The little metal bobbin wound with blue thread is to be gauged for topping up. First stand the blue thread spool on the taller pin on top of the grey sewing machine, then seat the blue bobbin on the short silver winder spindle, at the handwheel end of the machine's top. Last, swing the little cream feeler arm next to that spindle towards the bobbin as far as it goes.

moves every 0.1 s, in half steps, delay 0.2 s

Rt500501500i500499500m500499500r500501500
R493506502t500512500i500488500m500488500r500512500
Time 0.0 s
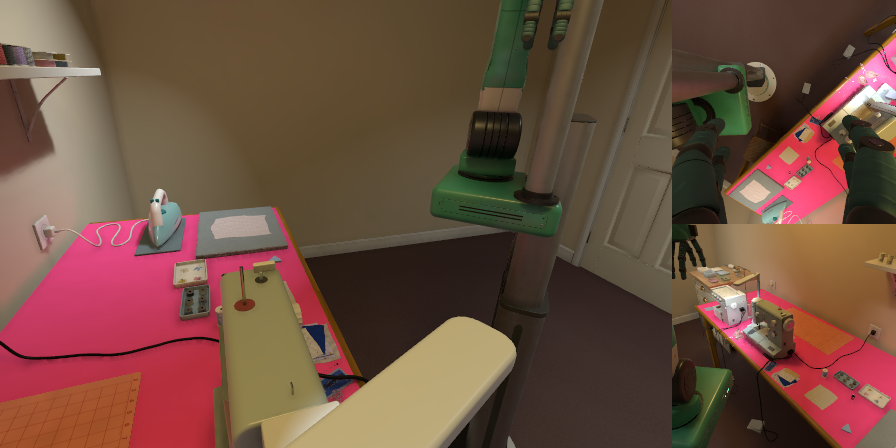C522 R577484399500600500453500412126t518426647i518574647m482574647r482426647e599435470

R482516503502498501500
R464534507502498504500t500511499i500489499m500489499r500511499
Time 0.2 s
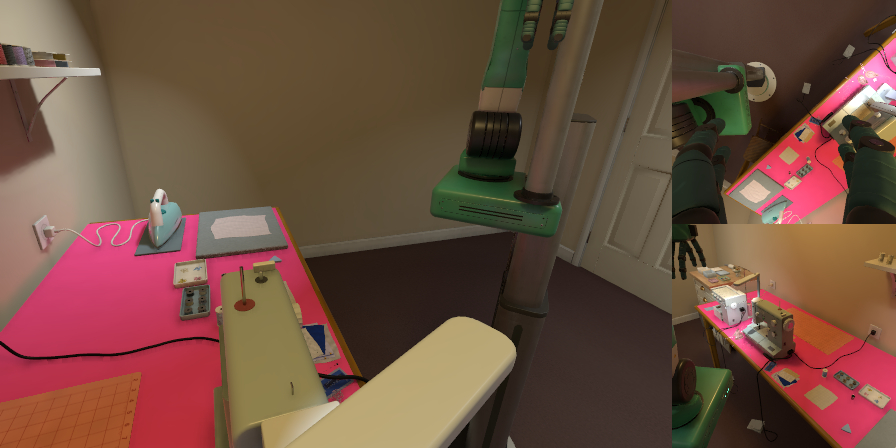C522 R577484399500600500453500412125t518429647i518570647m482570647r482430647e599435470

R444552509502498507500t500507499i500490499m500490499r500510499
R428566514502496507500t500506500i500489500m500489500r500511500
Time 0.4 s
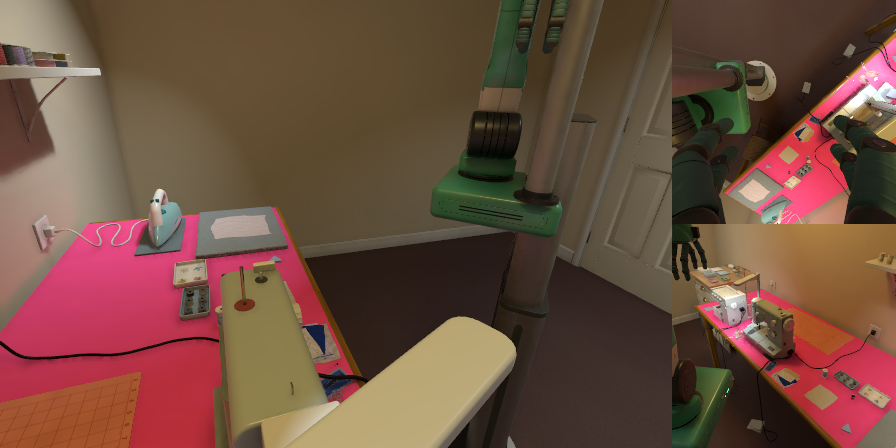C522 R575486399499600500454500411110t518437647i518562647m482562647r482438647e599435470

R418574516504496508500t500505500i500488500m500488500r500512500
R415578517503494510500t500505500i500488500m500488500r500512500
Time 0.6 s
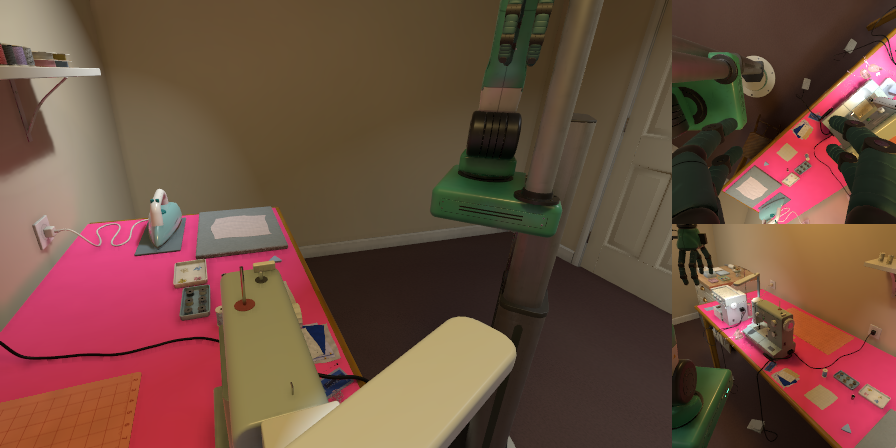C522 R566493401497600501455500411097t518443646i518555646m482555646r482445646e598435469

R414578515503494510500t500507500i500488500m500488500r500512500
R412578517503494510500t500508500i500488500m500488500r500512500
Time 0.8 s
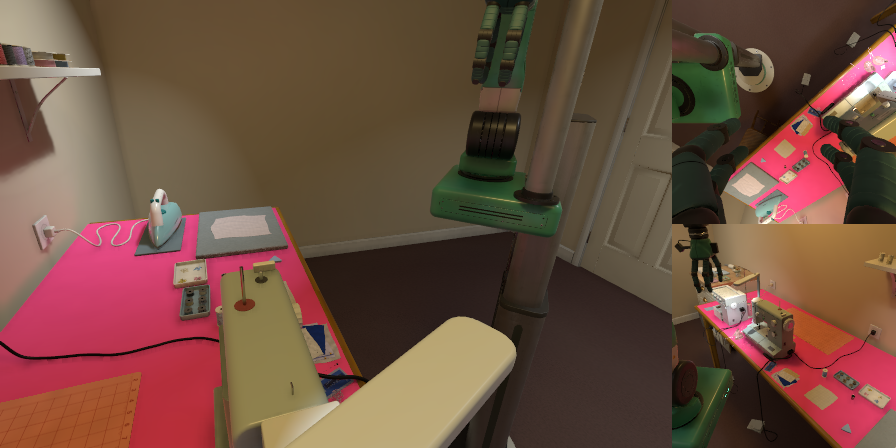C522 R560499402495600502456500410089t518445647i518550647m482550647r482450647e597435468

R412578517504496511500t500509500i500488500m500488500r500512500
R414580515504496511500t500509500i500488500m500488500r500512500
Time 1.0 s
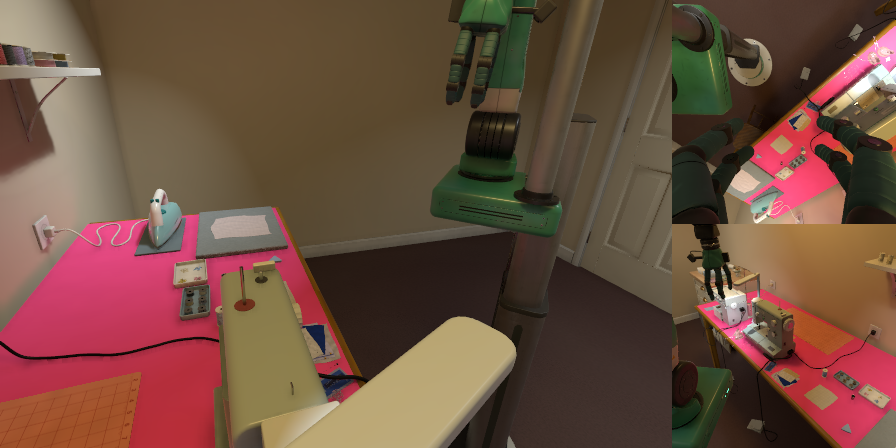C522 R549509404491600503458499409075t518450647i518541647m482541647r482459647e594436465

R414580515504496511500t500509500i500495500m500495500r500505500
R414578515503494510500t500511500i500495500m500495500r500505500
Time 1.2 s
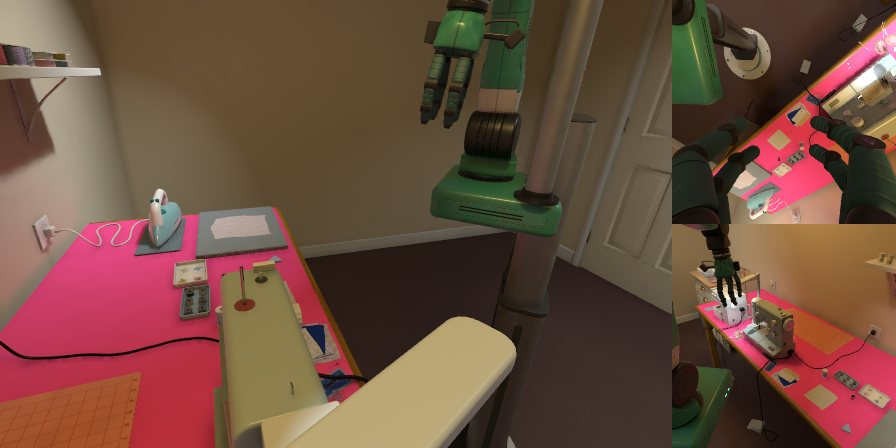C522 R542515405488599504459499409066t518455646i518536647m482536647r482464647e592436464

R412578517503494510500t500512500
R412578517501496511500t500504500i500492499m500492499r500508499
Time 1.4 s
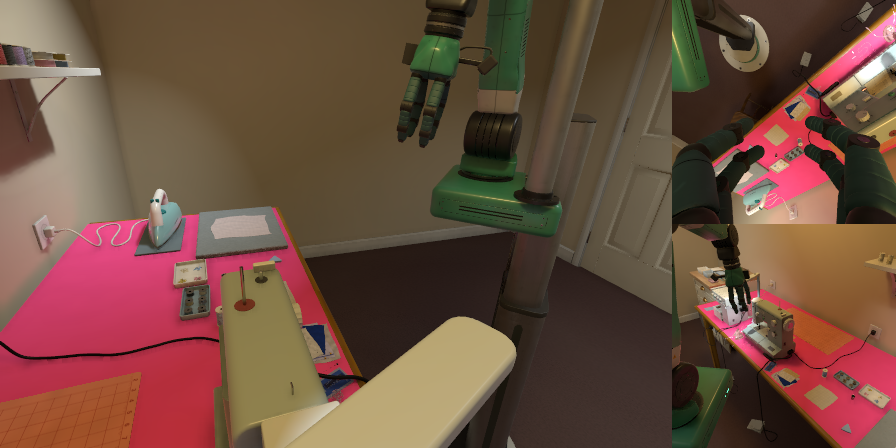C522 R531525407485599506461499408054t518462647i518532647m482532647r482468647e586438459

R414580515503496512500t500513497i500476493m500476493r500524493
R414580515504494511500t500506499i500492498m500492498r500508498
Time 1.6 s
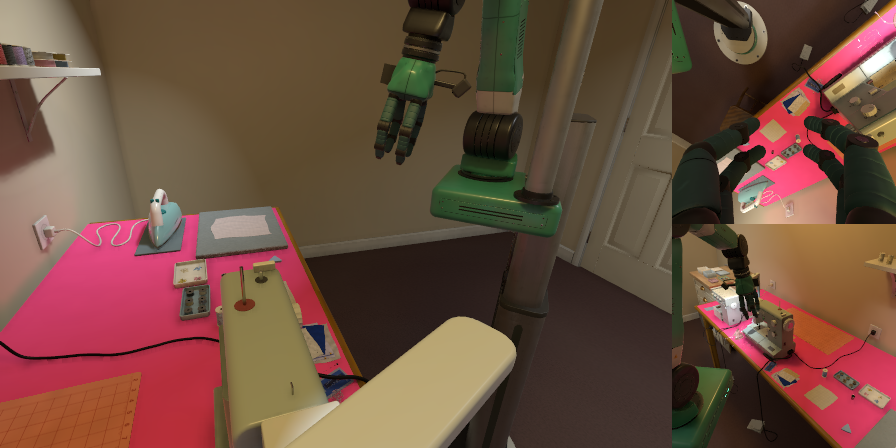C522 R525531408483598506463499407046t518468647i518530647m482530647r482470647e583439457

R414578515503494510500t500502500i500506501m500506501r500494501
R412578517503496510500t500496502
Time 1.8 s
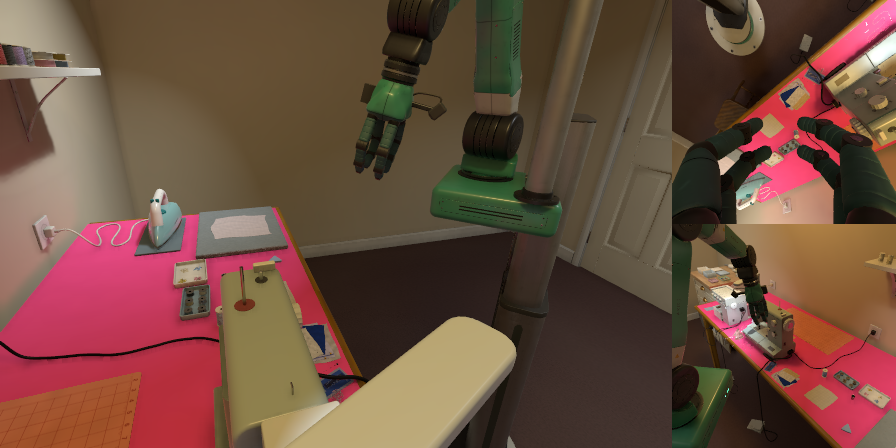C522 R514541410478597507465499406025t518475645i518515643m482515643r482485643e574442452

R412578517503496510500
R414580515504494511500i500504501m500504501r500496501
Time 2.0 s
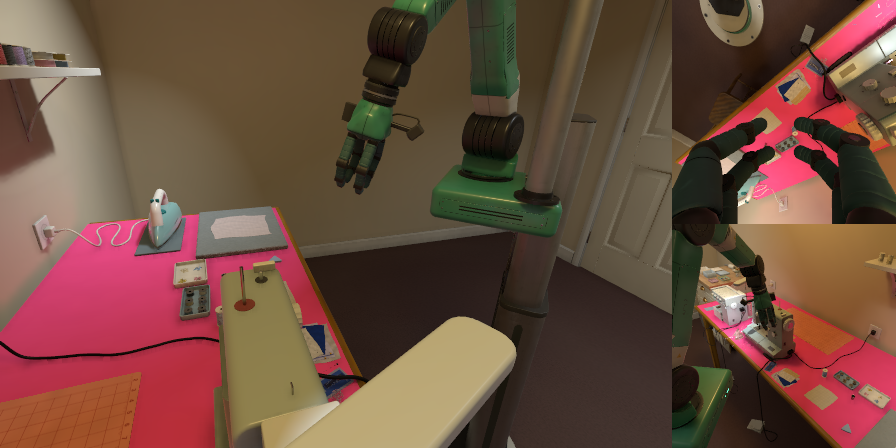C522 R507547412476597507466499406033t518473646i518522645m482522645r482478645e571444451

R412580514504494511500
R412580514503496512500
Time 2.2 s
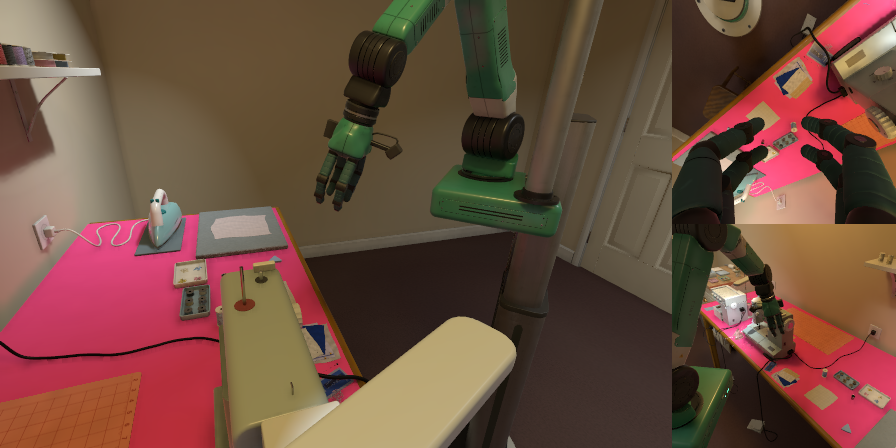C522 R496557414472596508468499405042t518471647i518528646m482528646r482472646e560450446

R411580516501496511500
R412578514503494510500
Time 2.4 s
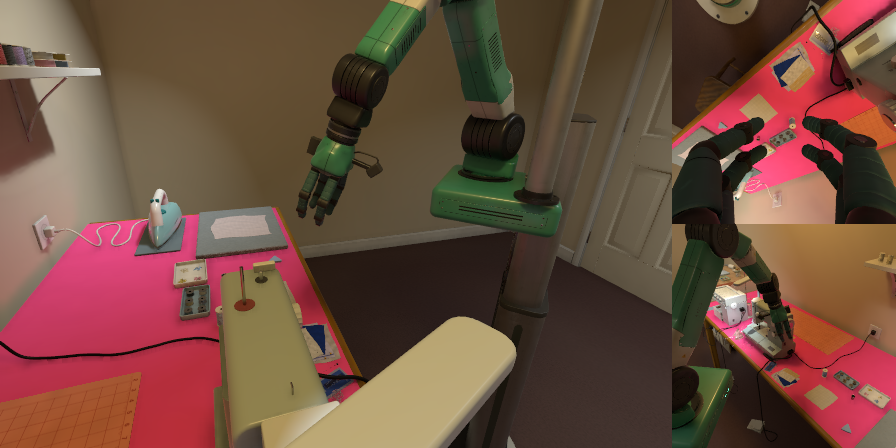C522 R490563415470595509469499405042t518471647i518529647m482529647r482471647e557453445

R412578514503494510500
R411580516504496511500
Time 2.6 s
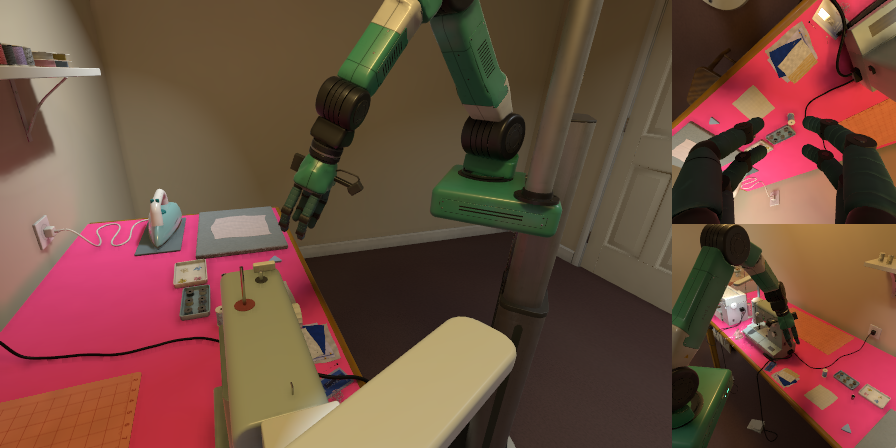C522 R479573417466594509472499404042t518471647i518529647m482529647r482471647e546462442

R411580516504496511500
R412580514504496511500
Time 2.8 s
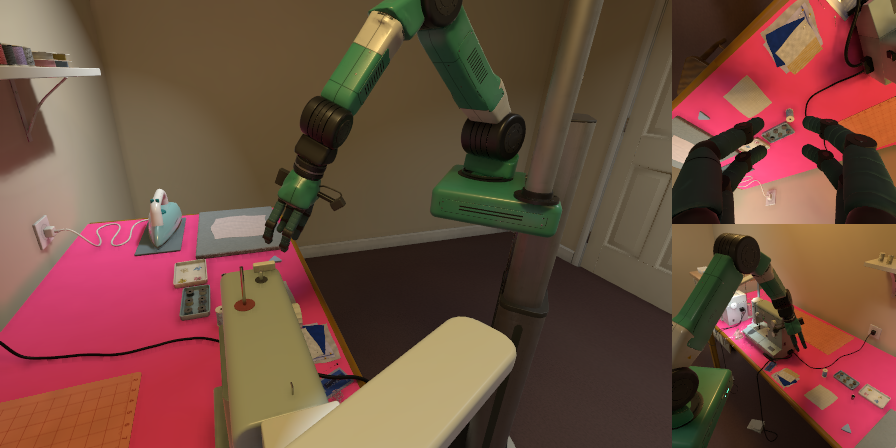C522 R470581419463592510473500404042t518471647i518529647m482529647r482471647e538469441

R415580514501494511500
R415582514501494511500
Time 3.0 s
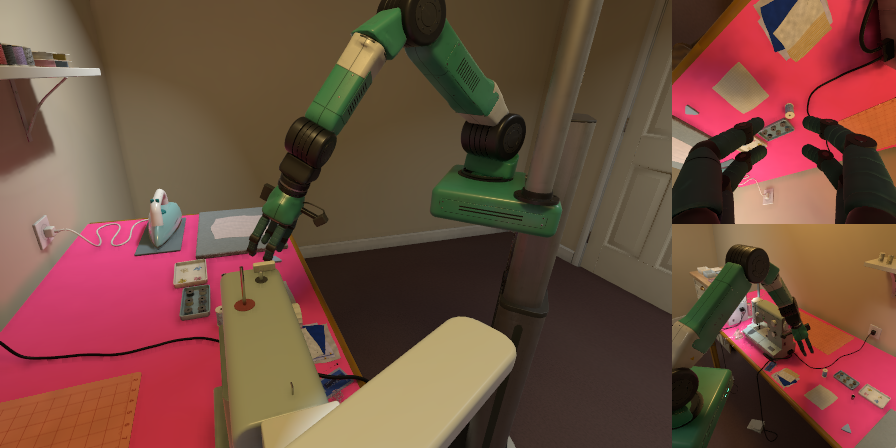C522 R461589421460591511474500403042t518471647i518529647m482529647r482471647e532477440

R418580514503496510500
R422578512
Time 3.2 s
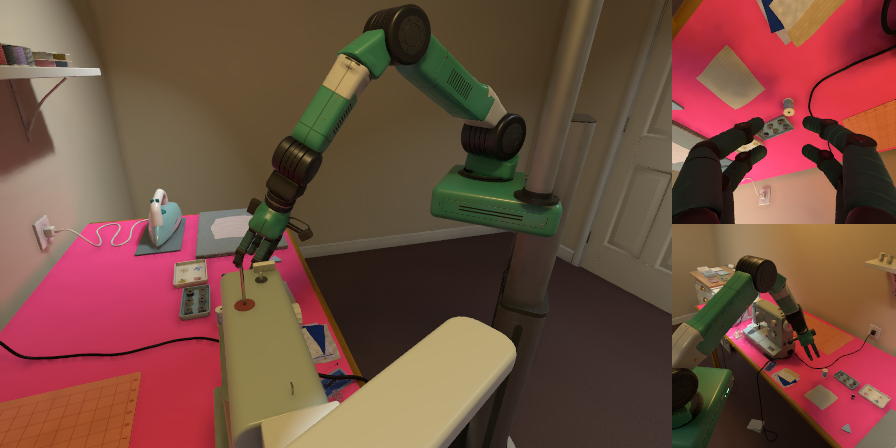C522 R455595422458590510476500403042t518471647i518529647m482529647r482471647e529481440

R430572511
R441562509
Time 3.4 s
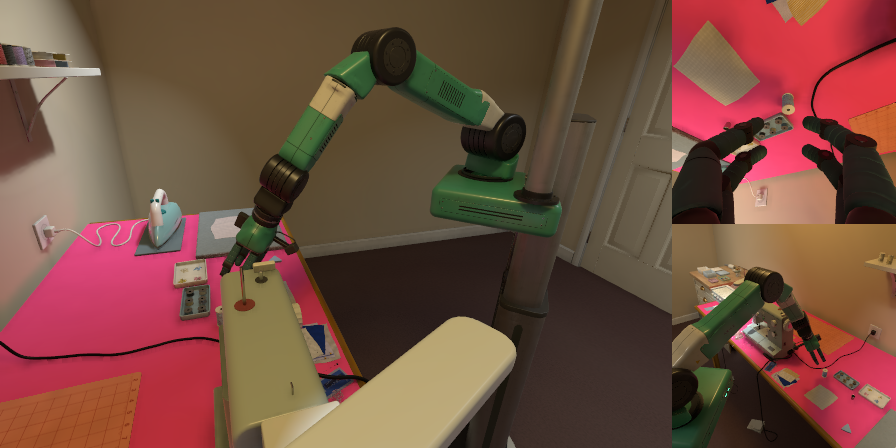C522 R447603423456589511477501403042t518471647i518529647m482529647r482471647e523490440

R451554507
R463540504
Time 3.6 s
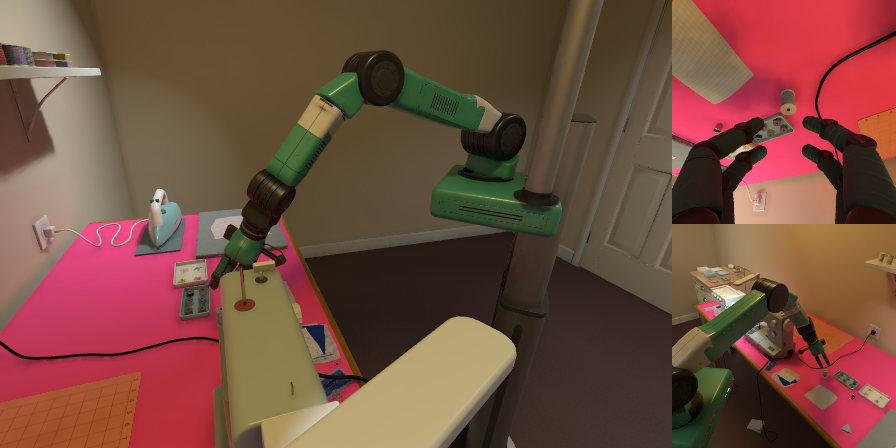C522 R439612425456589511477501403042t518471647i518529647m482529647r482471647e517504441

R476528501
R486514502500498503500
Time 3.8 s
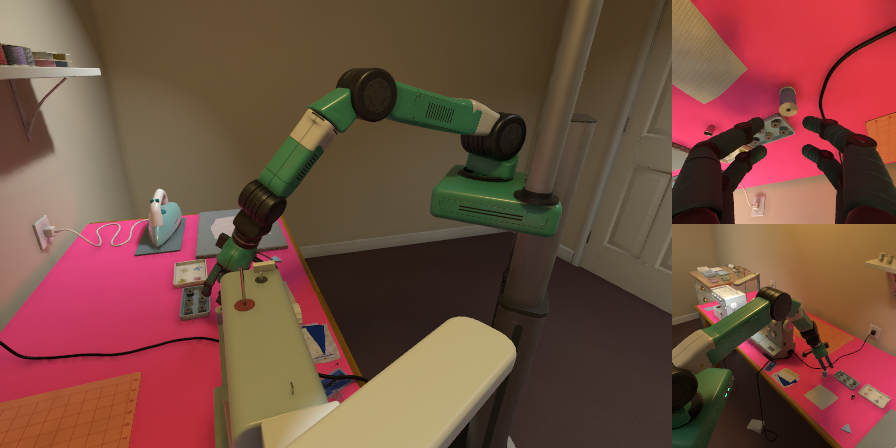C522 R436615425455589511477500403042t518471647i518529647m482529647r482471647e516507441

hold
hold
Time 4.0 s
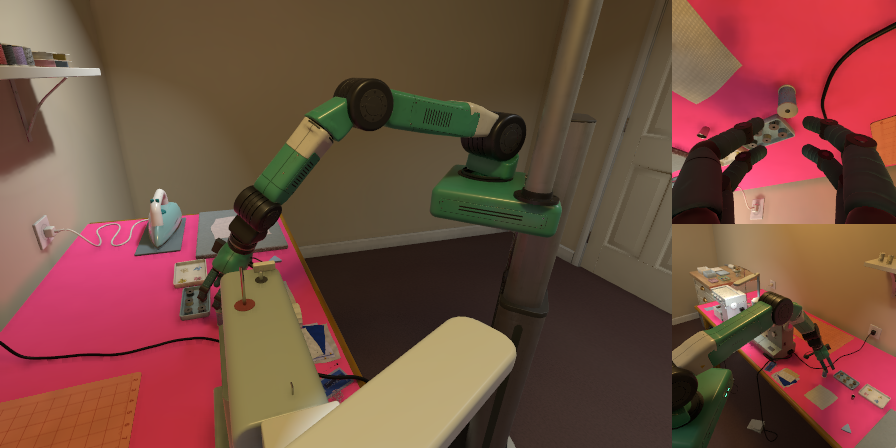C522 R433618425455589511478500403042t518471647i518529647m482529647r482471647e514513442

hold
hold
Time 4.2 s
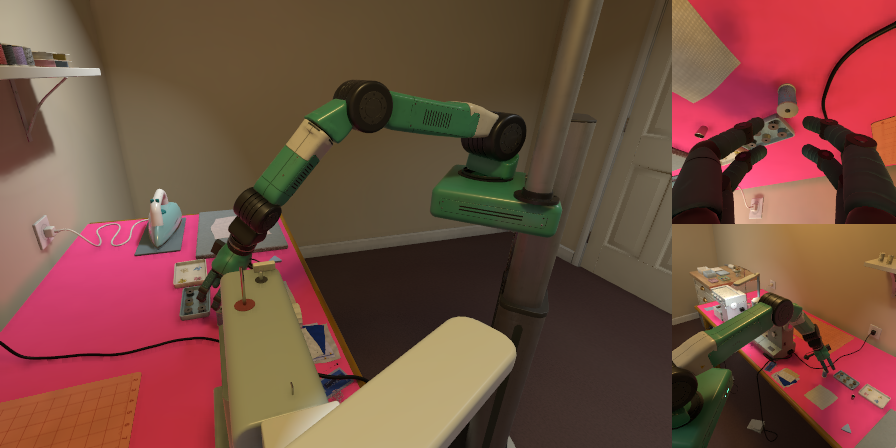C522 R433618426454588511478500402042t518471647i518529647m482529647r482471647e514513442

R495514496t500501500i500499500m500499500r500501500
R491528493t500506498i500493498m500493498r500507498
R492538494t500503500i500497500m500497500r500503500
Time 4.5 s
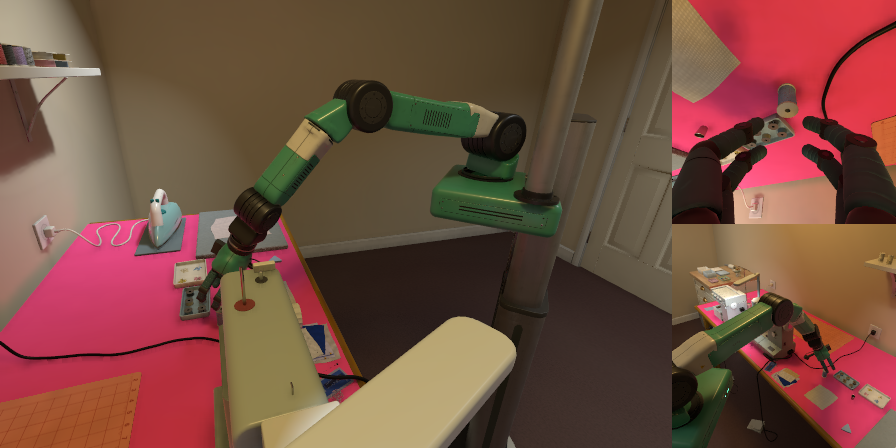C522 R433618426454588511478500402042t518471647i518529647m482529647r482471647e514513442

R495538496t500506498i500492498m500492498r500508498
R500532500t500499501i500500501m500500501r500500501
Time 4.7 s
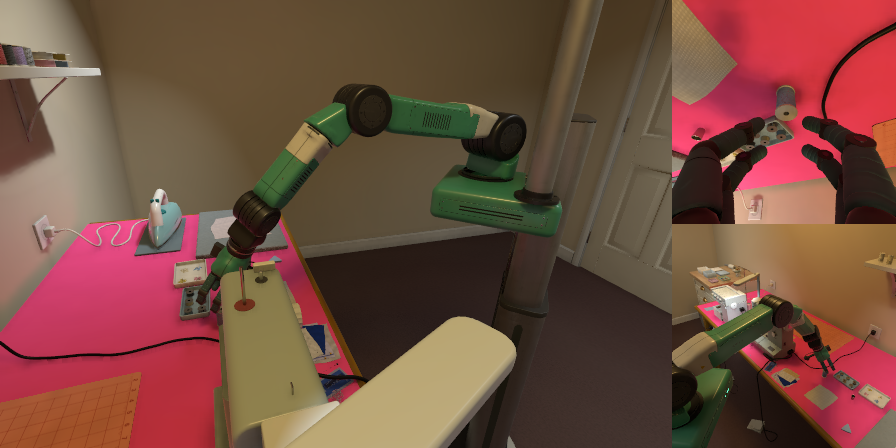C522 R432621425454588511478500402036t518474646i518526646m482526646r482474646e513518441

R500524500i500502501m500502501r500498501
R500514500
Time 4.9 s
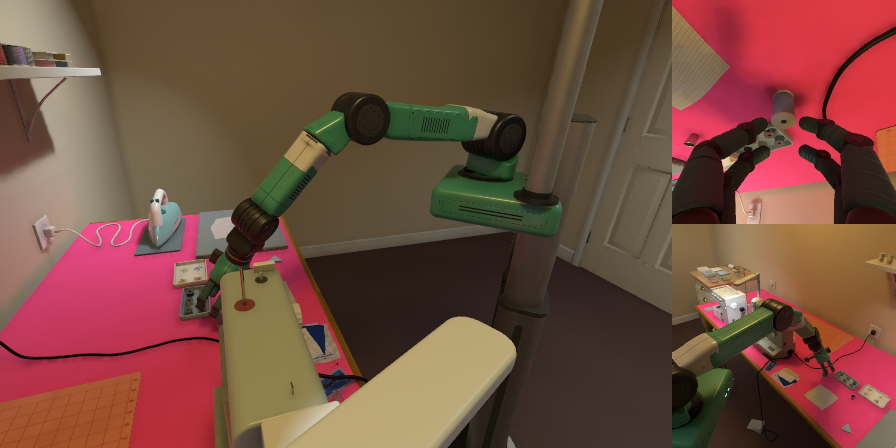C522 R432624425454588511478501402033t518475646i518524646m482524646r482476646e513520441

hold
hold
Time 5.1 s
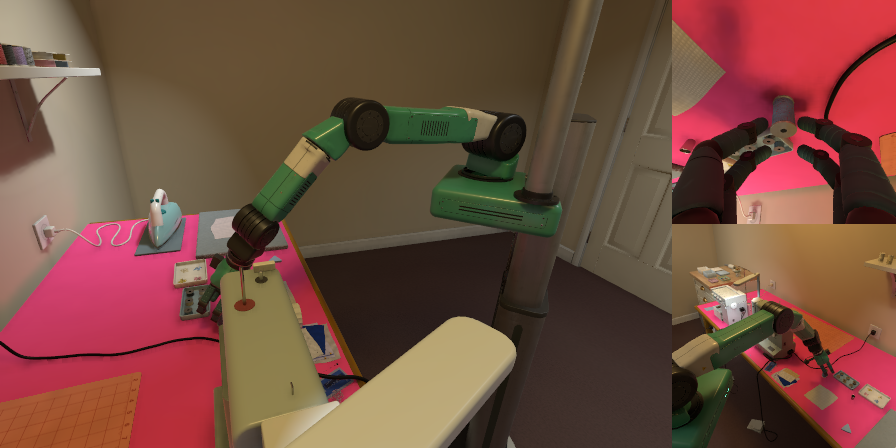C522 R432627425454588511478500402033t518475646i518524646m482524646r482476646e513522441

Rt500505500i500495500m500495500r500505500
hold
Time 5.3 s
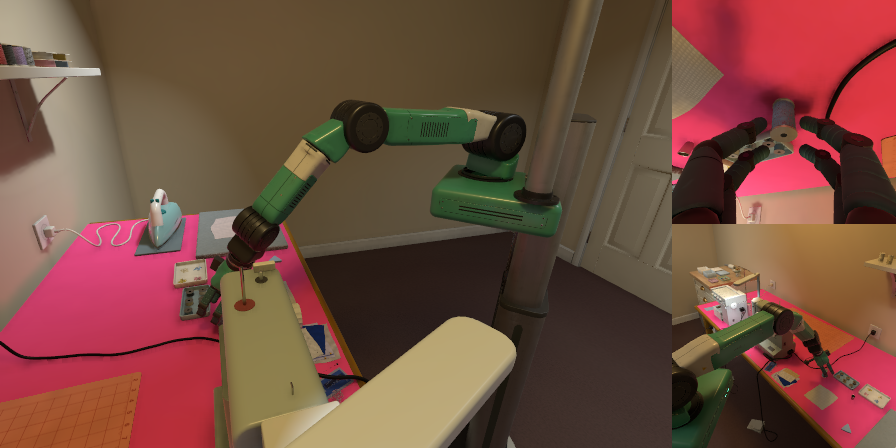C522 R432628425454588511478500402036t518474647i518526647m482526647r482474647e513523441

Rt500505500i500495500m500495500r500505500
Rt500505500i500495500m500495500r500505500
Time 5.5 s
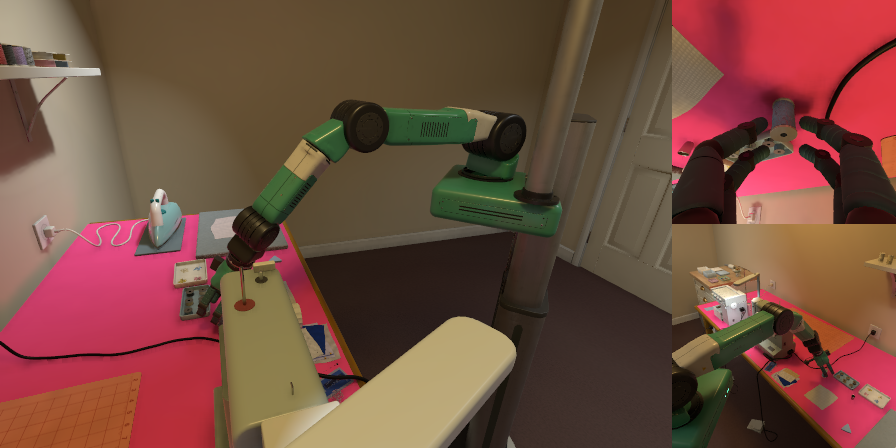C522 R432628425454588511478500402030t518478647i518523647m482523647r482477647e513523441

Rt500505500i500495500m500495500r500505500
Rt500501500i500499500m500495500r500505500
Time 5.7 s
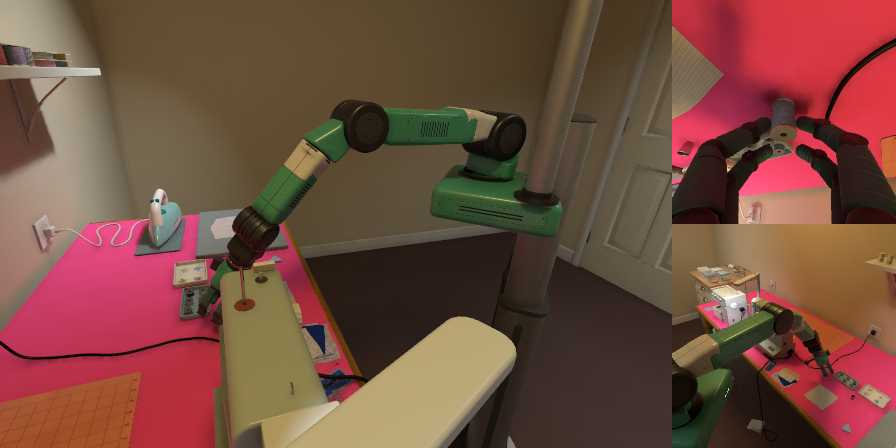C522 R432628425454588511478500402027t518479647i518521647m482521647r482479647e513523441

Rm500495500r500505500
Rm500495500r500505500
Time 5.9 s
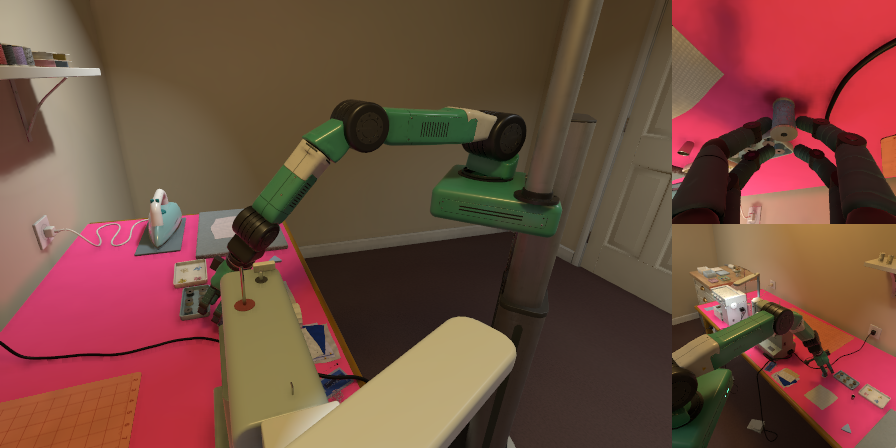C522 R432628425454588511478500402025t518480647i518521647m482518647r482482647e513523441

Rt500500499m500495500r500505500
Rm500494500r500505500
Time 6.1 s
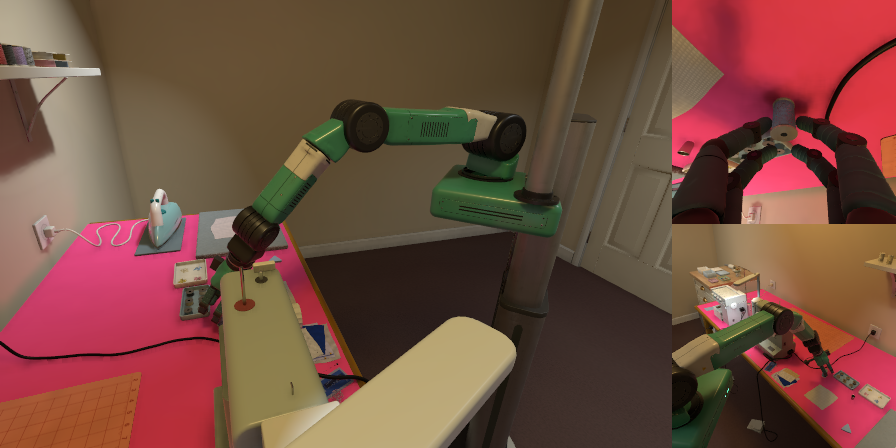C522 R432628425454588511478500402026t518480647i518521647m482515647r482485647e513523441

Rm500494500r500506500
Rm500494500r500506500
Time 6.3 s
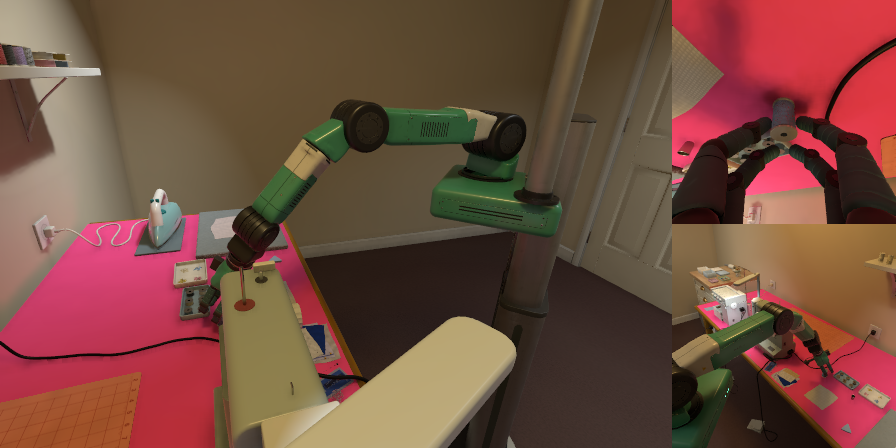C522 R432628425454588511478500402026t518479647i518521647m482512647r482488647e513523441

Rm500494500r500506500
Rt500504499i500493498m500495498r500505498
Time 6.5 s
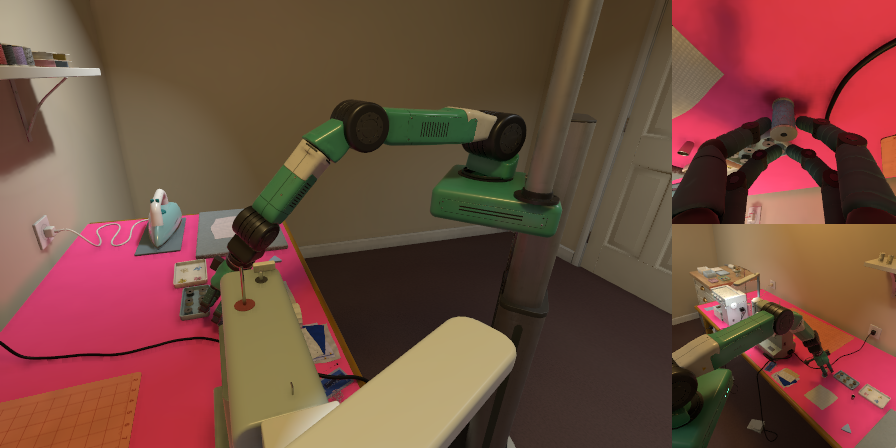C522 R432628425454588511478500402026t518479647i518521647m482508647r482492647e513523441

Rt500510497i500484494m500488493r500512493
Rt500515494i500477490m500480488r500520488
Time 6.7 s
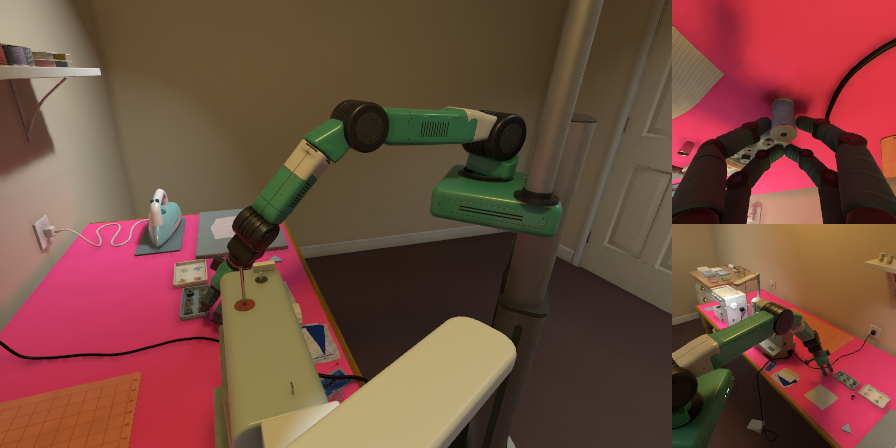C522 R432628425454588511478500402026t518479647i518521647m482507647r482493647e513523441

Rt500516494i500477490m500479488r500521488
Rt500516494i500477491
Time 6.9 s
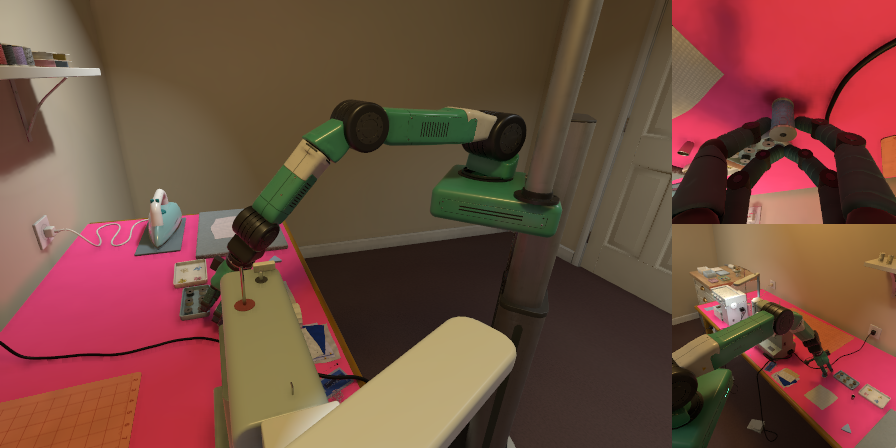C522 R432628425454588511478500402023t518480646i518519646m482506646r482494646e513523441

hold
hold
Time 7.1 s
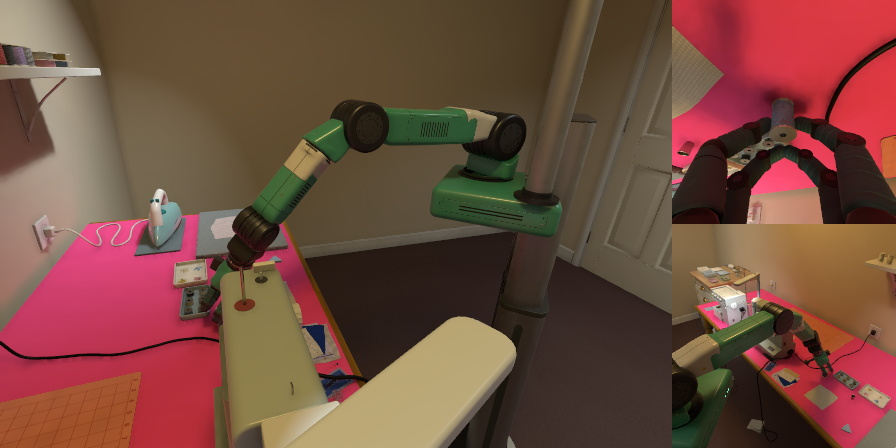C522 R432628425454588511478500402022t518481646i518518646m482505646r482495646e513523441

R500494500
R501486498
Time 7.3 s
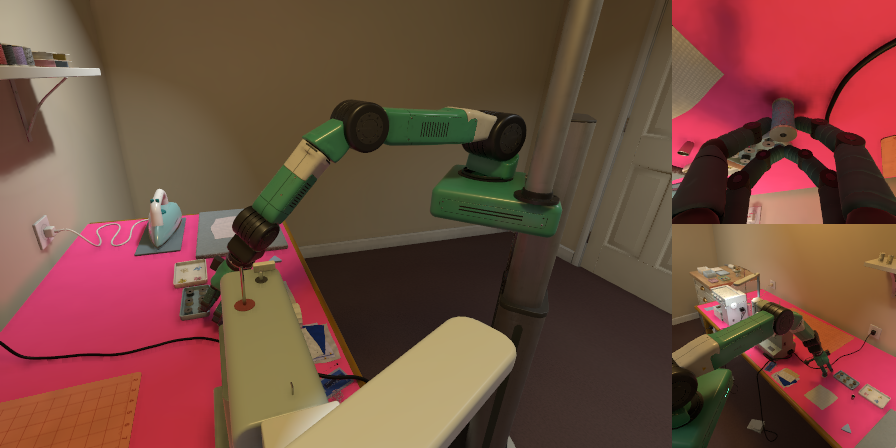C522 R432628425454588511478500402021t518481646i518518646m482505646r482495646e513523441

R501470496
R505454491500498500500
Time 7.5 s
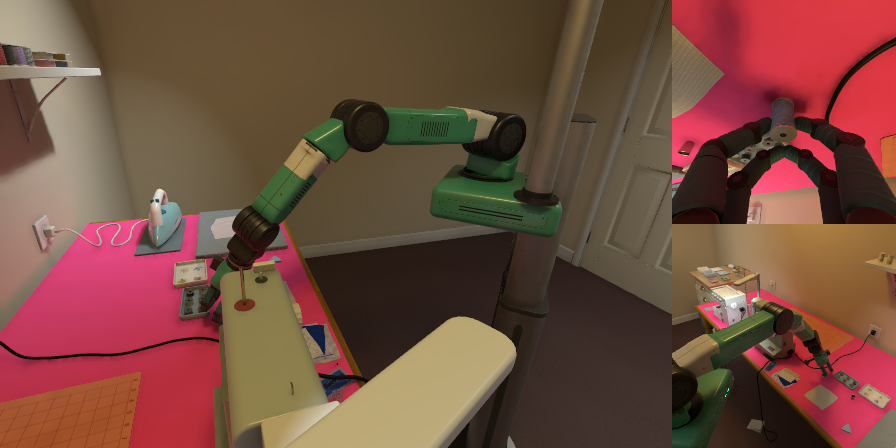C522 R432627425454588511478500402021t518481646i518518646m482505646r482495646e513522441

R508432483500494500500
R514416476500488500500
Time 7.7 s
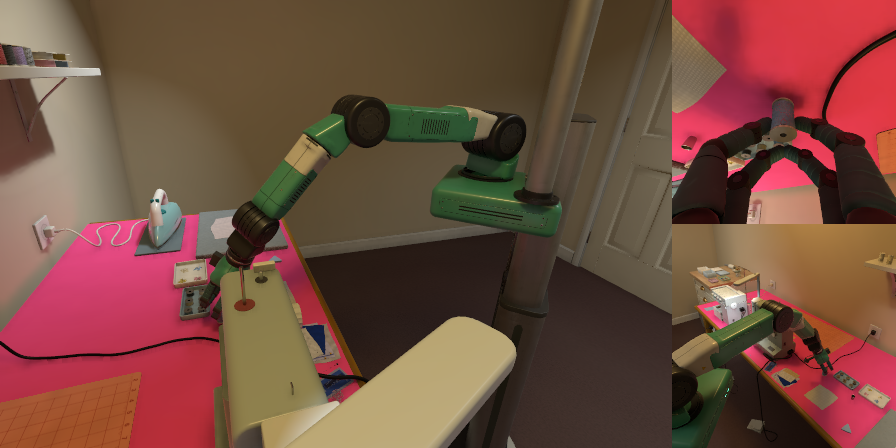C522 R432624424454588511478500402021t518481646i518518646m482505646r482495646e513520441

R519404464500482500500
R525400453498478499500
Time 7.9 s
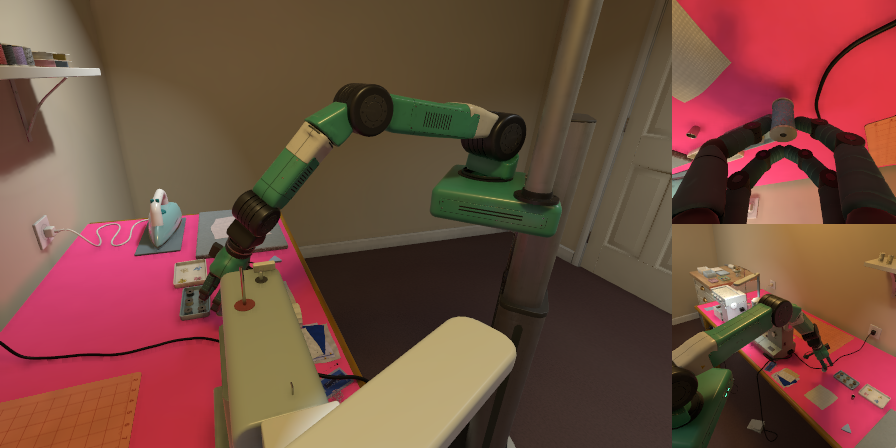C522 R433616422454588509481500402021t518481646i518518646m482505646r482495646e514514440

R528398446498476499500
R530400442501474498500
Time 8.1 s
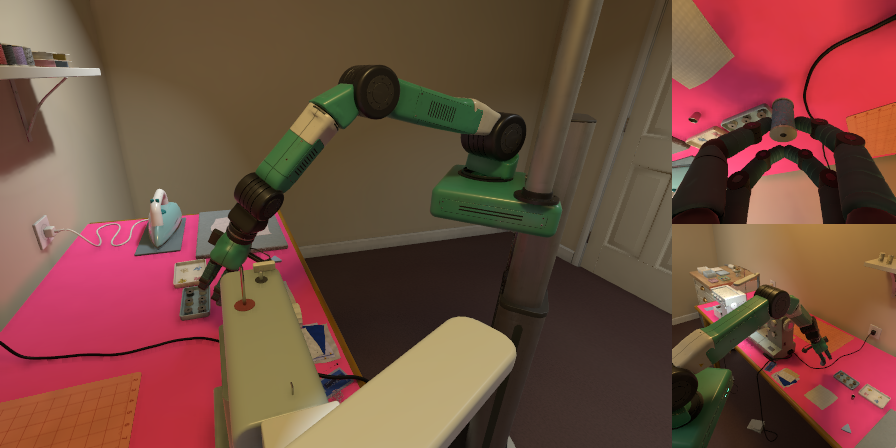C522 R435607418453588506488500401021t518481646i518518646m482505646r482495646e517506440

R530402440501472498500
R531402438500472500500
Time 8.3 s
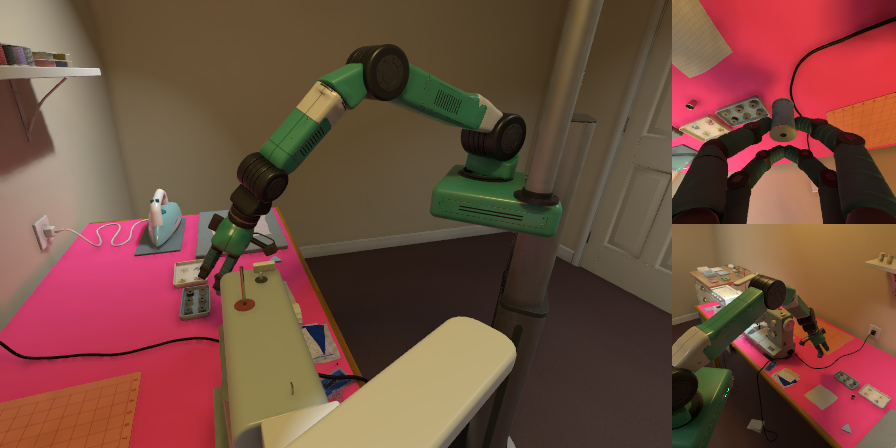C522 R438596413453588502496500400021t518481646i518518646m482505646r482495646e520497439

R531400438500472500500
R531400438500472500500
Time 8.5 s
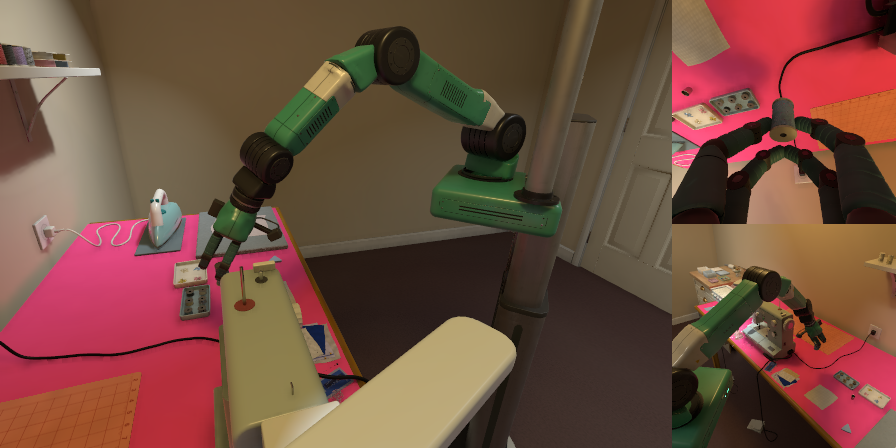C522 R441587406453588497506500400021t518481646i518518646m482505646r482495646e524490438

R531402435500472497500
R531402435498472499500
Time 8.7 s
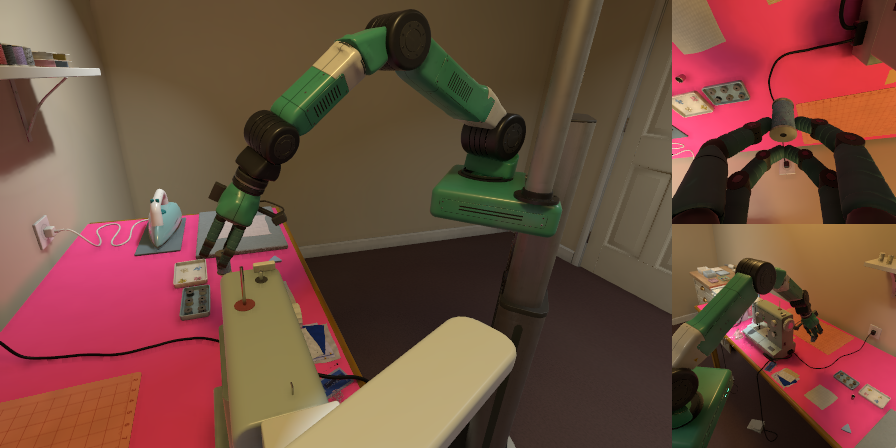C522 R445574398453588492518500402021t518481646i518518646m482505646r482495646e531481437

R532406434500472500500
R534408432500472500500
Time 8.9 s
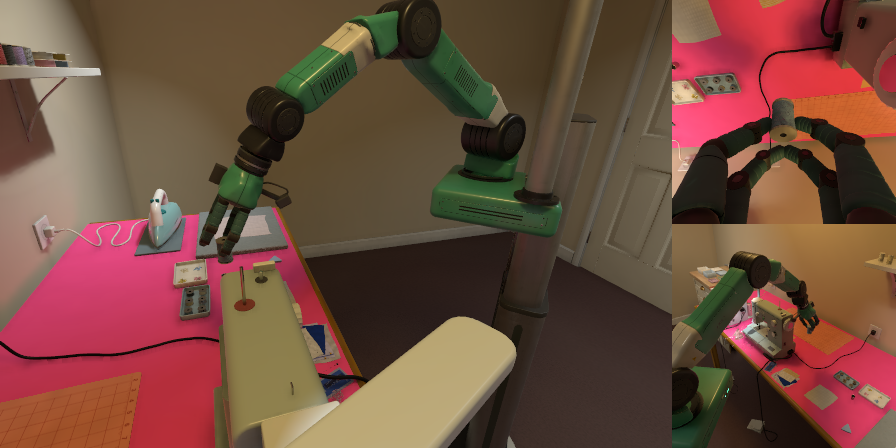C522 R447567393455588488525500403021t518481646i518518646m482505646r482495646e532479437

R537416425500472500500
R539422419500472500500
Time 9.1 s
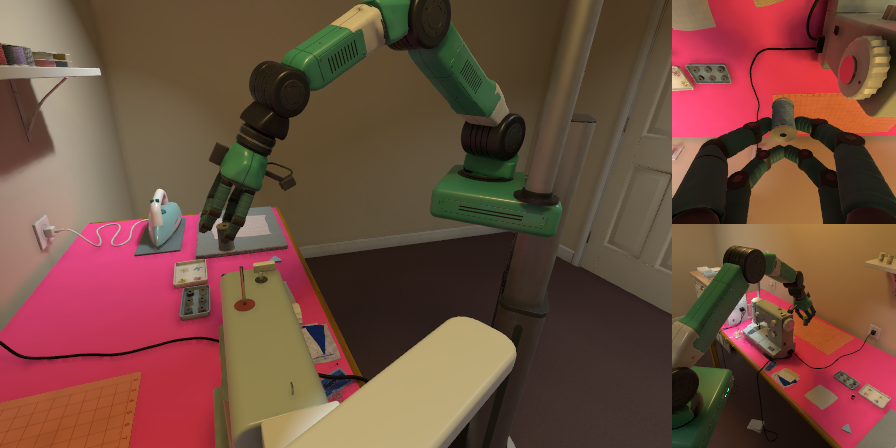C522 R452555385456588483537500407021t518481646i518518646m482505646r482495646e538473436

R543434414500472500500
R544446410498472499500
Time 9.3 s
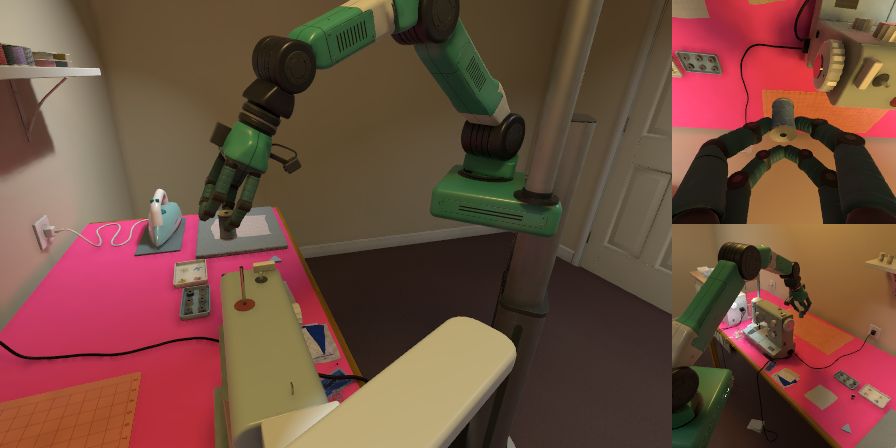C522 R455549379457588480543500410021t518481646i518518646m482505646r482495646e539472435

R544460407498476499500
R544472410500478500500
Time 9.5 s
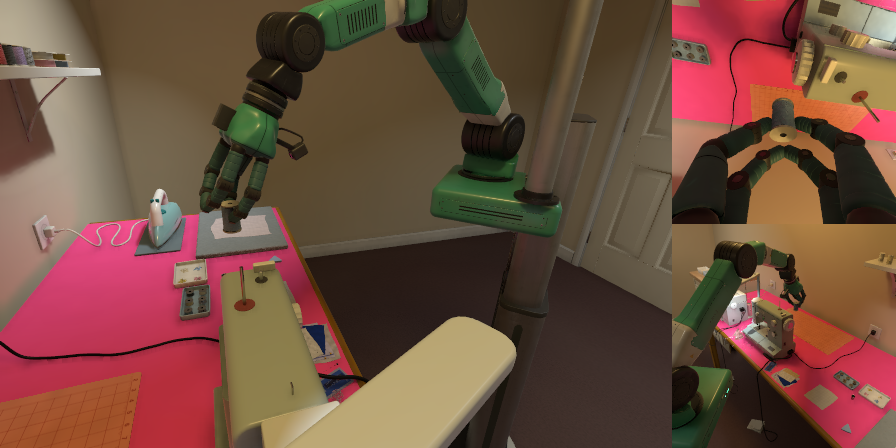C522 R460541368460588475554500416021t518481646i518518646m482505646r482495646e543472431

R542482416500484500500
R536490426500490500500
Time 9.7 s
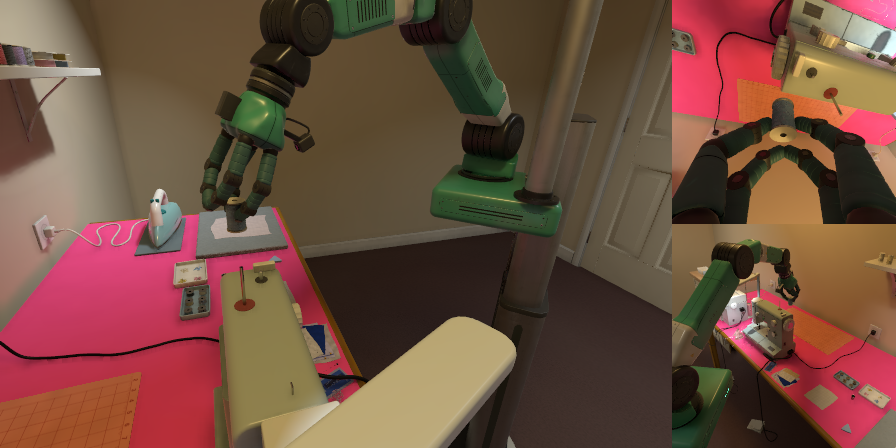C522 R464538361462588472559500419021t518481646i518518646m482505646r482495646e543473429

R528494443500494500500
R521498458
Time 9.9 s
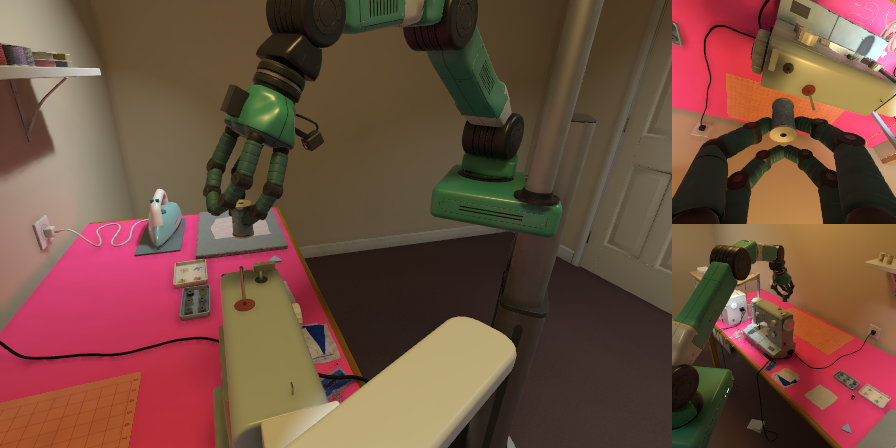C522 R468537352463588471563500422021t518481646i518518646m482505646r482495646e545475425

R512500472
R508500483
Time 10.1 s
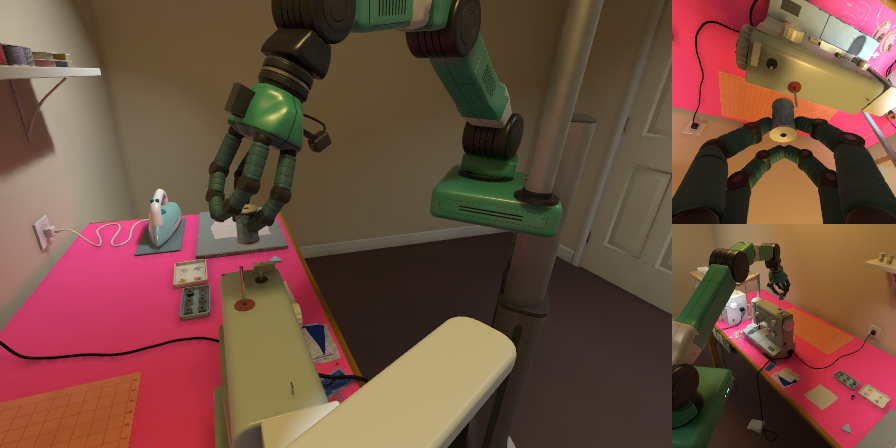C522 R471536346464588470564501424021t518481646i518518646m482505646r482495646e546479420

R503500492
hold
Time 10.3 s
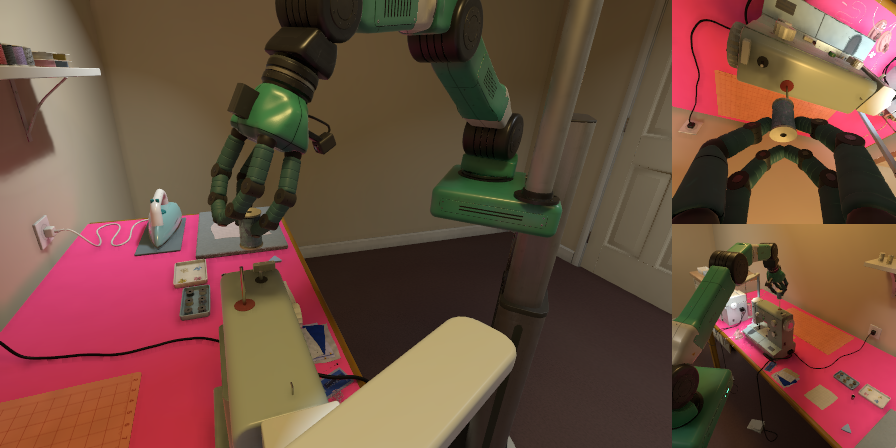C522 R472536344464588470564501424021t518481646i518518646m482505646r482495646e546480419

hold
hold
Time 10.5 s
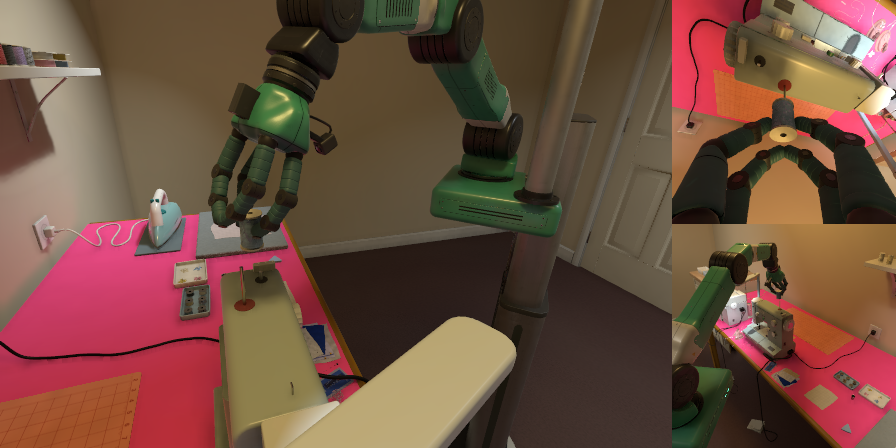C522 R472536344464588470564500423021t518481646i518518646m482505646r482495646e546481418

hold
R494502495
R489504488
R484510485
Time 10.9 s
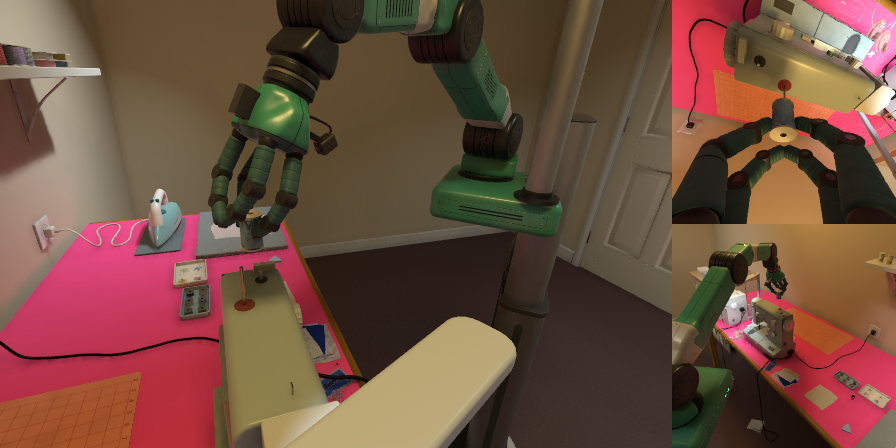C522 R472536344464588470564500424021t518481646i518518646m482505646r482495646e546481418

R485514483
R492518491
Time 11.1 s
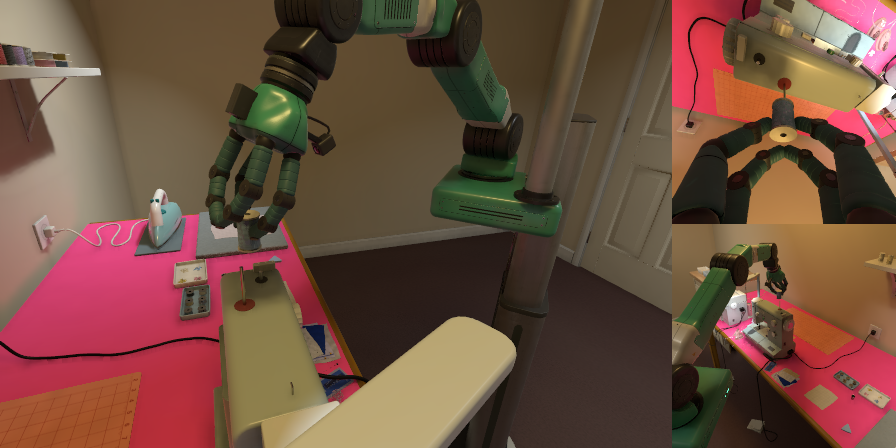C522 R471537343464588470564500424021t518481646i518518646m482505646r482495646e545483417

R497520498
R500518500
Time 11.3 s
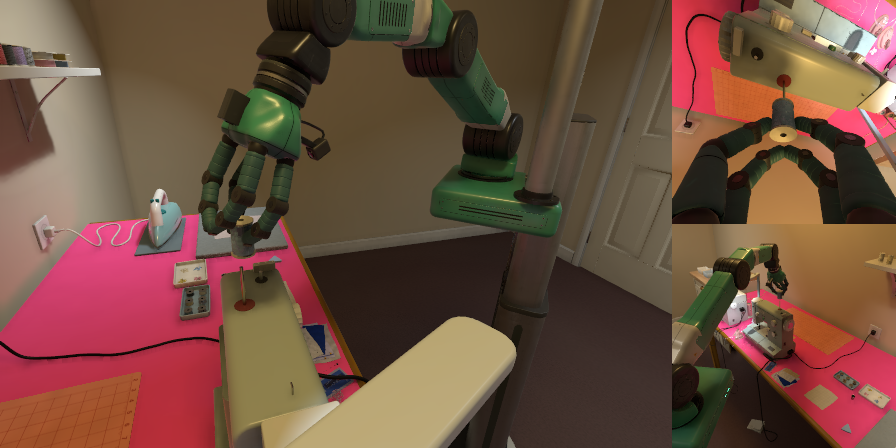C522 R470538341464588470564500424021t518481646i518518646m482505646r482495646e543487416

R500520500
R500526500
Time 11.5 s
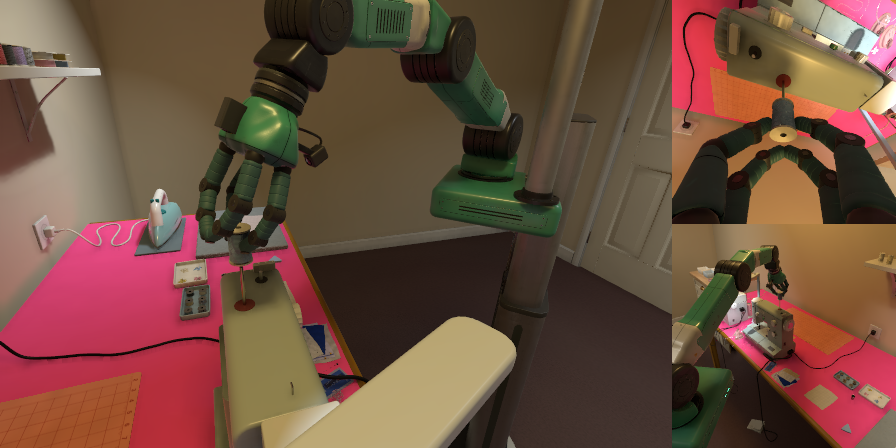C522 R469540341464588470564500424021t518481646i518518646m482505646r482495646e543488415

R500534500
R500540500
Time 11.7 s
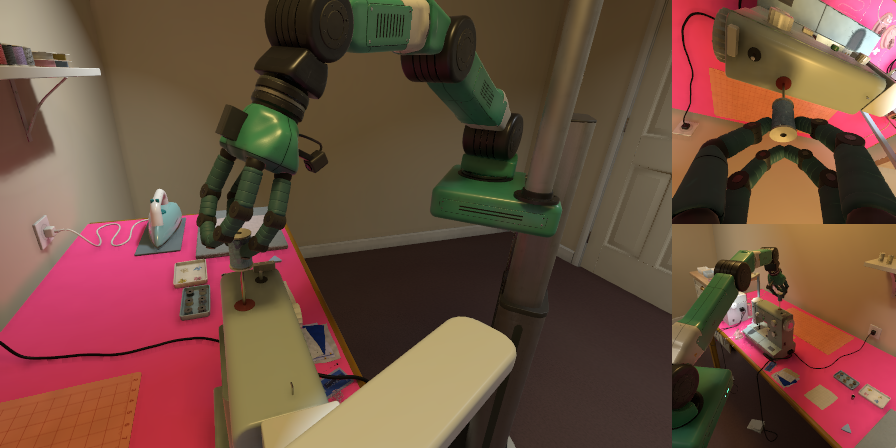C522 R469542341464588470564500423021t518481646i518518646m482505646r482495646e543488415

R500542500
R500538500
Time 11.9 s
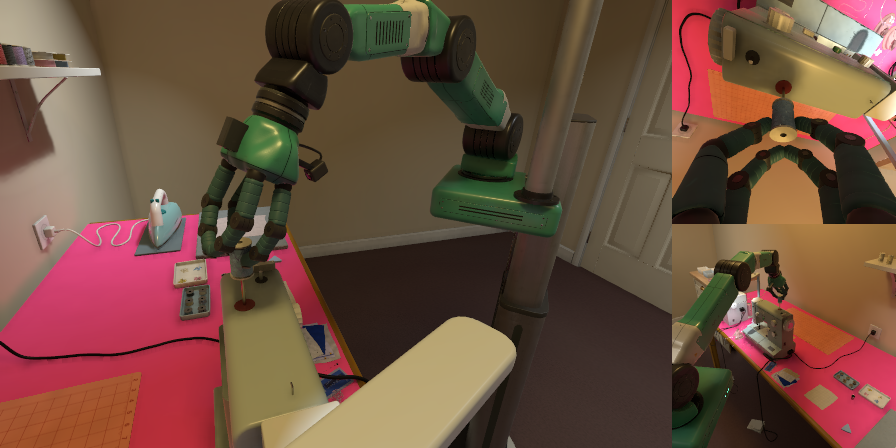C522 R469546341464588470564500423021t518481646i518518646m482505646r482495646e543488415

R500532500
R500524500
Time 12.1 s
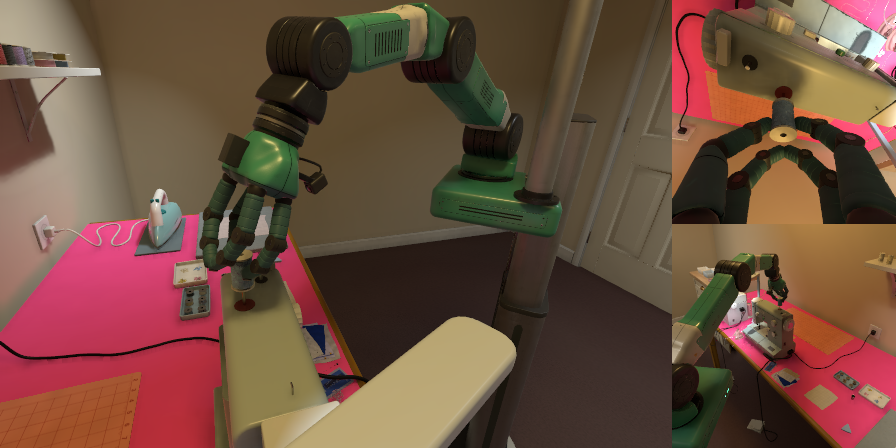C522 R469549341464588470564500423021t518481646i518518646m482505646r482495646e543489415

R500516500
hold
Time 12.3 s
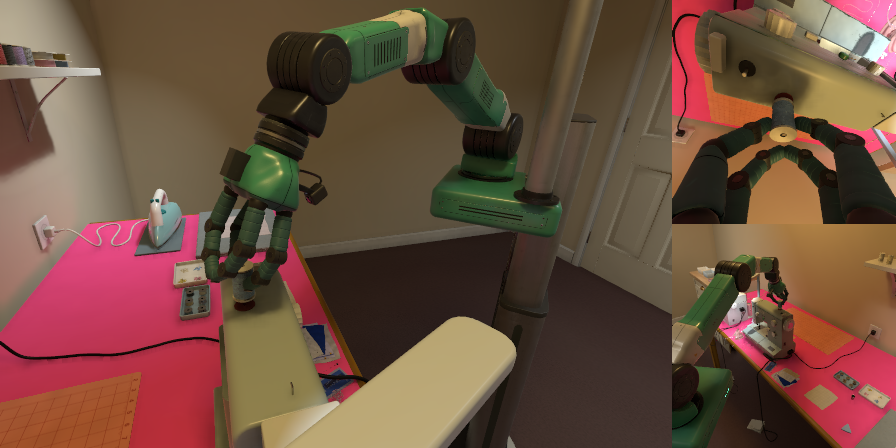C522 R469553341464588470564500424021t518481646i518518646m482505646r482495646e543489415

hold
hold
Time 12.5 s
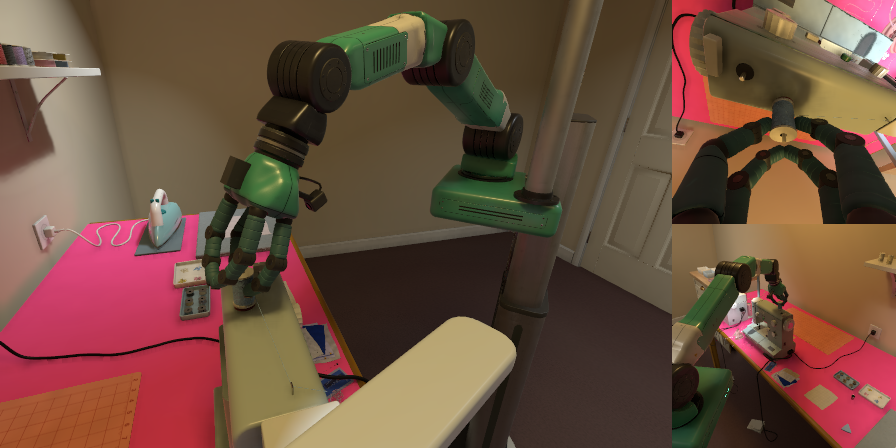C522 R469555341464588470564500424021t518481646i518518646m482505646r482495646e543490415

R500502500t500508497i500488496m500489495r500511495
R500504500t500499500i500499500m500499500r500501500
Rt500498500i500502500m500502500r500498500
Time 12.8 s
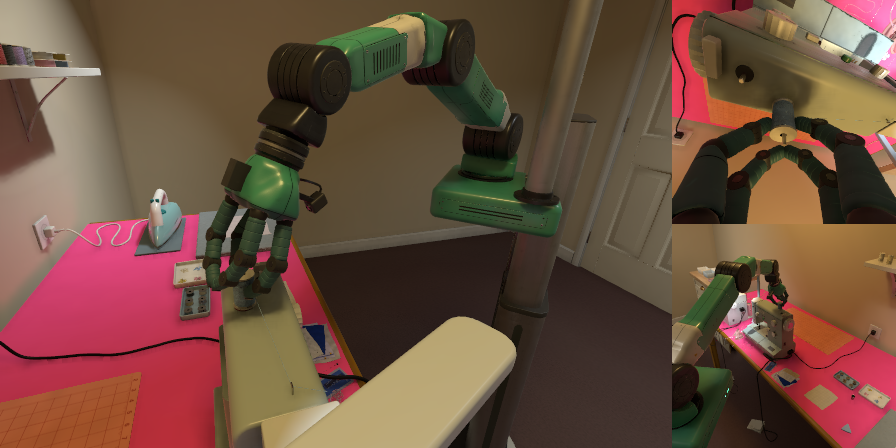C522 R469555341464588470564500424021t518481646i518518646m482505646r482495646e543490415

Rt500496500i500504500m500504500r500496500
Rt500490500i500510500m500516500r500484500
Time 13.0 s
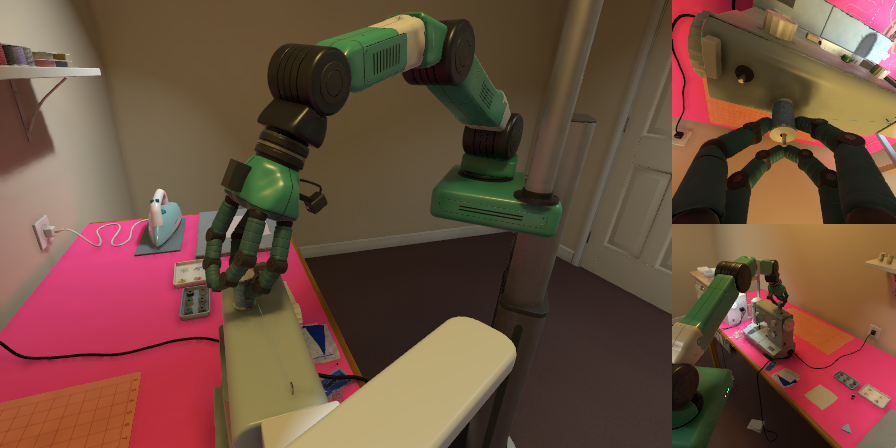C522 R469555341464588470564500424023t518480646i518519647m482506646r482494646e543490415

Rt500481500i500518499m500526500r500475500
Rt500488500i500512500r500477500
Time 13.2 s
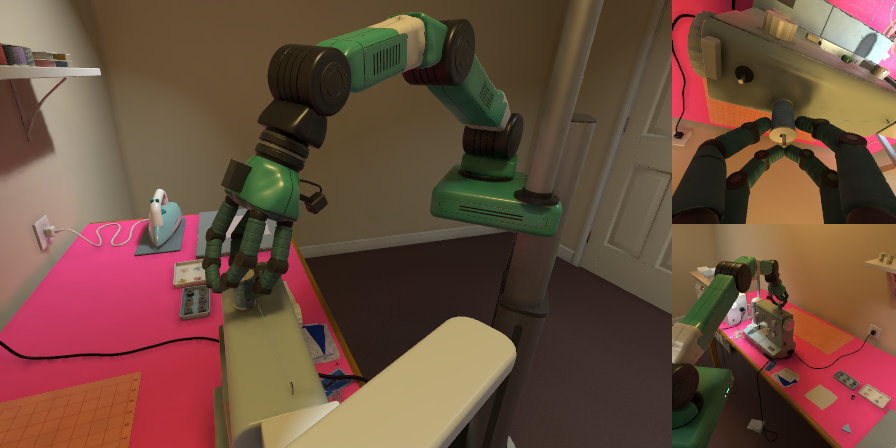C522 R469555341464588470564500424027t518479646i518521647m482508646r482492646e543490415

R500494500t500496500i500506500m500515500r500485500
R500472500
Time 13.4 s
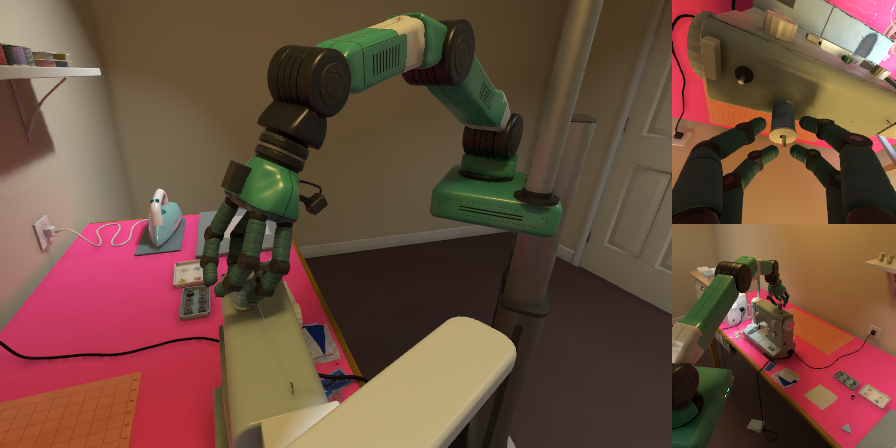C522 R469555341464588470564500424043t518470646i518528647m482519646r482481646e543490415

R499444504
R492430519
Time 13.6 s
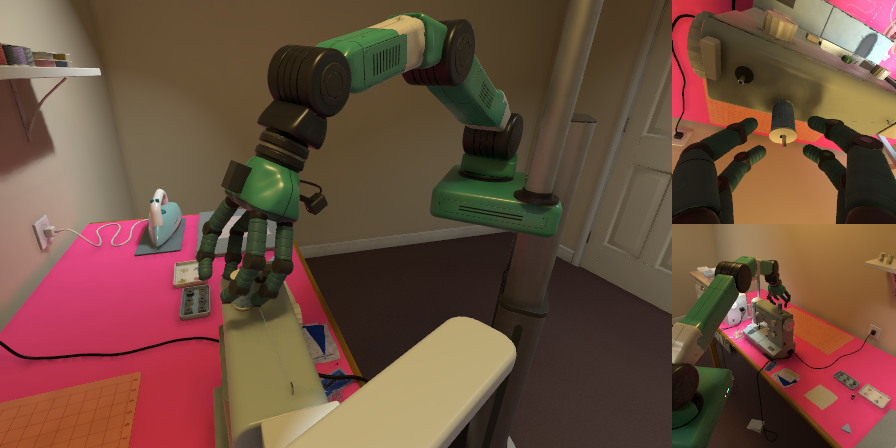C522 R469555341464588470564500424055t518464646i518535647m482532646r482468646e543490415

R479432539
R456460565500506500500
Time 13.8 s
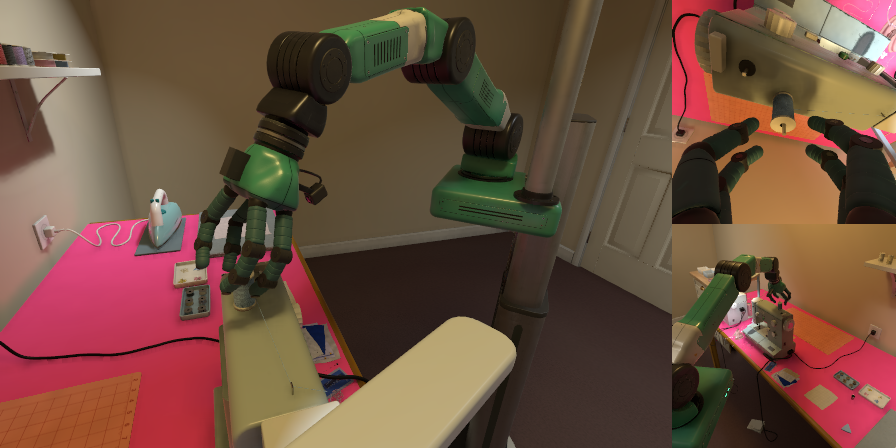C522 R469550341464588470564500424053t518465646i518534647m482533646r482467646e543488415

R441492584499512502500t500506500i500494500m500494500r500506500
R435514591499522502500t500512500i500488500m500488500r500512500
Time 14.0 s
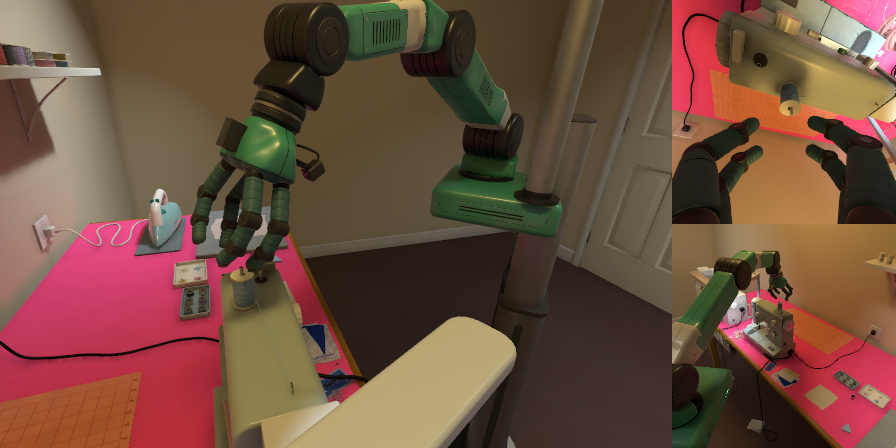C522 R466542346464588470564501423053t518466646i518534647m482534646r482466646e542484420

R436520593499528504500t500512500i500488500
R436524593499532504500t500502500i500496500m500497500r500503500
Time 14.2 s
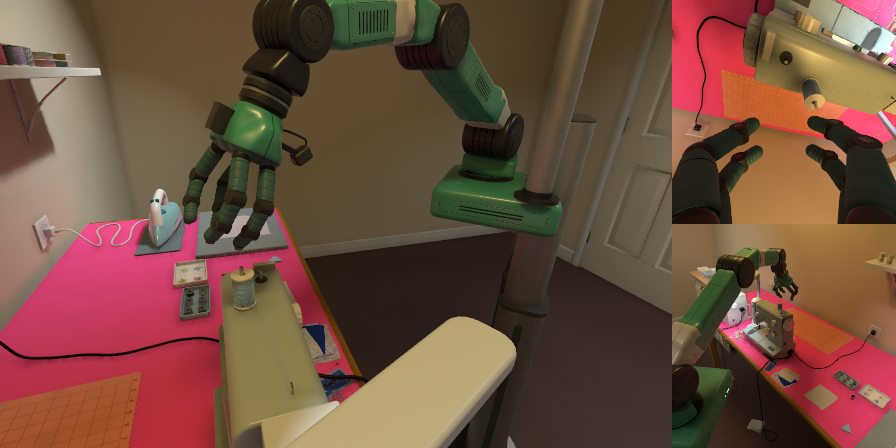C522 R462542352462588471561500421051t518467646i518533647m482533646r482467646e541483422

R438528591499532504500t500507498i500489497m500489497r500511497
R436532590499532504500t500502499i500496499m500497499r500503499
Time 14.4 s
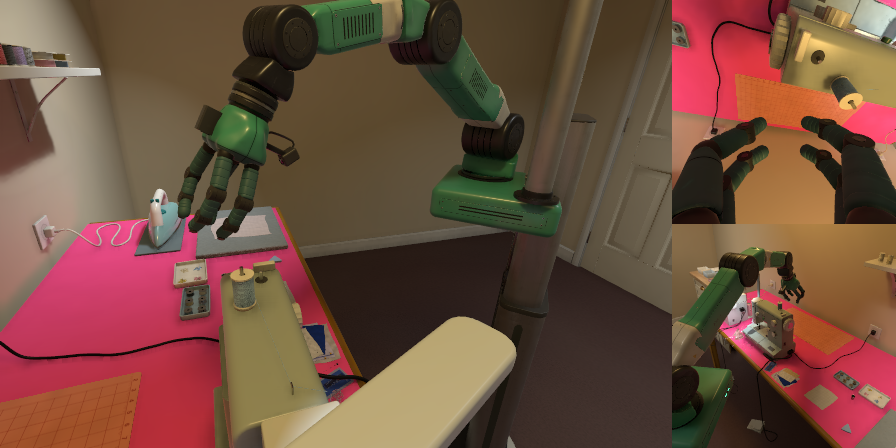C522 R455544362459587474554501416034t518476646i518525647m482525646r482475646e539481426

R437534588499530504500t500509498i500488497m500489497r500511497
R437540588499532504500t500500502i500502502m500502502r500498502
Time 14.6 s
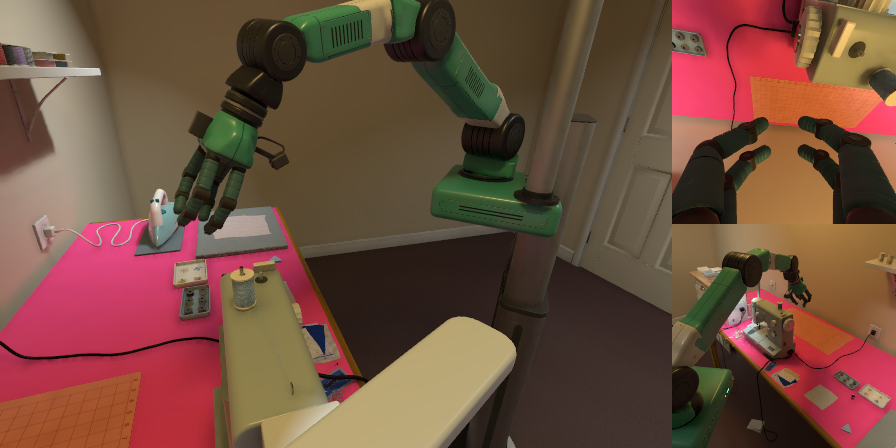C522 R449546371455587479544501410031t518476646i518523646m482523646r482477646e536480430

R437544585501532506500t500503499i500495499m500495499r500505499
R438548584501532506500t500497501i500505502m500504502r500496502
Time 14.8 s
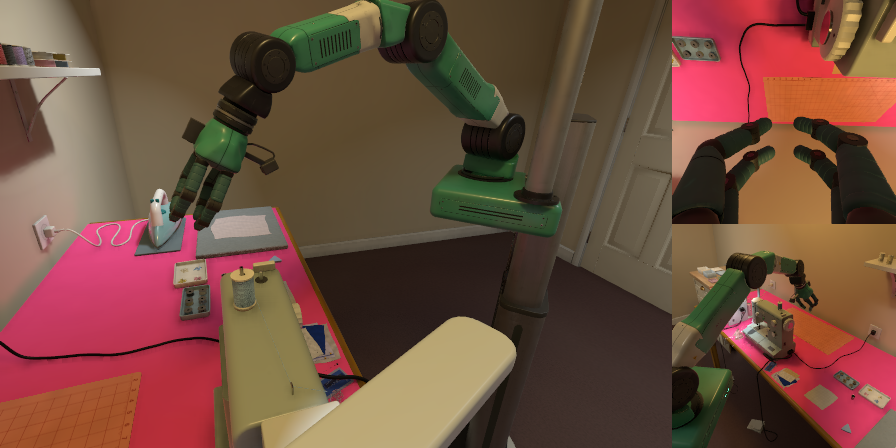C522 R442550380452586483534501406022t518480645i518518645m482518645r482482645e534481433

R438548584499532504500m500503501r500497501
R440550582499530504500
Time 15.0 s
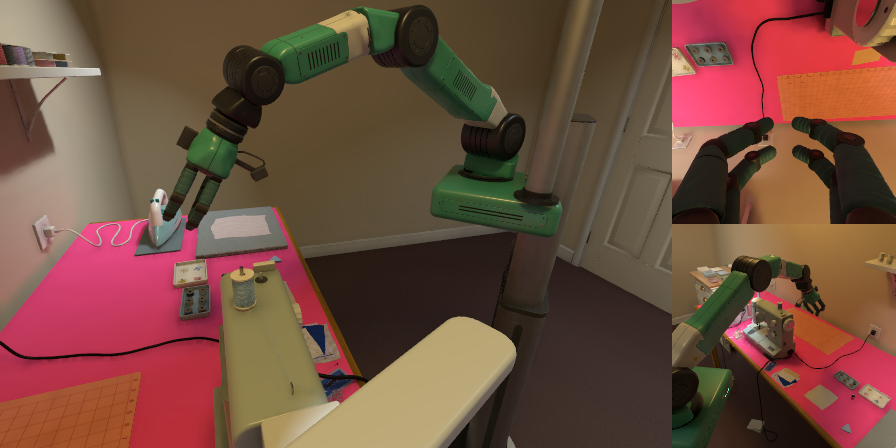C522 R436554389449585489524501403020t518481646i518517646m482517645r482483645e530483435

R440550582499530504500
R441550581501532506500
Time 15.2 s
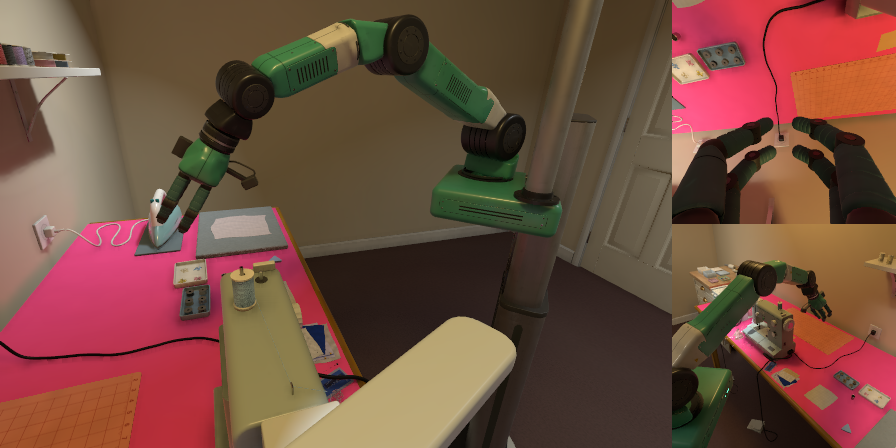C522 R429559398447584494513501401022t518480646i518518646m482518646r482482646e527487437

R443548578499530504500
R450548570499526504500
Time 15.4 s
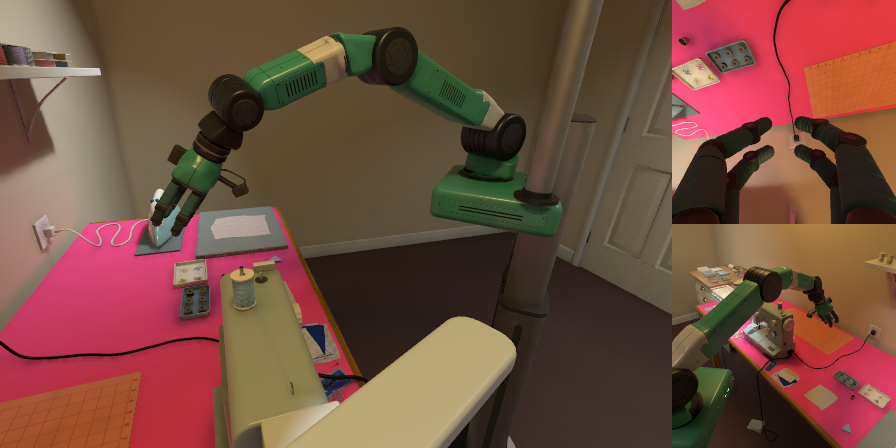C522 R423564406445584499502501400025t518480646i518520647m482520646r482480646e523492439

R457548560499522504500
R467546545500514503500
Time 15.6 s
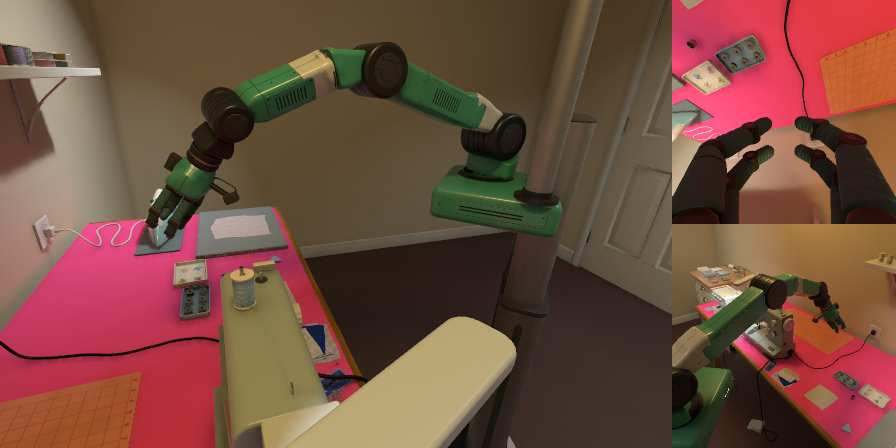C522 R416570416444583506489500401025t518480646i518520647m482520646r482480646e517501443

R475540534
R488526518
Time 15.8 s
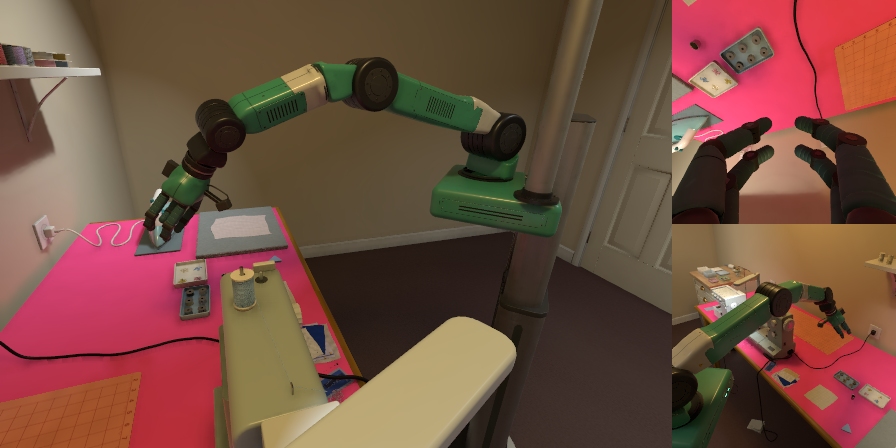C522 R412575422444582510482500402025t518480646i518520647m482520646r482480646e515507444

hold
R500500500
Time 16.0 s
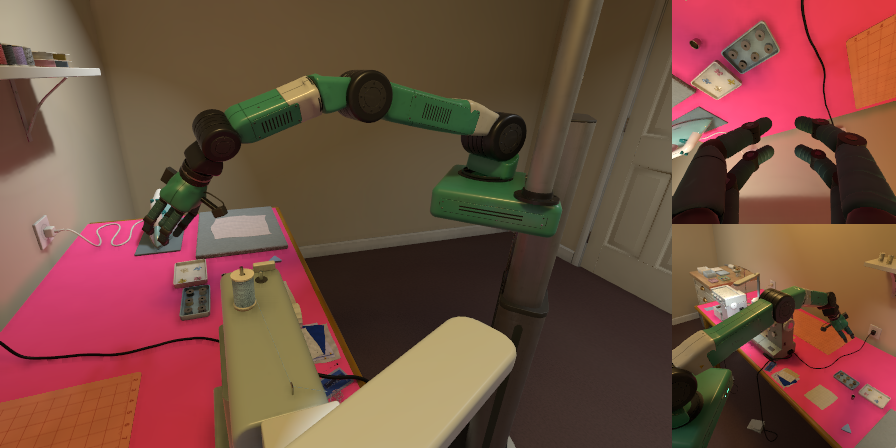C522 R410578424444582511481500402025t518480646i518520647m482520646r482480646e514509445

hold
hold
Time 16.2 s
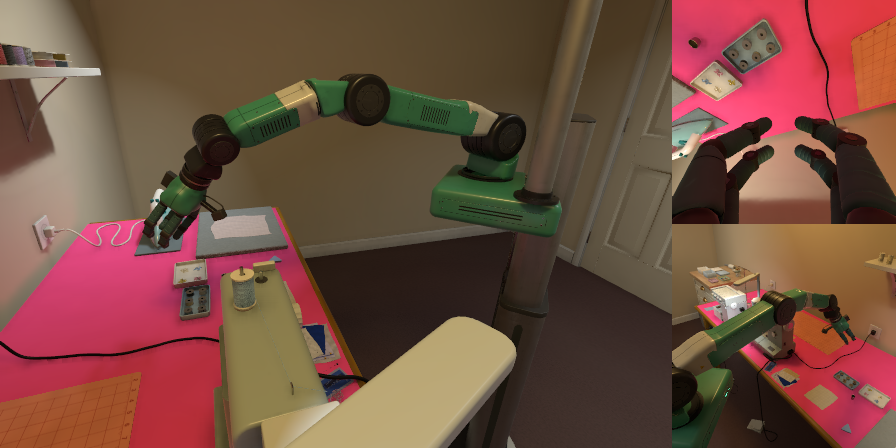C522 R410579425444582511481500402025t518480646i518520647m482520646r482480646e513510445

R500504500
R500512500e500514500
R500528500e500528500
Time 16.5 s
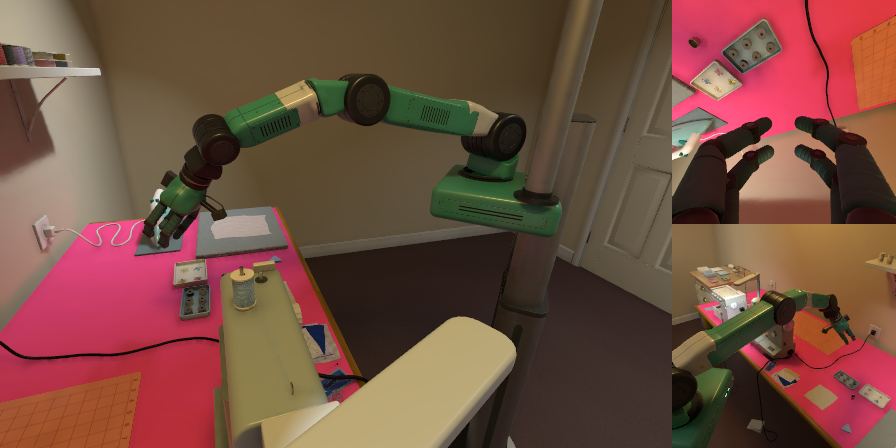C522 R410579425444582511481500402025t518480646i518520647m482520646r482480646e513510445

R500542500e500542500
R498552499e500550500
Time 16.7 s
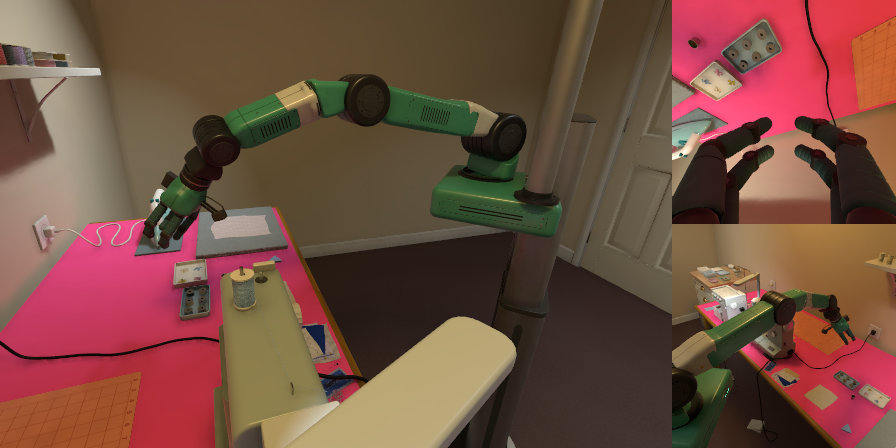C522 R410580425444582511481500402025t518480646i518520647m482520646r482480646e513511445

R500558500e498552499
R500548500e500544500
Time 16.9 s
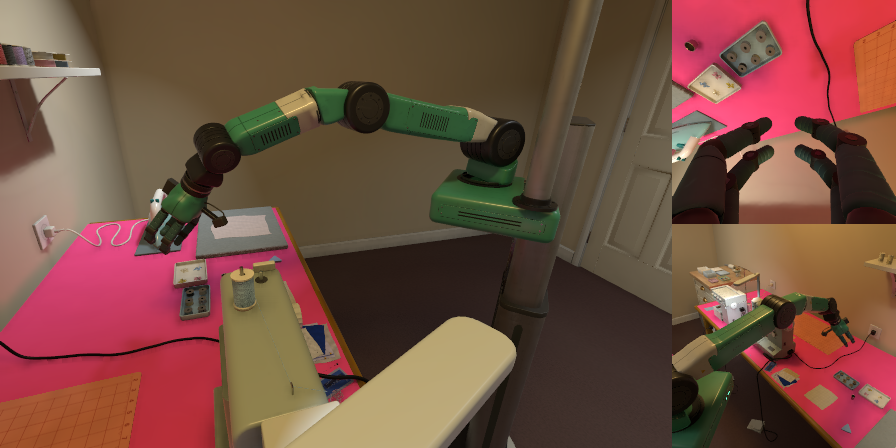C522 R410586425444582511481500402025t518480646i518520647m482520646r482480646e513518445

R500544500e500542500
R500536500e500538500
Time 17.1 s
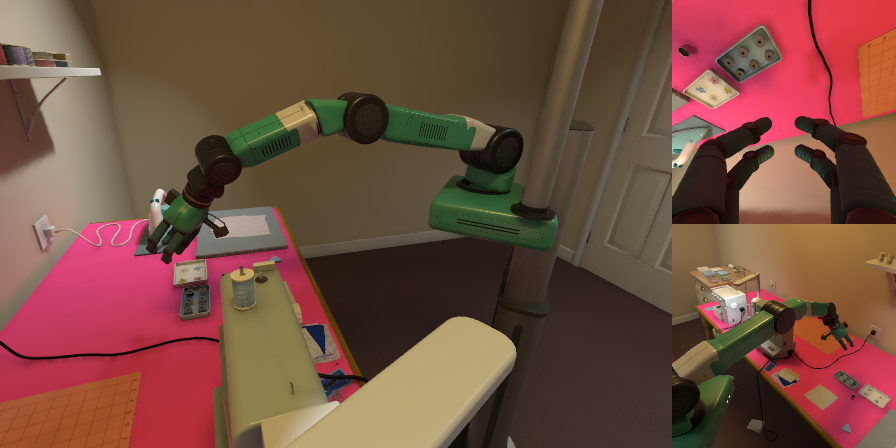C522 R410590425444582511481500402025t518480646i518520647m482520646r482480646e513520445

R500536500e500538500
R500540500e500540500
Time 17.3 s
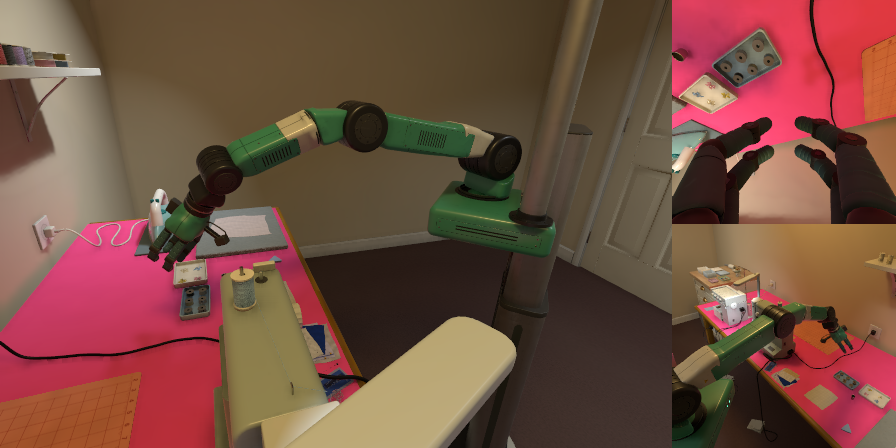C522 R410594425444582511481500402025t518480646i518520647m482520646r482480646e513524445

R500542500e500542500
R500540500e500540500
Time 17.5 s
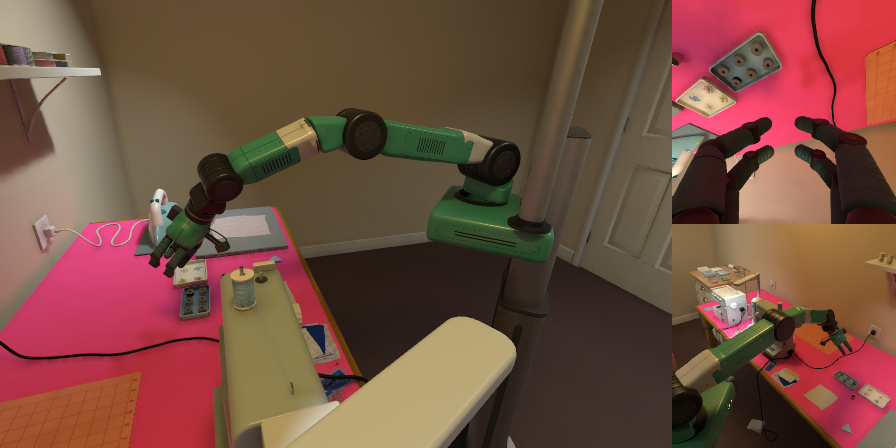C522 R410599425444582511481500402025t518480646i518520647m482520646r482480646e513530445

R500538500e500540500
R500542500e500542500
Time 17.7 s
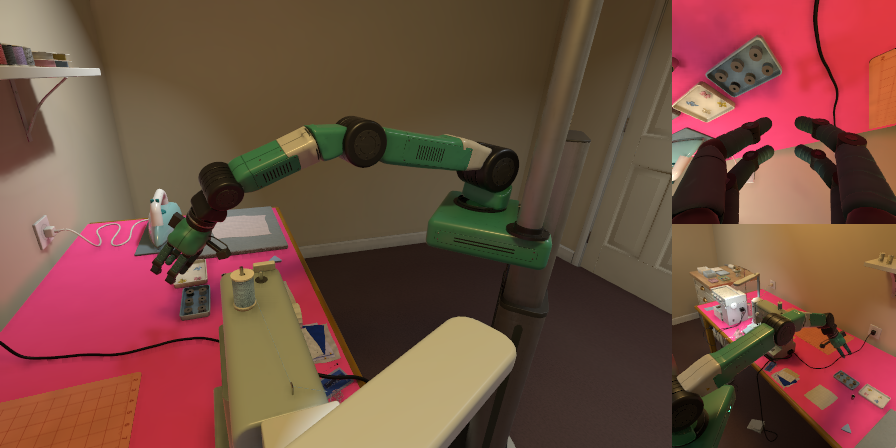C522 R410603425444582511481500402025t518480646i518520647m482520646r482480646e513533445

R500536500e500538500
R500524500e502530501
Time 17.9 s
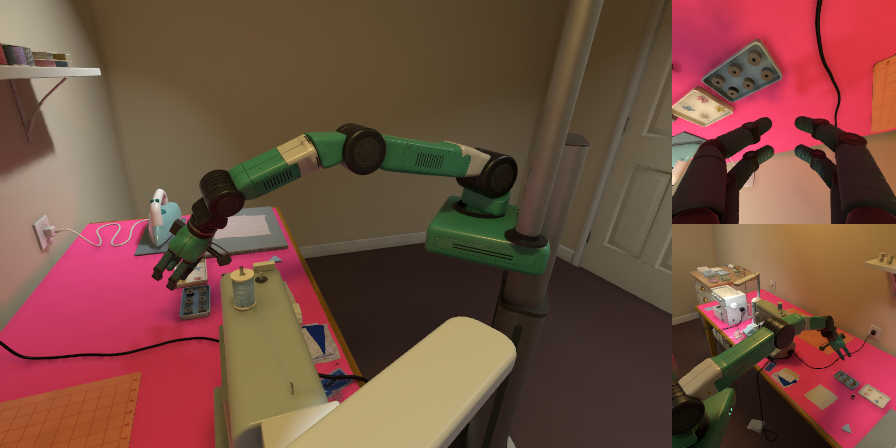C522 R410606425444582511481500402025t518480646i518520647m482520646r482480646e513537445

hold
hold
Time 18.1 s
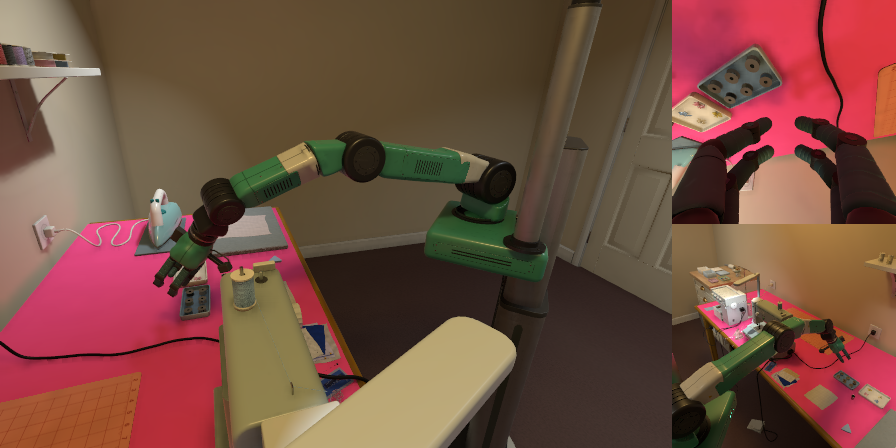C522 R410611425444582511481500402025t518480646i518520647m482520646r482480646e513542445

hold
hold
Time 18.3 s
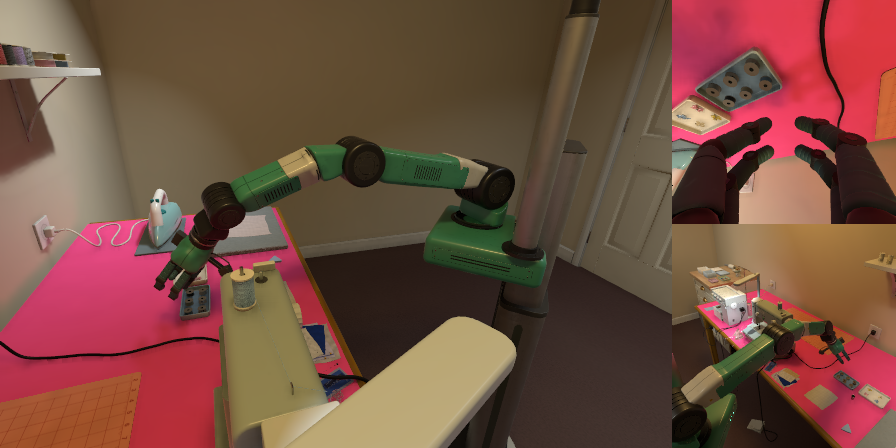C522 R410612425444582511481500402025t518480646i518520647m482520646r482480646e513543445

hold
R494522508
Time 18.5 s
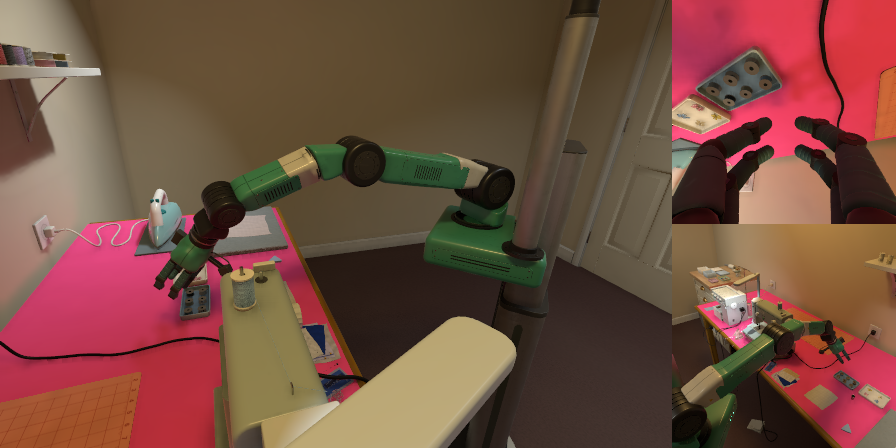C522 R410611425444582511481500402025t518480646i518520647m482520646r482480646e513542445

R490542515
R490550515
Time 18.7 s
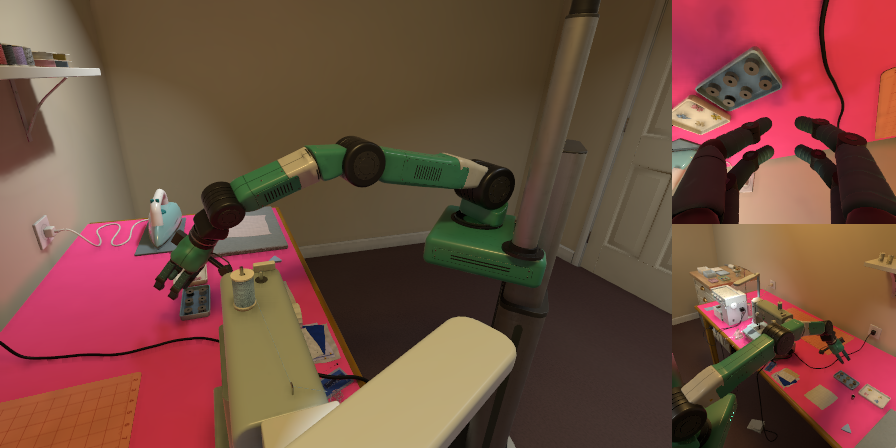C522 R410611425444582511481500402025t518480646i518520647m482520646r482480646e513542445

R495540506
R499524502
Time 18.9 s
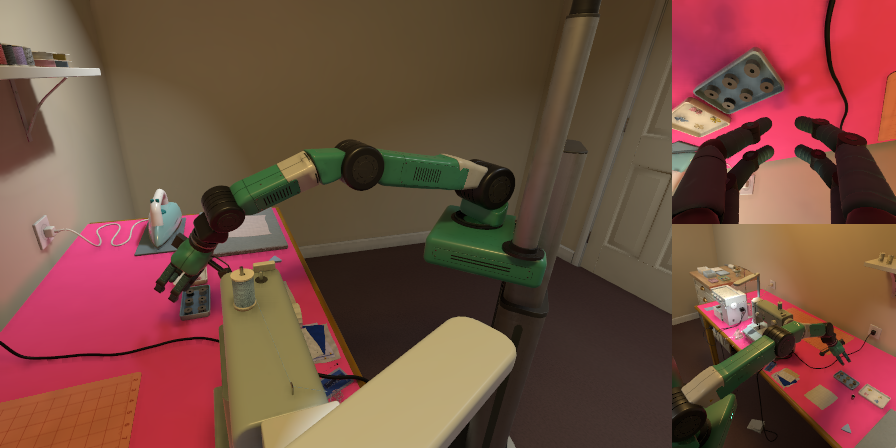C522 R409615427444582511481500402025t518480646i518520647m482520646r482480646e512546446

R499516502
R499506502
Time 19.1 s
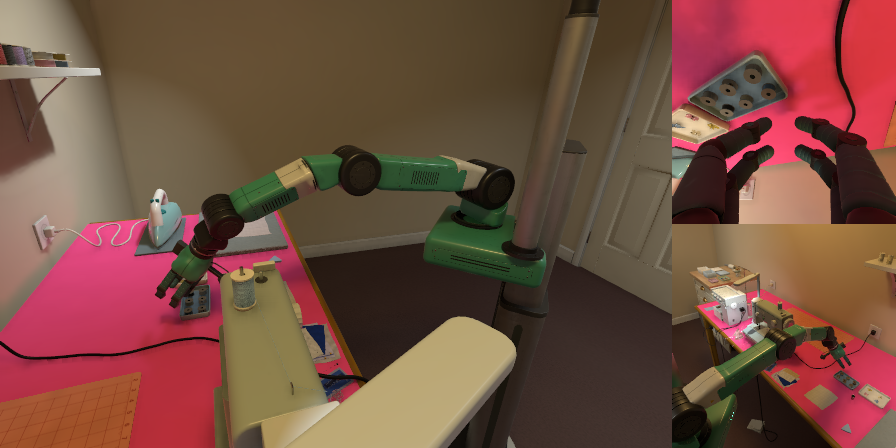C522 R408619427444582511481500402025t518480646i518520647m482520646r482480646e512548446

hold
hold
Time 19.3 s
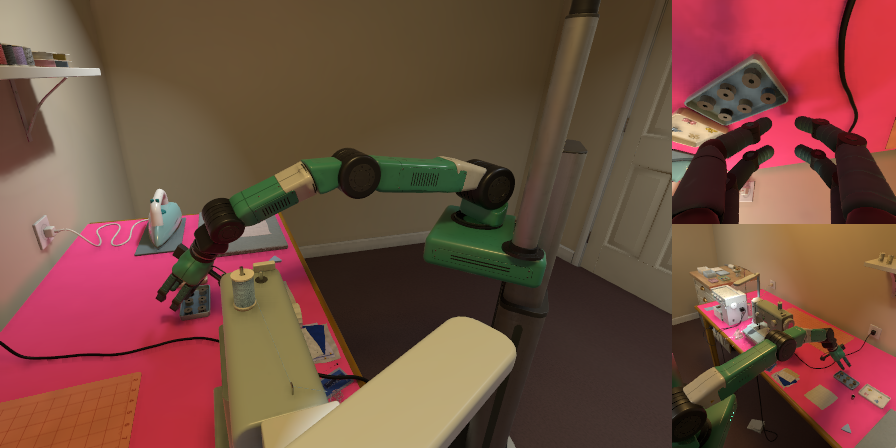C522 R408621428444582511481500402025t518480646i518520647m482520646r482480646e512550446

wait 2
R502516497
R504530495
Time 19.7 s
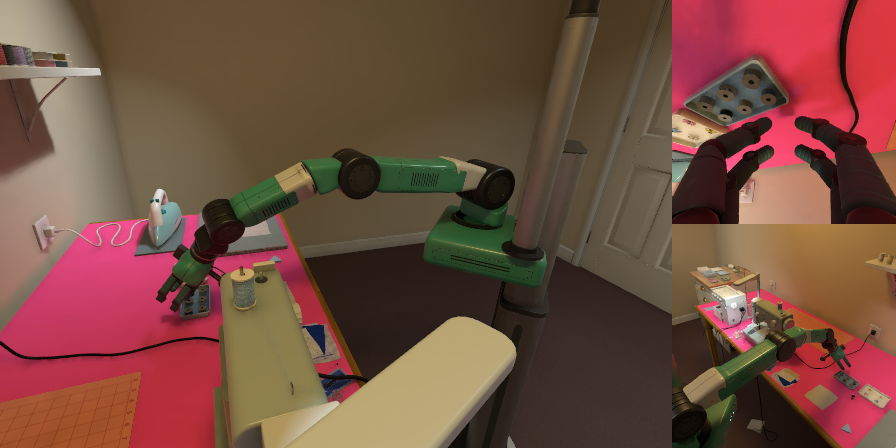C522 R408621428444582511481500402025t518480646i518520647m482520646r482480646e512550446

R504536498
R500528500
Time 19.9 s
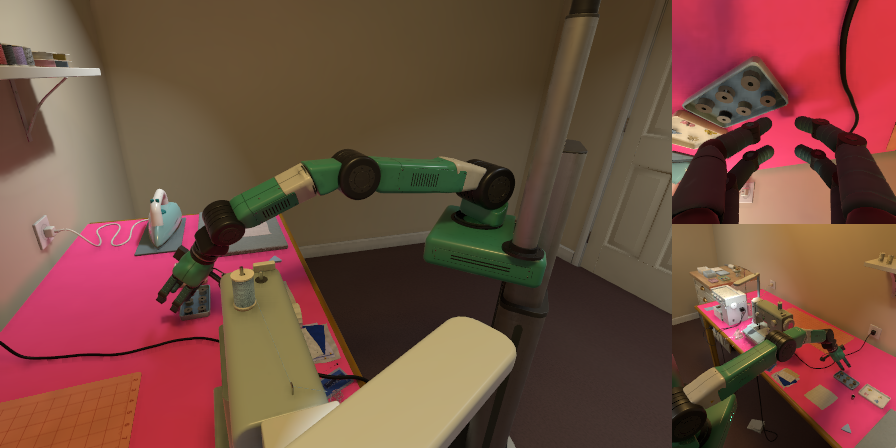C522 R408623427444582511481500402025t518480646i518520647m482520646r482480646e512550446

R500518500
R500514503
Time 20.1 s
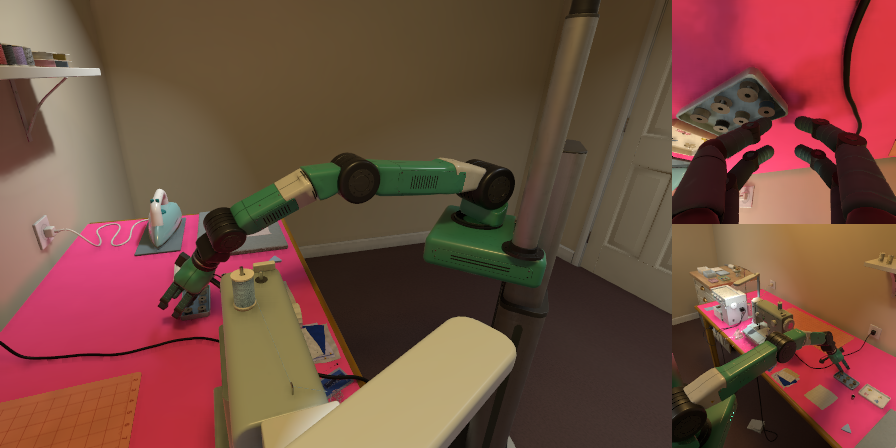C522 R409627427444582511481500402025t518480646i518520647m482520646r482480646e511552446

R502508507
R503504512
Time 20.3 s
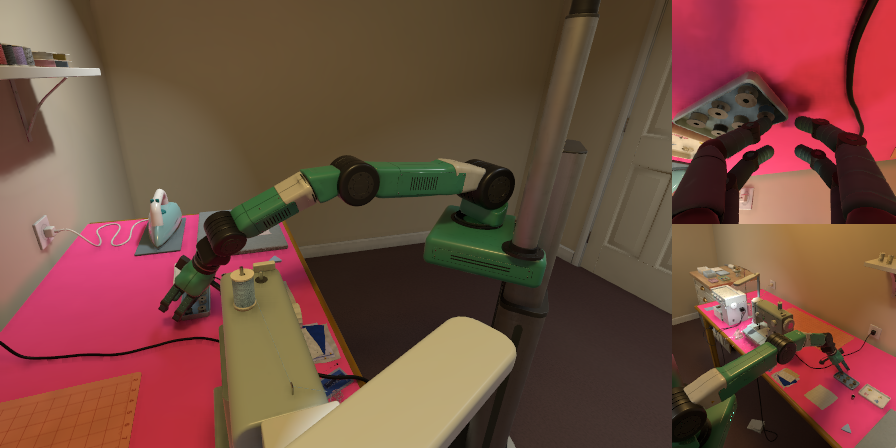C522 R408628427444582511481500402025t518480646i518520647m482520646r482480646e511554446

R503502512t500499501
R501502511
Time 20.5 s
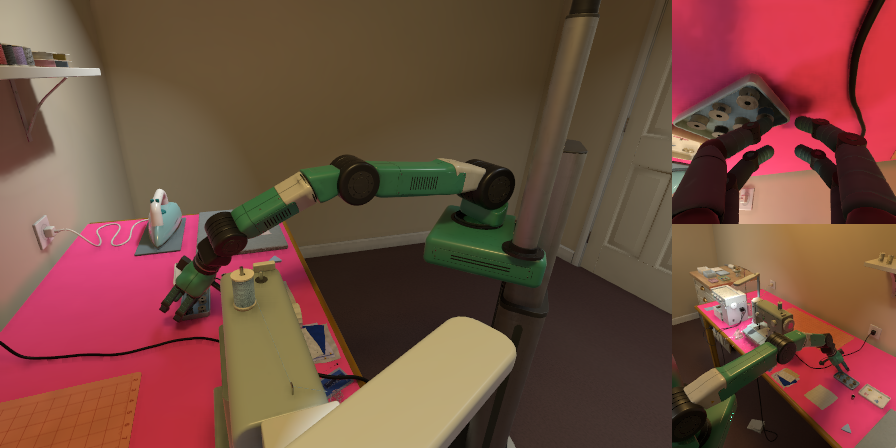C522 R409629428444582511481500402024t518480646i518520647m482520646r482480646e511553446

R501498508
R501492506t500498501
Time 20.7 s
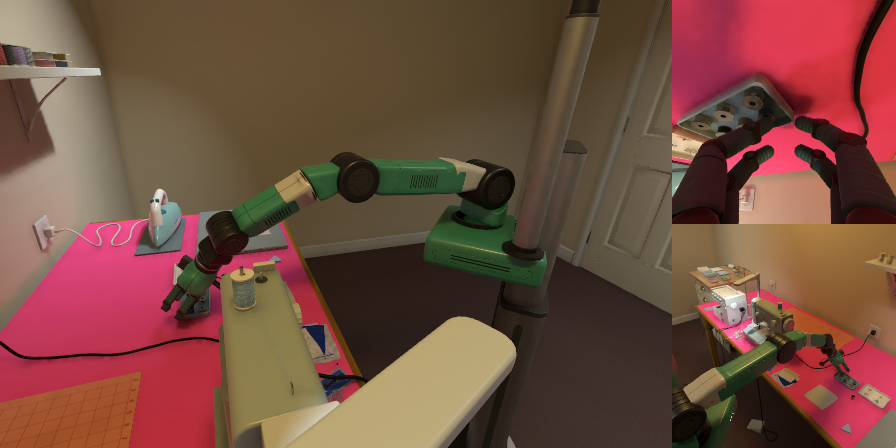C522 R409629429444582511481500402024t518481646i518520647m482520646r482480646e511552447

R499486507500500497500t500498501
R498484512498500493500
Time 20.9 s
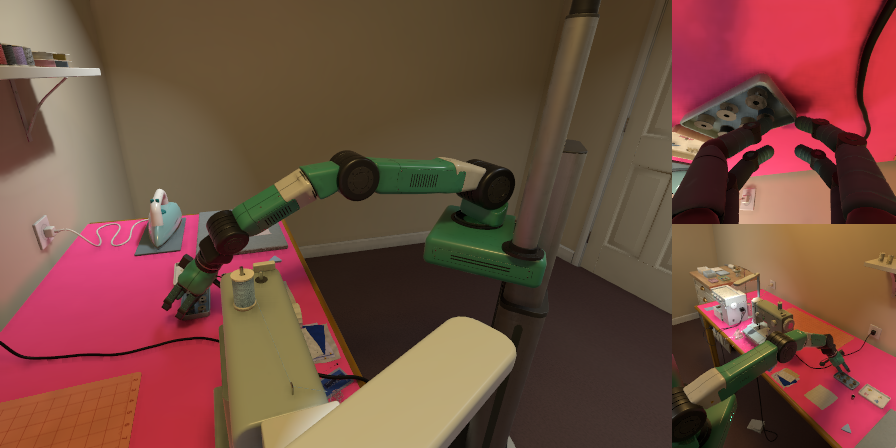C522 R409628430444582511481500402024t518480647i518520647m482520646r482480646e511551447

R501488518497500490500
R503494522499500489500t500501499
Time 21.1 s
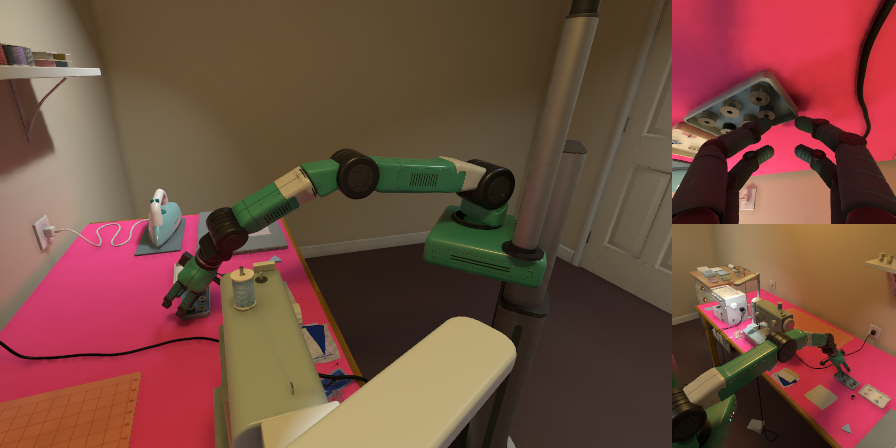C522 R409627431445583511481500402025t518479647i518520647m482520646r482480646e511550447

R503498518499500492500
R503504512499500494500
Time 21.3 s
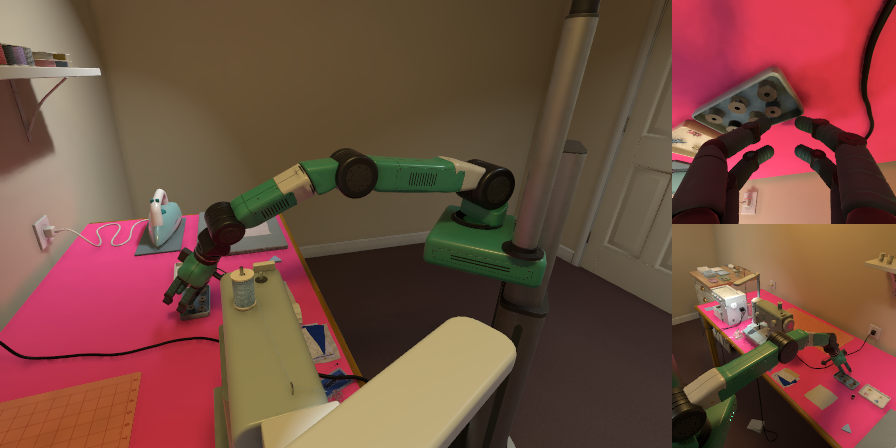C522 R409626433448585510481500402026t518479647i518520647m482520646r482480646e511550449

hold
hold
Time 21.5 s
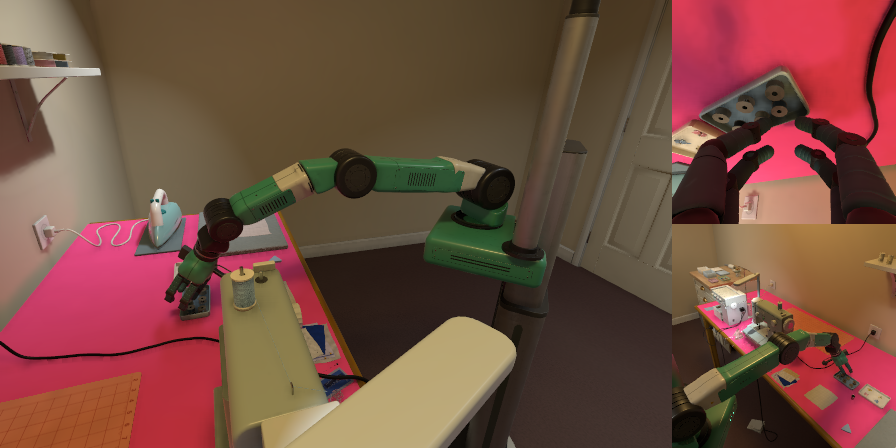C522 R410626434450586510481500402025t518480646i518520647m482520646r482480646e510551450

hold
hold
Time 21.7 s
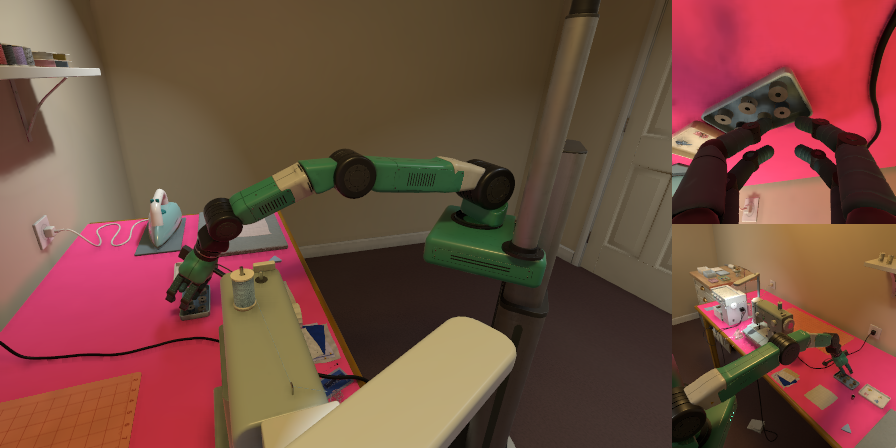C522 R410626435451586510481500402024t518480646i518520647m482520646r482480646e510551451

hold
R499506502
R498512503
R499518504
R499516502
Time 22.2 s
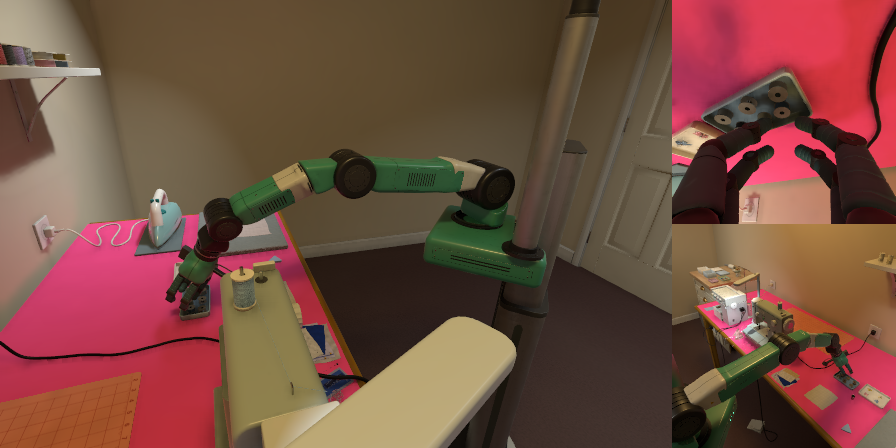C522 R410627435451586510481500402024t518480646i518520647m482520646r482480646e510551451

R500516500
R500514500
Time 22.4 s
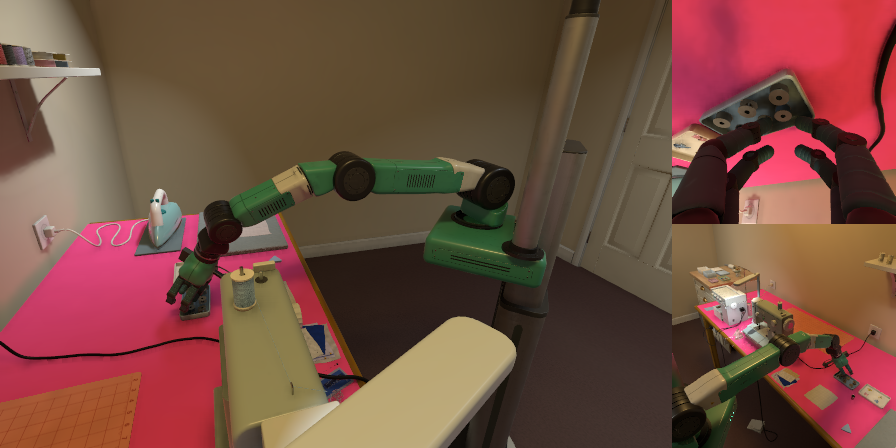C522 R409629435451586510481500402024t518480646i518520647m482520646r482480646e509553451

R500510500
hold
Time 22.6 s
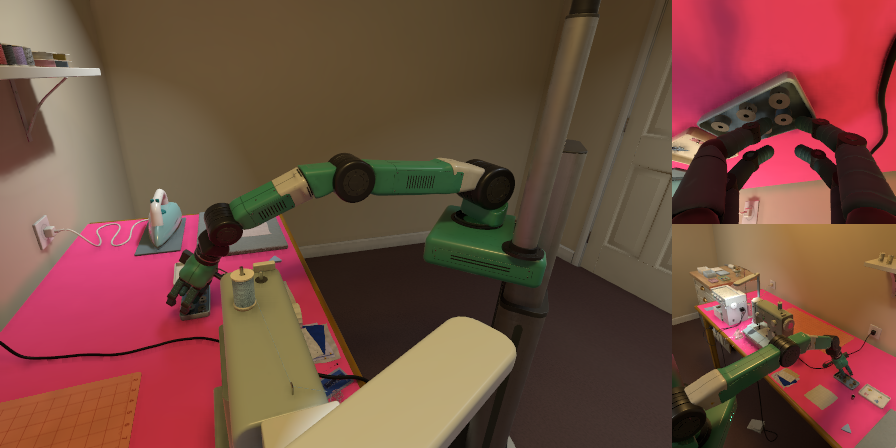C522 R409630435451586510481500402024t518480646i518520647m482520646r482480646e509554451

R501504498t500504500i500495500m500496500r500504500
hold
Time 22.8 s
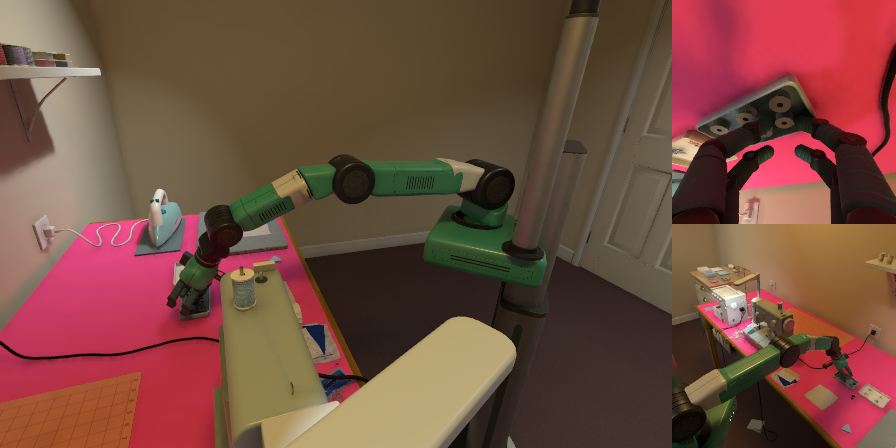C522 R409631435451586510481500402024t518480646i518520647m482520646r482480646e509554451

Rt500504500i500495500m500495500r500504500
Rt500504500i500495500m500495500r500504500
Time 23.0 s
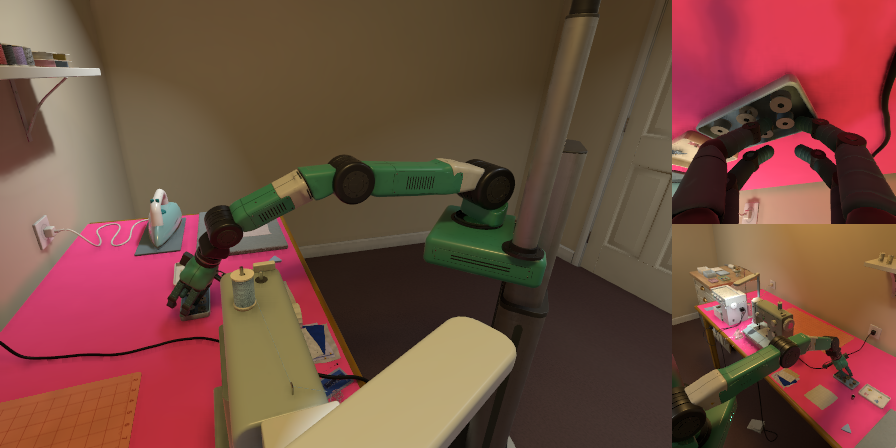C522 R409631435451586510481500402023t518481646i518519647m482520646r482480646e509554451

Rt500504500i500495500m500495500r500504500
Rt500499500i500499500m500495500r500504500
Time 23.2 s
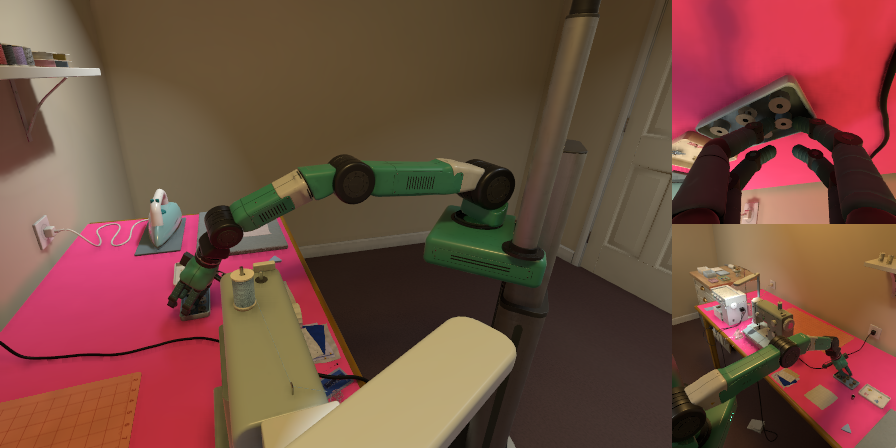C522 R410631435451586510481500402017t518484646i518516647m482516646r482484646e509554451

Ri500500499m500495500r500505500
Rm500495500
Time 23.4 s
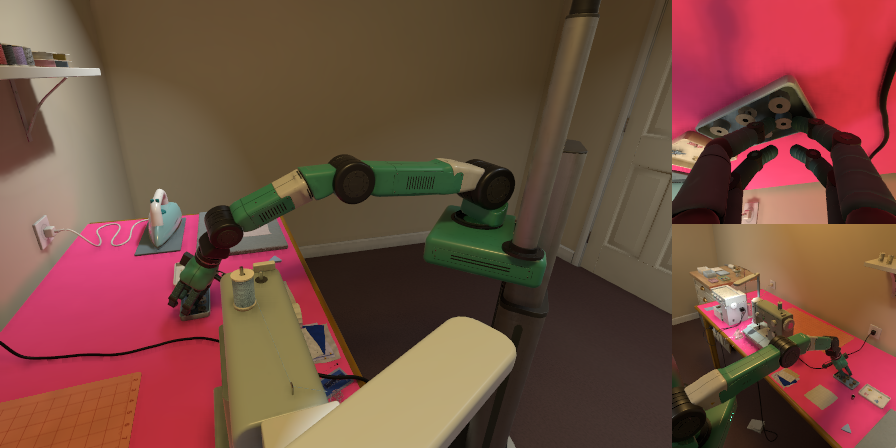C522 R410631435451586510481500402015t518485647i518516647m482514646r482485646e509554451

Rm500495500r500505500
Rm500495500r500505500
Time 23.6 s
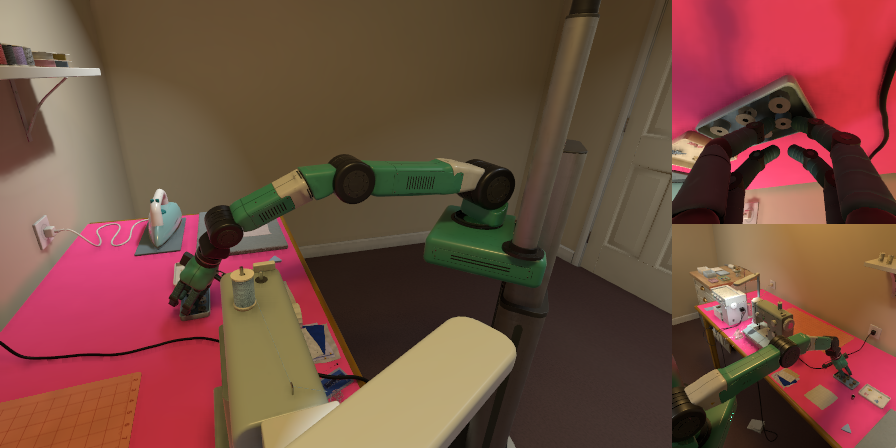C522 R410631435451586510481500402017t518483647i518516647m482511647r482488646e509554451

Ri500501500m500496500r500505500
Rt500501500i500499500m500499499r500501499
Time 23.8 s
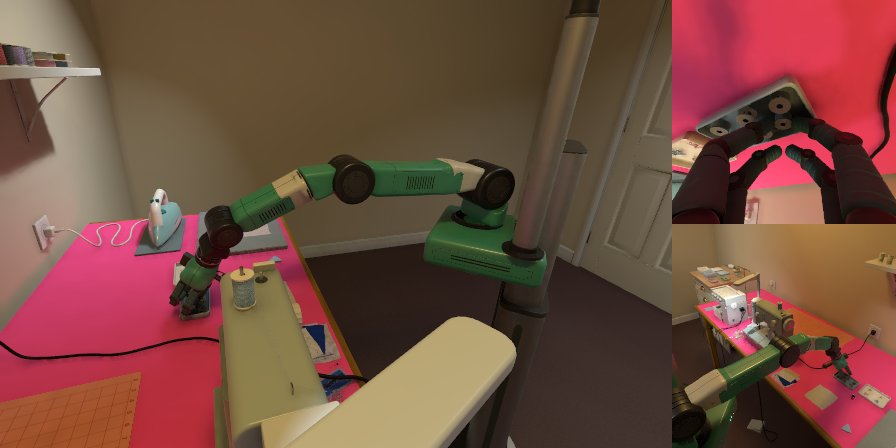C522 R410631435451586510481500402017t518483646i518516646m482508647r482490646e509554451

Rt500508498i500489497m500489495r500510495
Rt500515494i500480491m500480488r500520489
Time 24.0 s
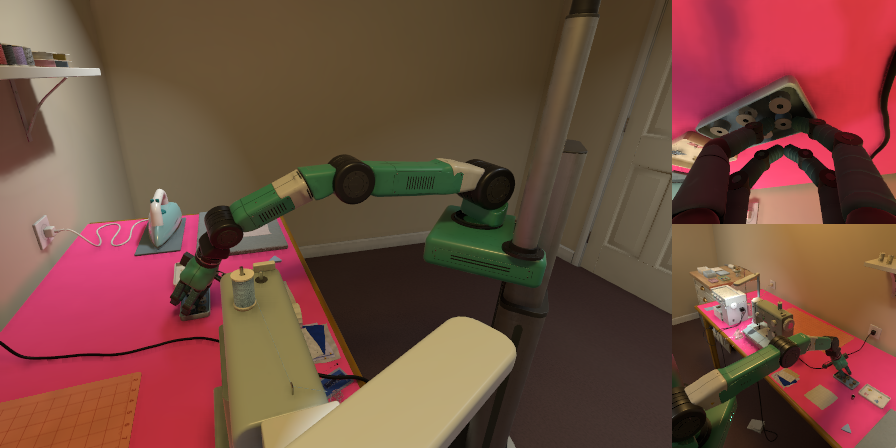C522 R410631435451586510481500402017t518483646i518516646m482506647r482492647e509554451

Rt500518492i500474488m500475485r500525486
Rt500514494i500479491m500479489r500521489
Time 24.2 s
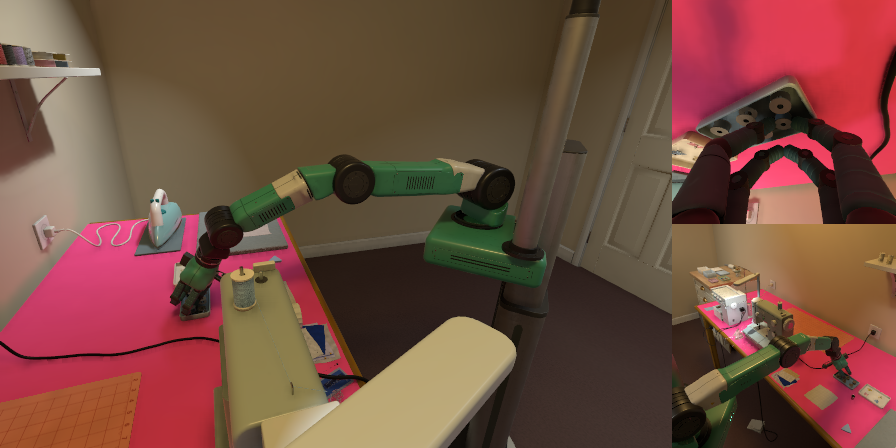C522 R410631435451586510481500402013t518485646i518514646m482505646r482494646e509554451

Rt500509497i500487495m500487494r500513494
Rt500507497i500490496m500489495r500510495
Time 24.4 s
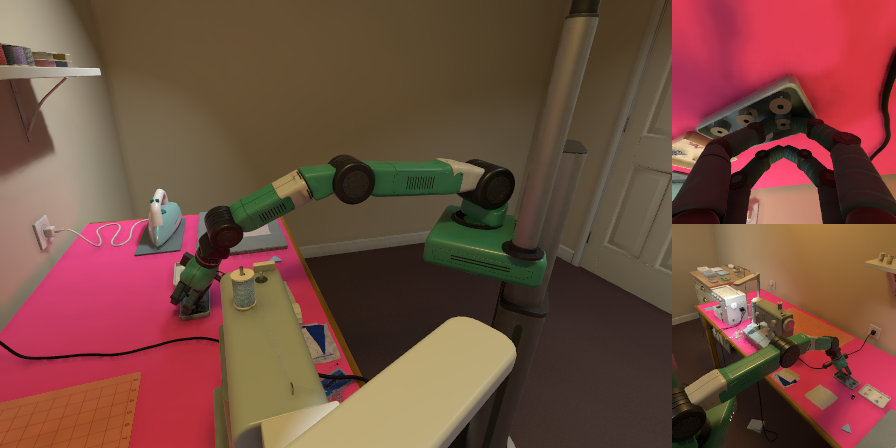C522 R410631435451586510481500402012t518486646i518513645m482504646r482494646e509554451

hold
Rr500511495
R500498500
R500492500
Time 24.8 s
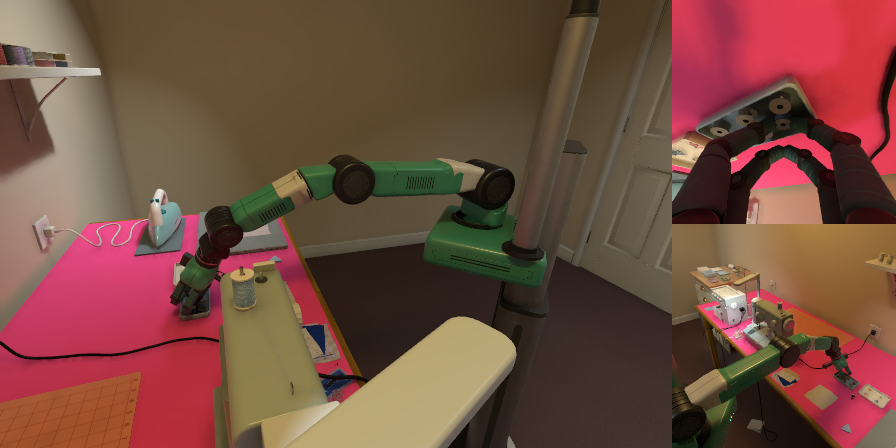C522 R410631435451586510481500402013t518485646i518514646m482505646r482493646e509554451

R501480498
R505464494500498500500
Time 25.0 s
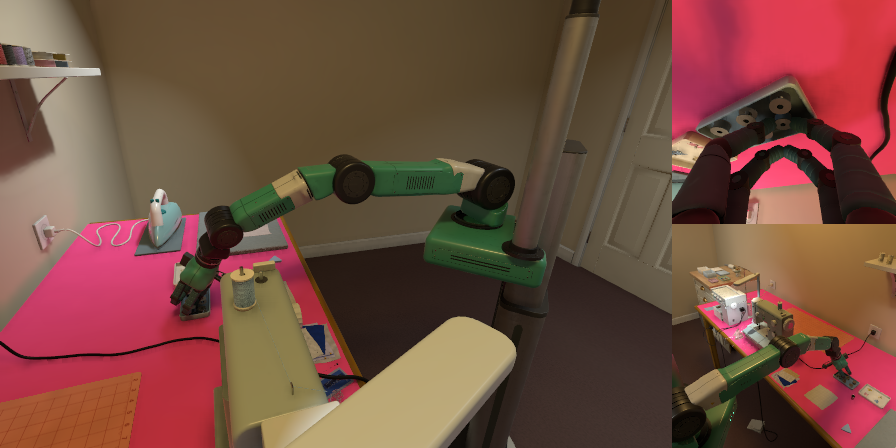C522 R410631435451586510481500402013t518485646i518514646m482505646r482493646e509554451

R511444486500492500500
R517426478500486500500
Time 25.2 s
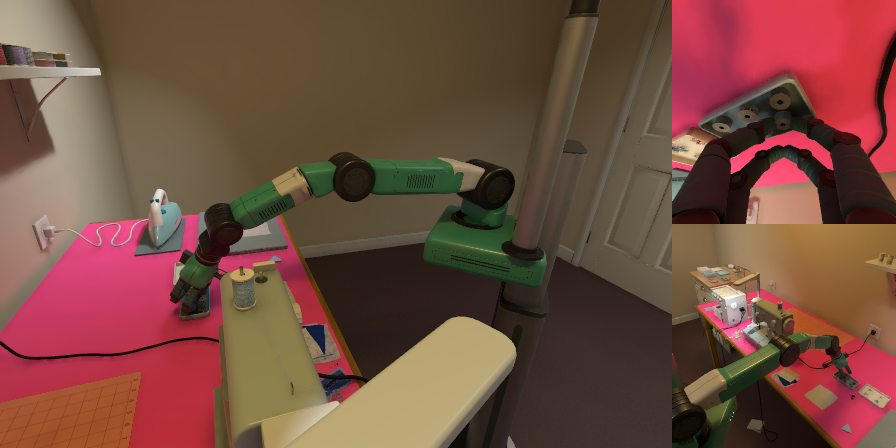C522 R410629435451586510481500402013t518485646i518514646m482505646r482493646e510553451

R526416467498480499500
R534414458498472499500
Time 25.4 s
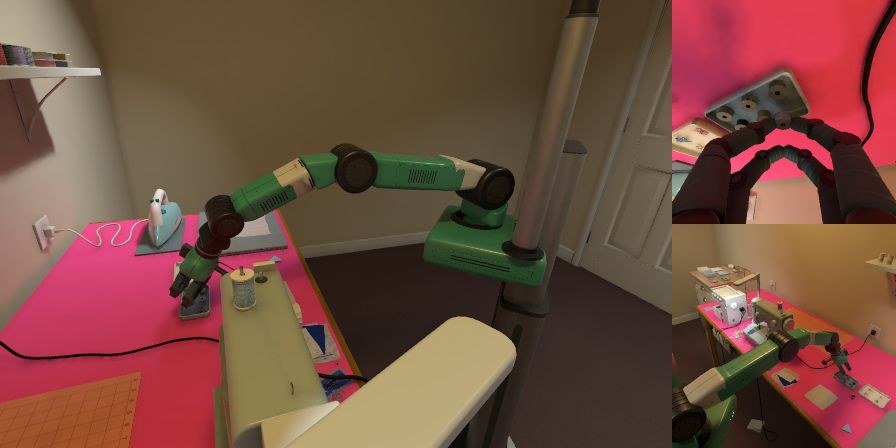C522 R412620433450586507486500401013t518485646i518514646m482505646r482493646e511543450

R541412448500466500500
R548414443500462500500
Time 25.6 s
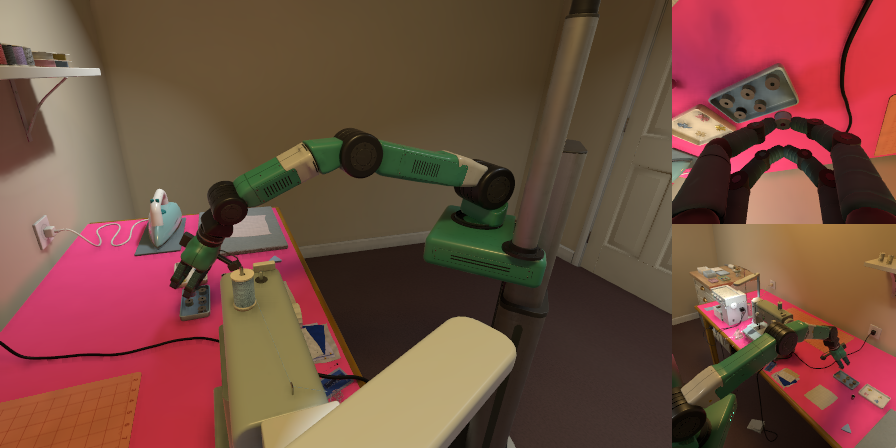C522 R414614430450587504492500400013t518485646i518514646m482505646r482493646e513539450

R549416439500460500500
R547418441501458498500t500509497i500488496m500488494r500512494
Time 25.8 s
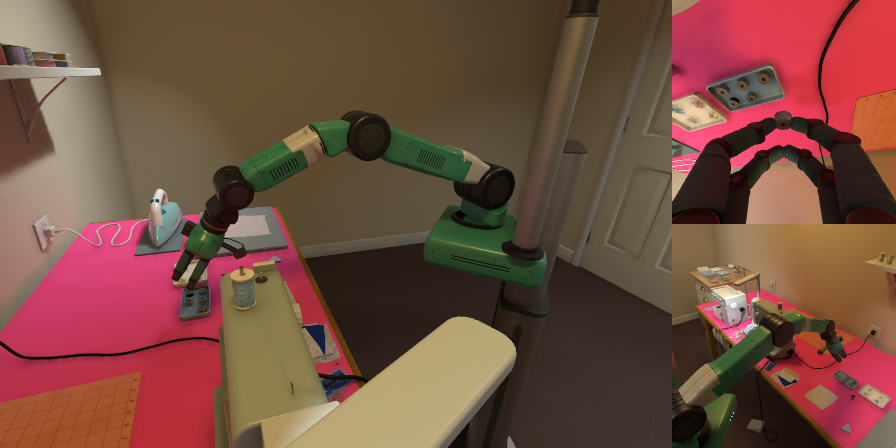C522 R420603422450586496508500400013t518485646i518514646m482505646r482493646e518524449

R547418441500458497500t500511496i500486495m500485493r500515493
R547416441498460499500t500509497i500488496m500488494r500512495
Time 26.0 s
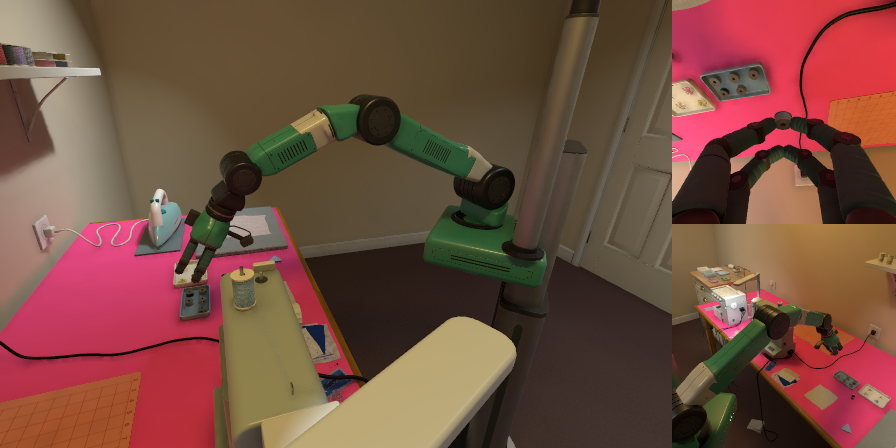C522 R423597418450586491519500402013t518485646i518514646m482505646r482493646e520520449

R547416441498460499500t500510496i500485494m500485493r500515493
R550416437500458500500t500508497i500487495m500488494r500512494
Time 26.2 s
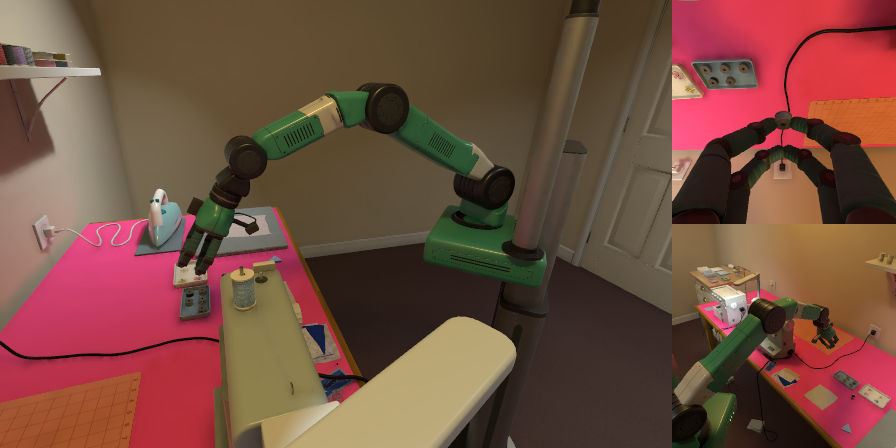C522 R428589412453587484533500405013t518486646i518514646m482505646r482494646e524514449

R549418439501458498500
R549418439500458500500t500507497i500489496m500489495r500511495
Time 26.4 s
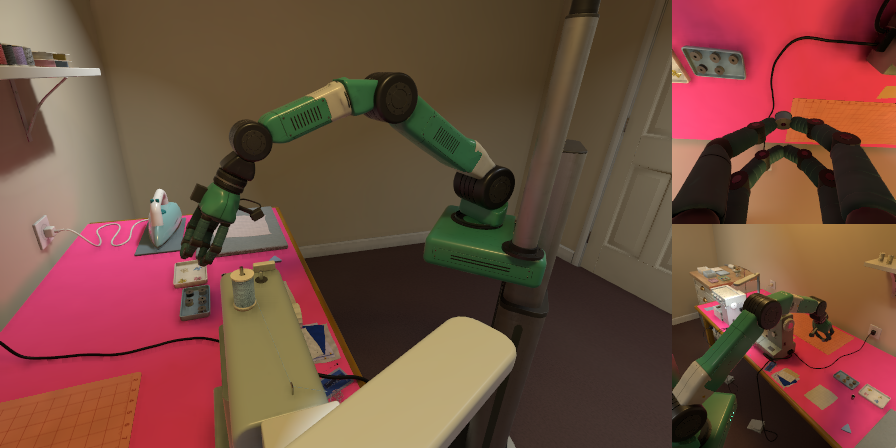C522 R433580405455586477546500411013t518486646i518514646m482505646r482494646e528509449

R550420435498458499500t500509496i500486494m500486493r500514493
R554424433498458499500t500507497i500489496m500489495r500511495
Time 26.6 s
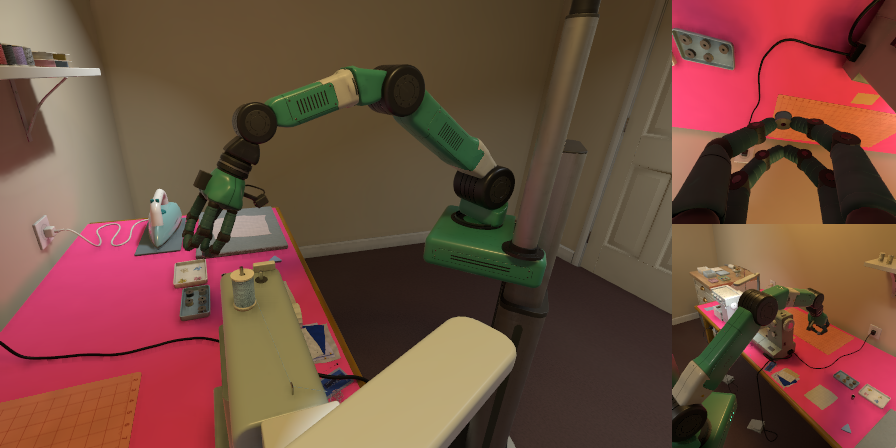C522 R438572399459587472558501418013t518485646i518514646m482505646r482494646e531505448

R555432428500458500500t500508497i500487495m500488494r500512494
R557438425500458500500t500510496i500485494m500485493r500515493
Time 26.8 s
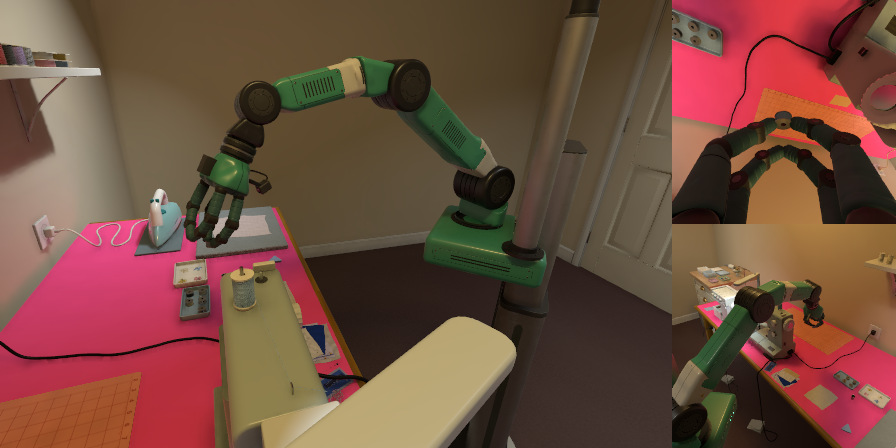C522 R443564392464587466569500428013t518485646i518514646m482505646r482494646e534503447

R559446422500458500500t500508497i500488495m500488494r500512494
R561458421498460499500
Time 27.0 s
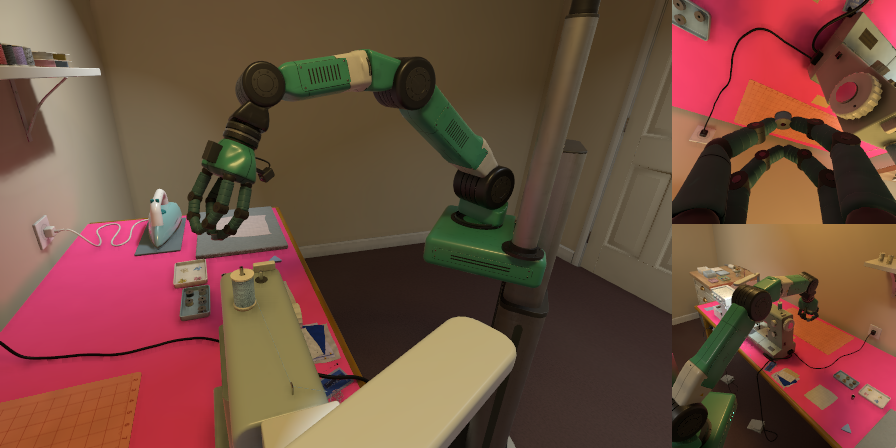C522 R449557385469587461579501439013t518485646i518514646m482505646r482494646e535502445

R562468419498462499500t500510496i500485494m500485492r500515493
R562478419500466500500t501507497i499489496m500489495r500511495
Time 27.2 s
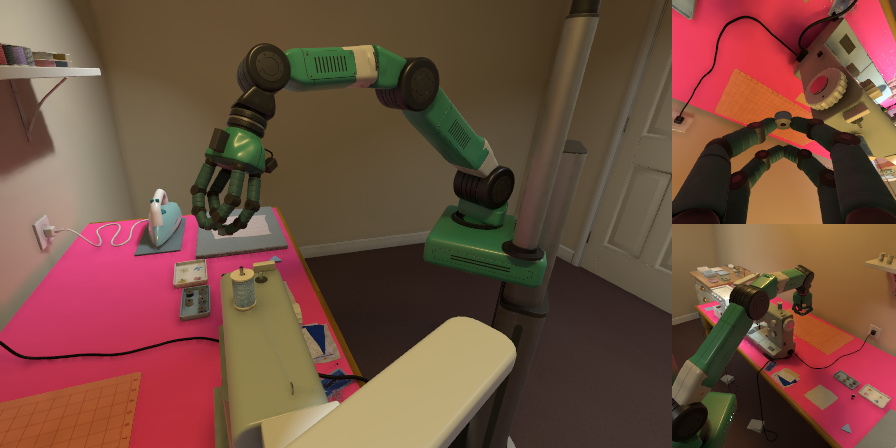C522 R457551375476587456588500453013t518485646i518514646m482505646r482494646e537503441

R558488424501472498500
R550496435500480500500
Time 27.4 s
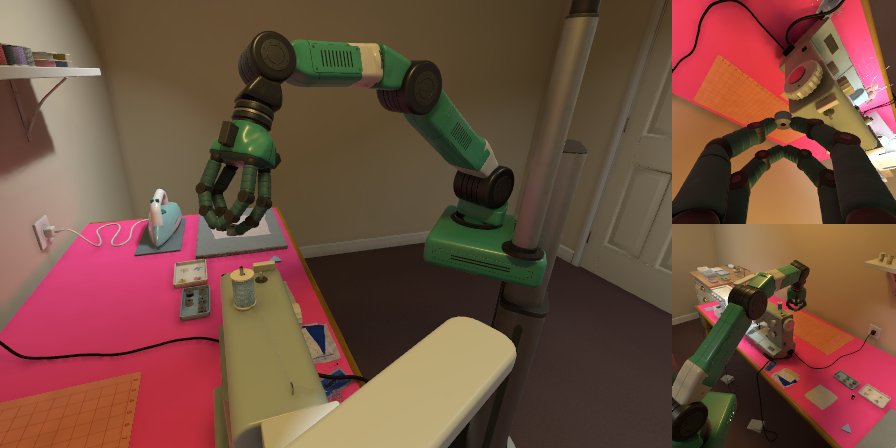C522 R464548367482587453594500465013t518485646i518514646m482505646r482494646e538505437

R540506450498488499500t500508497
R530514462
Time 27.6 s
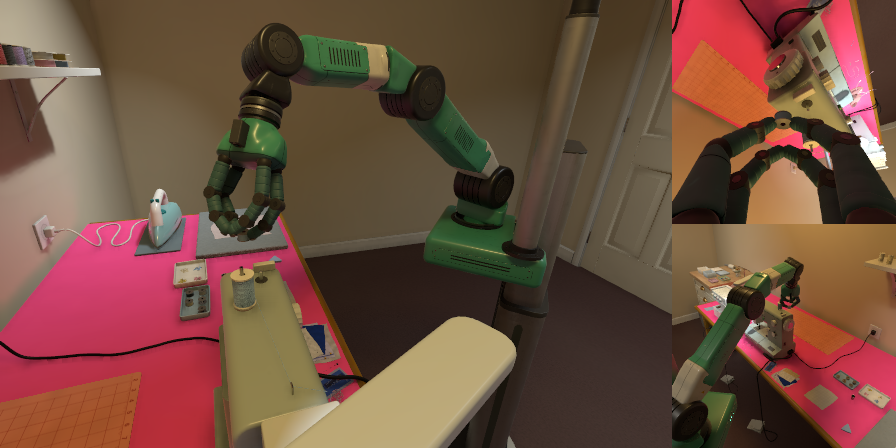C522 R469548360486587453596500472013t519485646i518514646m482505646r482494646e538507433

R519520477
R510522487
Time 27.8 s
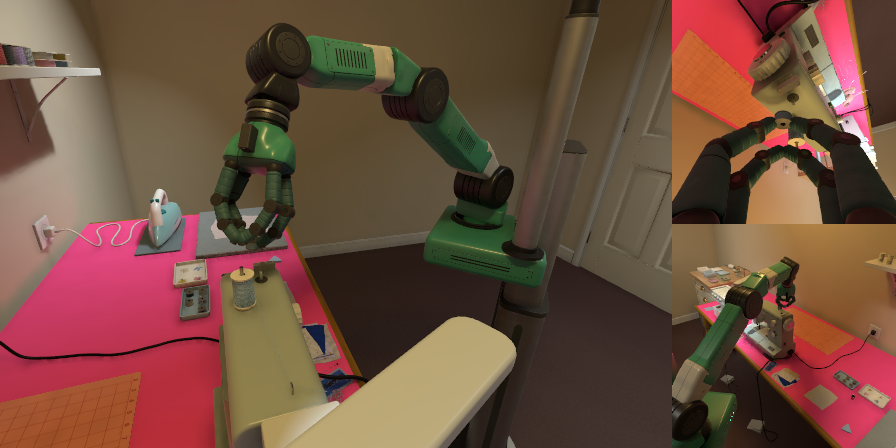C522 R472549356487587452597500474013t519485646i518514646m482505646r482494646e540507432

R504518495
R501512498
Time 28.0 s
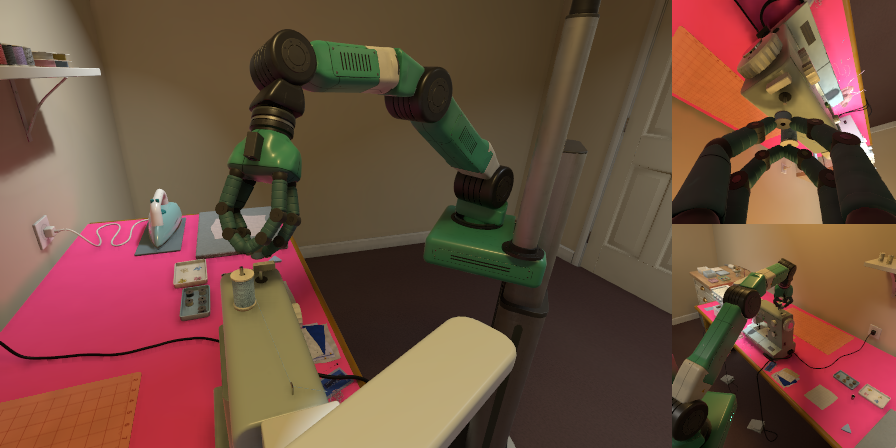C522 R473551355487587452597500474013t519485646i518514646m482505646r482494646e540506431

R500510500
R500506500
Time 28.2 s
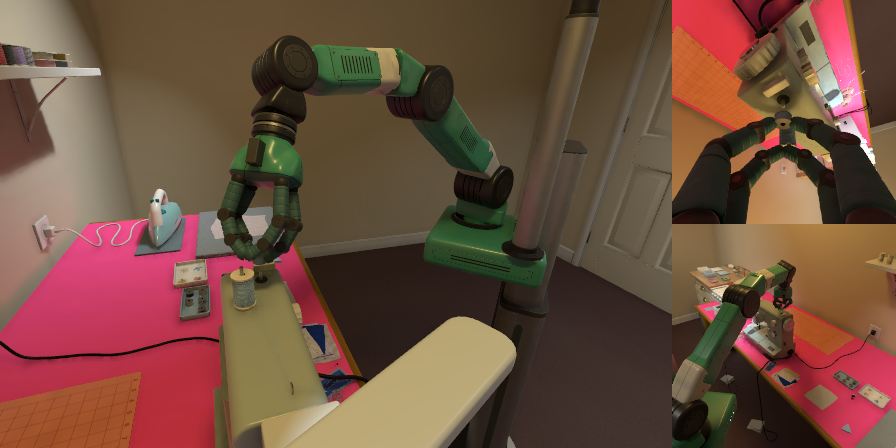C522 R474552354487587452597500474013t519485646i518514646m482505646r482494646e541506431

hold
hold
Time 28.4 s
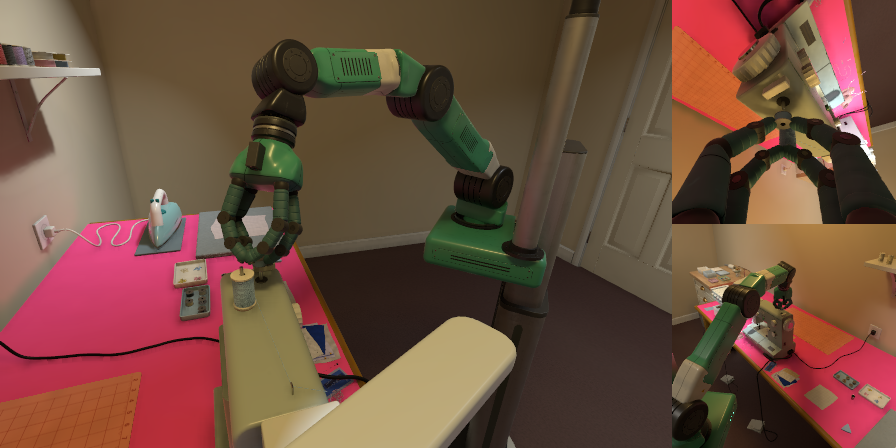C522 R474553354487587452597500474013t519485646i518514646m482505646r482494646e541506431

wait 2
R500502500
R500506500
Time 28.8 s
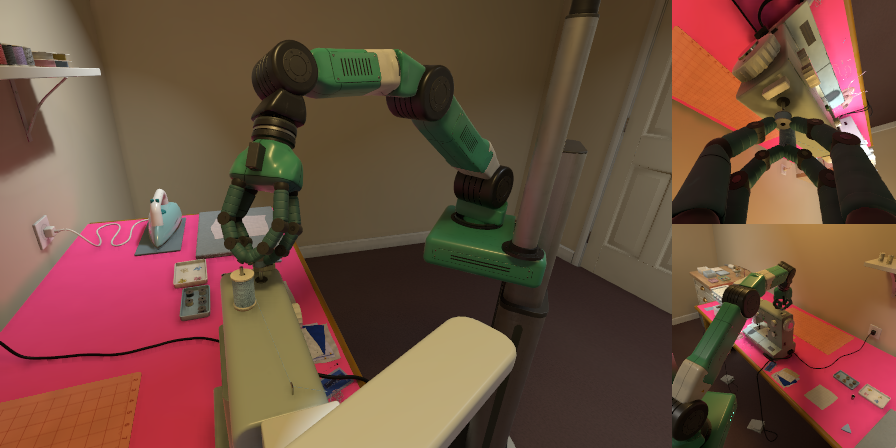C522 R474553354487587452597500474013t519485646i518514646m482505646r482494646e541506431

R500508500
R500508500
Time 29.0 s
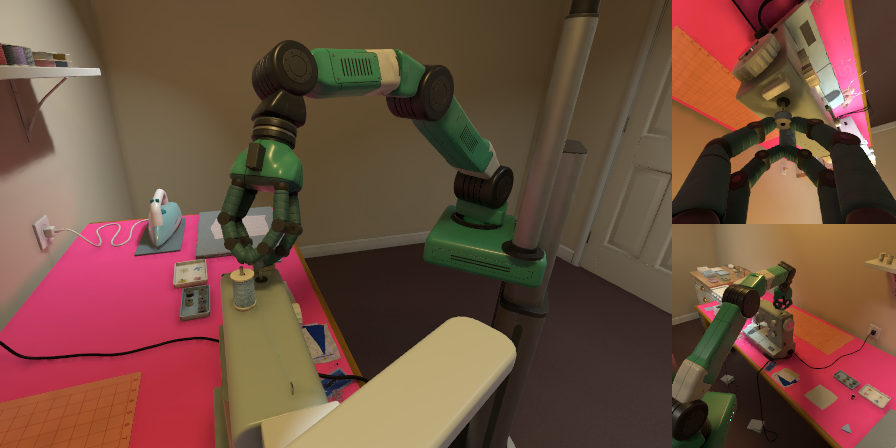C522 R474554354487587452597500474013t519485646i518514646m482505646r482494646e541506431

R500506500
R500504500
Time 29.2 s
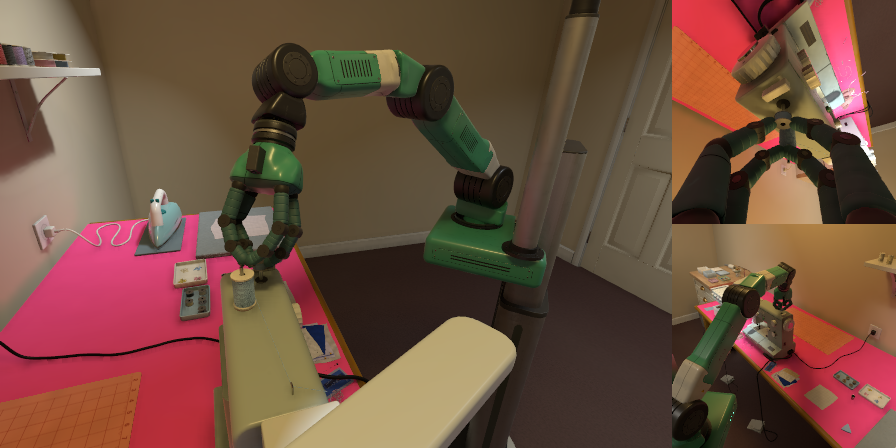C522 R474554354487587452597500474013t519485646i518514646m482505646r482494646e541506431

hold
hold
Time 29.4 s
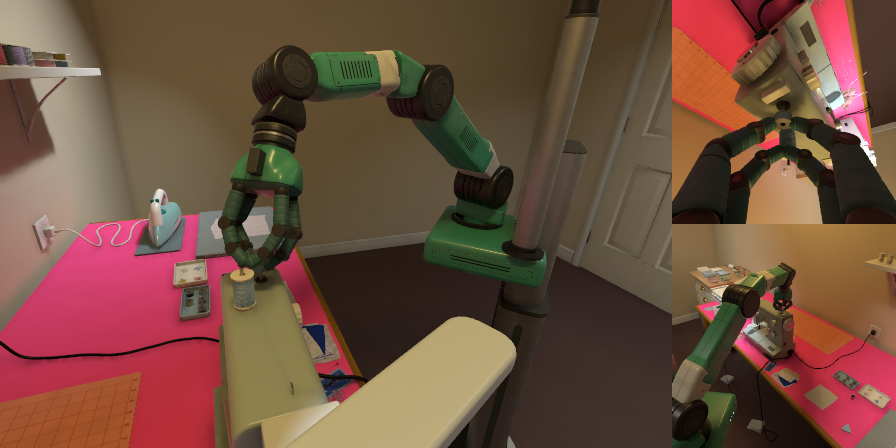C522 R474555354487587452597500474013t519485646i518514646m482505646r482494646e541506431

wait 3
R500502500
R500502500501502498500
R500504500
R500506500
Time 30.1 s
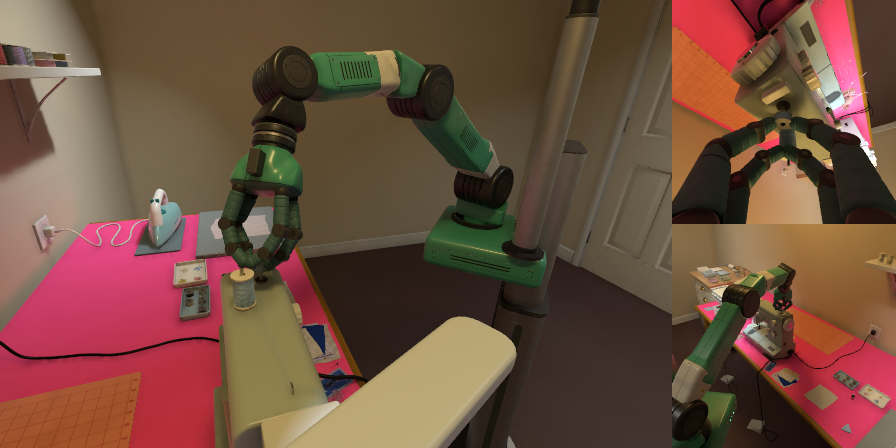C522 R474555354487587452597500474013t519485646i518514646m482505646r482494646e541505431

R500510500
R500510500
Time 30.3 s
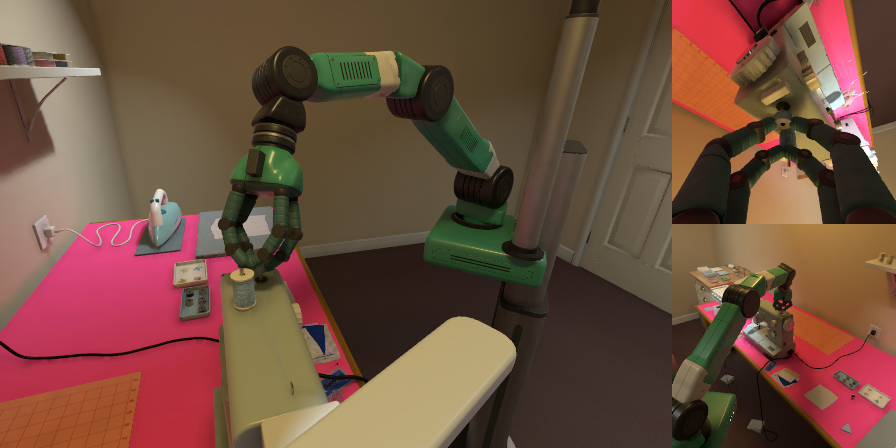C522 R474555354487587452596499473013t519485646i518514646m482505646r482494646e541506431

R500508500i501489495
Ri501489495
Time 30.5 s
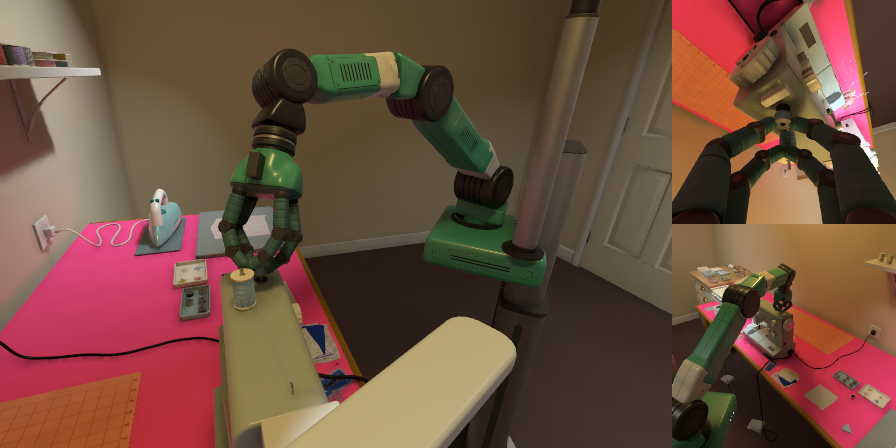C522 R474556354487587452596499473013t519485646i518514646m482505646r482494646e541506431

Ri501489495
Ri501489496
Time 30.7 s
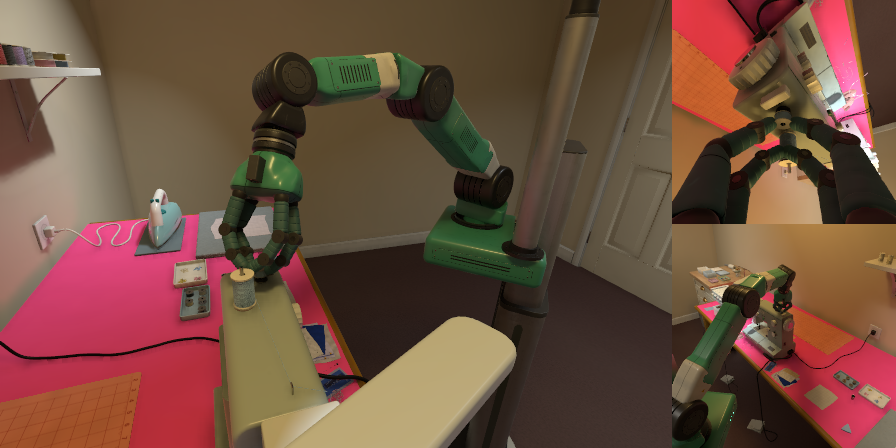C522 R474557354487587452596499473013t519485646i518514646m482505646r482494646e541506431

Ri502489496
R500502500i502489496
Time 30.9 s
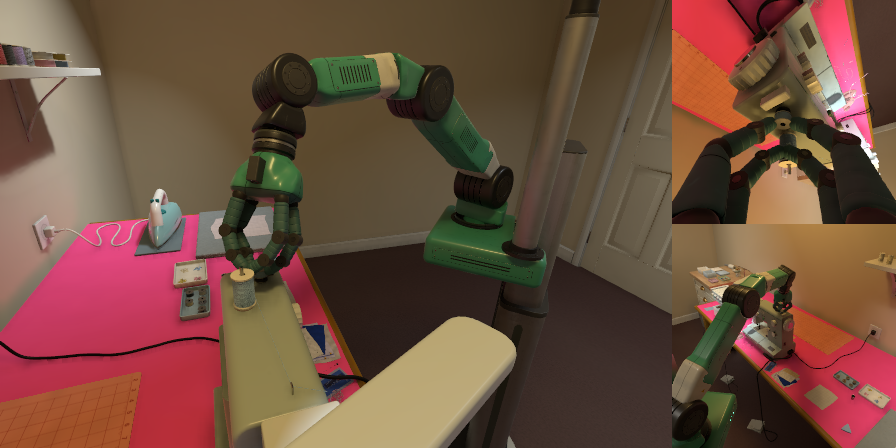C522 R474557354487587452596499473013t519485646i518514646m482505646r482494646e541506431

R500508500i502489496
R500510500t500504499i501494499m500494498r500506498
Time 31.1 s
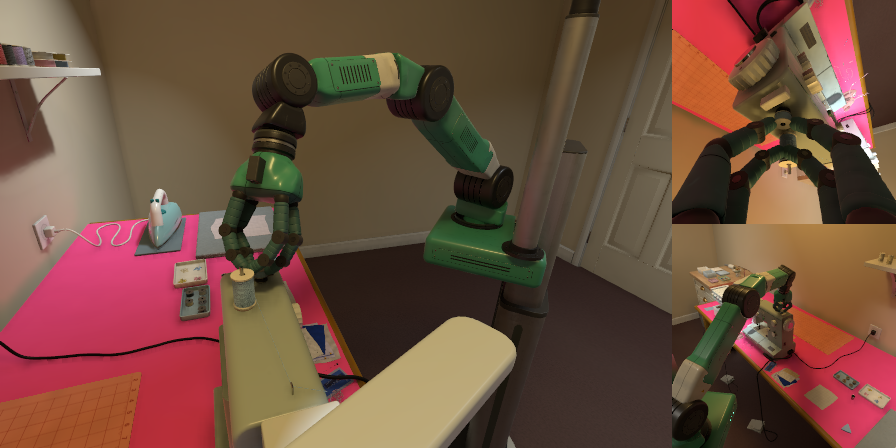C522 R474557354487587452596499473013t519485646i518514646m482505646r482494646e541506431

R500508500t500499500i500499500m500499500r500501500
R500504500t500498500i500502500m500502500r500498500
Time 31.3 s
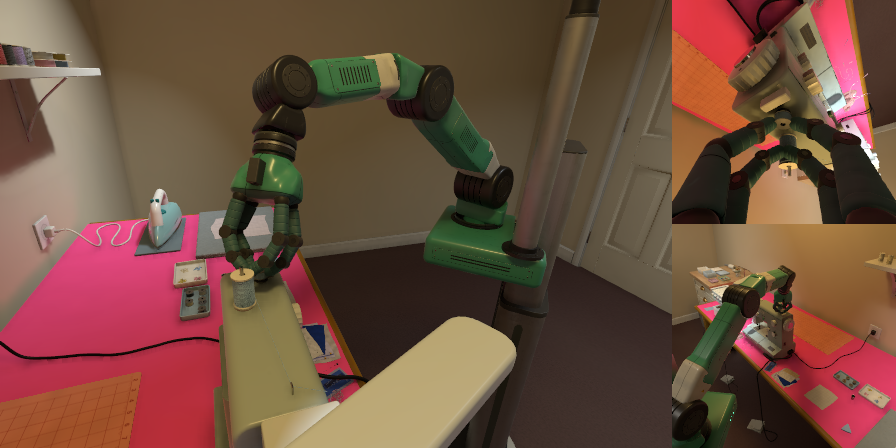C522 R474558354487587452596499473013t519485646i518514646m482505646r482494646e541506431

Rt500496500i500504500m500504500r500496500
R500502500t500490500i500511500m500516500r500485500
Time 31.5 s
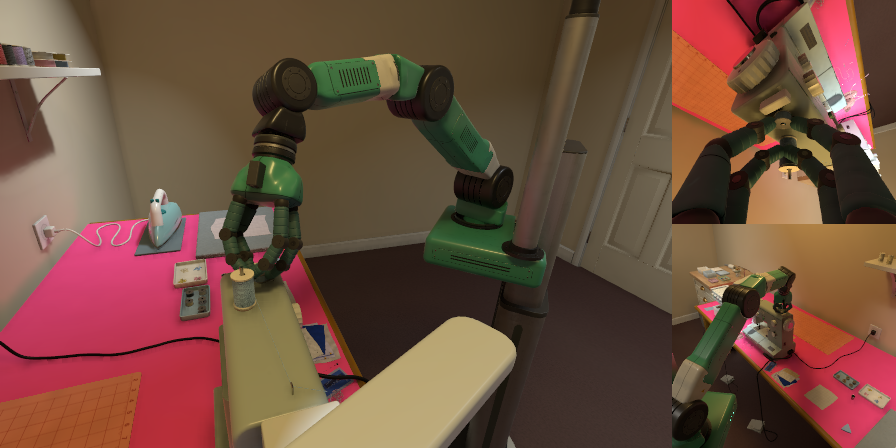C522 R474559354487587452596499473016t519483646i518515646m482506647r482492647e541506431

Rt500486500i500516500m500522500r500480500
R502490501t500491500i500510500
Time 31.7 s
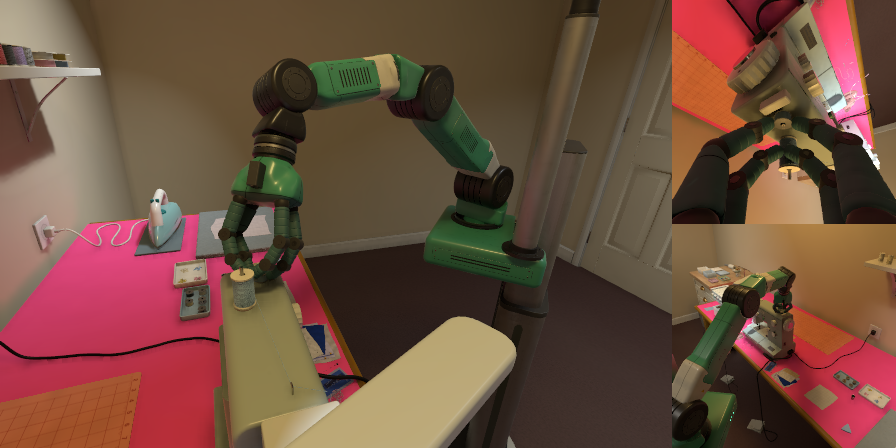C522 R474559354487587452596499473020t519482646i518517646m482508647r482490646e541506431

R503472502
R504464514
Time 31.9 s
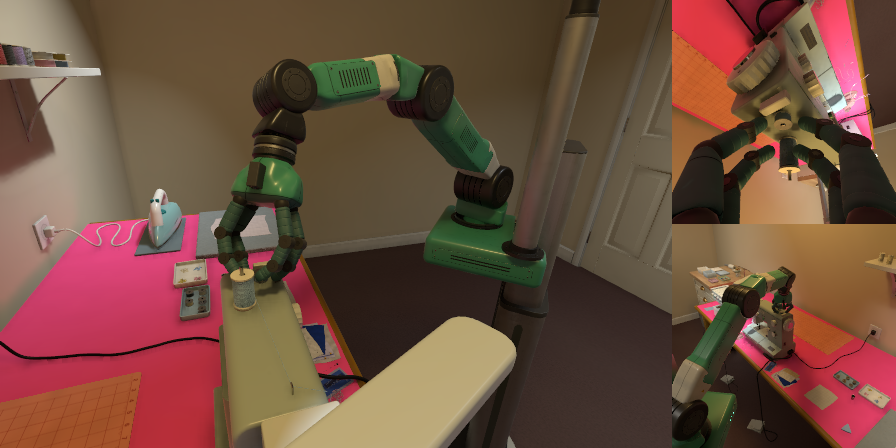C522 R474559354487587452596499473039t519472646i518527646m482522647r482478647e541506431

R511474532
R515490542
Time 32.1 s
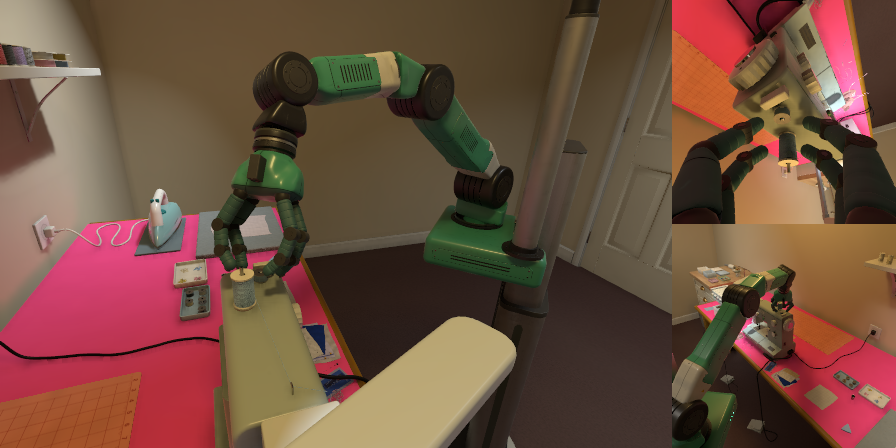C522 R474555355487587452596499473043t519471646i518529646m482528647r482472646e542504432

R514498540
R509500527
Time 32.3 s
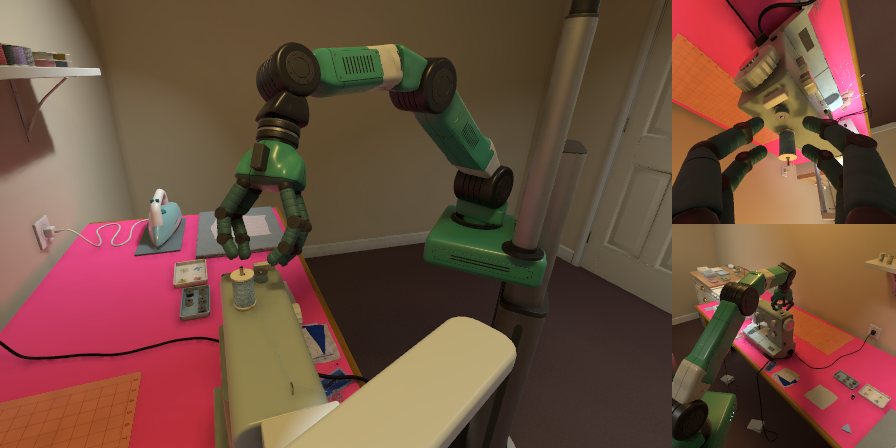C522 R475554358487587452596499473043t519471646i518529646m482529647r482472646e542502433

hold
R502500504
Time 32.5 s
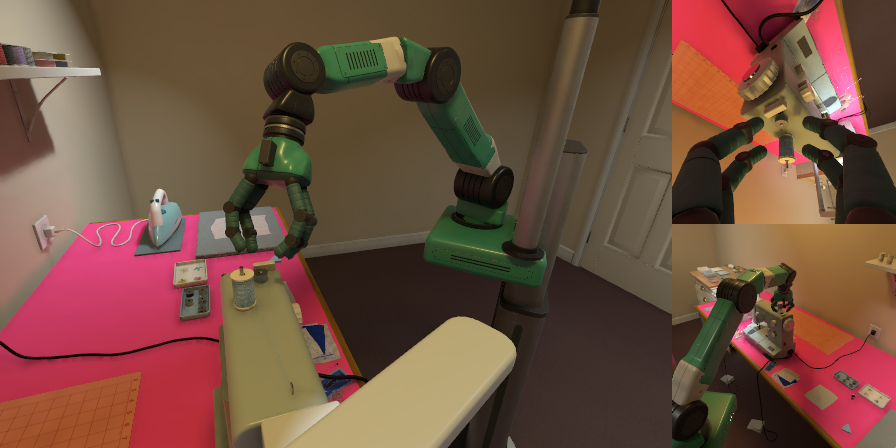C522 R476554362487587452596499473042t519471646i518529646m482529647r482471646e545498437

hold
hold
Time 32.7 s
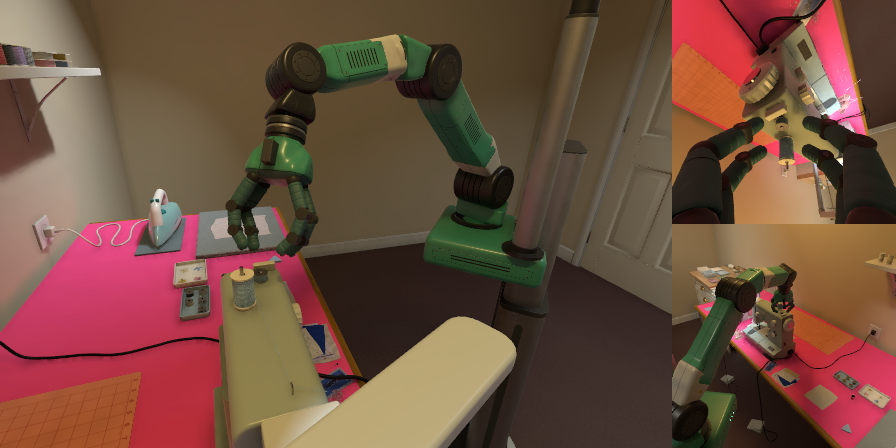C522 R477554363487587452596499473042t519471646i518529646m482529647r482471646e546497438

R498510499
R498520499
R500524497
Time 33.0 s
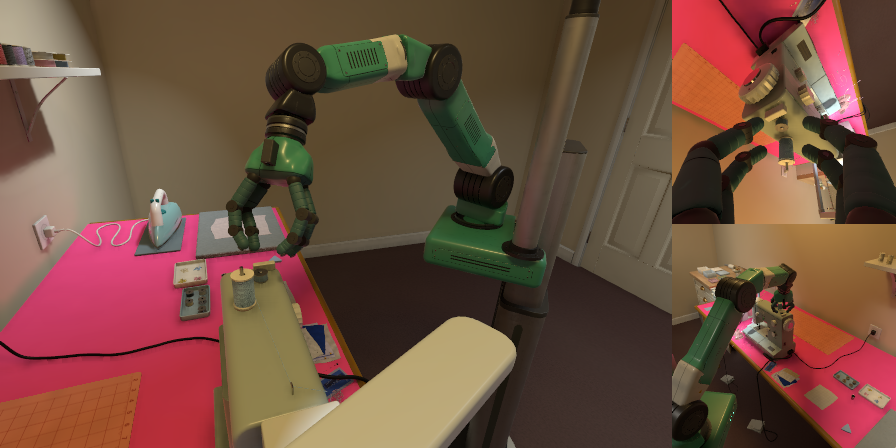C522 R477554363487587452596499473042t519471646i518529646m482529647r482471646e546496438

R500522497
R503514492
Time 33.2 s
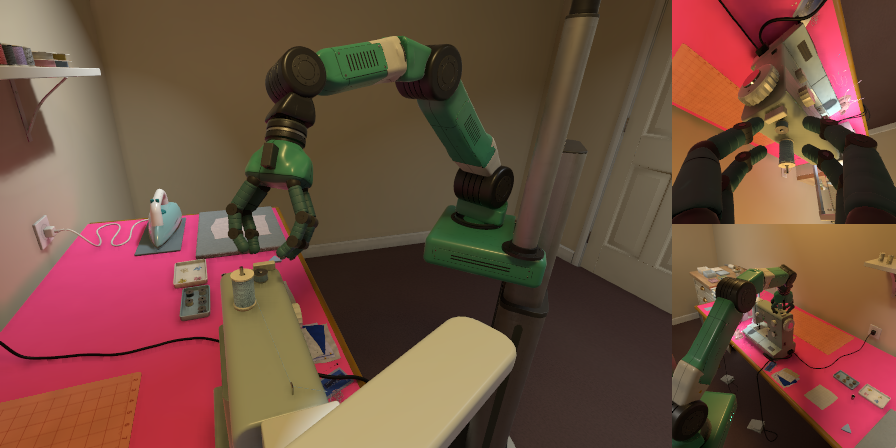C522 R477556363487587452596499473042t519471646i518529646m482529647r482471646e545497438

R504508488
R505502484
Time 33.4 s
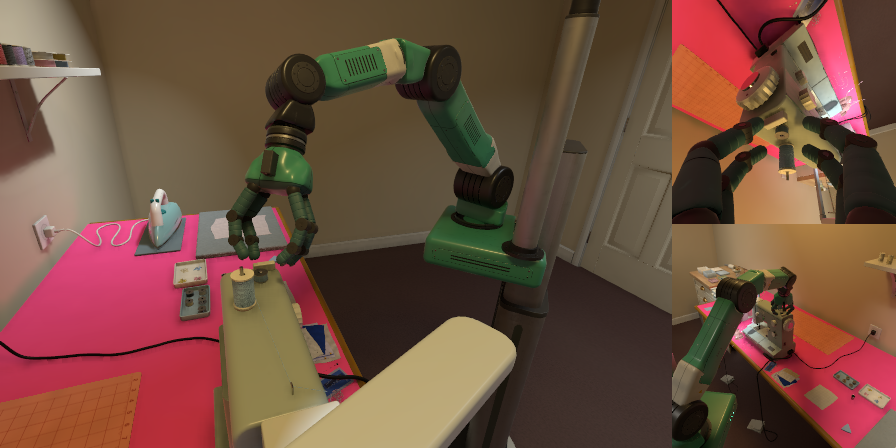C522 R477558363487587452596499473042t519471646i518529646m482529647r482471646e545497437

R505500484
R504500485
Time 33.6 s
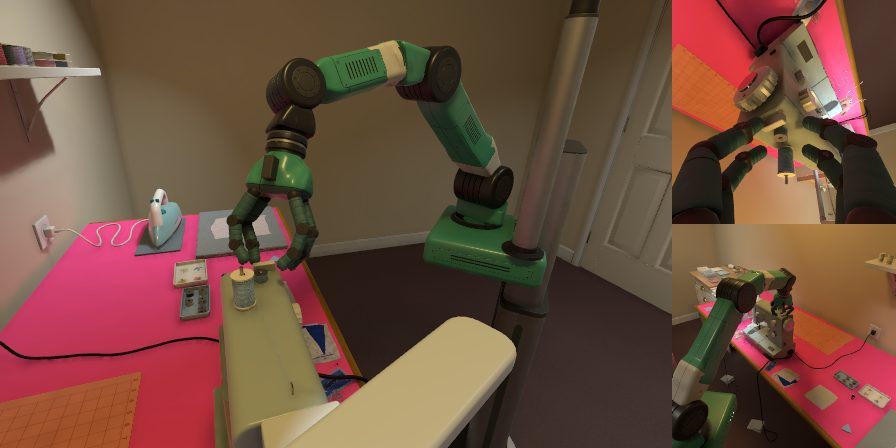C522 R477559361487587452596499473043t519471646i518529646m482529647r482471646e545498436

R503500490
Rt499501500
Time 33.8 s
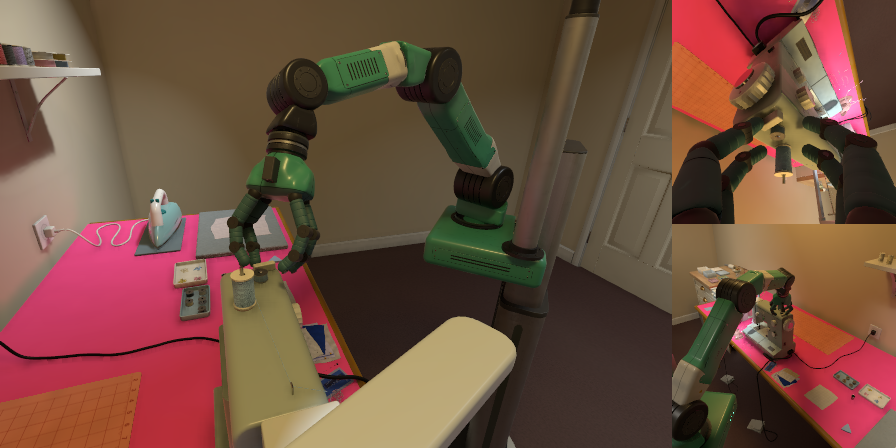C522 R477559360487587452596499473043t519470647i518529646m482529647r482471646e545498436

Rt499502500
hold
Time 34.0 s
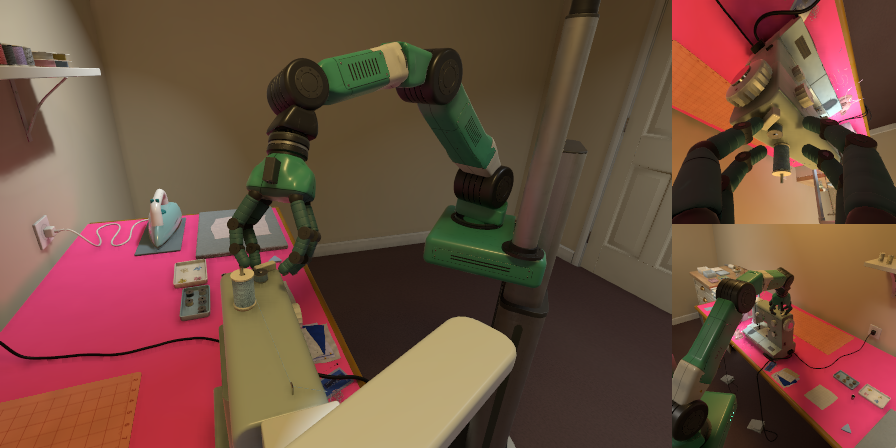C522 R478559359487587452596499473043t519470647i518529646m482529647r482471646e545499435

hold
R499498504
R497490513t500496500i500507500m500507500r500493500
R495472519t500489500i500511500m500511500r500489500
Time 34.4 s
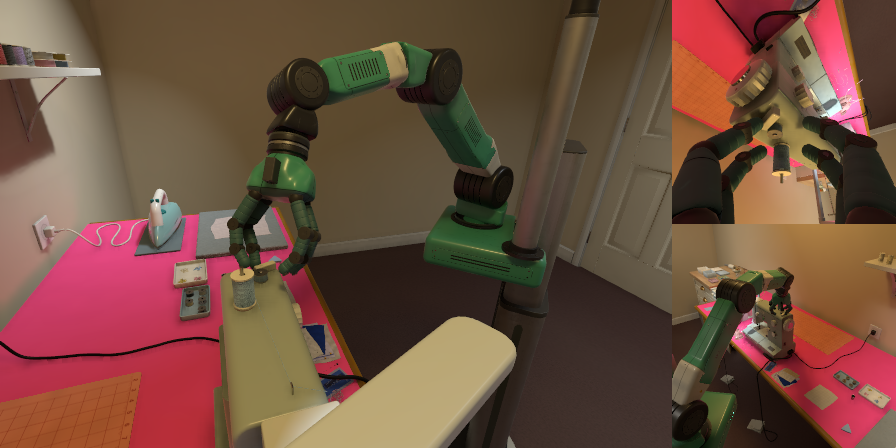C522 R478559359487587452596499473043t518470647i518529646m482529647r482471646e545499435

R495452522
R498438519t500494500
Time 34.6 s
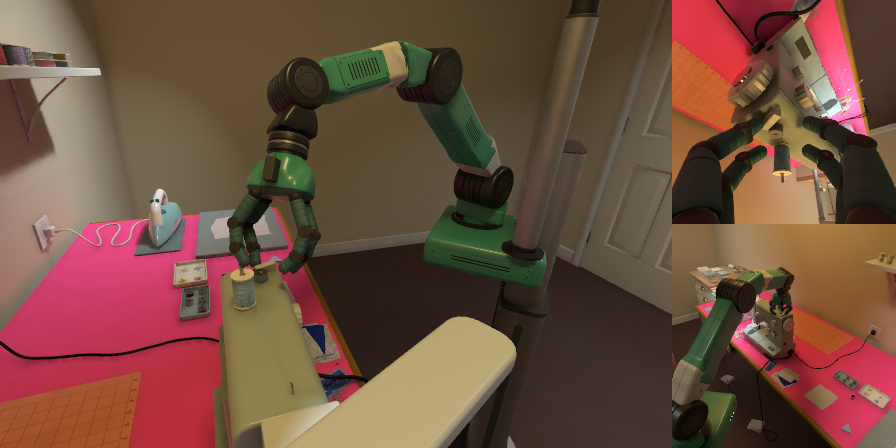C522 R478558360487587452596499473044t518470647i518530646m482530647r482470646e545498436

R500434516i500503500r500497500
R503440512
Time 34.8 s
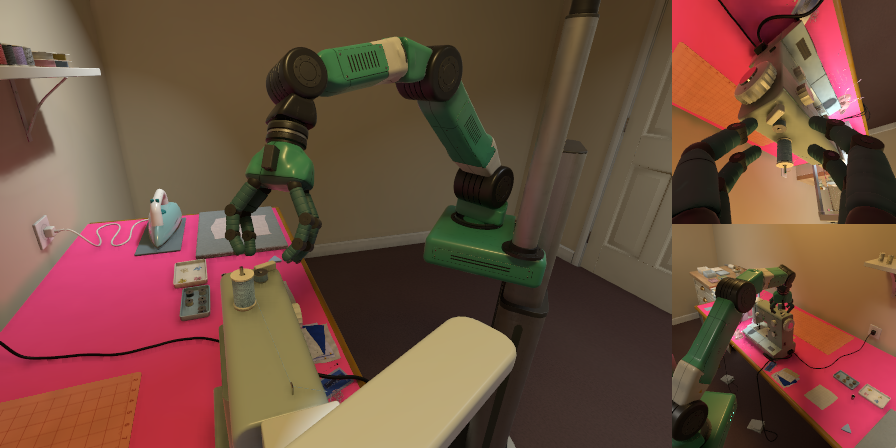C522 R477552363487587452596499473062t518460647i518538646m482538647r482462646e546496438

R503448510
R503460505
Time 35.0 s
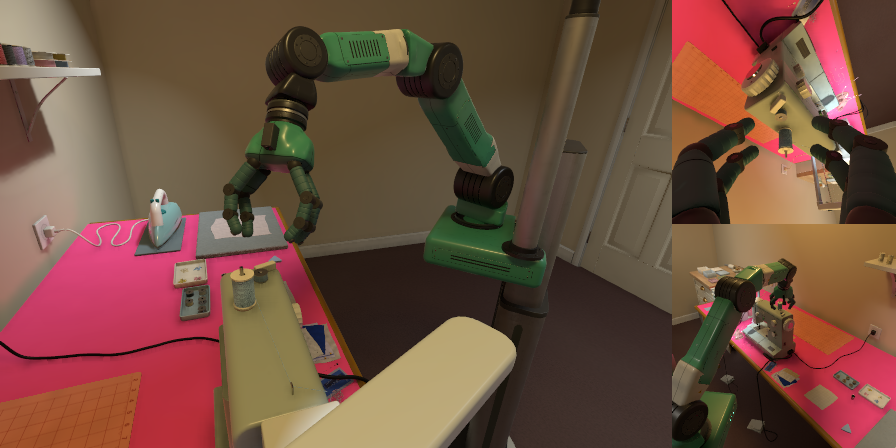C522 R477547364487587452596499473064t518460647i518539646m482539647r482461646e546496438

R502470504
R500484503
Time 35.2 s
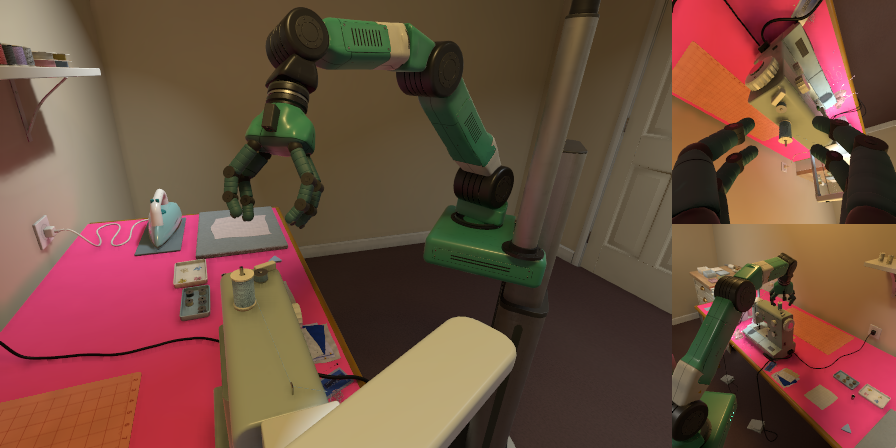C522 R477542365487587452596499473064t518460647i518540646m482539647r482460646e546495439

R499494502
hold
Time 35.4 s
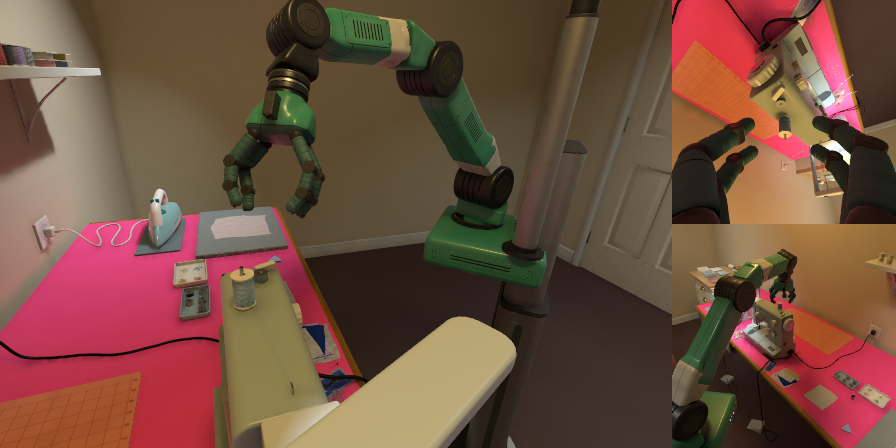C522 R478538365487587452596499473064t518460647i518540646m482539647r482460646e546495439

hold
hold
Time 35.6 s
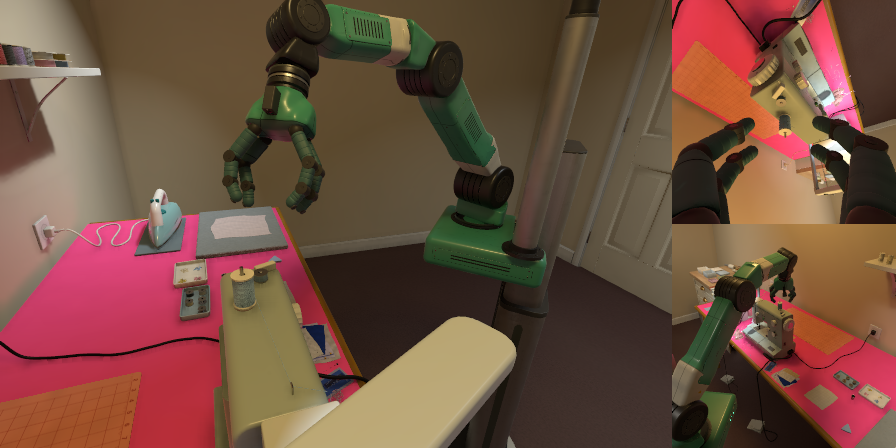C522 R478538365487587452596499473064t518460647i518540646m482539647r482460646e546495439

hold
hold
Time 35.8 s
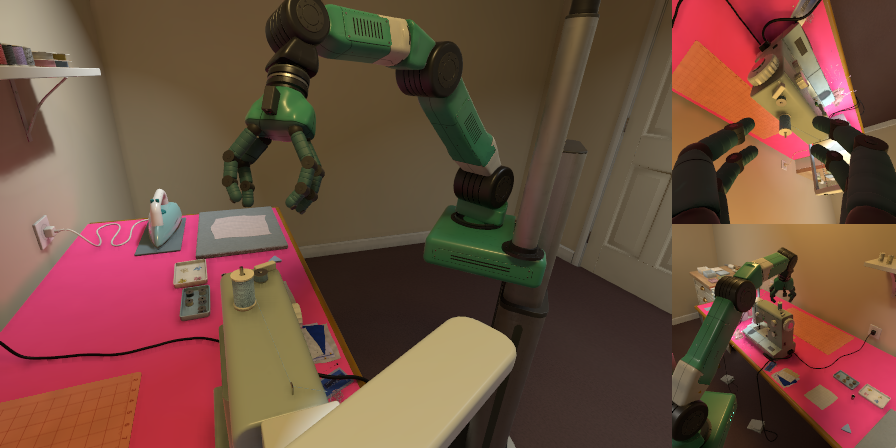C522 R478538365487587452596499473064t518460647i518540646m482539647r482460646e546495439

hold
hold
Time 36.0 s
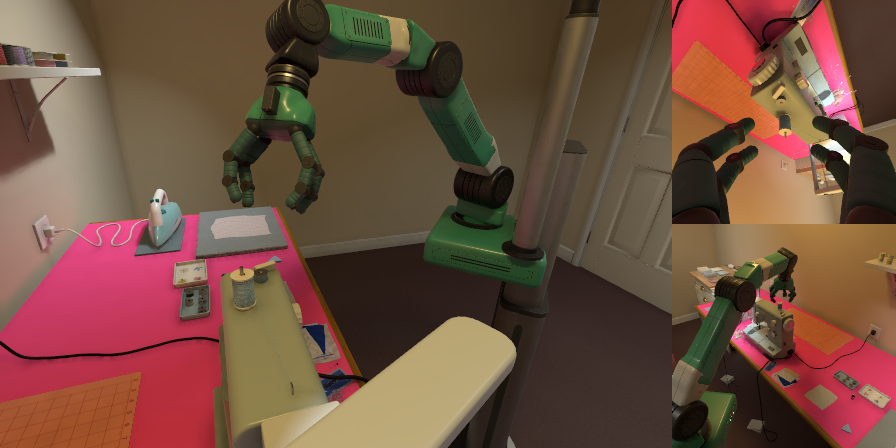C522 R478538365487587452596499473064t518460647i518540646m482539647r482460646e546495439

hold
hold
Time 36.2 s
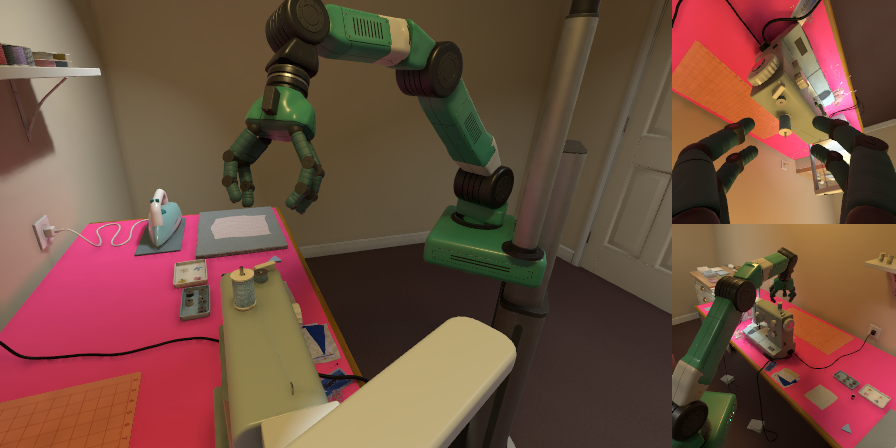C522 R478538365487587452596499473064t518460647i518540646m482539647r482460646e546495439

done
